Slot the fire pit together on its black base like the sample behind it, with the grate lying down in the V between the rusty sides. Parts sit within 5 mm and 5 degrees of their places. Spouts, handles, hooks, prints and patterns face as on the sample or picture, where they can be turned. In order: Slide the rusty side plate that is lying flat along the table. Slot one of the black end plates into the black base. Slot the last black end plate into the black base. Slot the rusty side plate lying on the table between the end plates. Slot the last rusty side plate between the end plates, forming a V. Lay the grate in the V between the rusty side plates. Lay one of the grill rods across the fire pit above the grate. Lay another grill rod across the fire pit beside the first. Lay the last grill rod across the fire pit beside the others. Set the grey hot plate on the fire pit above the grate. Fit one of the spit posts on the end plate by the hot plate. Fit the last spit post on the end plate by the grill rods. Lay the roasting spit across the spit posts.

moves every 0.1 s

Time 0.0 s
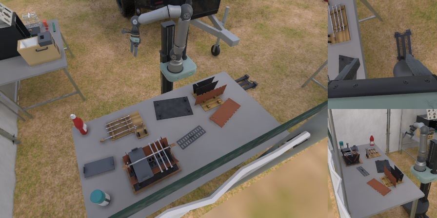C555 R436702529482591462463529588110e536636559

R500500500500500500467
R502501498500499500500
R506502495501496500500
R515503490503491501500
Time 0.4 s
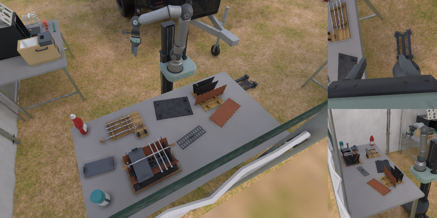C555 R438702527483591462459528587077e536636558

R524505483504487502500
R533508476505482502500
R538510472506478502500
R540510470506476503500e521505497
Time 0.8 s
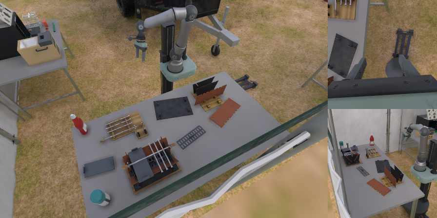C555 R451706518489593465438521575077e544637558

R540510469506476503500e520505498
R540511469507476503500e517504501
R540510470507476504500
R541510471506476504500
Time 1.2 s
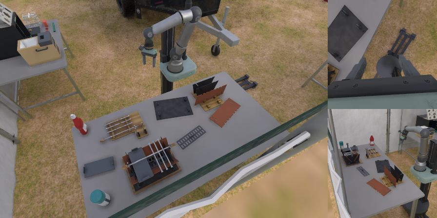C555 R471711503496596474411508545077e552639558

R542510472506476504500
R541510472506476504500e509503504
R541510472506476504500
R540509471506476505500
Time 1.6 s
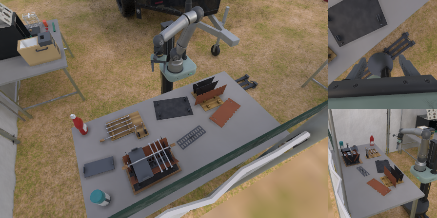C555 R487715492497598481401500515077e557640560

R539509471506476505500
R539510470506476506500e495498499
R539510470506476506500e493498495
R539510471506476506500e490498492
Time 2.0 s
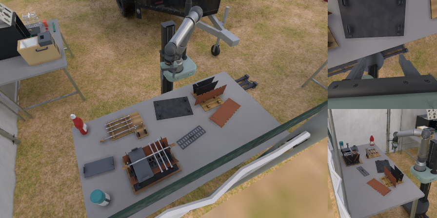C555 R507720477493599491404491472077e554640560

R538509470505475507500e490498489
R538509470505475507500e497501483
R539509470505475507500
R539510469505475508500
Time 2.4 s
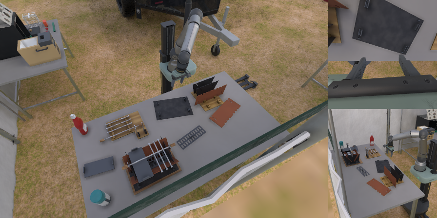C555 R521723465486599495420485441077e554641552

R539510469505475508500
R539510469505475509500
R538509469505474509500e525518478
R538509469504474509500e522518480
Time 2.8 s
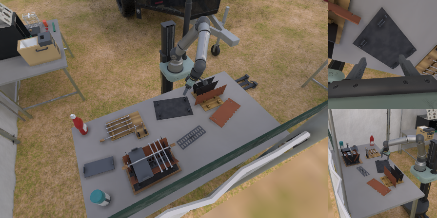C555 R541728450472596494456482412077e566649541

R537509468503475509500e522520481
R538510468503475510500e522522482
R537511468503475511500e521522482
R536515470503475510500e526527485
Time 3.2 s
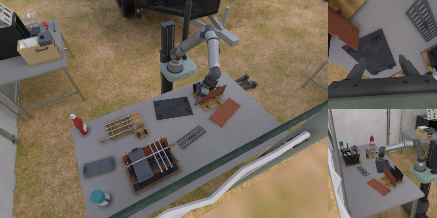C555 R555732437462592488491483402077e576658533

R534519471502476510500e529530487
R533524472501478510500e526531488
R531528473501479509500e526534489
R531531473501479509500
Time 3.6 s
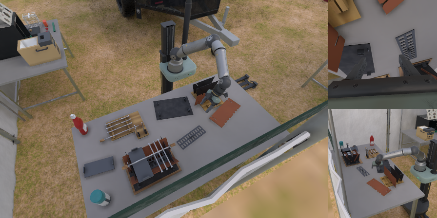C555 R571744423454585475531489406077e588673527

R532531473500479510500
R531530473500479510500e521537491
R531530473499479510500
R528529476499481509500
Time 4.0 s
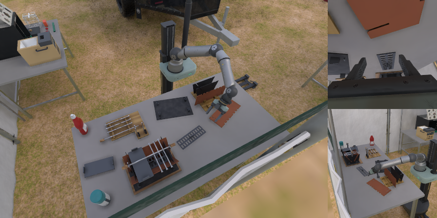C555 R586758411452578460561496421077e597689522

R522525480499484507500
R515518486499489504500
R509512493499494502500
R504505497500497501500
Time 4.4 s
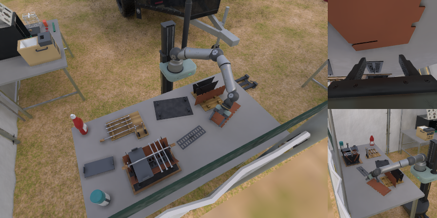C555 R591765406453574452571500430077e600697520

R502502499
hold
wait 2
R500501500
R500503500
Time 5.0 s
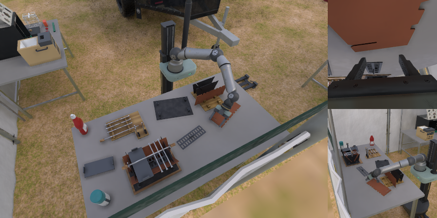C555 R592766406454575452572500430077e600698519

R500506500
R500508500499500500500
R501508501
R502508503
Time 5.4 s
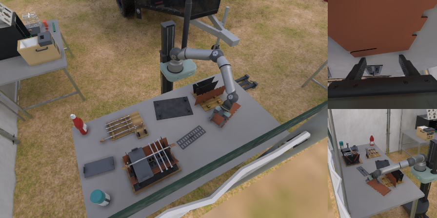C555 R592769406454574452572499430077e601700520

R505506506
R509504509
R513502513
R516502517
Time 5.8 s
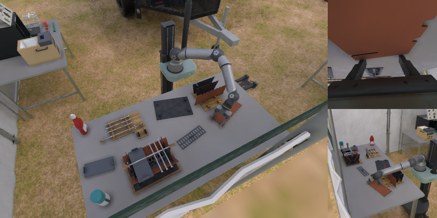C555 R596770411453574451572500431077e603700523

R518502518
R519502519
R519502520e506498513
R520503520e505497513
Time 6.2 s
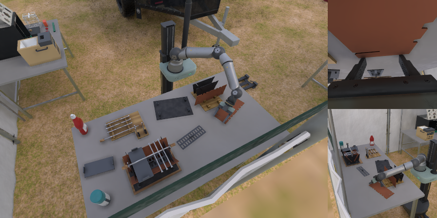C555 R602770417453574451571499430077e606700529

R520503520e506499513
R519503520e506499514
R520503520501500500500
R521504520
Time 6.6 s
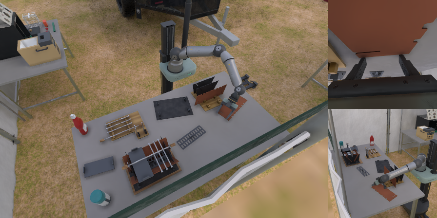C555 R611769426453574451572499430077e609699536

R518504519
R517504519
R518504519
R519504519
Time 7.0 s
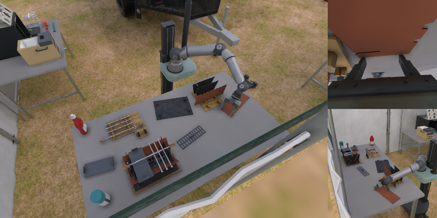C555 R619769434453573451571498430077e611700542

R518504519
R518503519
R518503520e502499509
R518504519
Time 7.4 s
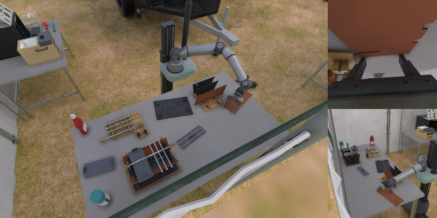C555 R626769442453573451572499430077e613700547

R516504517
R515504515
R511504511
R506504506
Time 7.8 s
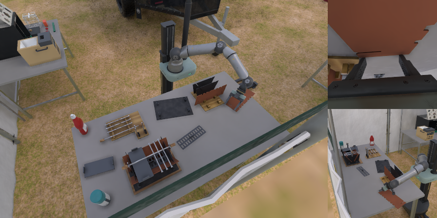C555 R631769447453573451572499430077e614701550

R504504504
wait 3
R500503500
R499501499
R497496499
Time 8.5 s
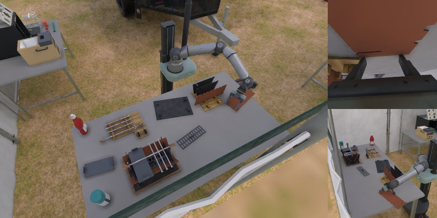C555 R632769447453574451572499430077e614701551

R494489499502500499500
R491478501503501496500
R488471505505501494460
R484465510507502491460e480455503
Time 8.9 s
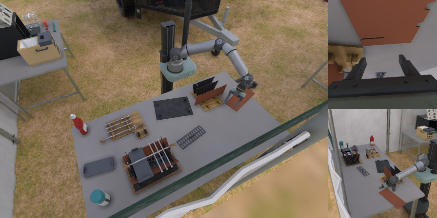C555 R629763448456577454571499430077e611692551

R481462514509503488460e473448503
R479461516510503487485e468448503
R478463518510503486500e463450503
R475467520512503484500
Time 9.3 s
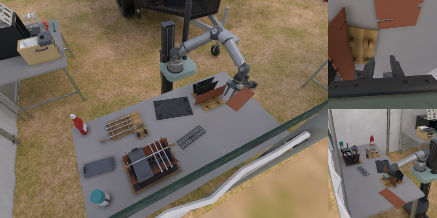C555 R620746454470589466568495427035e597669553

R472471522513503482500
R473477522513504482500
R476482520512504484500
R483488514509502489500
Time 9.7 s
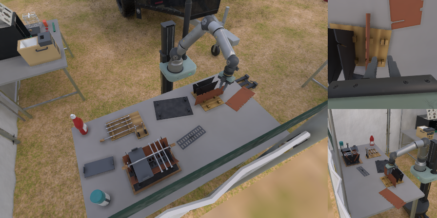C555 R609734464494599485562492422024e577651553

R489492509506501493500
hold
hold
hold
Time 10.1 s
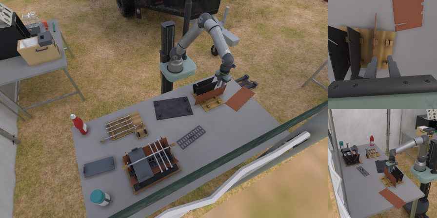C555 R604731467503600492560492421024e572649553

R500500500
hold
R500499500
R499497501
R499494502499500499500
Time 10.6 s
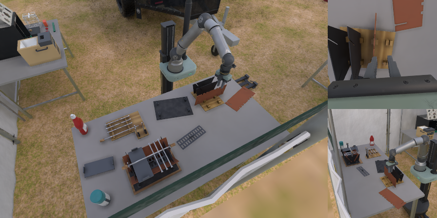C555 R604731467503600492560492421024e572648553

R498492503499500498500
R497489504499500498500e495496509
R497487504498500498500e496496512
R496484506498500497500e493495513
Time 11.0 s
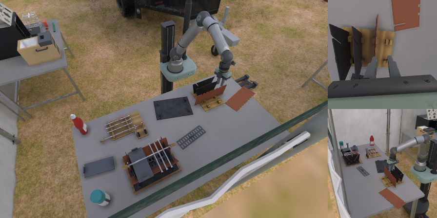C555 R603726469506599490560488421024e569646557

R494482507499500496500e491493513
R493481508499499496500e489493514
R493480508498499495500e486493514
R491479508499500495500e484492514
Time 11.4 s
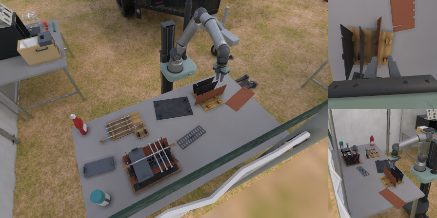C555 R601718472513598487560482422024e564643563

R490479509500500494500e483492513
R489480509500500493500e481492513
R488481510500500492500e479492512
R486484510502499491500e477492509
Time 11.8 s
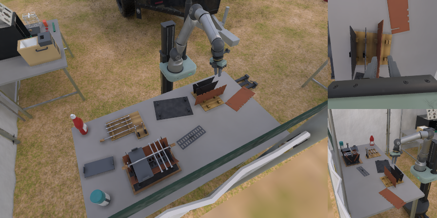C555 R596709475522597487558476422024e555639569

R485487509503499491500e476493506
R484490508503500491500e475494504
R485493508504500491500e474494501
R485497507505499490500e474495497
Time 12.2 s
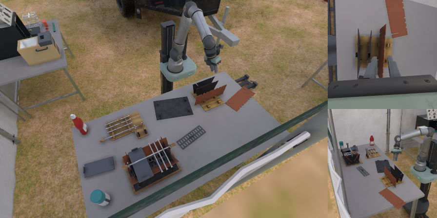C555 R589704480537592492554471421024e544636571

R485501505506500490500e475496493
R486504505507500491500e476497490
R487508505508499491500e478497488
R488512505509500492500e480498486
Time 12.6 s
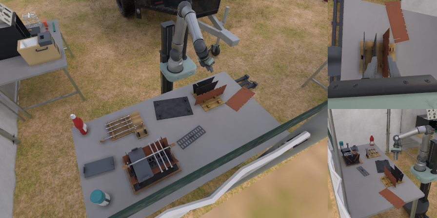C555 R583705482551586501550472418024e534635567

R489515504509500493500e482499484
R491517504509500493500e485500483
R492519504509500494500
R494520505509500495500
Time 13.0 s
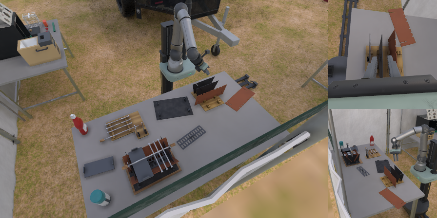C555 R579712484559580511548477415024e527635560

R494520505508500496500e494502483
R495520505508501496500e498502484
R497520506508501497500e500503483
R496520505507500498500e500503484
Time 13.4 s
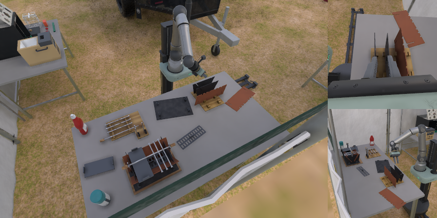C555 R576722486564573522546486412024e525636552

R497518505506500498500e502503486
R498517505506501499500e503503488
R498515506506501500500e503502489
R498512505504501500500e503502491
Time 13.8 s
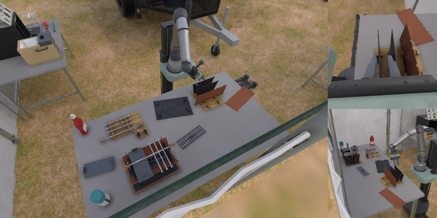C555 R575729489566570528545494411024e526637546

R498511504503500500500e504502492
R498509503503500500500e504502493
R499506502
R499504502501501500500
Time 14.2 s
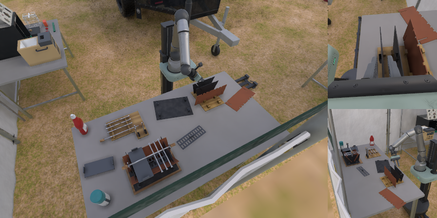C555 R575733490566568531544497410024e528638544

R500502501501500500500
R500501500
hold
hold
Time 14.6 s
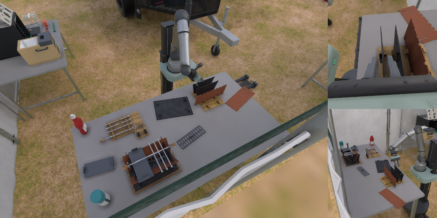C555 R574734491566568531544498410024e528638543

R500501500
R500503500
R500506499
R500509499
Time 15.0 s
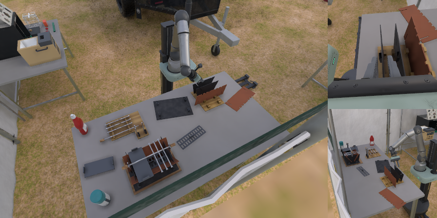C555 R574735490566568531544498410024e528638542

R500512500500501500500
R500514500
R500515500
R500514500
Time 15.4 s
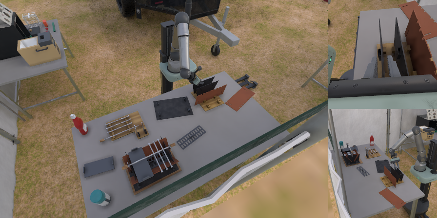C555 R575742490567568531544498410024e528640538

R500511500
R500508500
R500504500
R500502500
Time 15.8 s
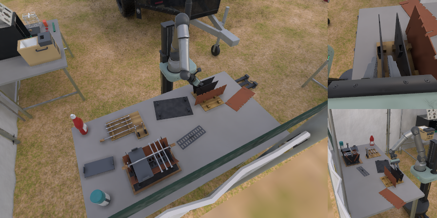C555 R575745490566568531544498410024e528641535

hold
R500501500500500500476
hold
hold
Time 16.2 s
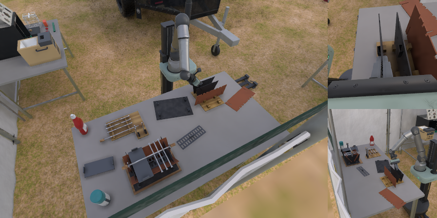C555 R575745490566568531544498410003e528641535

hold
R500499500
R500497500
R499492500
R499487500
R499482500
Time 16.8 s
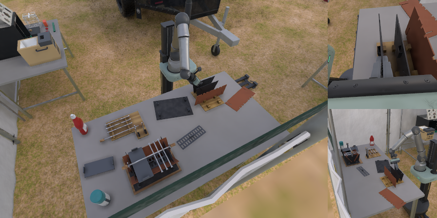C555 R574743490566569530544498410003e528640537

R498477499
R492475496
R485474491
R476475485
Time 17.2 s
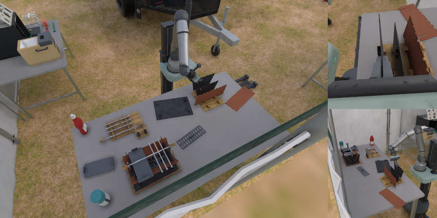C555 R571733488566569531544498410003e527638543

R467476479
R462478476
R460479475
R460479476
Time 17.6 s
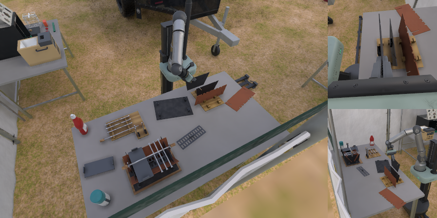C555 R555723478566569531544498410003e524639539

R460478475
R460478475
R460479475
R463480477
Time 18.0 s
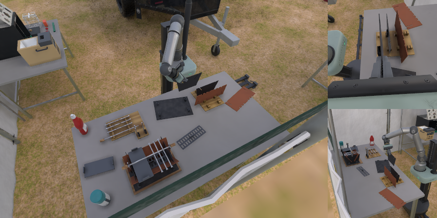C555 R539715469566569531544498410003e520642532

R467482480
R475486485
R484491490
R493495495
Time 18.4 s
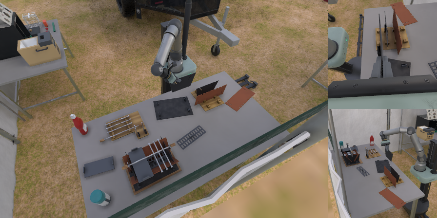C555 R525708460566569531544498410003e516645525

hold
hold
hold
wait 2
B500506500
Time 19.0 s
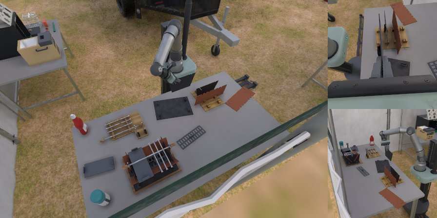C555 R525707460566569530544498410003e516646525

B500516500
B500528500
B500538500
B500547500
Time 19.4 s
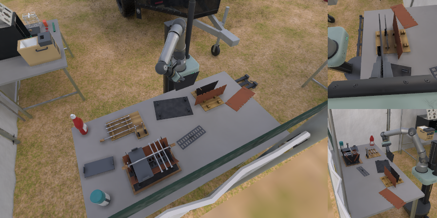C555 R535707465566569530544498410003e526646530

B500554500
B500560500
B500563500
B500565500
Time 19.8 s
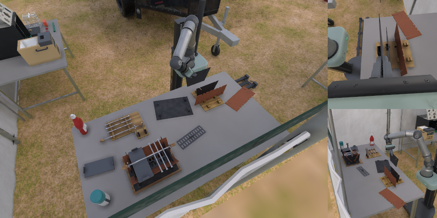C555 R555707475566569530544498410003e549646541

B500564500
B500562500
B500557500
B500551500
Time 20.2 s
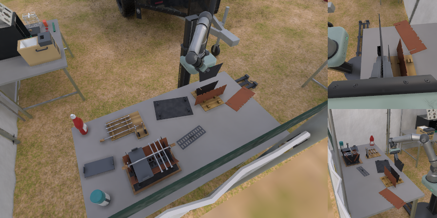C555 R583707489566569530544498410003e574646554

B500543500
B500533500
R498499499501500498500 B500523500
B500512500
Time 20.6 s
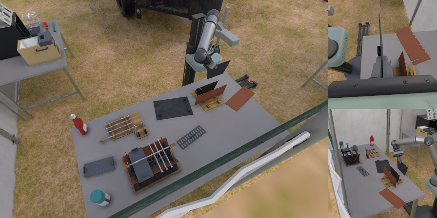C555 R597707496566568531544498410003e588646560

R499499500500500499500
hold
hold
R500498500
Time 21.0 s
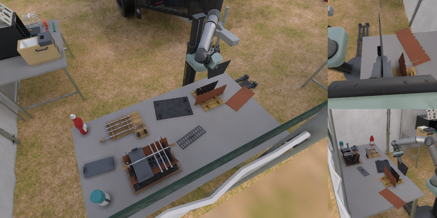C555 R597707496567568530544498410003e588646561

hold
hold
hold
R498499499500502499500
R496499497500504499500
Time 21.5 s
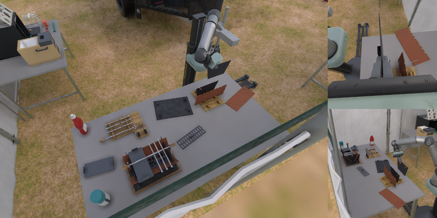C555 R597707496567568529542497409003e588646561

R493499494501507499500
R490500492501511500500
R486500489501515500500
R484500488500517499500
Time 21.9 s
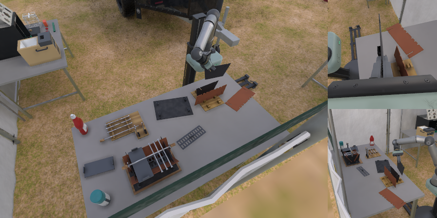C555 R592708491571568516524498403003e587646561

R484500487500517499500
R484500487501517500500
R483500487501518500500
R482500487500518499500
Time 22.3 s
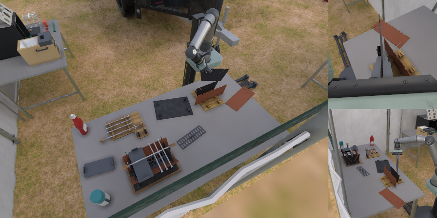C555 R585709485573568496496499400003e585645563

R483499487500517499500
R484500487501517499500
R483500487501517499500
R482500488500517499500
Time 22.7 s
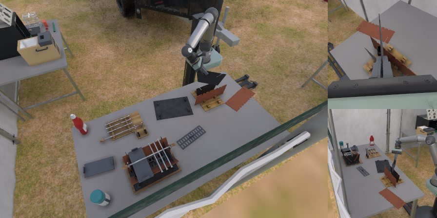C555 R577709479570568478470499405003e584644565

R482500487500517499500
R482500487500517500500
R482500488500517500500
R482500488500518499500
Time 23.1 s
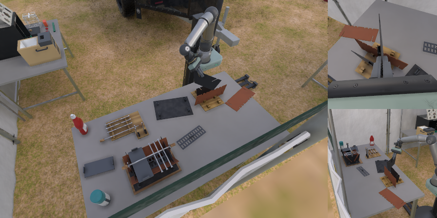C555 R570710474562568462449499414003e584643566

R481500488500518499500
R481500488500517499500
R482500488500517499500
R481500488500517500500
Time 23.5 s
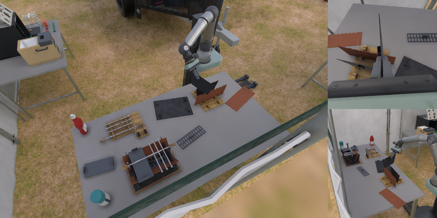C555 R561711469550568447427500432003e585643568

R481501489500517500500
R482504489499517499500
R481512489499517499500
R481521489500516500500
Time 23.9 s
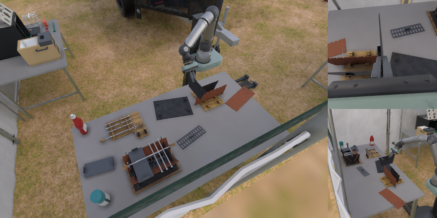C555 R552715463532568435410500456003e585643568

R482532489500516500500
R484539490500515499500
R486539493500513499500
R488534495500510500500
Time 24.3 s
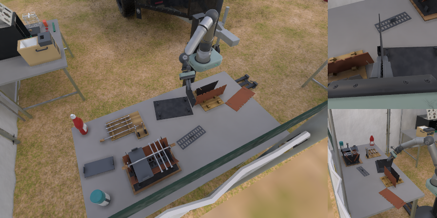C555 R545732458517569429403501477003e584646562

R492523497499507500500
R496513498499504500500
R499504500
hold
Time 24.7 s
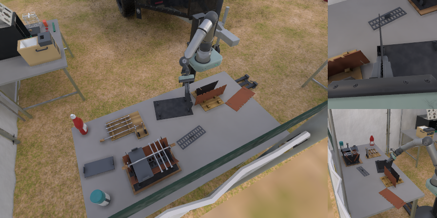C555 R543737458513569429402501482003e583648558

hold
hold
R500499500
hold
R500499500498500500500
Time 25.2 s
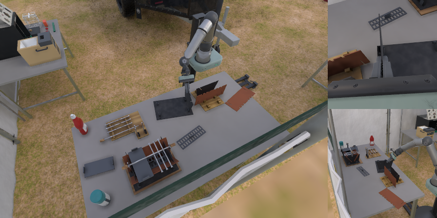C555 R543738458514569429402500482003e583648558

hold
R499500501
R499503501
R499505500499500500500
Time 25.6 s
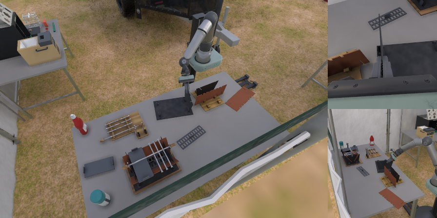C555 R543739458513568428402500482003e583648558

R499506500
R500507500
R500508501499500500500
R500508501
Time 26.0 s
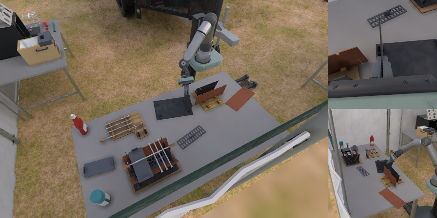C555 R543742458513568428402500482003e582649556

R500507500
R500506500
R500504500
R500502501
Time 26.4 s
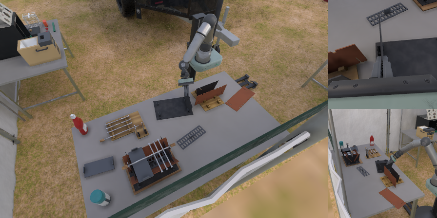C555 R543746457513568428402500482003e581650554

R500501501499500500500
hold
hold
R500499500
hold
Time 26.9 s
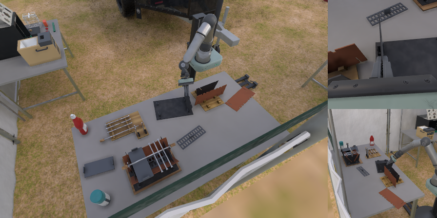C555 R543746458513568428402500482003e581650554

hold
hold
R500500500500500500517
hold
hold
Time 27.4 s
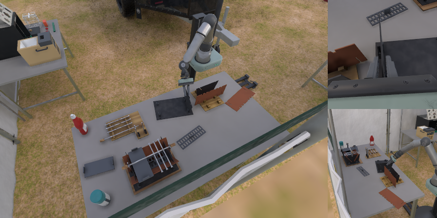C555 R543746458513568428402500482020e581650554

hold
hold
R500498500
R500495500
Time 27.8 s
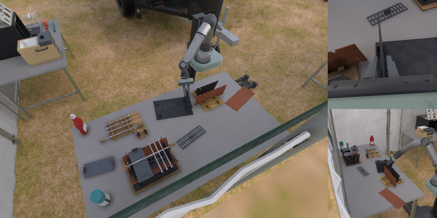C555 R543746458513568428402500482020e581650555

R500489500
R500483500500499501500
R503479502501497503500
R507479503503495506504
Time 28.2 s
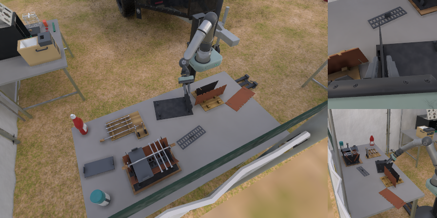C555 R543739458513568428402498480020e583648558

R512484506505491511500
R517489510508488516500
R520493512509485519500
R522496512510484520500
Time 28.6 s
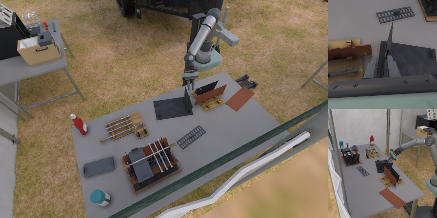C555 R550733462509578438410479462024e590644564

R521499512511483521500
R521499513511483521500
R521500513511483521500
R521500513510483521500
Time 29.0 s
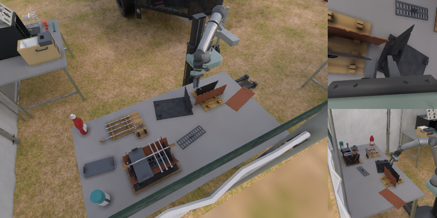C555 R560733467496588452433462436024e599642568

R520500512510483521500
R520500512511483521500
R520501512511483521500
R520500512510483521500
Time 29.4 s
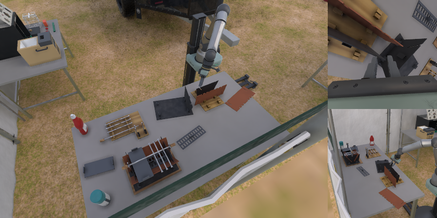C555 R568733472481590462461457418024e607641572

R519499512510483522500
R520500511511483522500
R520500510511484521500
R520500511510484521500
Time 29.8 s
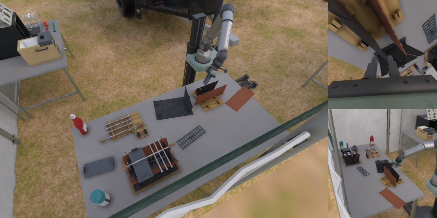C555 R577733477461586468498465406024e616641575

R520501511510483521500
R520501510511483521500
R518502508510485519500
R516502508508487517500
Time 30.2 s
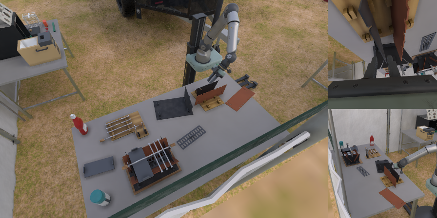C555 R587733482441574468534487407024e625642578

R512502506505491512500
R508501503503494507500
R503501501502497503500
hold
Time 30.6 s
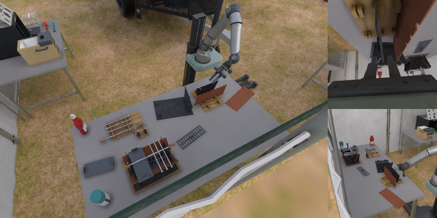C555 R590734484435568466544497410024e629643579

hold
R500501500
R500503500
R500507500
R500510500
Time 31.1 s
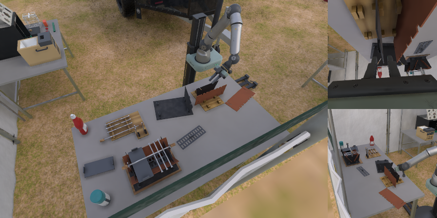C555 R590735484436568466544497410024e629644578

R500513500501500501500
R500515500
R501516500500500500500
R500515501
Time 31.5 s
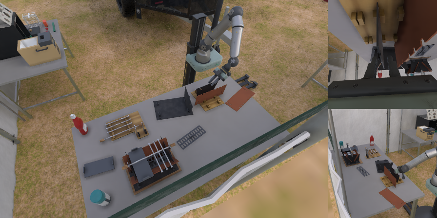C555 R590741484435568467544498410024e634647575

R500512500
R500509500
R500505500
R500502500
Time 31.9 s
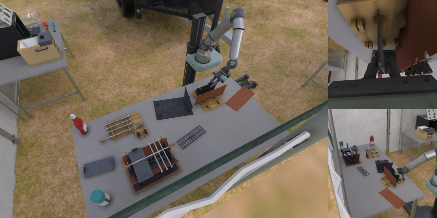C555 R590746484435568466544498410024e636649573

R500501500
R500501500500500500477
R500500500
hold
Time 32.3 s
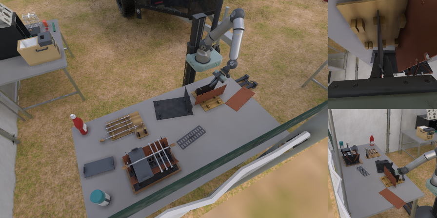C555 R590746484435568466544498410002e636649573

hold
hold
R500497500
R500495500
R499490500
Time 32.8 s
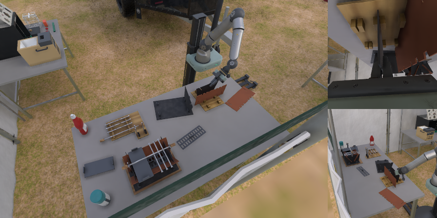C555 R590746484436569467544498410003e636648573

R499485500
R498479500
R495476498499498501500
R486473496500495501500
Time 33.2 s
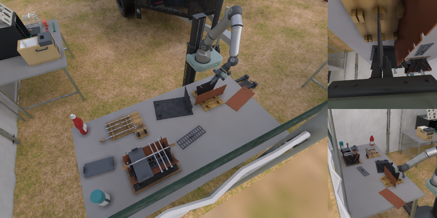C555 R589738483436569466545498411003e630645577

R479471493500493501500
R471468489500491501500
R467467487500488501500
R464468487499487501500
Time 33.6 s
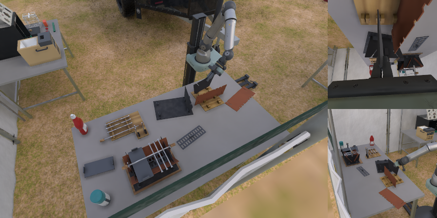C555 R579726480440569459556498417003e617639582

R463469487499488501500
R462474486500487501500
R462481485500486501500
R462488486500487501500
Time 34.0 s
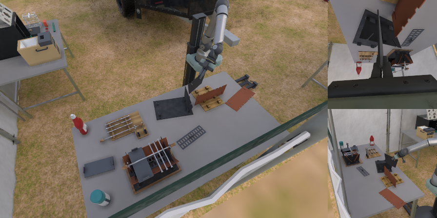C555 R560714473452569446574498432003e605637586

R463495486500487501500
R465498487499488501500
R468498488499489501500
R471498489499490501500e484503487
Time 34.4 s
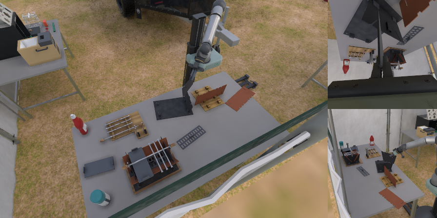C555 R545713467462569438585499447003e599637581

R471500490500490501500e482504486
R471503490500490501500e478505486
R470504490499490501500e475506486
R469508489499488501500e473508484
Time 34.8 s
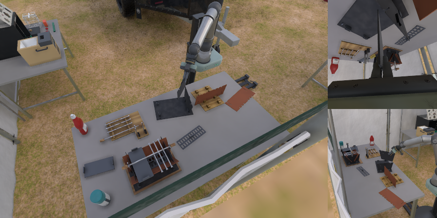C555 R533714463471569434591499459003e589640575

R465513488499486501500
R460517486499486501500
R459519486500486501500
R461520486500485500500
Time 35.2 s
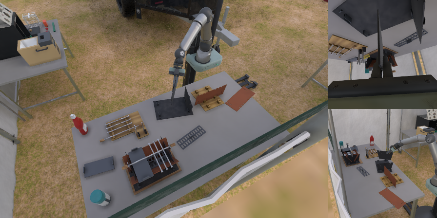C555 R515721457486569429598500481003e572646566

R460521487499485500500
R459521487499485501500
R461521487499485501500
R464520488499487501500
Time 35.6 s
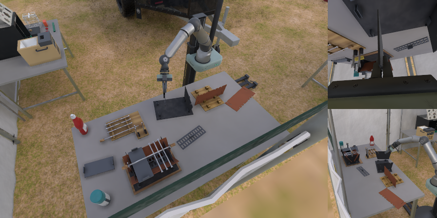C555 R499730451501569427600500502003e552661557

R468517490499489500500
R477513492499492500500
R486508495499495500500
R493503498
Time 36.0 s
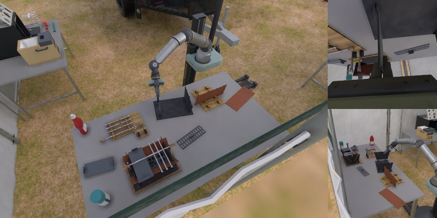C555 R486738447513569428598500518003e540675551

hold
hold
hold
hold
R500499500
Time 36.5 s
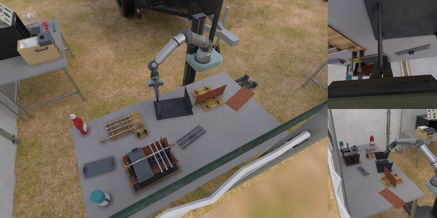C555 R485738447513569428598500518003e540676551

R500500500498500500500
R499502500
R499503501
R500505500499499500500
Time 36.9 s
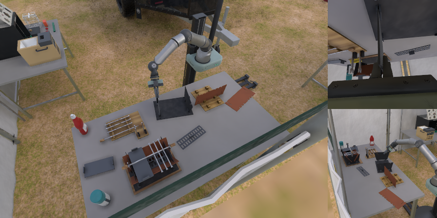C555 R485740447513568428598500518003e539676551

R501506500
R500507501
R500507501
R500508500
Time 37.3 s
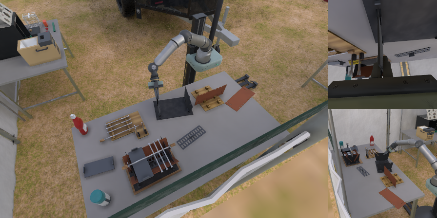C555 R485743447513568428598500519003e538678551

R500508500
R500506501
R500503501
R500501500
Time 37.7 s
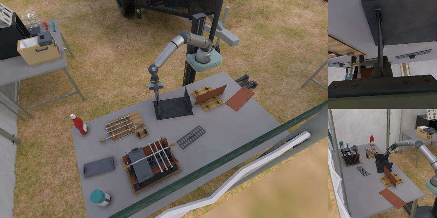C555 R485747447513568428598500519003e537679551

hold
hold
R500499501
hold
hold
R500499500
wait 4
R500500500500500500516
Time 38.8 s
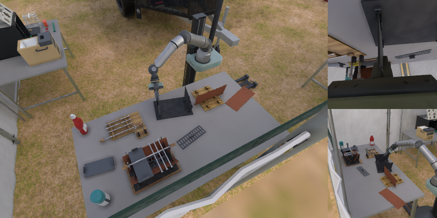C555 R485747447513568428598500519003e537679551

hold
hold
hold
R500500500
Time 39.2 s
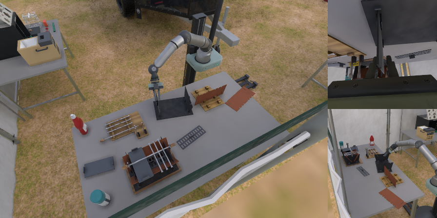C555 R485747447513568428598500519019e537679551

R500498500
R500494500
R500486500
R500480500
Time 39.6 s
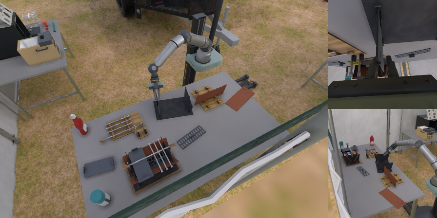C555 R485745447514568428598500519019e538678551

R500475500
R502472500
R507472502501497501500
R516477506503494502500
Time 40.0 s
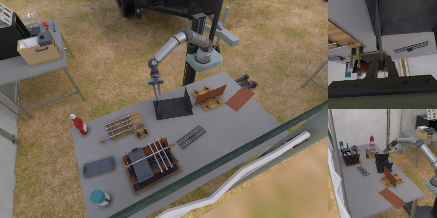C555 R486733447514568428598501519019e541674552

R527485511505490504500
R538492515507486505500
R545497518509483506500
R549500521510481507500
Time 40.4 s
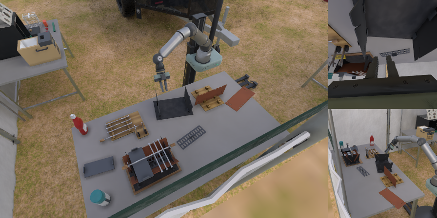C555 R502728454522576439592505539019e549665555

R550501523510480507500
R550501523509479507500
R549500523509479508500
R549500524510479508500
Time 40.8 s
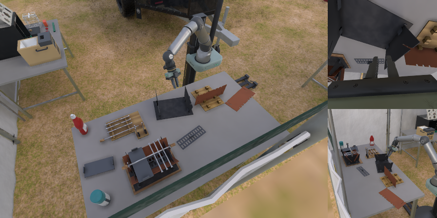C555 R524728464528586458575508566019e560655559

R549501524510478508500
R547502525510478509500
R546503526510478509500
R546505526510477509500
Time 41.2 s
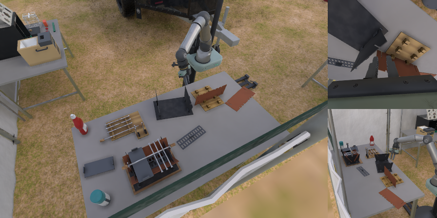C555 R545729475526595481548504588019e571648562

R545506525510476510500
R544506525510476510500
R542507525510476510500
R540507524510475510500
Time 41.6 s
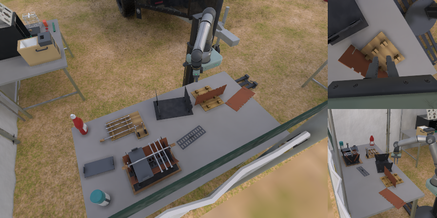C555 R564732486514599503513495599019e581644566

R538506522510475511500
R537506520510476511500
R536507518509476511500
R535506516509476512500
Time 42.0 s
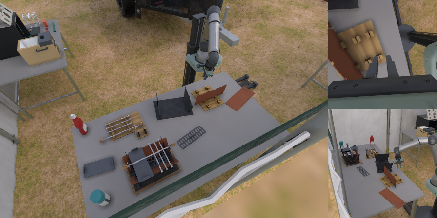C555 R579734494495598518481482597019e590642567

R534505514509476512500
R533506511509476512500
R533506509508476513500
R534505506508477513500
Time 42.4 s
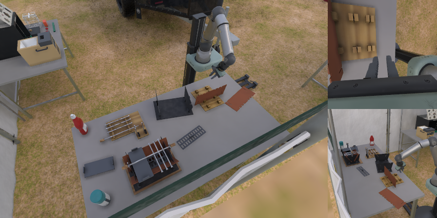C555 R596737500465591524450461577019e598643565

R535505504508477514500
R536506501507477514500
R539508500507477514500
R540510498506477515500
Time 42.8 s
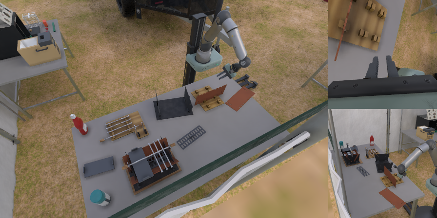C555 R610739501443580518438444555019e608647558

R542511496506477516500
R544512495505478516500
R545513494504479515500
R547512493504479515500
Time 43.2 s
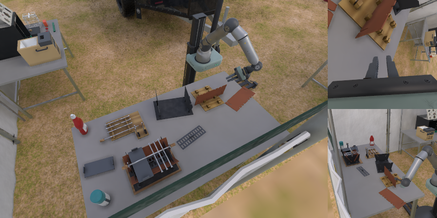C555 R632745499420560498441423525019e623657549

R548511493503480516500
R549512493502481516500
R549511494501482515500
R549511495501482515500e548529509
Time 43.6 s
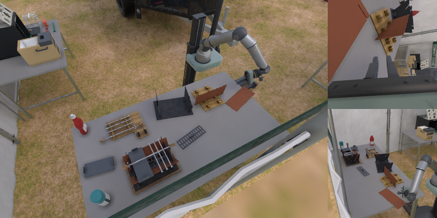C555 R651749496412543477455411508019e643670545

R549511495500483514500e552528520
R550512496499484514500e550530524
R548515496499484514500e546534523
R547519497499485513500e542538524
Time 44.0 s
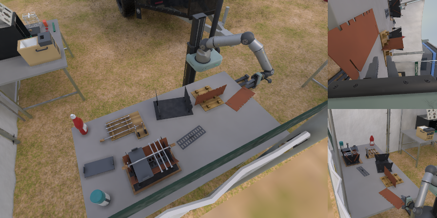C555 R675755494414520453478403498019e665685554

R545523497498487512500e537542522
R542526497498488511500e533545521
R534525496498489509500e525541517
R525522495498491507500
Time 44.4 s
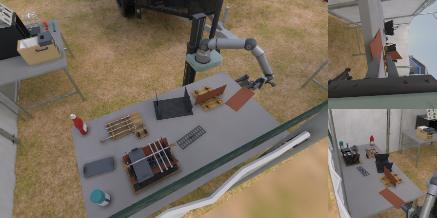C555 R694766493422505437495400499019e679704563

R512516492499494505500
R502510492499496503500
R497504494
R496502496
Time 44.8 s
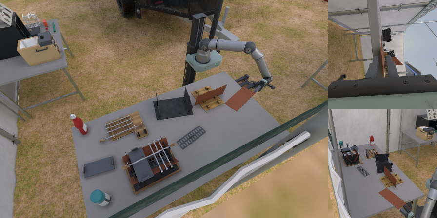C555 R696771490426500432500400500019e681711564

R497501497
hold
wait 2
R499500499
R498500498
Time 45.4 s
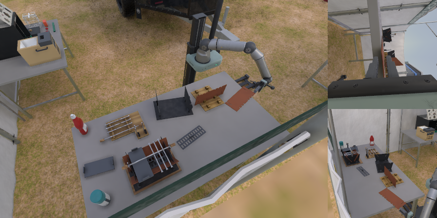C555 R696771489426500432500400500019e681710563

R495500495
R493500493
R491500491
R490500491
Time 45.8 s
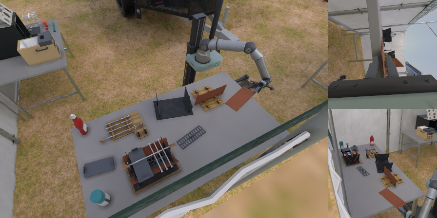C555 R693771486426500432500400500019e680709562

R491500492
R493500494
R496501496
R498501498501501500481
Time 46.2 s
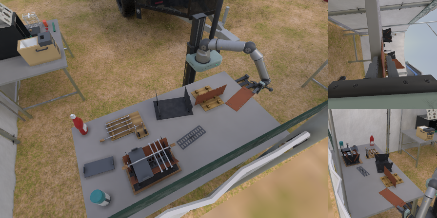C555 R690771484426500432500400500019e679708560

hold
hold
hold
R500499500500500499500
R500497500498500498500
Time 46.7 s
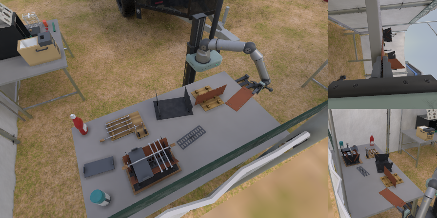C555 R689771483426500433500400500003e679709560

R499495500496500496500
R499490501492500492500
R499485501489500489500
R498482502486500487500
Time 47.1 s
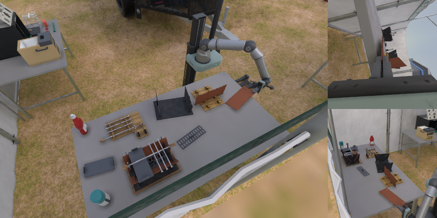C555 R689768484426500433492401509003e678705561

R497480503484500485500
R496479505483500484500
R495480506483500485500
R494482507483500485500
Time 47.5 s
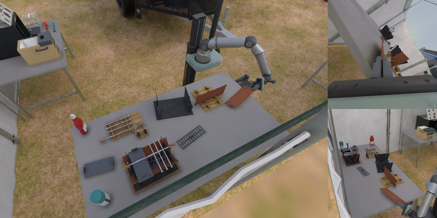C555 R687759486426501433468412535003e677697564

R493483508483500485500
R492484509483500485500
R492485510483500485500
R491486511483500485500e494482507
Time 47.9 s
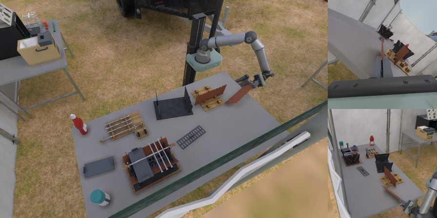C555 R683752490426501433449434555003e675688568

R490487512483499485500
R489489512484500485500
R488491513483500485500
R488493514483500485500
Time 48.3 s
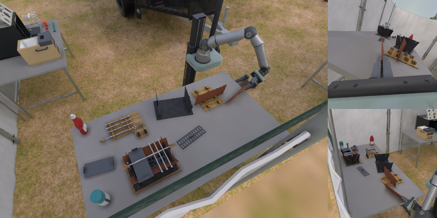C555 R679747495427501432437463568003e673681572

R488494514484500485500
R489496513485501487500
R490498511487501489500
R493498508491500492500
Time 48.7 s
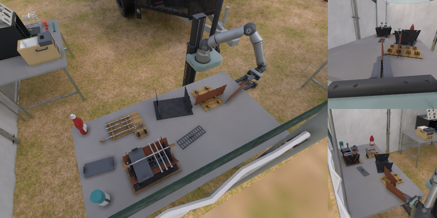C555 R674746501427500432432493573003e671676576

R495499505495500495500
hold
hold
hold
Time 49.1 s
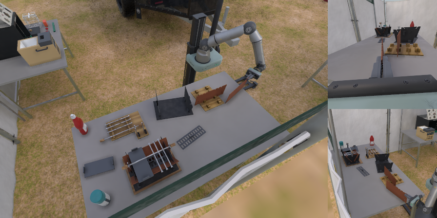C555 R672745502427501432432500573003e671675577

R500500500500500500510
hold
hold
hold
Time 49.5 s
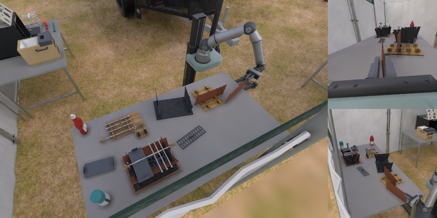C555 R672745502427500432432500573013e671675577

R500500500501500499500
R499501500503500497500
R497501498506500493500
R496502496510500489500
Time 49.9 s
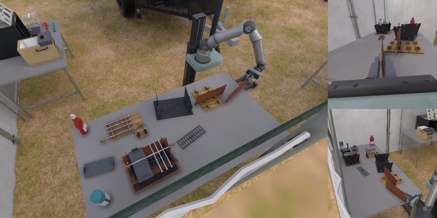C555 R672746502427508432432500573013e668672577

R494502494514501485500
R493503493517500482500
R491502492518500481500
R489502491518500481500
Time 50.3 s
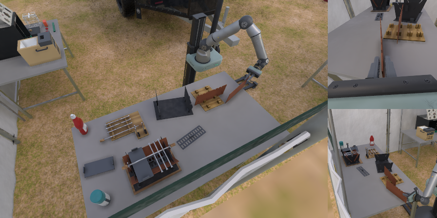C555 R669747499432537437432500573013e655661574

R487502488516500482500
R485502486514500484500
R483502484511500488500
R481501482507500492500
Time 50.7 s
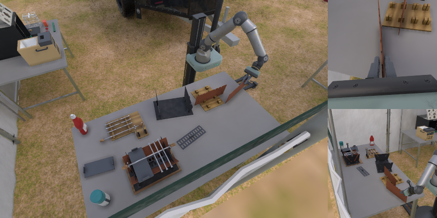C555 R662748492446568450432500574013e641653570

R481500482504500496500
R480500481502500498500
R480501482
R482501484
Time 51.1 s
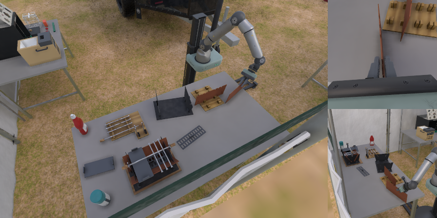C555 R653748484449572453432500573013e636651567

R487500487
R491500491
R495500496500500500487
hold
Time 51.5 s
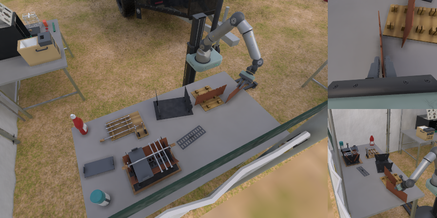C555 R649748480449572453432500574005e635651565

R500500500
hold
R500499500
R500497500
R500492500
R499485499
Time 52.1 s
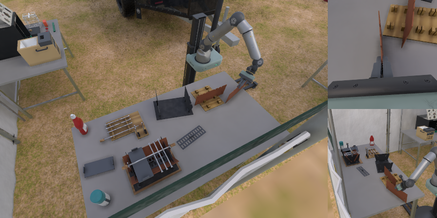C555 R649747480449572453432500574003e634651565

R496478498
R491471496
R484467492
R477466488
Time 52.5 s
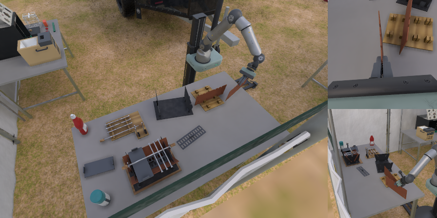C555 R645736478449572453432500574003e629647568

R473466485499500501500
R471466485
R471467485
R470466485
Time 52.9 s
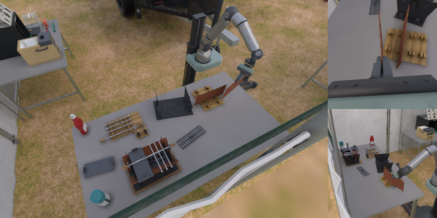C555 R632722471449572453432500573003e621644571

R472468486
R476472488
R483478490
R489485494
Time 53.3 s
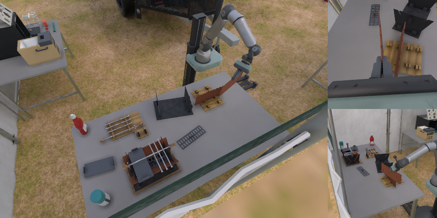C555 R622711466449572453432500573003e616642572

R494492498
R498496500
hold
hold
B500497500
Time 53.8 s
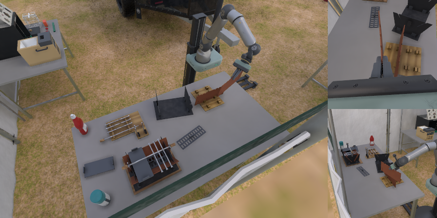C555 R620709465449572453432500574003e616642573

B500490500
B500479500
B500467500
B500457499
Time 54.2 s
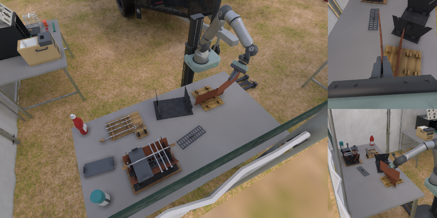C555 R613709461449572453432500573003e608642569

B500449499
B500443500
B500439500
B500436499
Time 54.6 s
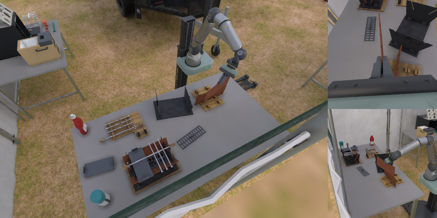C555 R590709450449572453432500574003e586642558

B500435499
B500437500
B500440500
B500446499
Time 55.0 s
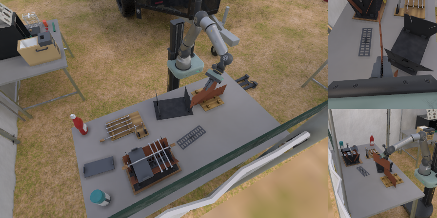C555 R564709438449572453432500574003e560642545

B501453499
B501462500
B500471500
B500482500
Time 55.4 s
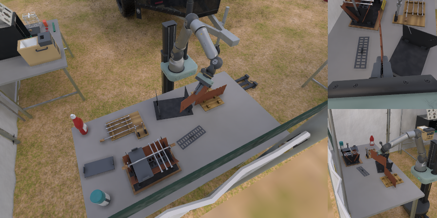C555 R548709430449572453433500574003e544642537

hold
hold
hold
hold
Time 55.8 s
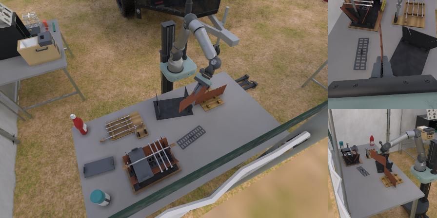C555 R547709429449572453432500574003e543642537

hold
hold
R498499500501501501500
R495499499502503502500
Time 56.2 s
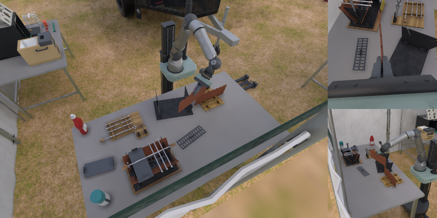C555 R546709429447572455434498575003e543642536

R491500497504505504500
R486502496506507505500
R482503495507509506500
R480503494508510507500
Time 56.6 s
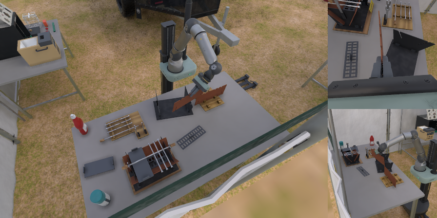C555 R539711427437571469444486581003e546646529

R480503493509510507500
R479504493510511506500
R478504494510511506500
R480503494511511506500
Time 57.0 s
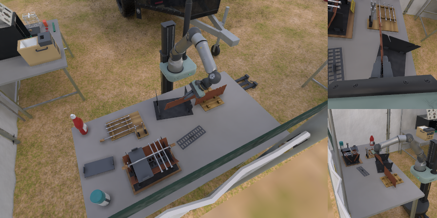C555 R531713424428569489458470586003e549654516

R481503494511510506500
R480503493511510505500
R480503494511511504500
R482505494511510504500
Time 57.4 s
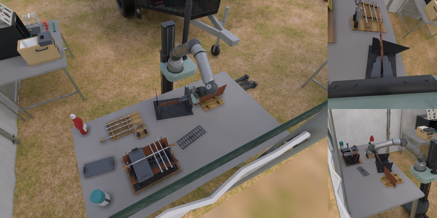C555 R522715421424563516477451584003e549666502

R486506495509508503500
R489506497507506502500
R493504499504503502500
R497503500502501501500
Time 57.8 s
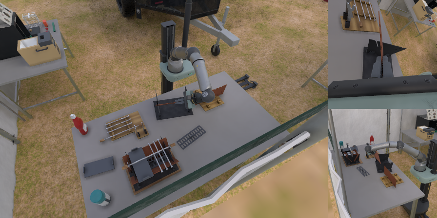C555 R517719420424559527485444581003e548676493

hold
R500499500501500501500
hold
hold
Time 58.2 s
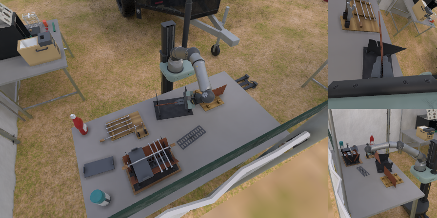C555 R517719420424559527485443581003e548677493

R501498501501500500500
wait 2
R500499500
R501501500
R501503501
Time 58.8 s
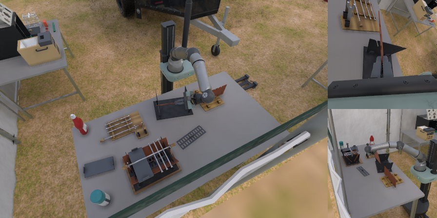C555 R517719419424559527485443581003e548677493

R501505501502501501500
R501506501
R501509500501500500500
R501510501
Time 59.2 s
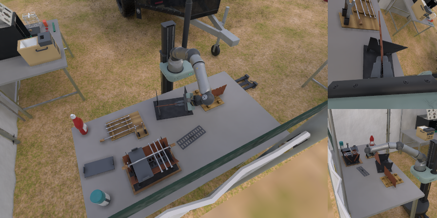C555 R518723420424559529486442580003e548679492

R500511501
R500512502
R500511503
R500509504
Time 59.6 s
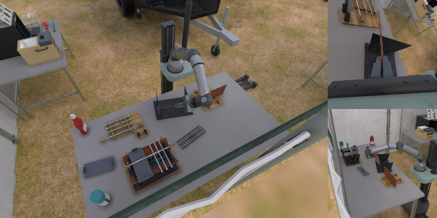C555 R517729420424559528485442580003e549679492

R500508505
R500508507
R500509508
R499510508
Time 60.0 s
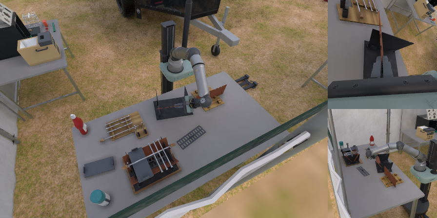C555 R517734423424559528485442580003e549677493

R499511509
R499511510
R499510509
R499509508
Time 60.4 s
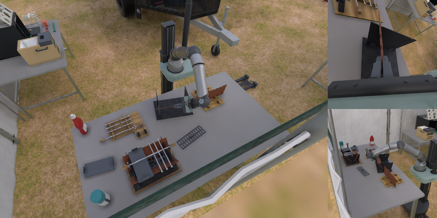C555 R516740427424559528485442580003e549675495

R499507507
R499504505
R500502503
hold
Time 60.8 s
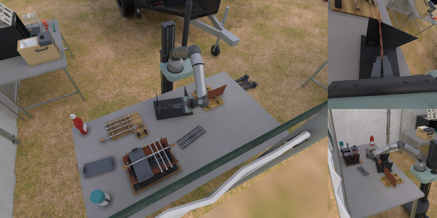C555 R516743429424559528485442580003e549674495

hold
hold
R499501502500500500512
hold
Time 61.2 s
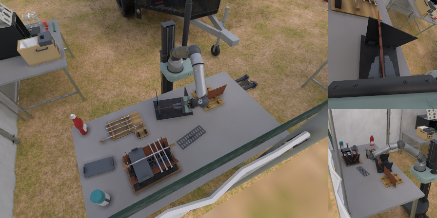C555 R516743429424559528485443581010e549674495

R500501501
hold
hold
R500498498
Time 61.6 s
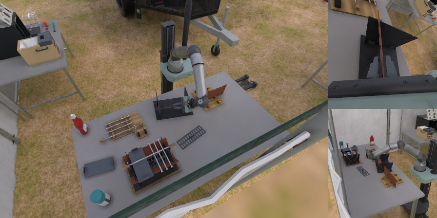C555 R516743429424559528485442580015e549674495

R501494496
R501489493
R502485491
R503481491499502499500
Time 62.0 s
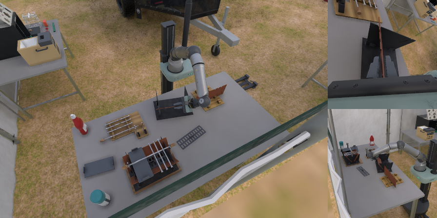C555 R517737426424559528485442580015e549675495

R505479495497504499509
R509482502493508499500
R514487510490512498500
R517493516487517496500
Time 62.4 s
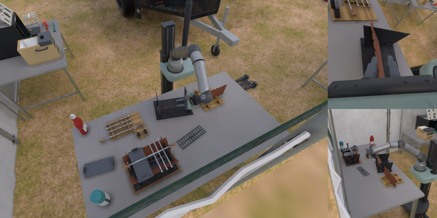C555 R522730428431565532496453588024e549673496

R520498519485521496500
R522501520485522496500
R523503520485523496500
R522502519486524496500
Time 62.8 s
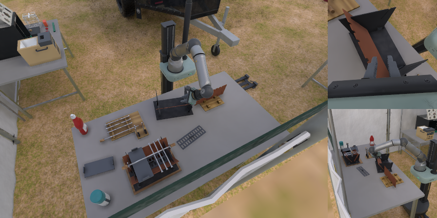C555 R531731437447577536526474593024e549666502

R522502518488525497500
R523503518489526497500
R523503517490526497500
R522502516491526497500
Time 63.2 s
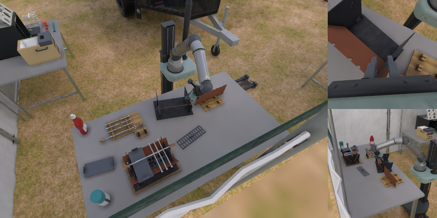C555 R541732444466585540560487579024e549661507

R523503516492526497500
R524502515494527498500
R524502514495527498500
R523502514496527497500
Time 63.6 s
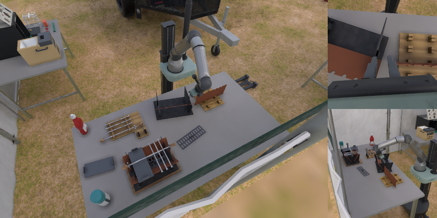C555 R552733451486590541586491550024e549657512

R524501514497527497500
R524501511498528498500
R525502509500528498500
R525501507501527498500
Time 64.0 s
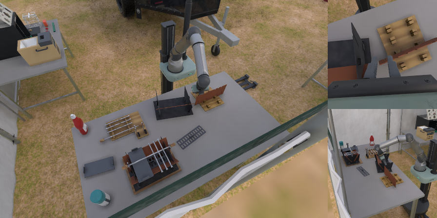C555 R563734456506591541599489510024e548653517

R526501504502527498500
R527501504503528497500
R526501505505528497500e504498505
R525500507506527497500
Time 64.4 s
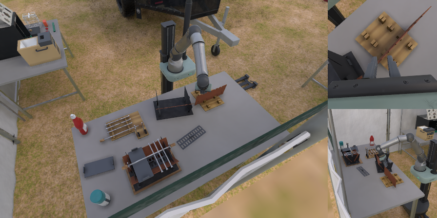C555 R573734457525588540595486472024e549652519

R525501510507526497500
R523500512508526497500
R523500513509526497500
R523500513510525497500
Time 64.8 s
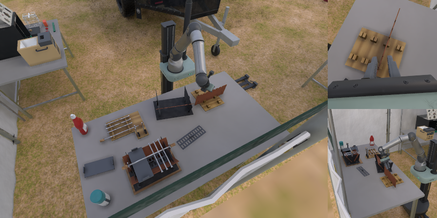C555 R585735463546581536572489432024e549650523

R523501512511524496500
R521501511511522496500
R517500510510518497500
R511500506507512498500
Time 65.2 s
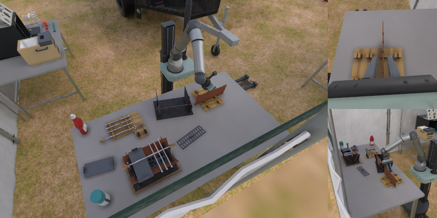C555 R593735467559574532550497413024e549647527

R507500503504507499500
R503500502502503499500
hold
hold
hold
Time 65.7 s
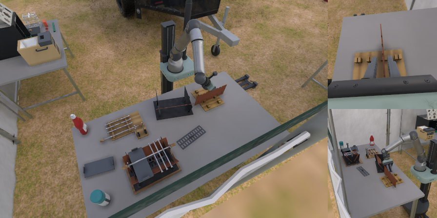C555 R595735468562572531544500410024e548647528

R500502500
R500503499
R500506499
R500509500
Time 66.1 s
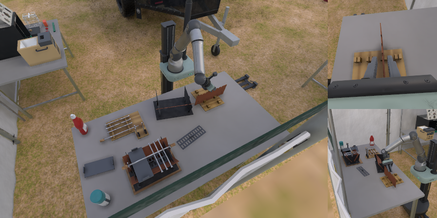C555 R595736468562572531544500410024e549647527

R501512500
R501514500
R500515500
R499514500
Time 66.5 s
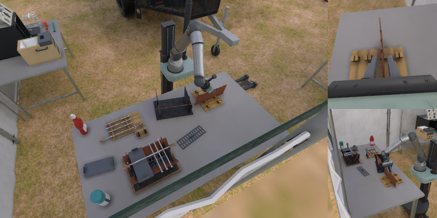C555 R595742468562572531544500410024e550649524

R500511500499500500500
R500508500
R500505500
hold
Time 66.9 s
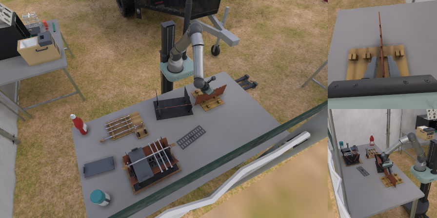C555 R595746468562572530544499410024e551650523

R500501500
R500500500500500500476
hold
R500500500
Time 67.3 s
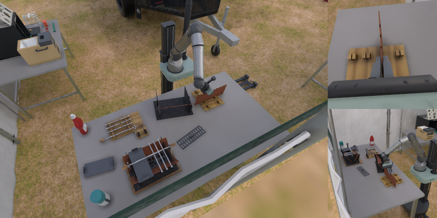C555 R595746468562572530544499410002e551650523

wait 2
R500498500
R500495500
R500490500
R500483500
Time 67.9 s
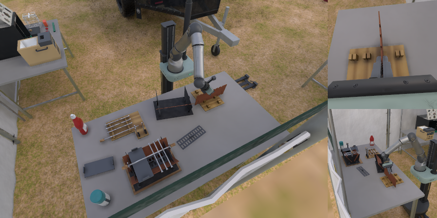C555 R595745468562572530544500410003e550650524

R498478500
R495471500499500499500
R490464500498501499500
R486459500498501498500
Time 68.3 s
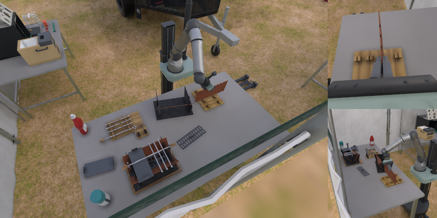C555 R593733468563572529544498410003e547646529

R481457501497502498500
R476458502495503497500
R469465503494503497500
R463475502493503496500
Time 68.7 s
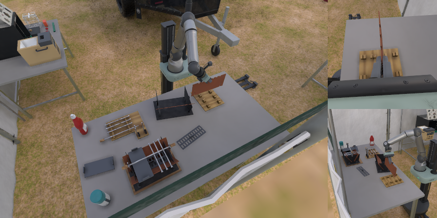C555 R582716469566572521540491409003e538640540

R457487502491504496500
R452495503490504496500
R450499504491505496500
R449501503490505496500
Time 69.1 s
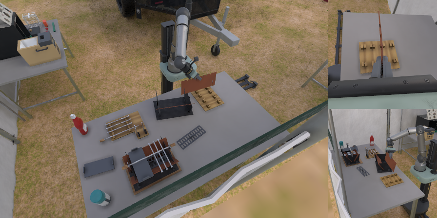C555 R565713470571570509534477409003e529637549

R449501504490505496500
R449501503490505497500
R449501503489505497500
R449502504489505497500
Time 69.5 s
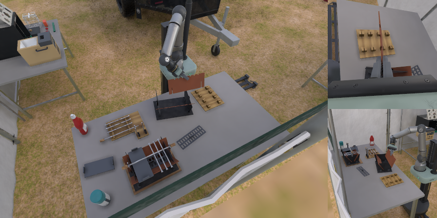C555 R539715472575566490524459412003e524636553

R450503503490505497500
R451503503490504497500
R458504503491504498500
R468505502493503499500
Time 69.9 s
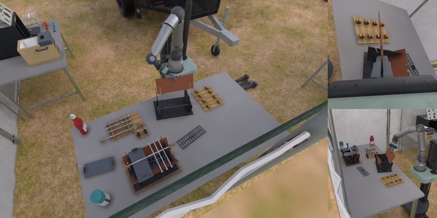C555 R518717473576561476517446418003e521636550

R482505501496502499500
R491504500
R497501501
R499498501499500500500
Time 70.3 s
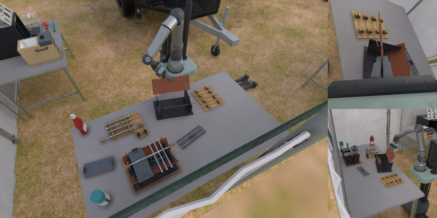C555 R513719474576559473515444419003e520637547

hold
R500498500
R500499500499500499500
R500499500498500499500
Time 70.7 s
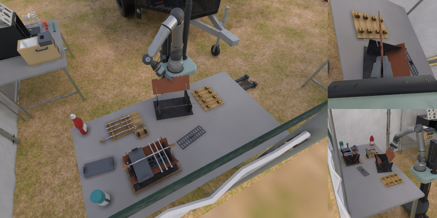C555 R513719474576560473515443419003e520637547

R500500500e503501497
R500502500
R501504500499500499500
R500506501498500499500
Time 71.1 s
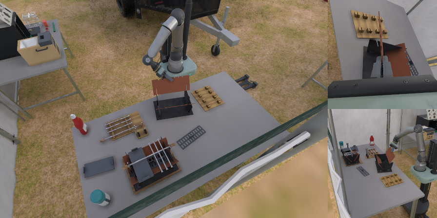C555 R513721474576559472515442420003e521638545

R500508500
R500509500
R499511500
R499512500
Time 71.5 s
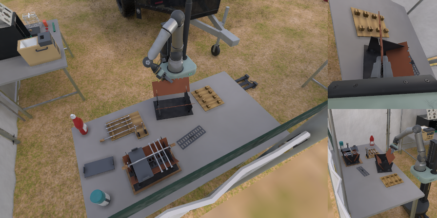C555 R513726474576558471515441420003e521639541

R500512499
R501510498
R500509496
R500509495
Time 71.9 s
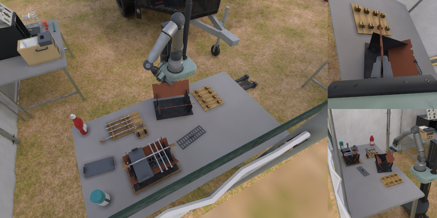C555 R513731472576558471515442420003e521640536

R501509494
R501509493
R501510492
R501511491
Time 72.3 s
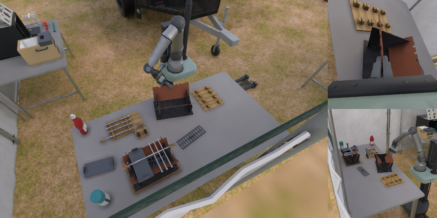C555 R514736470576558471515442420003e521643530

R502511491
R501510492
R501508493
R501506495
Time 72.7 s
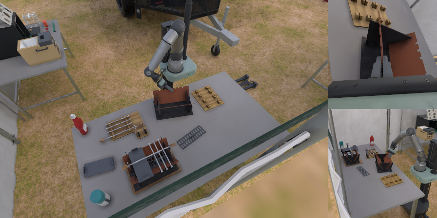C555 R514741466576558472515442420003e522646524

R500503497
R500501499
R500500499
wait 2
R500499500
hold
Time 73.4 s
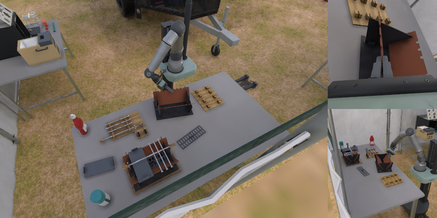C555 R515743465576558471515442420003e522647522

hold
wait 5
R500500500500500500516
hold
hold
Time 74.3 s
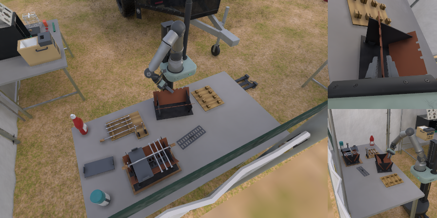C555 R515743464576558471515441420019e522647522

hold
hold
R500498502
R500495504
R499489507
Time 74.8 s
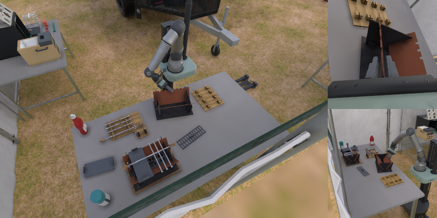C555 R515741466576558471515442420019e522646524

R499483509
R499478509
R500475505500500502507
R504477493499501507500
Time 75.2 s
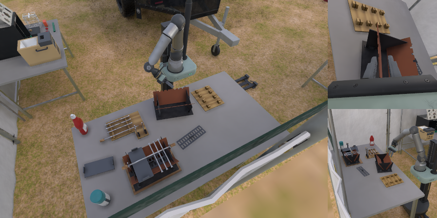C555 R514733469575559471515442420026e522641534

R508482480498501512500
R513490467498501518500
R515496457498502522500
R517500452497503524500
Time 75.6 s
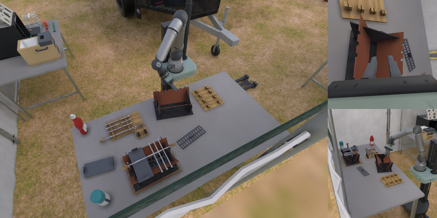C555 R520727453554578467530446421026e526639541

R517502451496503525500
R517503451496503526500
R517503450496503526500
R517504451496503526500e539515476
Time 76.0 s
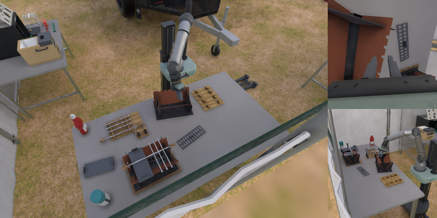C555 R527728431520590461546457423026e536641536

R516507452496502525500
R516513454496502524500
R514519456496503524500
R514525458497502523500
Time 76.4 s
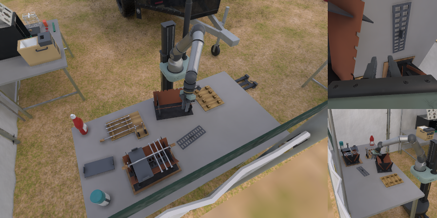C555 R534734411485589457557472423026e556652523

R514529458497502522500
R513530459497503522500
R514529460497502522500
R513529460497502521500
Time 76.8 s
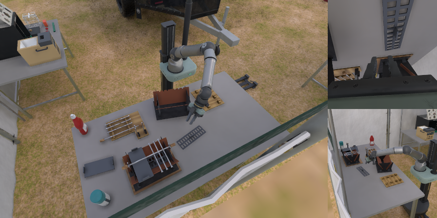C555 R541746393457578454561488422026e577677509

R511528462497502520500
R510525469497502517500
R508521477498501513500
R505515487499500508500
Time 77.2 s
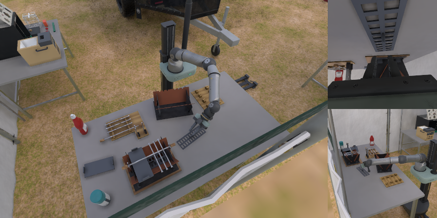C555 R545757381439564453561499420026e583703498

R502509494499500504500
R500503498
hold
hold
hold
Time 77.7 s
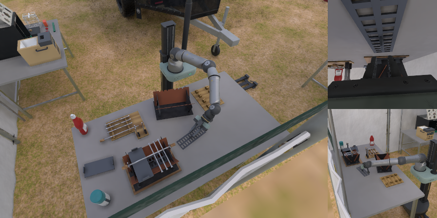C555 R545758380438562453561500420026e584707497

R501502500
R501504500
R501507500
R500510500
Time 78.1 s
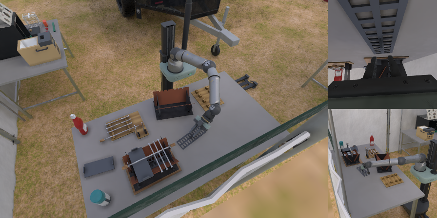C555 R546759380438563453561500420026e584708497

R500513500
R500515500
R500513500
R500510500
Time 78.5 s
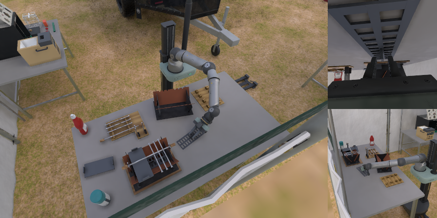C555 R546765380438563453561500420026e584711496

R500506500
R500504500
hold
hold
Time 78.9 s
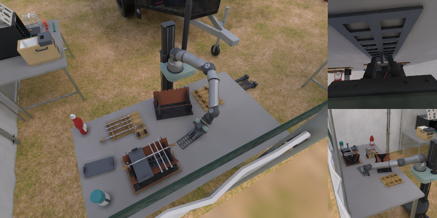C555 R546767380438563453561500420026e584712496

R500500500500500500474
hold
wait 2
R500499500
R500497500
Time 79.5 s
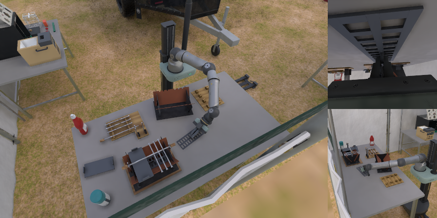C555 R546767380438563453561500420005e584712496

R500494501
R498487504500501500500
R496479509500502500500
R493469516500503500500
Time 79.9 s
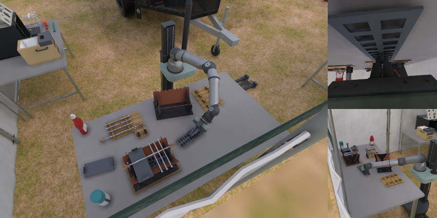C555 R545763382437563454559500420005e585708498

R489464522500504500500e509475517
R487461526500505500500
R486461529500506500500
R485461530500507501500
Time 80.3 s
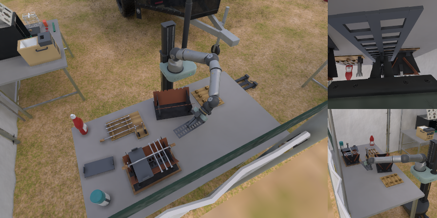C555 R539746393435563458554500416005e588696506

R485462531500507501500
R484467533500507500500
R482473536500508500500
R480482540500508501500
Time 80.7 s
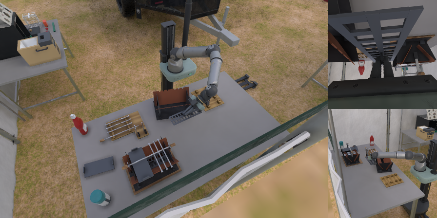C555 R532732407431563466544500410005e590685516

R479490543500509501500
R479494546500510500500
R478498546500510500500
R478501546500509501500
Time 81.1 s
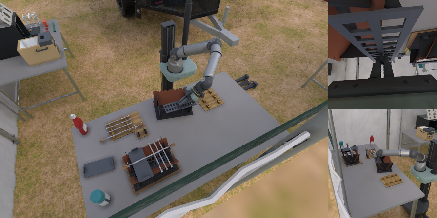C555 R524730425427563474533500406005e593679527

R479503544500509501500e510498519
R482505538500508501500
R486507529500506501500
R491506518500504500500
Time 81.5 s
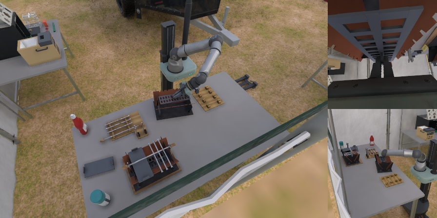C555 R514732444424563484521500402005e597678534

R496505509
R499503504500501500500
hold
R500499500
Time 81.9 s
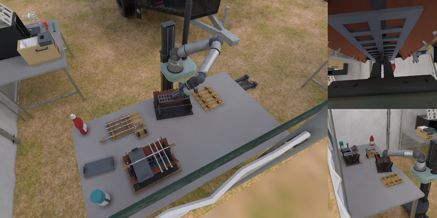C555 R513734446424563486518500402005e597678534

hold
hold
R500500500500500501500
R500501500
R501503499
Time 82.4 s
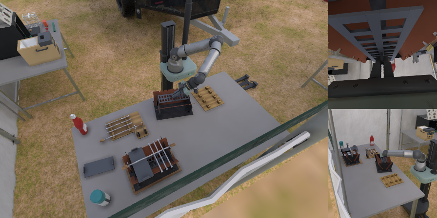C555 R513734446423563486518500402005e598679534

R501505499
R500507500
R500509501
R500512500
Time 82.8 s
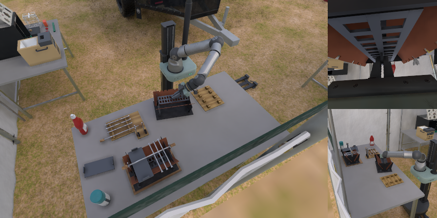C555 R513738446423562486518500402005e598680533

R501514500
R500516500
R500517500
R500517500
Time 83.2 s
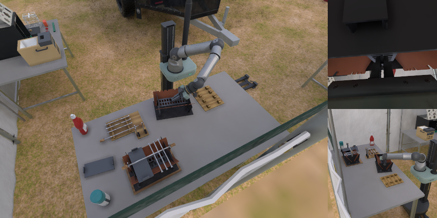C555 R513746446423562486518500402005e600684531

R500514501
R500510500
R501506500
R501503500
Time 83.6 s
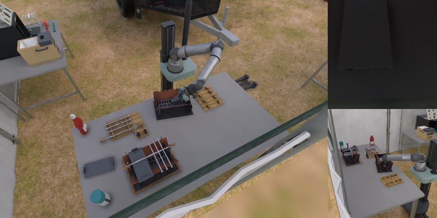C555 R513750446423563486518500402005e600686530

hold
hold
R500500500500500500517
hold
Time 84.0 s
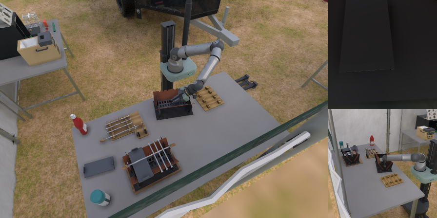C555 R513751446423563486518500402022e600686530

hold
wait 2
R500498500
R500494500
R500487500
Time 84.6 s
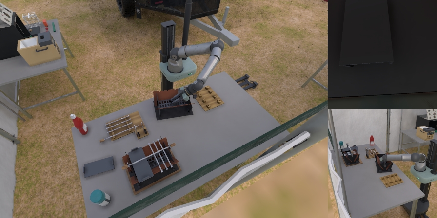C555 R513749446423563486518500402022e600686530

R500480500
R500474500
R500469500
R500468500
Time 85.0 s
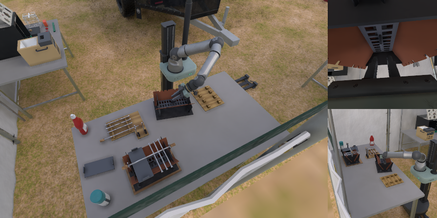C555 R513740446423563486518500402022e598680533

R500470500
R500478500
R500488500
R500494500
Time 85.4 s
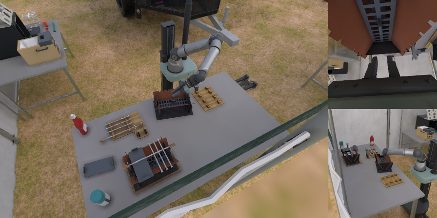C555 R513729446423563486518500402022e596676535

hold
hold
hold
B500498500
B500492500
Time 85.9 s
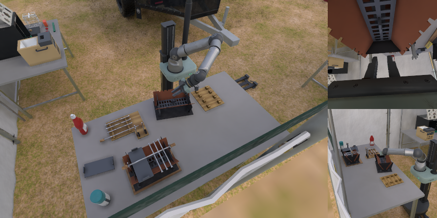C555 R513728446423563486518500402022e596676535

B500483500
B500474500
B500466500
B500459500
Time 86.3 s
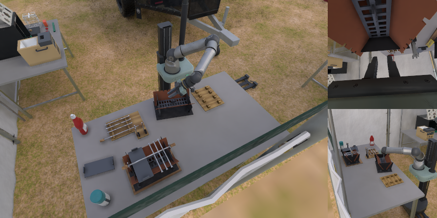C555 R504728442423563486518500402022e587676531

B500452500
B500446500
B500441500
B500438501
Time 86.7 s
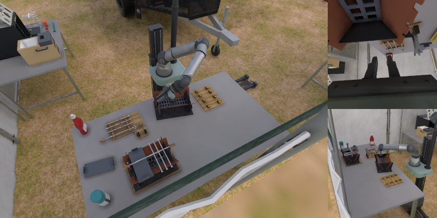C555 R486728433423563486518500402022e565676520

B501435501
B501432500
B500431500
R499500500 B500432500
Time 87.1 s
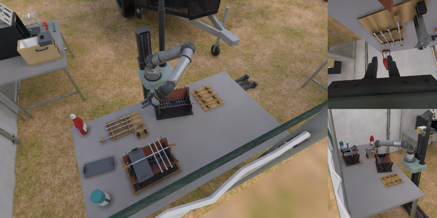C555 R459728419423563486518500402022e539676507

B500434500
B500437500
B500440500
B500444500
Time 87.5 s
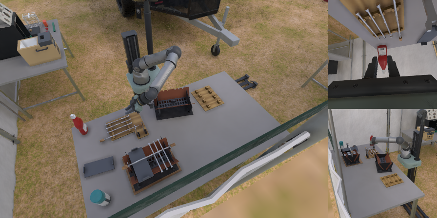C555 R430728405423563486518500402022e513676494

B500450500
B500457500
B500465500
B500472500
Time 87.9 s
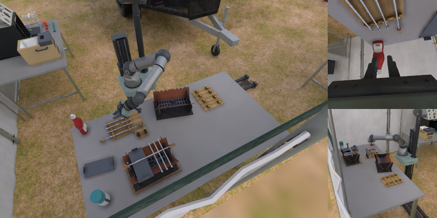C555 R414728397423563486518500402022e495676486

B500480501
B500489501
hold
hold
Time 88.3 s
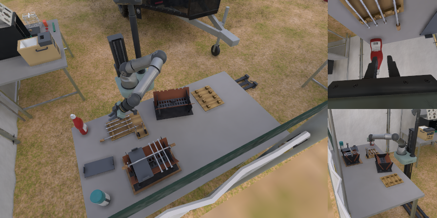C555 R408728394423563486519500402022e490676483

hold
hold
hold
hold
R498503501503499500500
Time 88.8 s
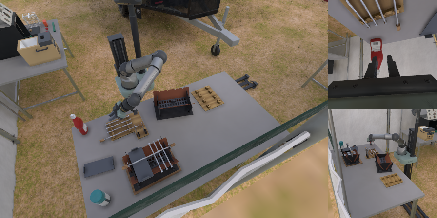C555 R408728394423563486519500402022e491676483

R494508504508497501500
R489515508513495501500
R486520512519493501500e487490490
R483525515525490501500e481487487
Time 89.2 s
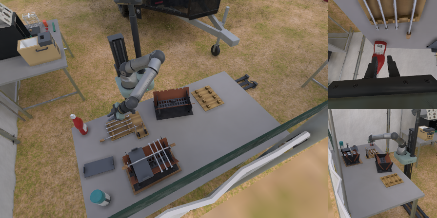C555 R403734397423564492526520405022e487674480

R482528518530487500500e478486485
R483530521535484499500e475484484
R484531523538480497500e472482485
R487530523540476495500e469481487
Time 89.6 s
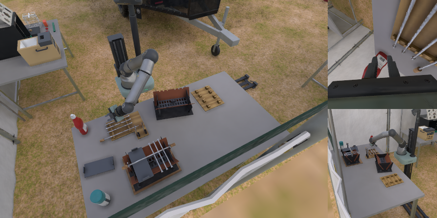C555 R396747406424565507547562436022e476667474

R490527522541472494500e466480489
R494523520541469493500e463479492
R498519517540466493500e462479495
R502514513539463493500e462479499
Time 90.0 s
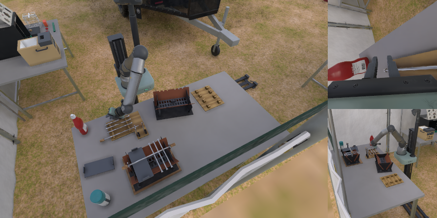C555 R393758415425565512566574510022e461658470

R506509508537461493500e463480503
R508505504534460494500e464480506
R510500501531460495500e466481510
R512496498527460497500e470483513
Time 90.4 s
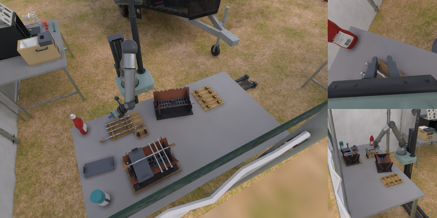C555 R397760417427568500537540584022e445650472

R513492495523461500500e473485515
R513489493520463502500e476487516
R513488492516467503500e480489516
R513488493513471504500e484491515
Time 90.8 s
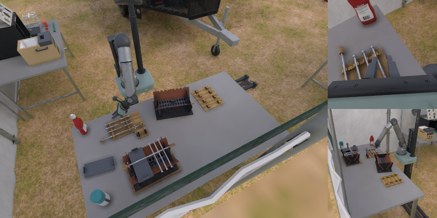C555 R402756415429568482490516598022e434644479

R511488494511475505500e488492514
R509489495508480505500e491494512
R507492496505486504500e493496509
R504495497503492502500e496497505
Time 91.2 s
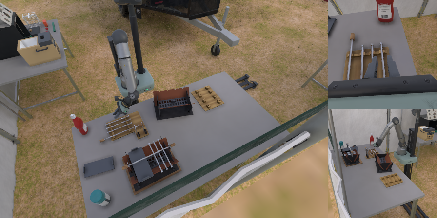C555 R407751412433567468458501591022e430641484

R502498499501496501500e498498502
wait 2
R499500500
R499501500
R500503500
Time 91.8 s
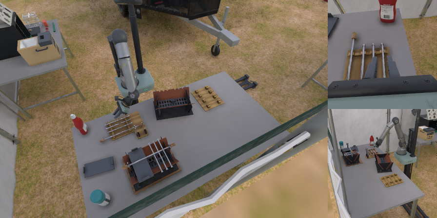C555 R407751412433566467456500590022e429641485

R500507500
R500510500
R500512500501501499500
R500514500
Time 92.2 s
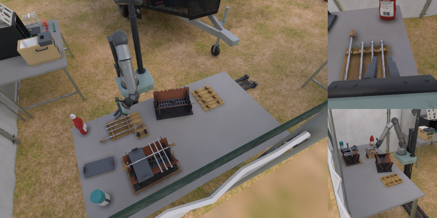C555 R407755412433567468456500590022e431642482

R500515500
R500514500
R500514500
R500515500500501499500
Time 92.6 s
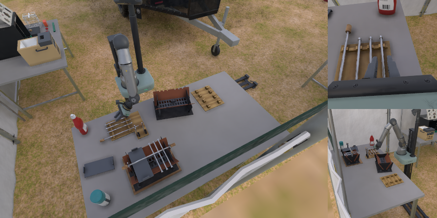C555 R407761412433567468457500590022e432645476

R500514500
R500511500500500500500
R500507501
R501503500
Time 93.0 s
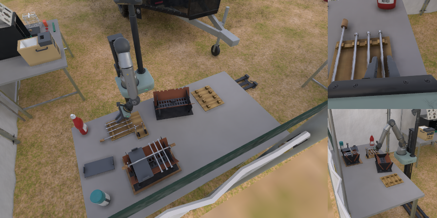C555 R407766412433568469457500590022e434647472

hold
hold
R500500500500500500478
hold
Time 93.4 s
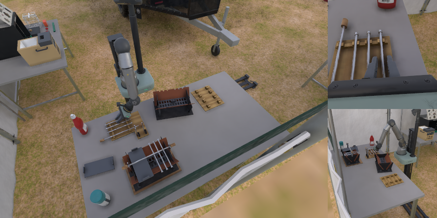C555 R407766412433568469457500590012e434647472

hold
R500500500
hold
R500498500
R500495500
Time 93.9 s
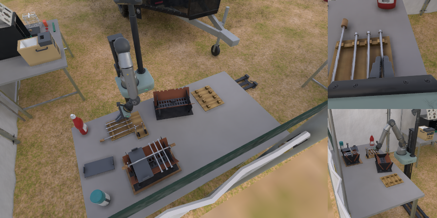C555 R407766412433568468457500590006e434647472

R503489500500499500500
R507484501500498500500
R516480505500495500500
R526478508500491500500
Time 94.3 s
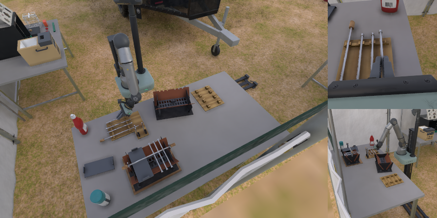C555 R412758414436568464452500588006e433643479

R536478510500488500500
R543480512500486500500
R547481513500485501500
R548481513500484500500
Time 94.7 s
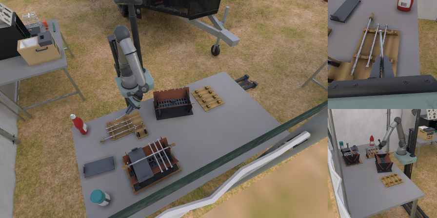C555 R431749419444567451434500575006e432639492

R547481513500484500500
R547481513500485500500
R548482513500485500500
R548482513499484500500
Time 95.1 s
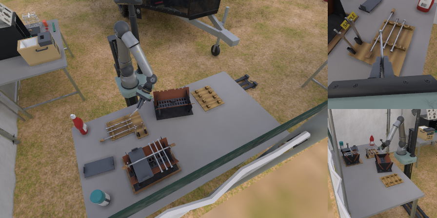C555 R453741425458567439418500557006e431637502

R548482514499484500500
R549484514500484500500
R550487514500484500500
R551490515500484500500
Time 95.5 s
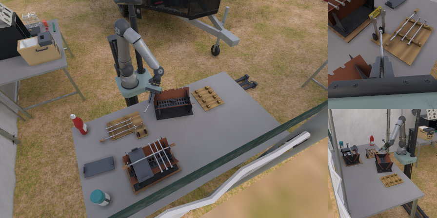C555 R472735431472567431407500538006e431636507

R552493515500483500500
R552495515500483500500
R552497516500483499500
R552499516500483499500
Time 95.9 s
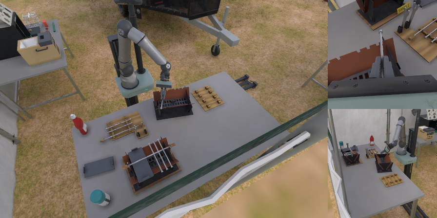C555 R498733438493567426400500510006e435637506

R552500516500483500500
R551501516500484500500
R543502514500486500500
R533503511500489499500
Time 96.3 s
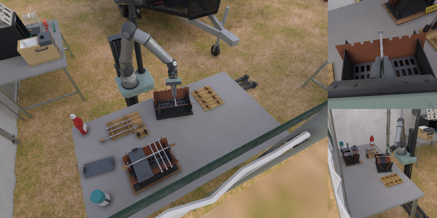C555 R518733445509567426401499487006e442639502

R521504507500493499500
R511503503500496500500
R504502501
hold
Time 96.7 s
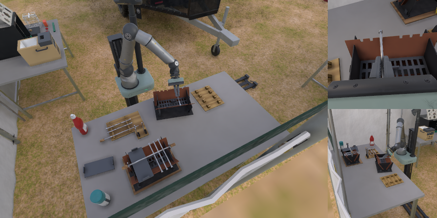C555 R523735446513567427402500482006e445639501

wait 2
R500500500
R500501500
R500503500
R500505500
R500506500501500500500
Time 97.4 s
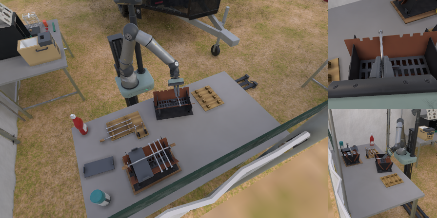C555 R523736446513567427402500482006e446640500

R500506500
R500505500
R500503500
R500502500
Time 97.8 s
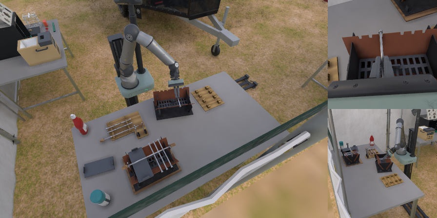C555 R523738446513567427402500482006e447640499

hold
hold
R500500500
hold
hold
R500500500500500500510
R500500500500500500509
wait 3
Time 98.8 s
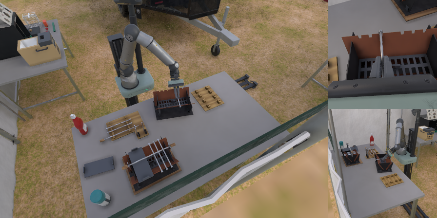C555 R523739446513567427402500482006e447640499

hold
hold
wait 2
R500497500
R499493500
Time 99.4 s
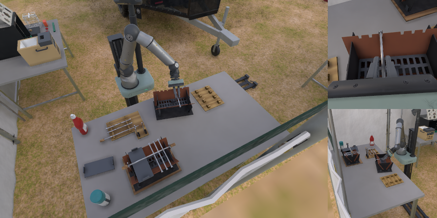C555 R523738446513567427402500482015e447640499

R497487499500501500500
R494483498500503500507
R484484494500506500500
R474487489500509500500
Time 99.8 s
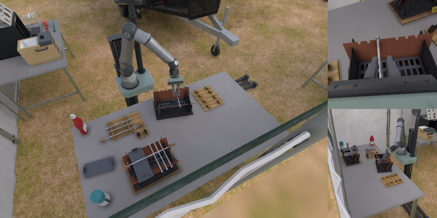C555 R521732445511567427401500485022e442638502

R461493484500512500500
R453499481500515500500
R449502480500517500500
R449503480500517501500
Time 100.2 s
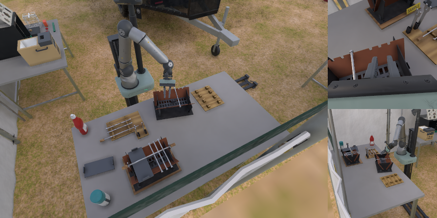C555 R500730437494567426400500508022e436637505

R448504480500517501500
R449505480499517500500
R450508481499517500500
R450511482500517501500
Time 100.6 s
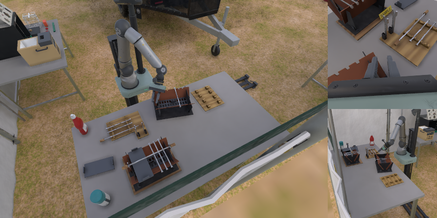C555 R477733428475567430406500534022e432636506

R451515482500516500500
R452517482500516500500
R452517482500516500500
R452518483500516500500
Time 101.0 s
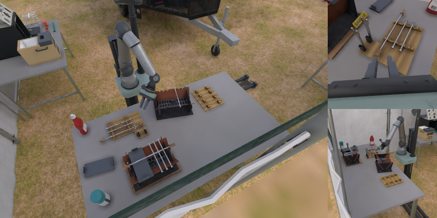C555 R458739421460567437415500553022e433637500

R452518483500516501500
R452518483500516501500
R453517483500516500500
R453517484500516500500
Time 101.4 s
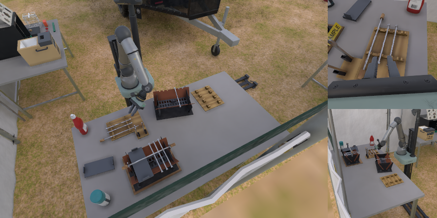C555 R434748413444567451433500575022e434640490

R454518484500516500500
R456518484499515500500
R464517487499512500500
R473515490500509500500
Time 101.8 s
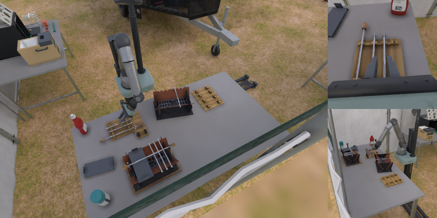C555 R415756406435567464452500588022e434644478

R484511495500506500500
R493507498
R498503500
hold
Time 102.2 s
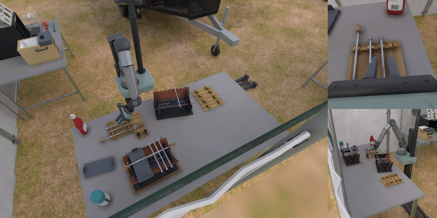C555 R410759405433567468456500590022e435646474

R500500500
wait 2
R500501500
R501503500
R501505500
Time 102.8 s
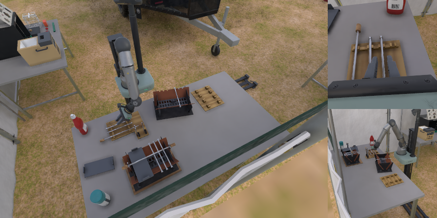C555 R411760405433567467456500590022e435647473

R501508500
R500510500
R500511500
R500510500500500501500e500506491
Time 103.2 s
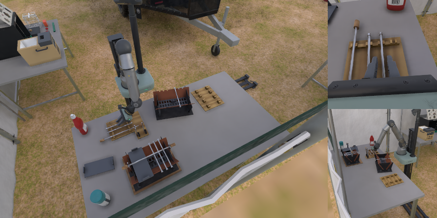C555 R411765405433567467456500590022e436648470

R501508500
R500505500
R500502500
hold
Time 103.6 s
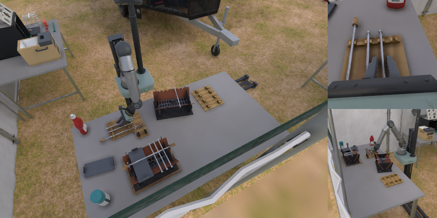C555 R411767405432566468456500590022e436650468

hold
R500500500500500500478
hold
hold
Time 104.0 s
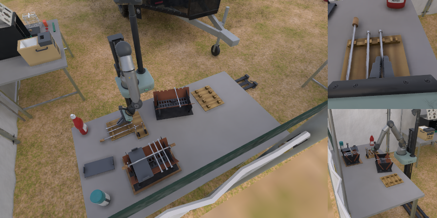C555 R411767405433566467456500590006e436650468

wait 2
R500498500
R500495500
R503489501500499500500
R507484502500498500500
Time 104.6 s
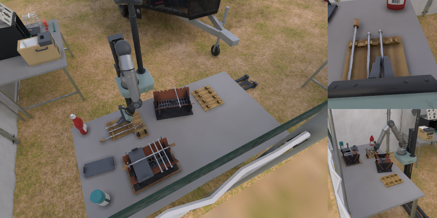C555 R411764405433566467456500590006e436649470

R515481506500495500500
R524479509500492500500
R535479512500489500500
R542480514500487500500
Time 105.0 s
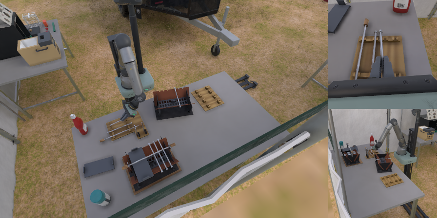C555 R422755408437566459446500584006e435643480

R545481515500486500500
R545481515500486500500
R545481515500486500500
R545481516500486500500
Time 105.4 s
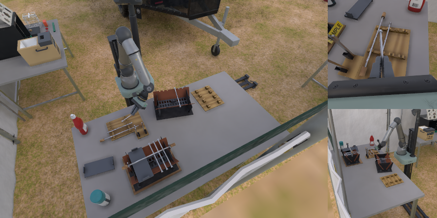C555 R442747415447566447429500570006e435639492

R546482516500486500500
R546482516500486500500
R546483516500485500500
R547484516500485500500
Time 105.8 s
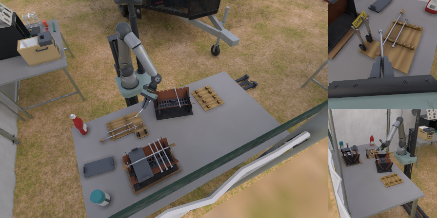C555 R460740422458566438417500555006e434637500

R547487516500485500500
R548490517500485500500
R549492518500485500500
R549494518500485500500
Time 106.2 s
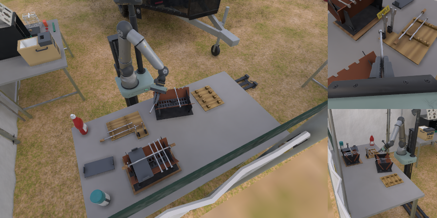C555 R484734430476566429405499532006e436637503

R549496518500484500500
R550497518500484499500
R550497518500484499500
R549498519500485500500
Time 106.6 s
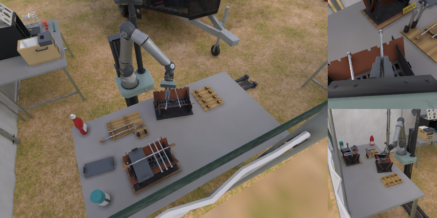C555 R503732437491566425401500511006e441638502

R549499519500485500500
R547500518500485500500
R538502515500488499500
R528505511500491499500
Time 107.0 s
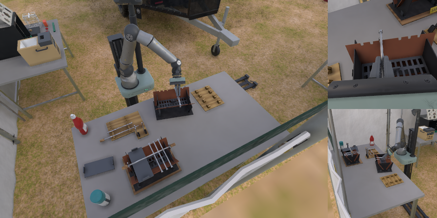C555 R526732446509566425401500487006e448641499

R517506506500494500500
R508504503
R502502501
hold
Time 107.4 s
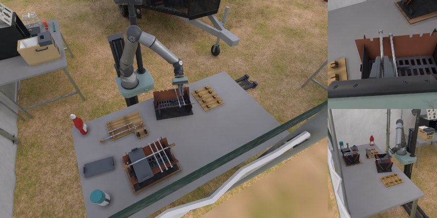C555 R531734448513566426402500482006e450642498

hold
R499501500
R499502500
R500504500
R500505499
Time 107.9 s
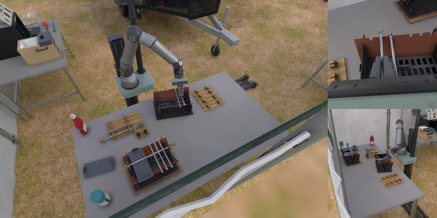C555 R530735448513566426402500482006e451642498

R500506499
R500506500
R500505501
R500504500
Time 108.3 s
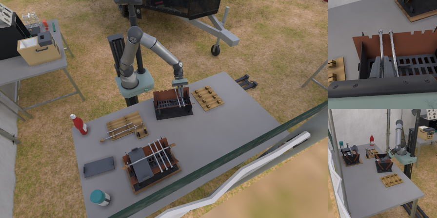C555 R530738448513566426402500482006e452643497

R500503500
hold
hold
hold
R500500500500500500510
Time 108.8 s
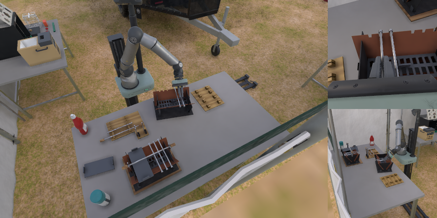C555 R530739448513566426402500482006e453643497

R500500500500500500509
hold
hold
R500499500
R500496500
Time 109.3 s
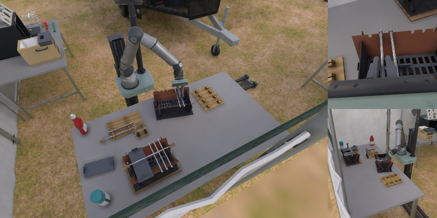C555 R530739448513566426402500482015e453643497

R499490499
R497484499
R491482496500503500507
R482483491500506500500
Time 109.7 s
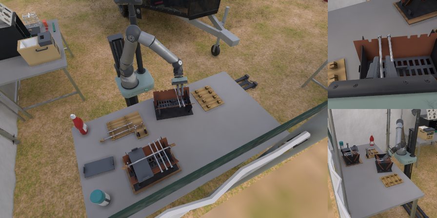C555 R528733447512566426401500484023e449641499

R471488486500509500500
R460494482500513500500
R454498478500515500500
R451499477500516500500
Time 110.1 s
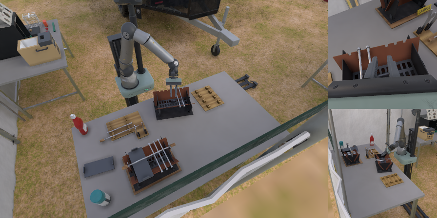C555 R515729440501566425400500499022e441639502

R450500478500516500500
R451500477500516500500
R451500477500516501500
R452501478500516501500
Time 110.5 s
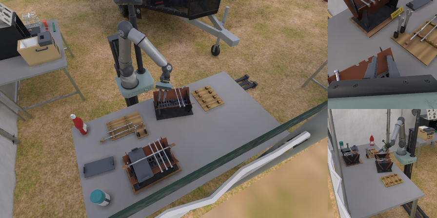C555 R490729429481566428403500526022e436637503

R452504479500516500500
R452508479500515500500
R453513480499515501500
R455517480499515501500
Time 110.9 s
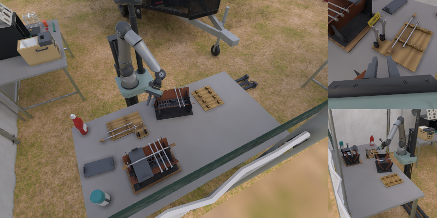C555 R471732421466566433411500545022e434637501

R456519480500514500500
R455520481500514500500
R455520481500515500500
R456519481500515500500
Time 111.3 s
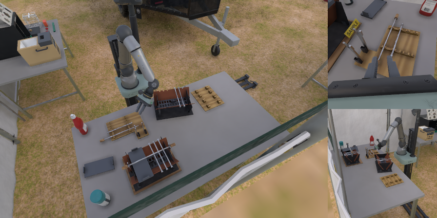C555 R449742411450566444425500566022e436639492

R456519481500514500500
R456520481500514500500
R456520481500514500500
R457519482499514501500e498512469
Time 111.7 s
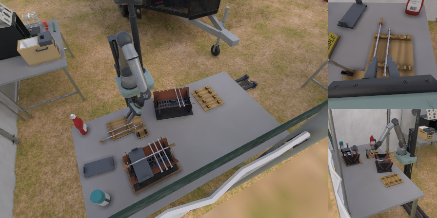C555 R429750402439566456442500581022e437644481

R462519484499513501500
R470518487500510500500
R481514492500506500500
R490509496500503500500
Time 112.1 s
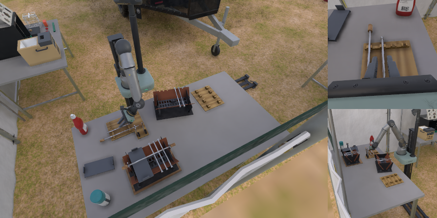C555 R415758397432565466455500589022e436649470

R496505498
hold
R500500500500500500500
R501500500
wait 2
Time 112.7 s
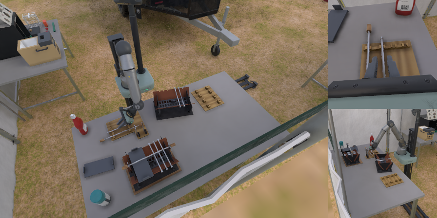C555 R415759396432565467456500590022e436650468

R500502500
R500504501500501499500
R500508501
R501511501
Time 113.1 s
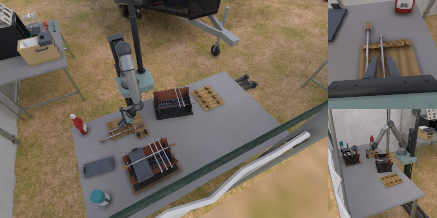C555 R415761397432566467457500590022e436650467

R501513500
R500512500
R499508500
R500504500
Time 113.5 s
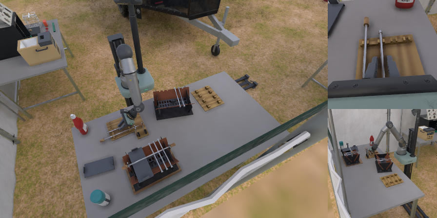C555 R415766397432566467457500590022e438653464

hold
R500500500
R500500500500500499478
hold
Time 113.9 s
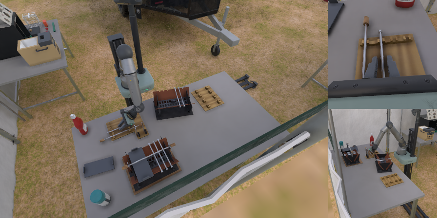C555 R415766397433566467457500590021e438653464

hold
hold
R500500500
R500498500
R501495501
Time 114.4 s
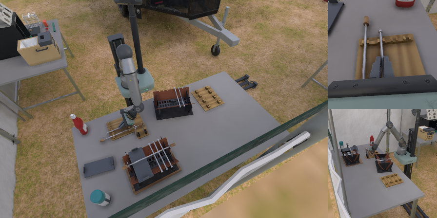C555 R415766397433567467457500590006e438652464

R506490503500498500500
R513486505500496501500
R523481509500493501500
R533479513500490500500
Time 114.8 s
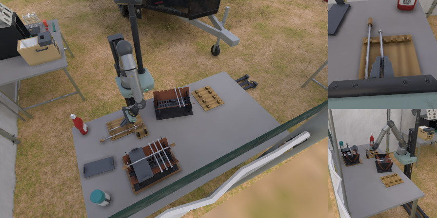C555 R421760399435566463451500587006e438649470

R539477517500488500500
R543477518500487500500
R544477518500487500500
R544478518500487500500
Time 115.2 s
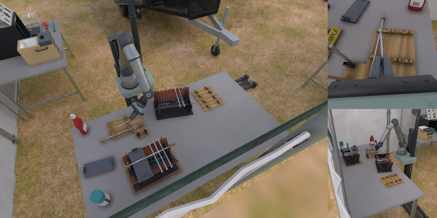C555 R439750407443566451435501576006e438643483

R544478518500486500500
R544477518500486501500
R544478518500487501500
R545479518500487500500
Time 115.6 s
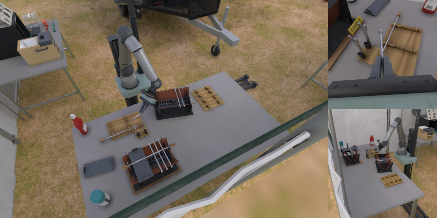C555 R459740415454566440421500561006e437639494

R545480519500486500500
R546483519500485500500
R548488519500486500500
R548492520500486500500
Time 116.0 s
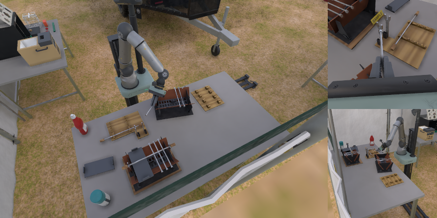C555 R479733423468566432409500542006e437638500

R549496521500485500500
R549499522500485499500
R550500521500485500500
R550500521500484500500
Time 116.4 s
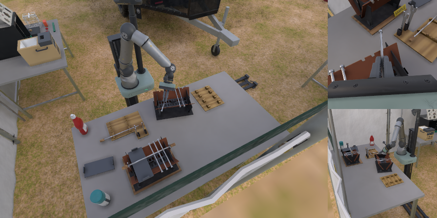C555 R499732432482566427403500523006e442639500

R550501522500484500500
R550500522500485500500
R550501522500485499500
R547502521500485499500
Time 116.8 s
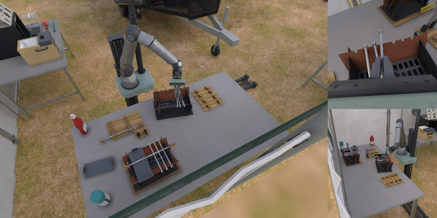C555 R521732441500566425400499500006e449641498

R539503518500488500500
R530505513500491500500
R518506508500494500500
R508504504
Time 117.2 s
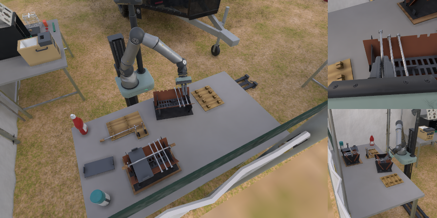C555 R537734449513566426402499483006e455644496

hold
R500501500
hold
R500500500
hold
R500500500
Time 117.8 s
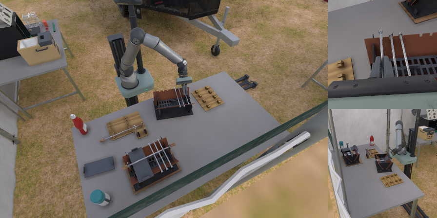C555 R538735449513566426402500482006e456644496

R500502500
R500504500
R500505501
R500505501
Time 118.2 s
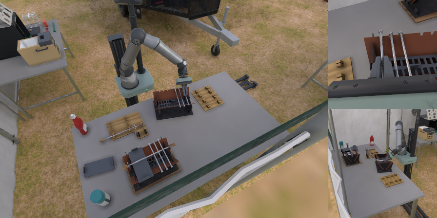C555 R538736449513566426402500482006e457645496

R500505500
R500505500
R500504500
R500503500
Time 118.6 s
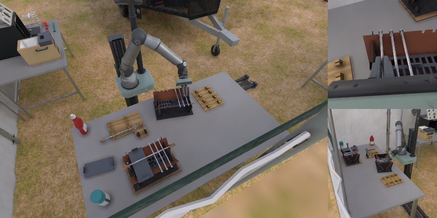C555 R538738449513566426402500482006e458646495

hold
hold
hold
R500501500500500500510
R500501500500500500509
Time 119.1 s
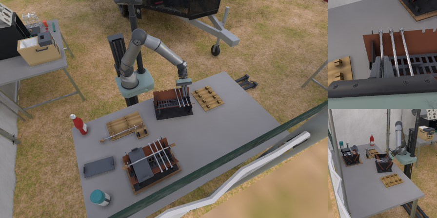C555 R538739449513566426402500482013e458646495

hold
hold
R500498500
R500495500
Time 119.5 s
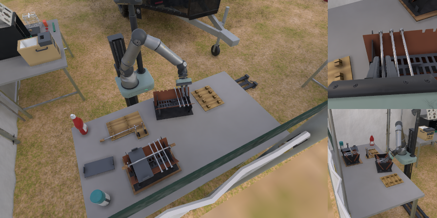C555 R538739449513566426402500482015e458646495

R497491498
R493488494501502499500
R486487488501504499540
R477489480501506500540
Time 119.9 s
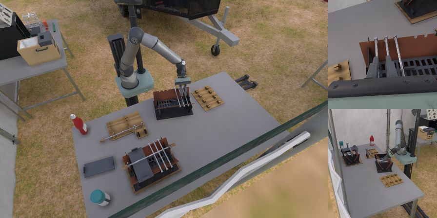C555 R535734446511566426401501485016e454643496

R468493472501509500540
R462497467501511499540
R459499466501511499540
R458500466501512499525
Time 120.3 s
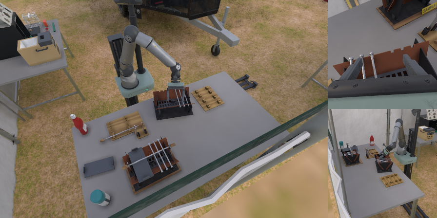C555 R516732431500568426400502502109e447641496

R459499465501512499500
R459500465502511500500
R459500466502511500500
R459500466501512499500
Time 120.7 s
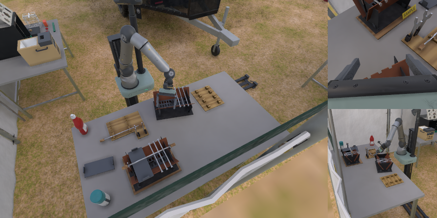C555 R498732416487570429402503520110e442640495

R459500466501512499500
R459500466501512500500
R459501466501511500500
R459501466502511499500
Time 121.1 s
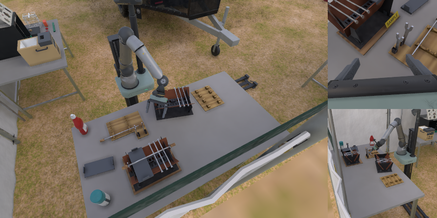C555 R480732400476571434407503537110e439640491

R459500466502512499500
R460501466501512499500e494505481
R460501466501511500500
R459501466501511500500
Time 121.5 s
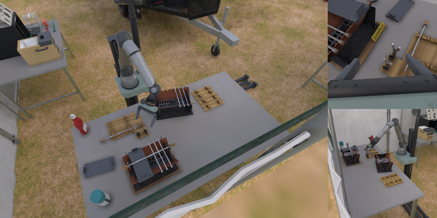C555 R464732387467573440414503551110e436642483

R460502467501512499500
R460503467501512499500
R459503467501511499500
R460504467501511499500
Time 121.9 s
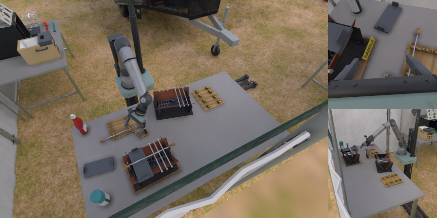C555 R443734371457575450426503568110e435646473

R460505467501511500500
R461505467501511500500
R460507467501511499500
R462511468501511499500
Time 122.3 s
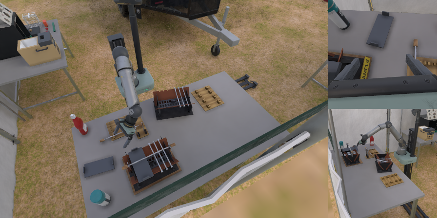C555 R426737356450576460439502579110e432654461

R463516469501511499500
R465521471501510499500
R465525472501510500500
R467527472501509500500
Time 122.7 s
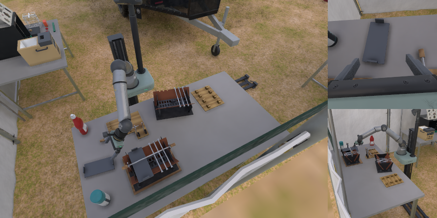C555 R412745345445577469451501587110e429667446

R467528472501509500500
R466528472500510499500
R469527474500509499500
R473523477501507500500
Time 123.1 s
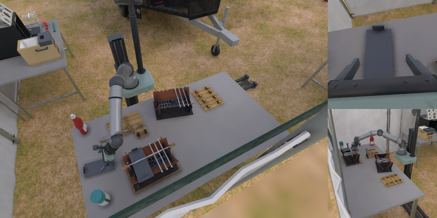C555 R396759331442579479466500594110e424686432

R479517482501506500500
R487512488500504500500
R493505494
hold
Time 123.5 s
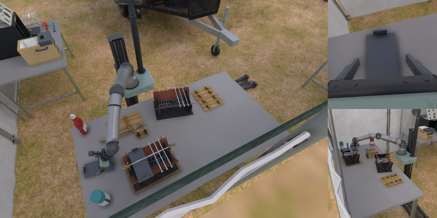C555 R391763327441579483471499596110e422701426

hold
hold
hold
R500501500
R501504500
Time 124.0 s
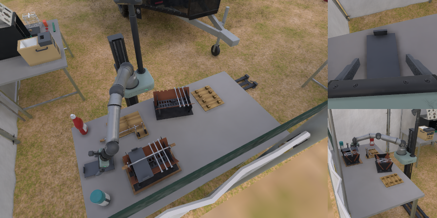C555 R391763327441579482470499595110e422700426

R501508500
R501510500500500499500
R500511500
R500510500
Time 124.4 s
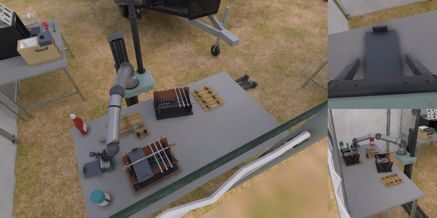C555 R391767327441579482470499595110e422702426

R500507500
R500504500
hold
hold
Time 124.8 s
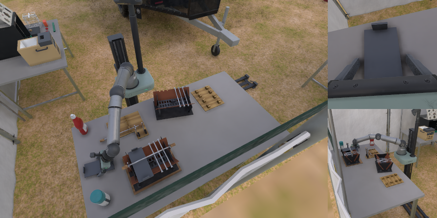C555 R391769327441579482470499595110e422703425

R500500500500500500460
R500500500500500500460
R500500500500500500460
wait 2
R500500500500500500460
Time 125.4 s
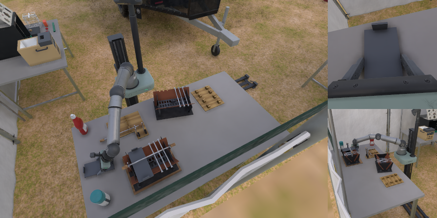C555 R391769327441579482470499595088e422703425

R500500500500500500490
R500500500500500500490
R500500500500500500490
R500498500
R501494501
R505487505500499500500
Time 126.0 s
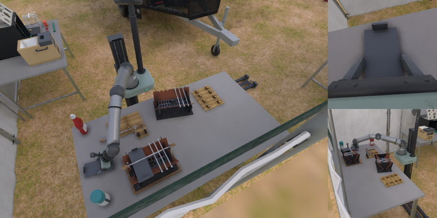C555 R391769327442579482470499595087e422702425

R510479510499496500500
R518471518499493500500
R524469526500491500500
R529469530500489500500e506446531
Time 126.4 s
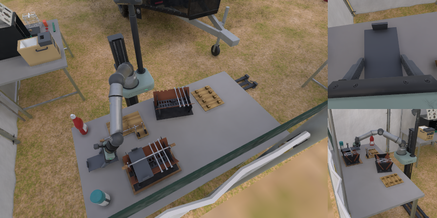C555 R400757336444579475459500591087e424683434

R531470532500489501500e505451534
R531469533500489500500e506455536
R532470533500488500500e506459537
R532470533500488500500
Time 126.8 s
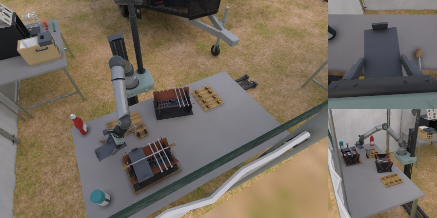C555 R414745351450579465443500582087e427663450

R531471533501488500500
R532473534501488500500
R533476535500488500500
R535482536500487500500
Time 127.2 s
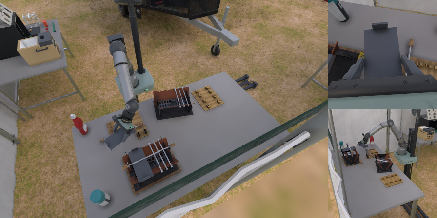C555 R428734366457579456428500569087e428649467

R536488537500486500500
R537493537500486500500
R537496538500486500500
R537498539500487500500
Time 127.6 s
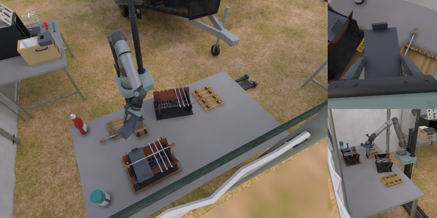C555 R444732383468579448415500552087e428642482

R538498540500487500500
R538497540500486500500
R537497539500485500500
R537498539500486500500
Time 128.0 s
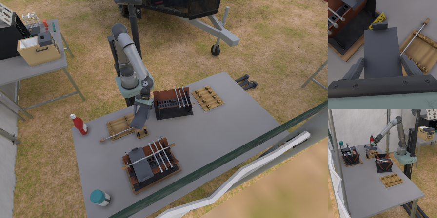C555 R461731400480579442405500532087e428637496

R538499540500486500500
R538498540500486500500
R537498540500486500500
R538499540500486500500
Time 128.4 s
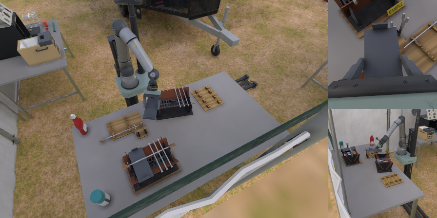C555 R476731416492579439401500514087e428636506

R538499540500486500500
R538498540500486500500
R536499539500486500500
R531500534500488500500
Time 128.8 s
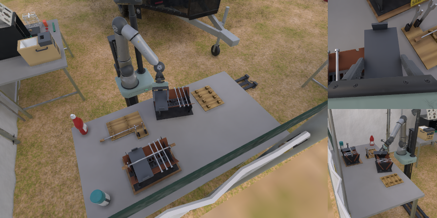C555 R494732435506579439401500490087e427635512

R524502526500491500500
R516502517500494500500
R508502509500497500500
hold
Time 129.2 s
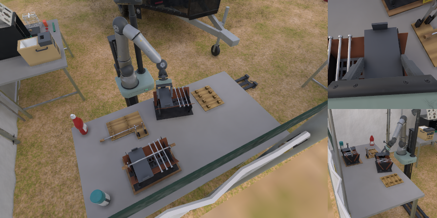C555 R500733442511579440402500482087e428635512

hold
R500498500
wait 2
R500500500
R500501500
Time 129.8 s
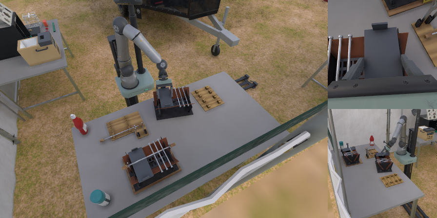C555 R500733442511579440402500482087e428635512

R500502501499499499500
R500503501
R500504501
R500505500
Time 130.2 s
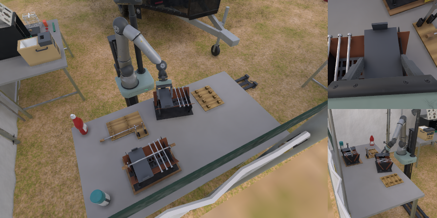C555 R500735442512578439402501481087e429635511

R500505501
R500503500
R500501500
R499500500500500500500
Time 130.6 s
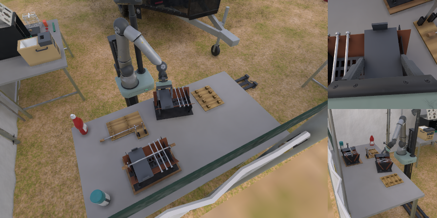C555 R500737442512578439402500481087e430635509

hold
R500500501
hold
hold
R500498500500500500500
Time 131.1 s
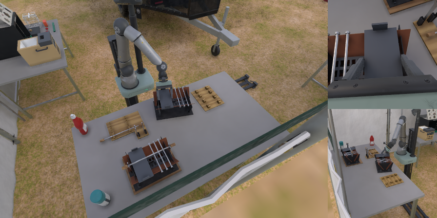C555 R500737442511579439402500481087e430636509

hold
hold
hold
R500500500500500500523
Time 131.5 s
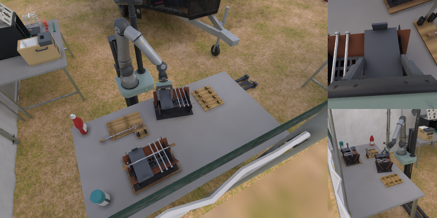C555 R500737442511579439402500481087e430636509

hold
hold
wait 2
R500499500
R500496500500500499500
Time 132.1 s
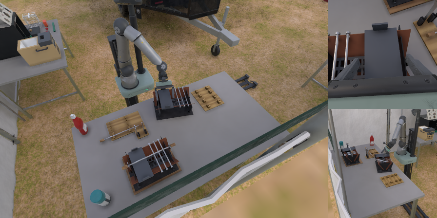C555 R500737442511579439402500481110e430636509

R500490500
R499484500
R497482497503502499500
R493484492506505497460
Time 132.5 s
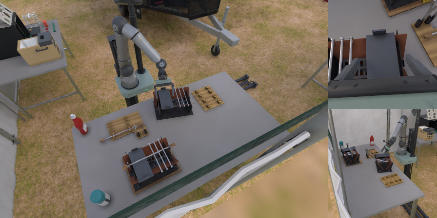C555 R499730441512580442401502484110e427635513

R487491486510508494460
R481497480515511492460
R477501475518513490474
R476504473519514489500
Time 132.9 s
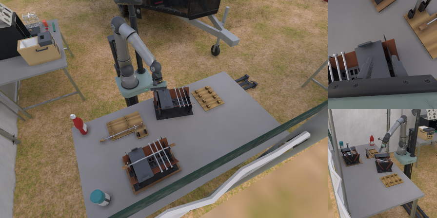C555 R491729431514590459402517503044e425635513

R476504473520515489500
R476504473521515489500
R477504473520515489500
R477503473520515489500
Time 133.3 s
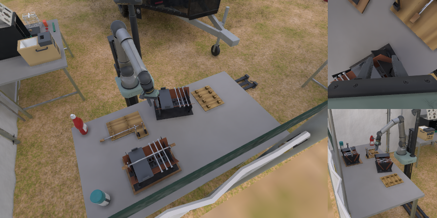C555 R480731419523596484410528533044e426636502

R476502473521515489500
R476502473520515489500
R477502472520515489500
R477502472520516489500
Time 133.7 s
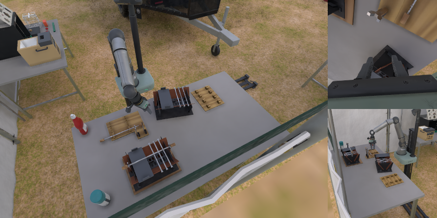C555 R471731409537593504423528558044e425640485

R477502472520516489500
R477501472520515489500
R478501471520515489500
R477501470520515489500
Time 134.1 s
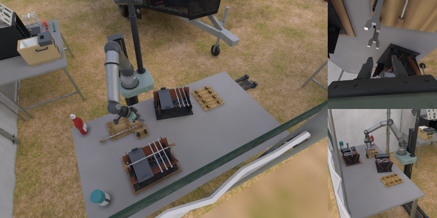C555 R460732396555581521444517581044e420649467

R479500473518514490500
R482500476516512491500
R487500483512509493500
R492500489507505496500
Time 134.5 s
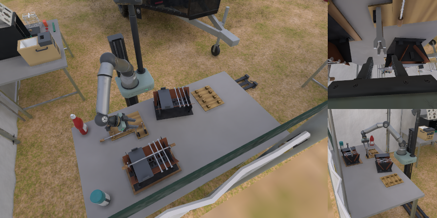C555 R452732385569567528461502592044e414659453

R497499495503502498500
R499500499501501499500
R500500500
hold
hold
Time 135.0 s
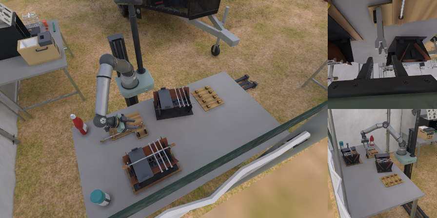C555 R451732384571565528463500593044e413661452

hold
R500502500
R500504500
R500508500
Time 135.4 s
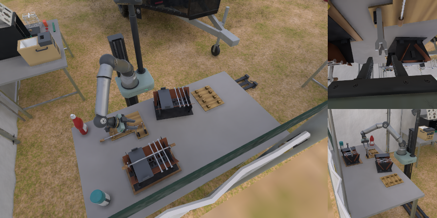C555 R451733384571565528463500593044e413661451

R500511500500501500500
R500514499
R500515500
R500514500
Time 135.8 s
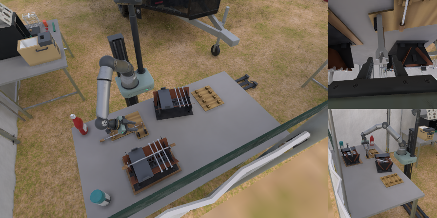C555 R451738384571565527464500593044e413662450

R500511500
R500507500
R500503500
R500501500
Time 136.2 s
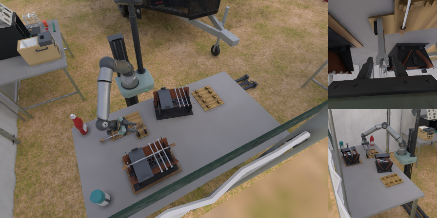C555 R451742384571565527464500593044e412663449

R500500500500500500460
R500500500500500500460
R500500500500500500460
R500500500500500500490
R500500500500500500490
R500498500500500500490
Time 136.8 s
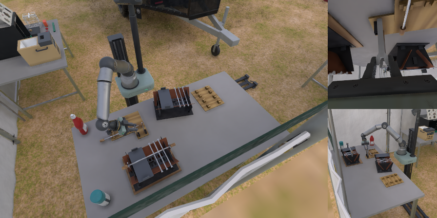C555 R451742384571565527464500593027e412663449

R500495500
R500491500
R500487500
R500483500
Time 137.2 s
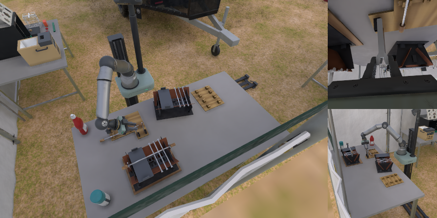C555 R451738384571565527464500593027e412662450

R500480500
R502475503
R504470506
R506464510500501500500
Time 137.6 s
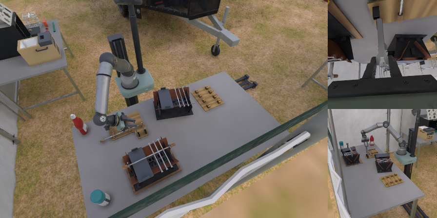C555 R452729385571565527464500593027e413658454

R509460514
R512460519500502500500
R514464523
R518474529501502499500
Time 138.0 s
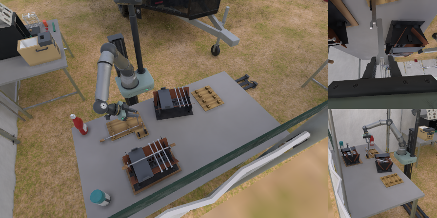C555 R456712392572565525467501594027e415649466

R521484534501503499500
R524491538500504500500
R526496541500504500500
R526499542500504500500
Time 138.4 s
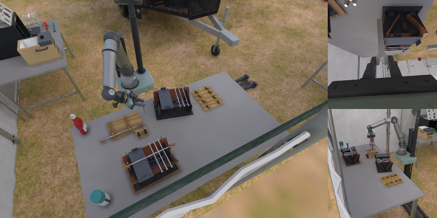C555 R468706410574564521472500596027e418641483

R526499542500504501500
R526498543500503501500
R526498542500503500500
R524500539500503500500
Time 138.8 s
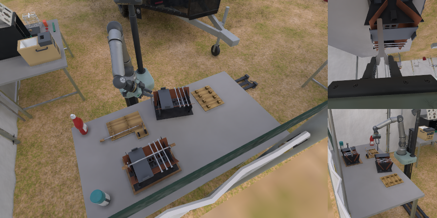C555 R480705429574565517478500597027e421636502

R521503535500503500500
R516506527501502500500
R511508518501502500500
R506508508500501500500
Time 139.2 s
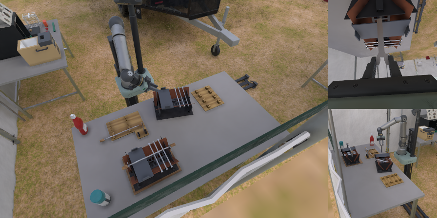C555 R487708441575565514482500598027e421635513

R502506502
R500503500
hold
R499500500
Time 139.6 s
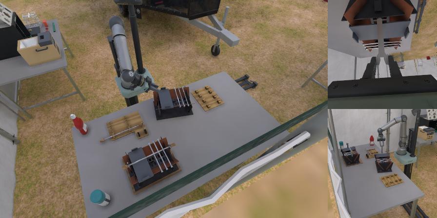C555 R488710442575565514482500598027e422635513

hold
hold
hold
R500501500
R499502500
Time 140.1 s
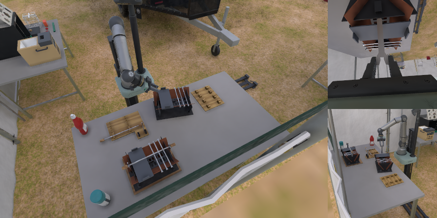C555 R488710441575565514482500598027e421635513

R499504499
R499507499500500499500
R499509499
R500510500
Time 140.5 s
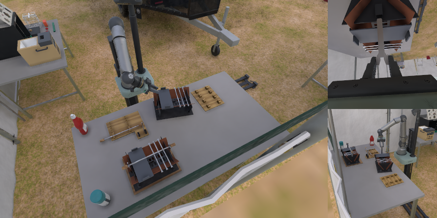C555 R487713441576564514482500598027e422635511

R500510500
R501509500
R501508500500501500500
R500508500
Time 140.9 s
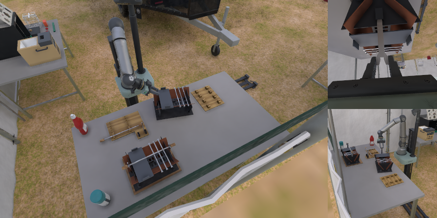C555 R487717441576564513482500598027e422635509

R500508501
R500509500
R500510500
R500510500
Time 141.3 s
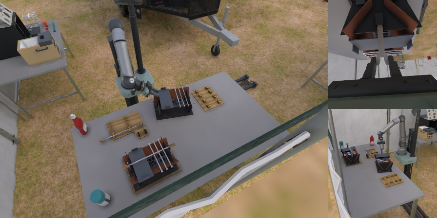C555 R487722441576564513483500598027e422635507

R500508500
R500507500
R500504500
R500502500
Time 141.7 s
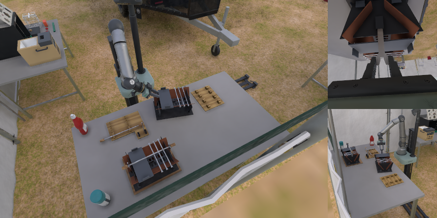C555 R487724441576564513483500598027e422635505

hold
hold
R500500500
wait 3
R500500500500500500517
hold
hold
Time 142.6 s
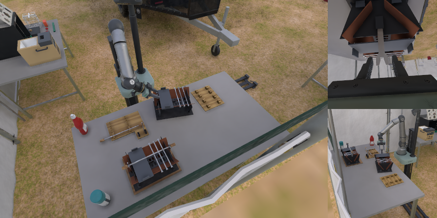C555 R487724441576564513483500598044e422635505

hold
R500499500
R500497500
R500492500
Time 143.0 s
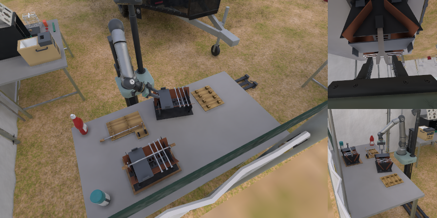C555 R487723441576564513482500598044e422635505

R500486500
R499481498
R497479494500499500500
R494482486
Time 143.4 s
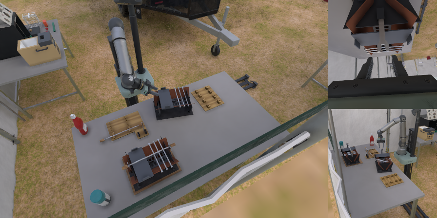C555 R486715439575564514482500598044e422635509

R489490476500498500500
R485498468500497500500
R483506462500497500500
R482512460500497500500
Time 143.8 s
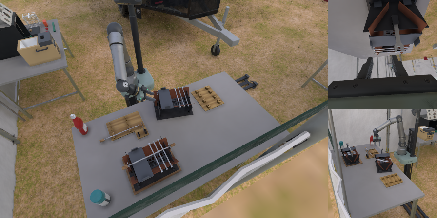C555 R480715425575564517478500597044e421637497

R481516459500497500500
R481517459500498500500
R482518460500498500500
R482518460500497500500
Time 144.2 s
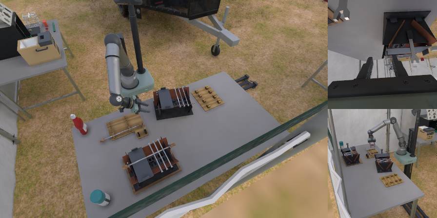C555 R472722409574564520474500597044e420643477

R482517460499497501500
R483517463499498501500
R486516470500499500500
R490513478500499500500
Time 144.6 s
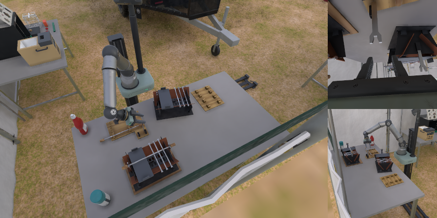C555 R465729393573565522470500596044e417652461

R495509488
R498505495
hold
R500500500
hold
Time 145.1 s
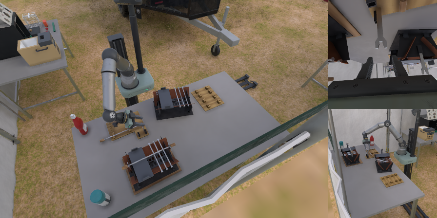C555 R463732389572565523470500595044e417655458

hold
R500502500
R500504500
R500508500
R500511500
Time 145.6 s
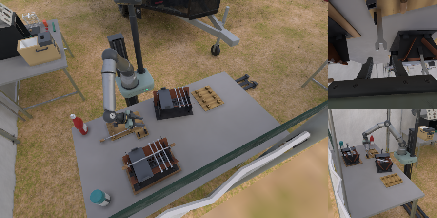C555 R463733389572565523470500595044e417656457

R501514500
R501516500
R500514500
R499511500
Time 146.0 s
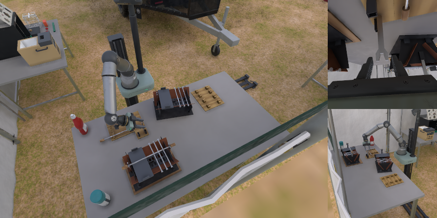C555 R464739389572565523470500595044e417658455

R500507500
R500504500
R500501500
hold
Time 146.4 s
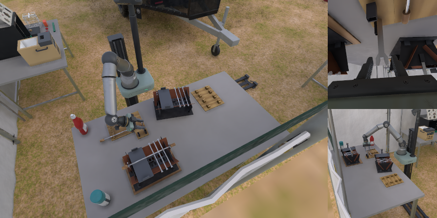C555 R463742389572565523470500595044e416658454

R500500500500500500460
R500500500500500500460
R500500500500501500463
hold
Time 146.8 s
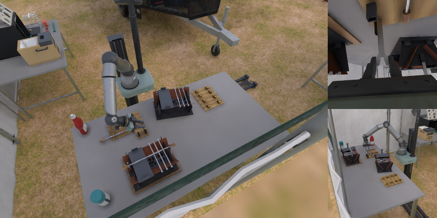C555 R463742389573565522471500596027e416658454

R500499500
R500498500
R500495500
R500490500
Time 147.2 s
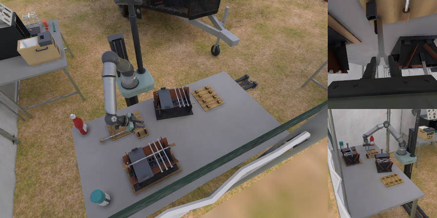C555 R463741389573565522471500596027e416658455

R500486500
R500483500
R501480501
R506477505
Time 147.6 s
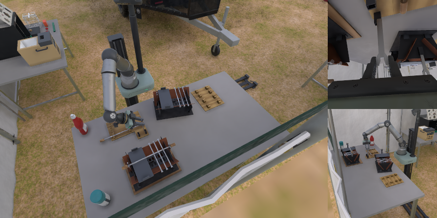C555 R464733390573565522471500596027e417655457

R512475509
R520473515
R527471521500501499500
R532471524
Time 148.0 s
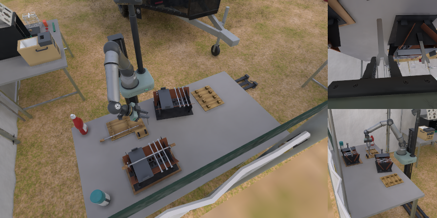C555 R472722396573565521471500596027e419649466

R533471525500501500500
R534471526500501500500
R534471527500501500500
R535472526500502500500
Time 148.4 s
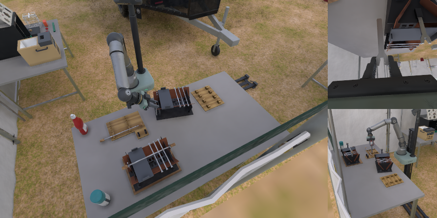C555 R489708409573565520473501596027e423643479

R535474526
R536480527500501500500
R538486528500502500500
R539493529
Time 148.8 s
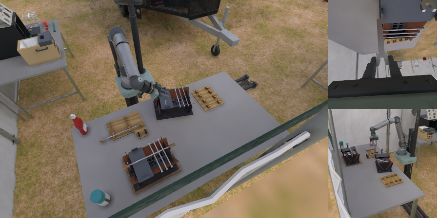C555 R504700419574565518476501597027e426639489

R540499531500501500500
R541504530501502500500
R540506531
R540507531500502500500
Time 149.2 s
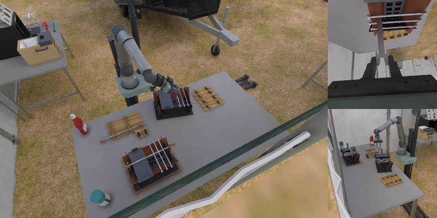C555 R524702435574565517478500598027e429638494

R540508530
R540509531500501500500
R538510529500502500500
R533510525
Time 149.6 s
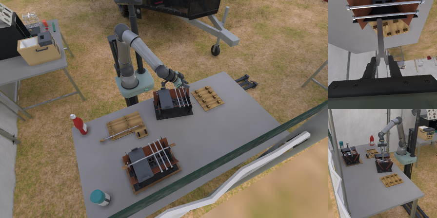C555 R539705446574565515481500598027e433638496

R526511520
R516509512
R508506506500501500500
R502503502
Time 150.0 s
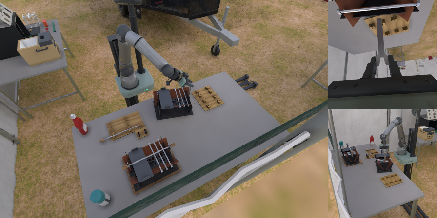C555 R547709452574565514482500598027e436639494

hold
R500500500
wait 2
R500500500
R500502500501500499500
R501504500
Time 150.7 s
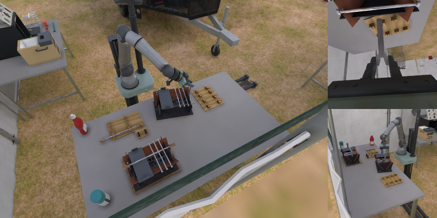C555 R548710453575565514482500598027e436639494

R501506499
R501508500
R500509500
R500509500
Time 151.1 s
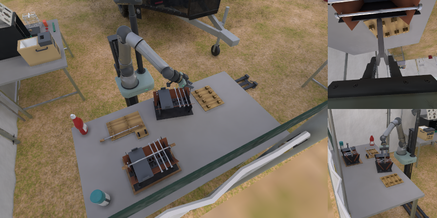C555 R548713453575565514482499598027e437639492

R499509500
R499508500
R499506500
R500506500
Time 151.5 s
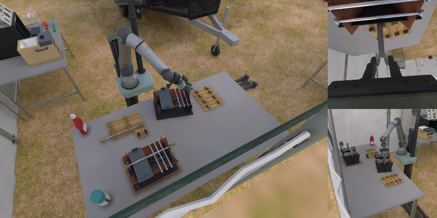C555 R548717452575565514482499598027e437640491

R500507500
R500508500
R500509500
R500509500
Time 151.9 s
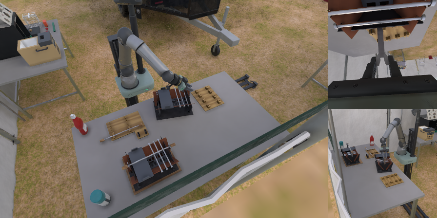C555 R548720452575565514482500598027e438641489

R500509500
R500507500
R500505500
R500503500
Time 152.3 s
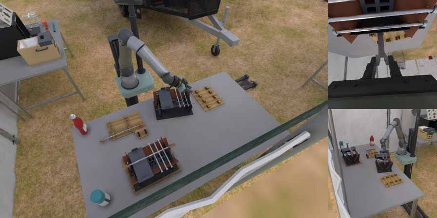C555 R548724452575565514482500598027e438641488

hold
hold
R499500500
hold
R500500500
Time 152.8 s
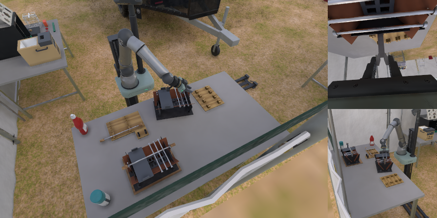C555 R548724452575565514482500598027e438641487

R500500500500500500517
hold
R500500500
hold
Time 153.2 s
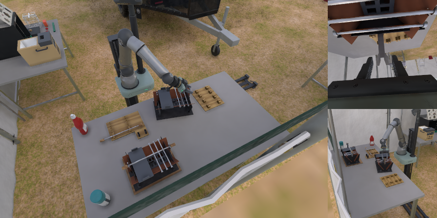C555 R548724452575565514482499598044e438641487

hold
R500497500
R500494500
R499488499
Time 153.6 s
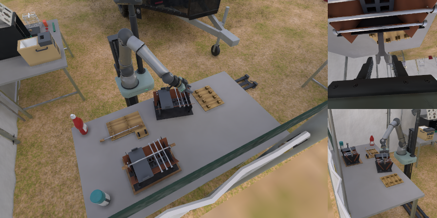C555 R548723452575565514482499598044e438641488

R496483498500500501500
R487483494499500505500
R477487489497499509478
R466494482495498513500
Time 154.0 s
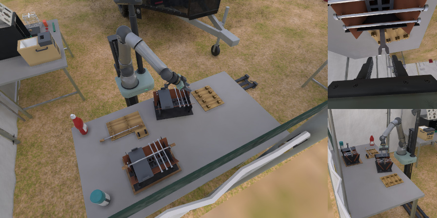C555 R542716450570570513481500598034e436639493

R458501478495498516500
R453504476495498518500
R450505474494498519500
R449506474493498519500
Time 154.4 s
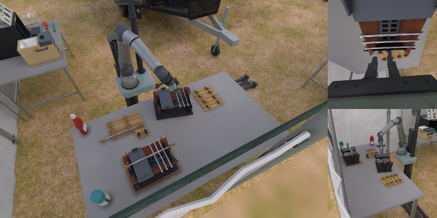C555 R522717439549587508478503597022e433638496

R449506474493497519500
R450506475494497519500
R451507474494498519500
R451512475494498519500
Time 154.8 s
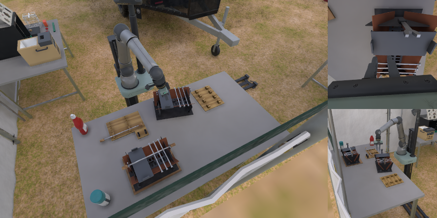C555 R502719429526596502474506596022e432638495

R452517476494497518500
R454521477494497517500
R455524477495498517500
R456525477495498517500
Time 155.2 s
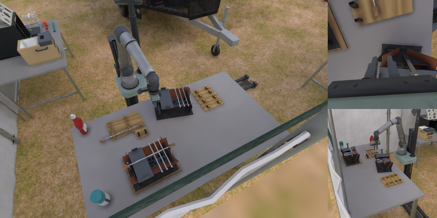C555 R479728418497600493468506595022e433639492

R456525477494498517500
R456524478494498517500
R456524478494498517500
R456524477494497517500
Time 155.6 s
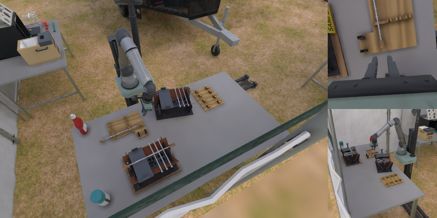C555 R462738409475596485464505593022e435641486

R456524477495497516500
R457523477495498516500
R457523478494498517500
R457523478494498517500
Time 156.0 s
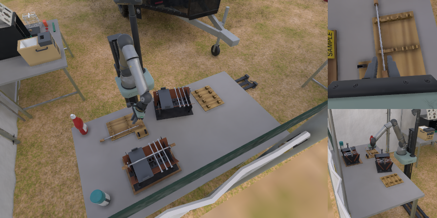C555 R442748399453585477460503592022e439645477

R458523478494498516500
R462520480495498515500
R469516484496498512500
R478512489497498508500
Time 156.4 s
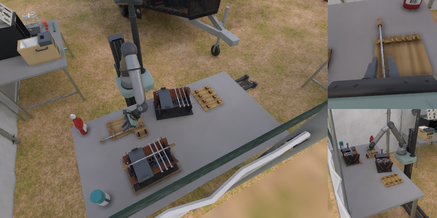C555 R423758389434568468457500590022e445652468

R487507493498499505500
R495503497
R499501499499500501500
hold
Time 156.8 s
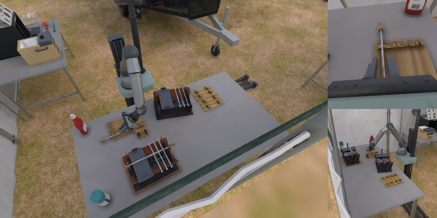C555 R419760387432565466456500590022e446654465

hold
R500502500
R500504501
R500508501
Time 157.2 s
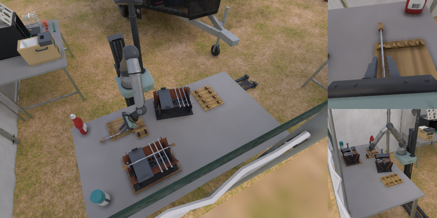C555 R419760387431564466456500590022e447655465

R500511500501500500500
R500512500
R500512500
R500508500
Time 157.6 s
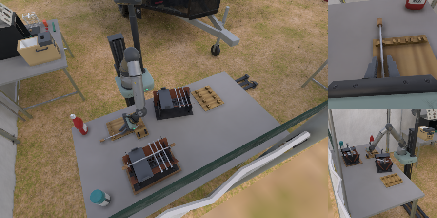C555 R419765387431565467456500590022e448657462

R500504500500500500478
hold
hold
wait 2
R501499500
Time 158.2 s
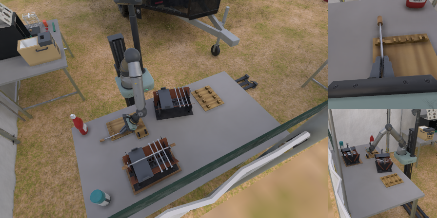C555 R419766387431565467456500590006e449658462

R501496500500499500500
R505490502500495500500
R510485505500491500500
R518481508500485500500
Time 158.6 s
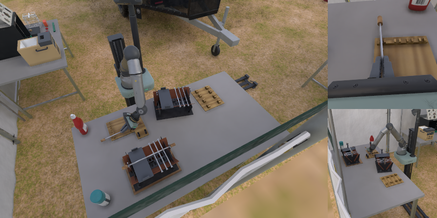C555 R422763388434565462449500586006e448654466

R526479511500479500500
R531477514500474500500
R533477516500472500500
R534478516500472500500
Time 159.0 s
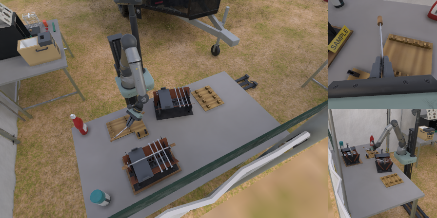C555 R433754393450565443425499566006e442644482

R536478517500471500500
R536478518500471500500
R536477518500471500500
R536477518500471500500
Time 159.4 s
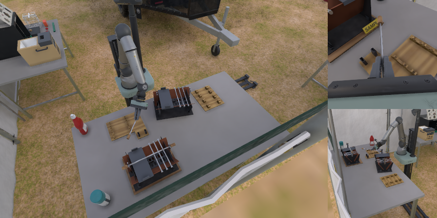C555 R451743402484565425402499521006e432637498

R536478519500471499500
R537478519500471499500
R537478518500472500500
R534479516500474500500
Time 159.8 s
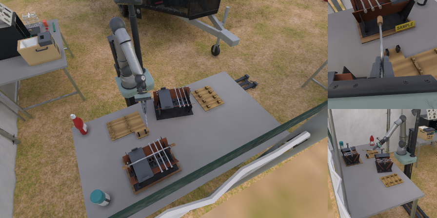C555 R467733410518565426403499477006e422635511

R532480515500476499500
R527483513500479499500
R520487512500483500500
R516490511500486500500
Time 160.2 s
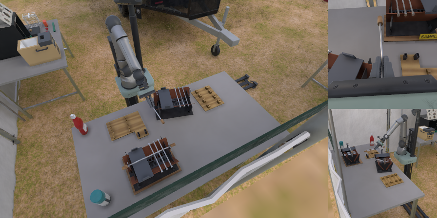C555 R479726416540565435415500447006e415635515

R515491510500488500500
R516490511500487500500
R520488516500482500500
R526485522500477500500
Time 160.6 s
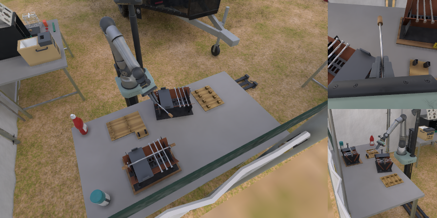C555 R486722422554565446430500429006e405636512

R530485525500473500500e477505482
R532487526500471499500e487504480
R533490526500471499500e497503478
R533493526500471500500e505503476
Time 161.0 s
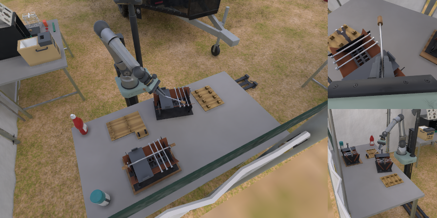C555 R498717432570565470460500408006e399637504

R532496525500471500500e510503474
R530498525500472499500e516503474
R526501522500476499500e520502479
R520503517500482500500
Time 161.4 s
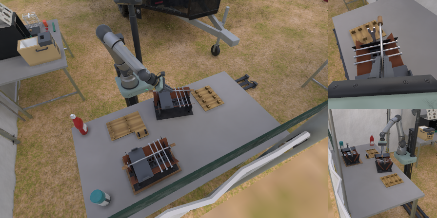C555 R512715443577564502503500400006e406639493

R512504510500489500500
R505505504500494500500
R502504502
hold
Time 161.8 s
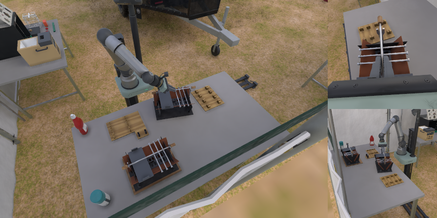C555 R517717447575564514518500402006e407640487

hold
hold
hold
R499501500
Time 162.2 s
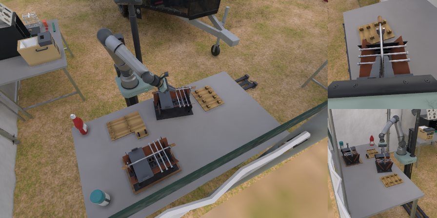C555 R517718447575565514518500402006e407640487

R499503500
R499505500
R499507500
R500507500
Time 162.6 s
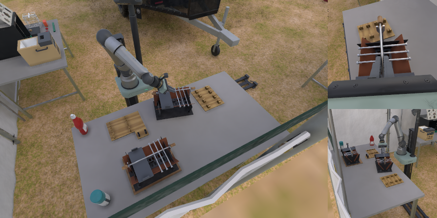C555 R516720447575565514518500402006e407641485

R500508500
R500508500
R499507500
R500505500
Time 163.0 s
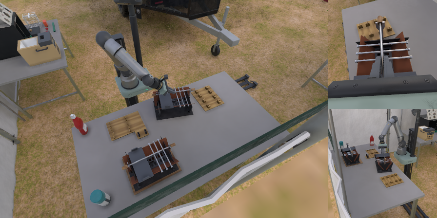C555 R516724447575565514518500402006e406642482

R500503499
hold
hold
hold
R500500500500500500510
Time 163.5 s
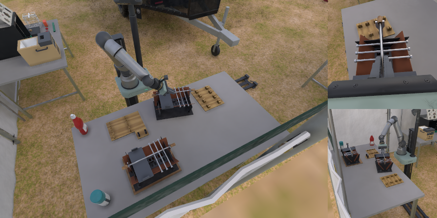C555 R516724447575565514518500402006e406642481

R500500500500500500509
hold
hold
R500499500
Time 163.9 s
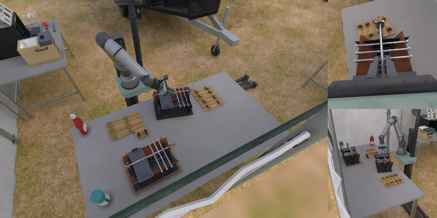C555 R516724447575565514518500402015e406642481

R500496500
R499489500
R497481500
R493474499
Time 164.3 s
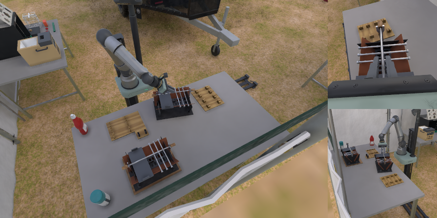C555 R516719447575565514518500402015e406641486

R489468498
R485464497
R482462497
R482463497
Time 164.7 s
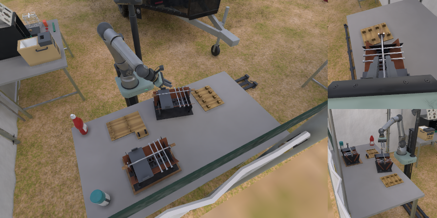C555 R510704445575565514518500402015e406637499

R483467497
R487474498
R491483498
R496491499
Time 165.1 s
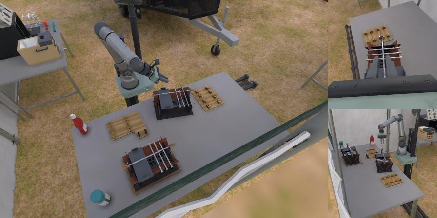C555 R503692444575565514518500402015e400638502

hold
hold
hold
hold
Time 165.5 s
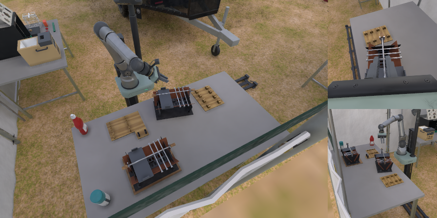C555 R503691444575565514518500402015e399638502

hold
hold
hold
hold
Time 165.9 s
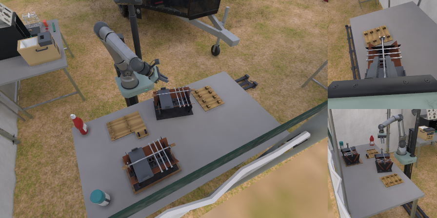C555 R503692444575565514518500402015e399638502

done
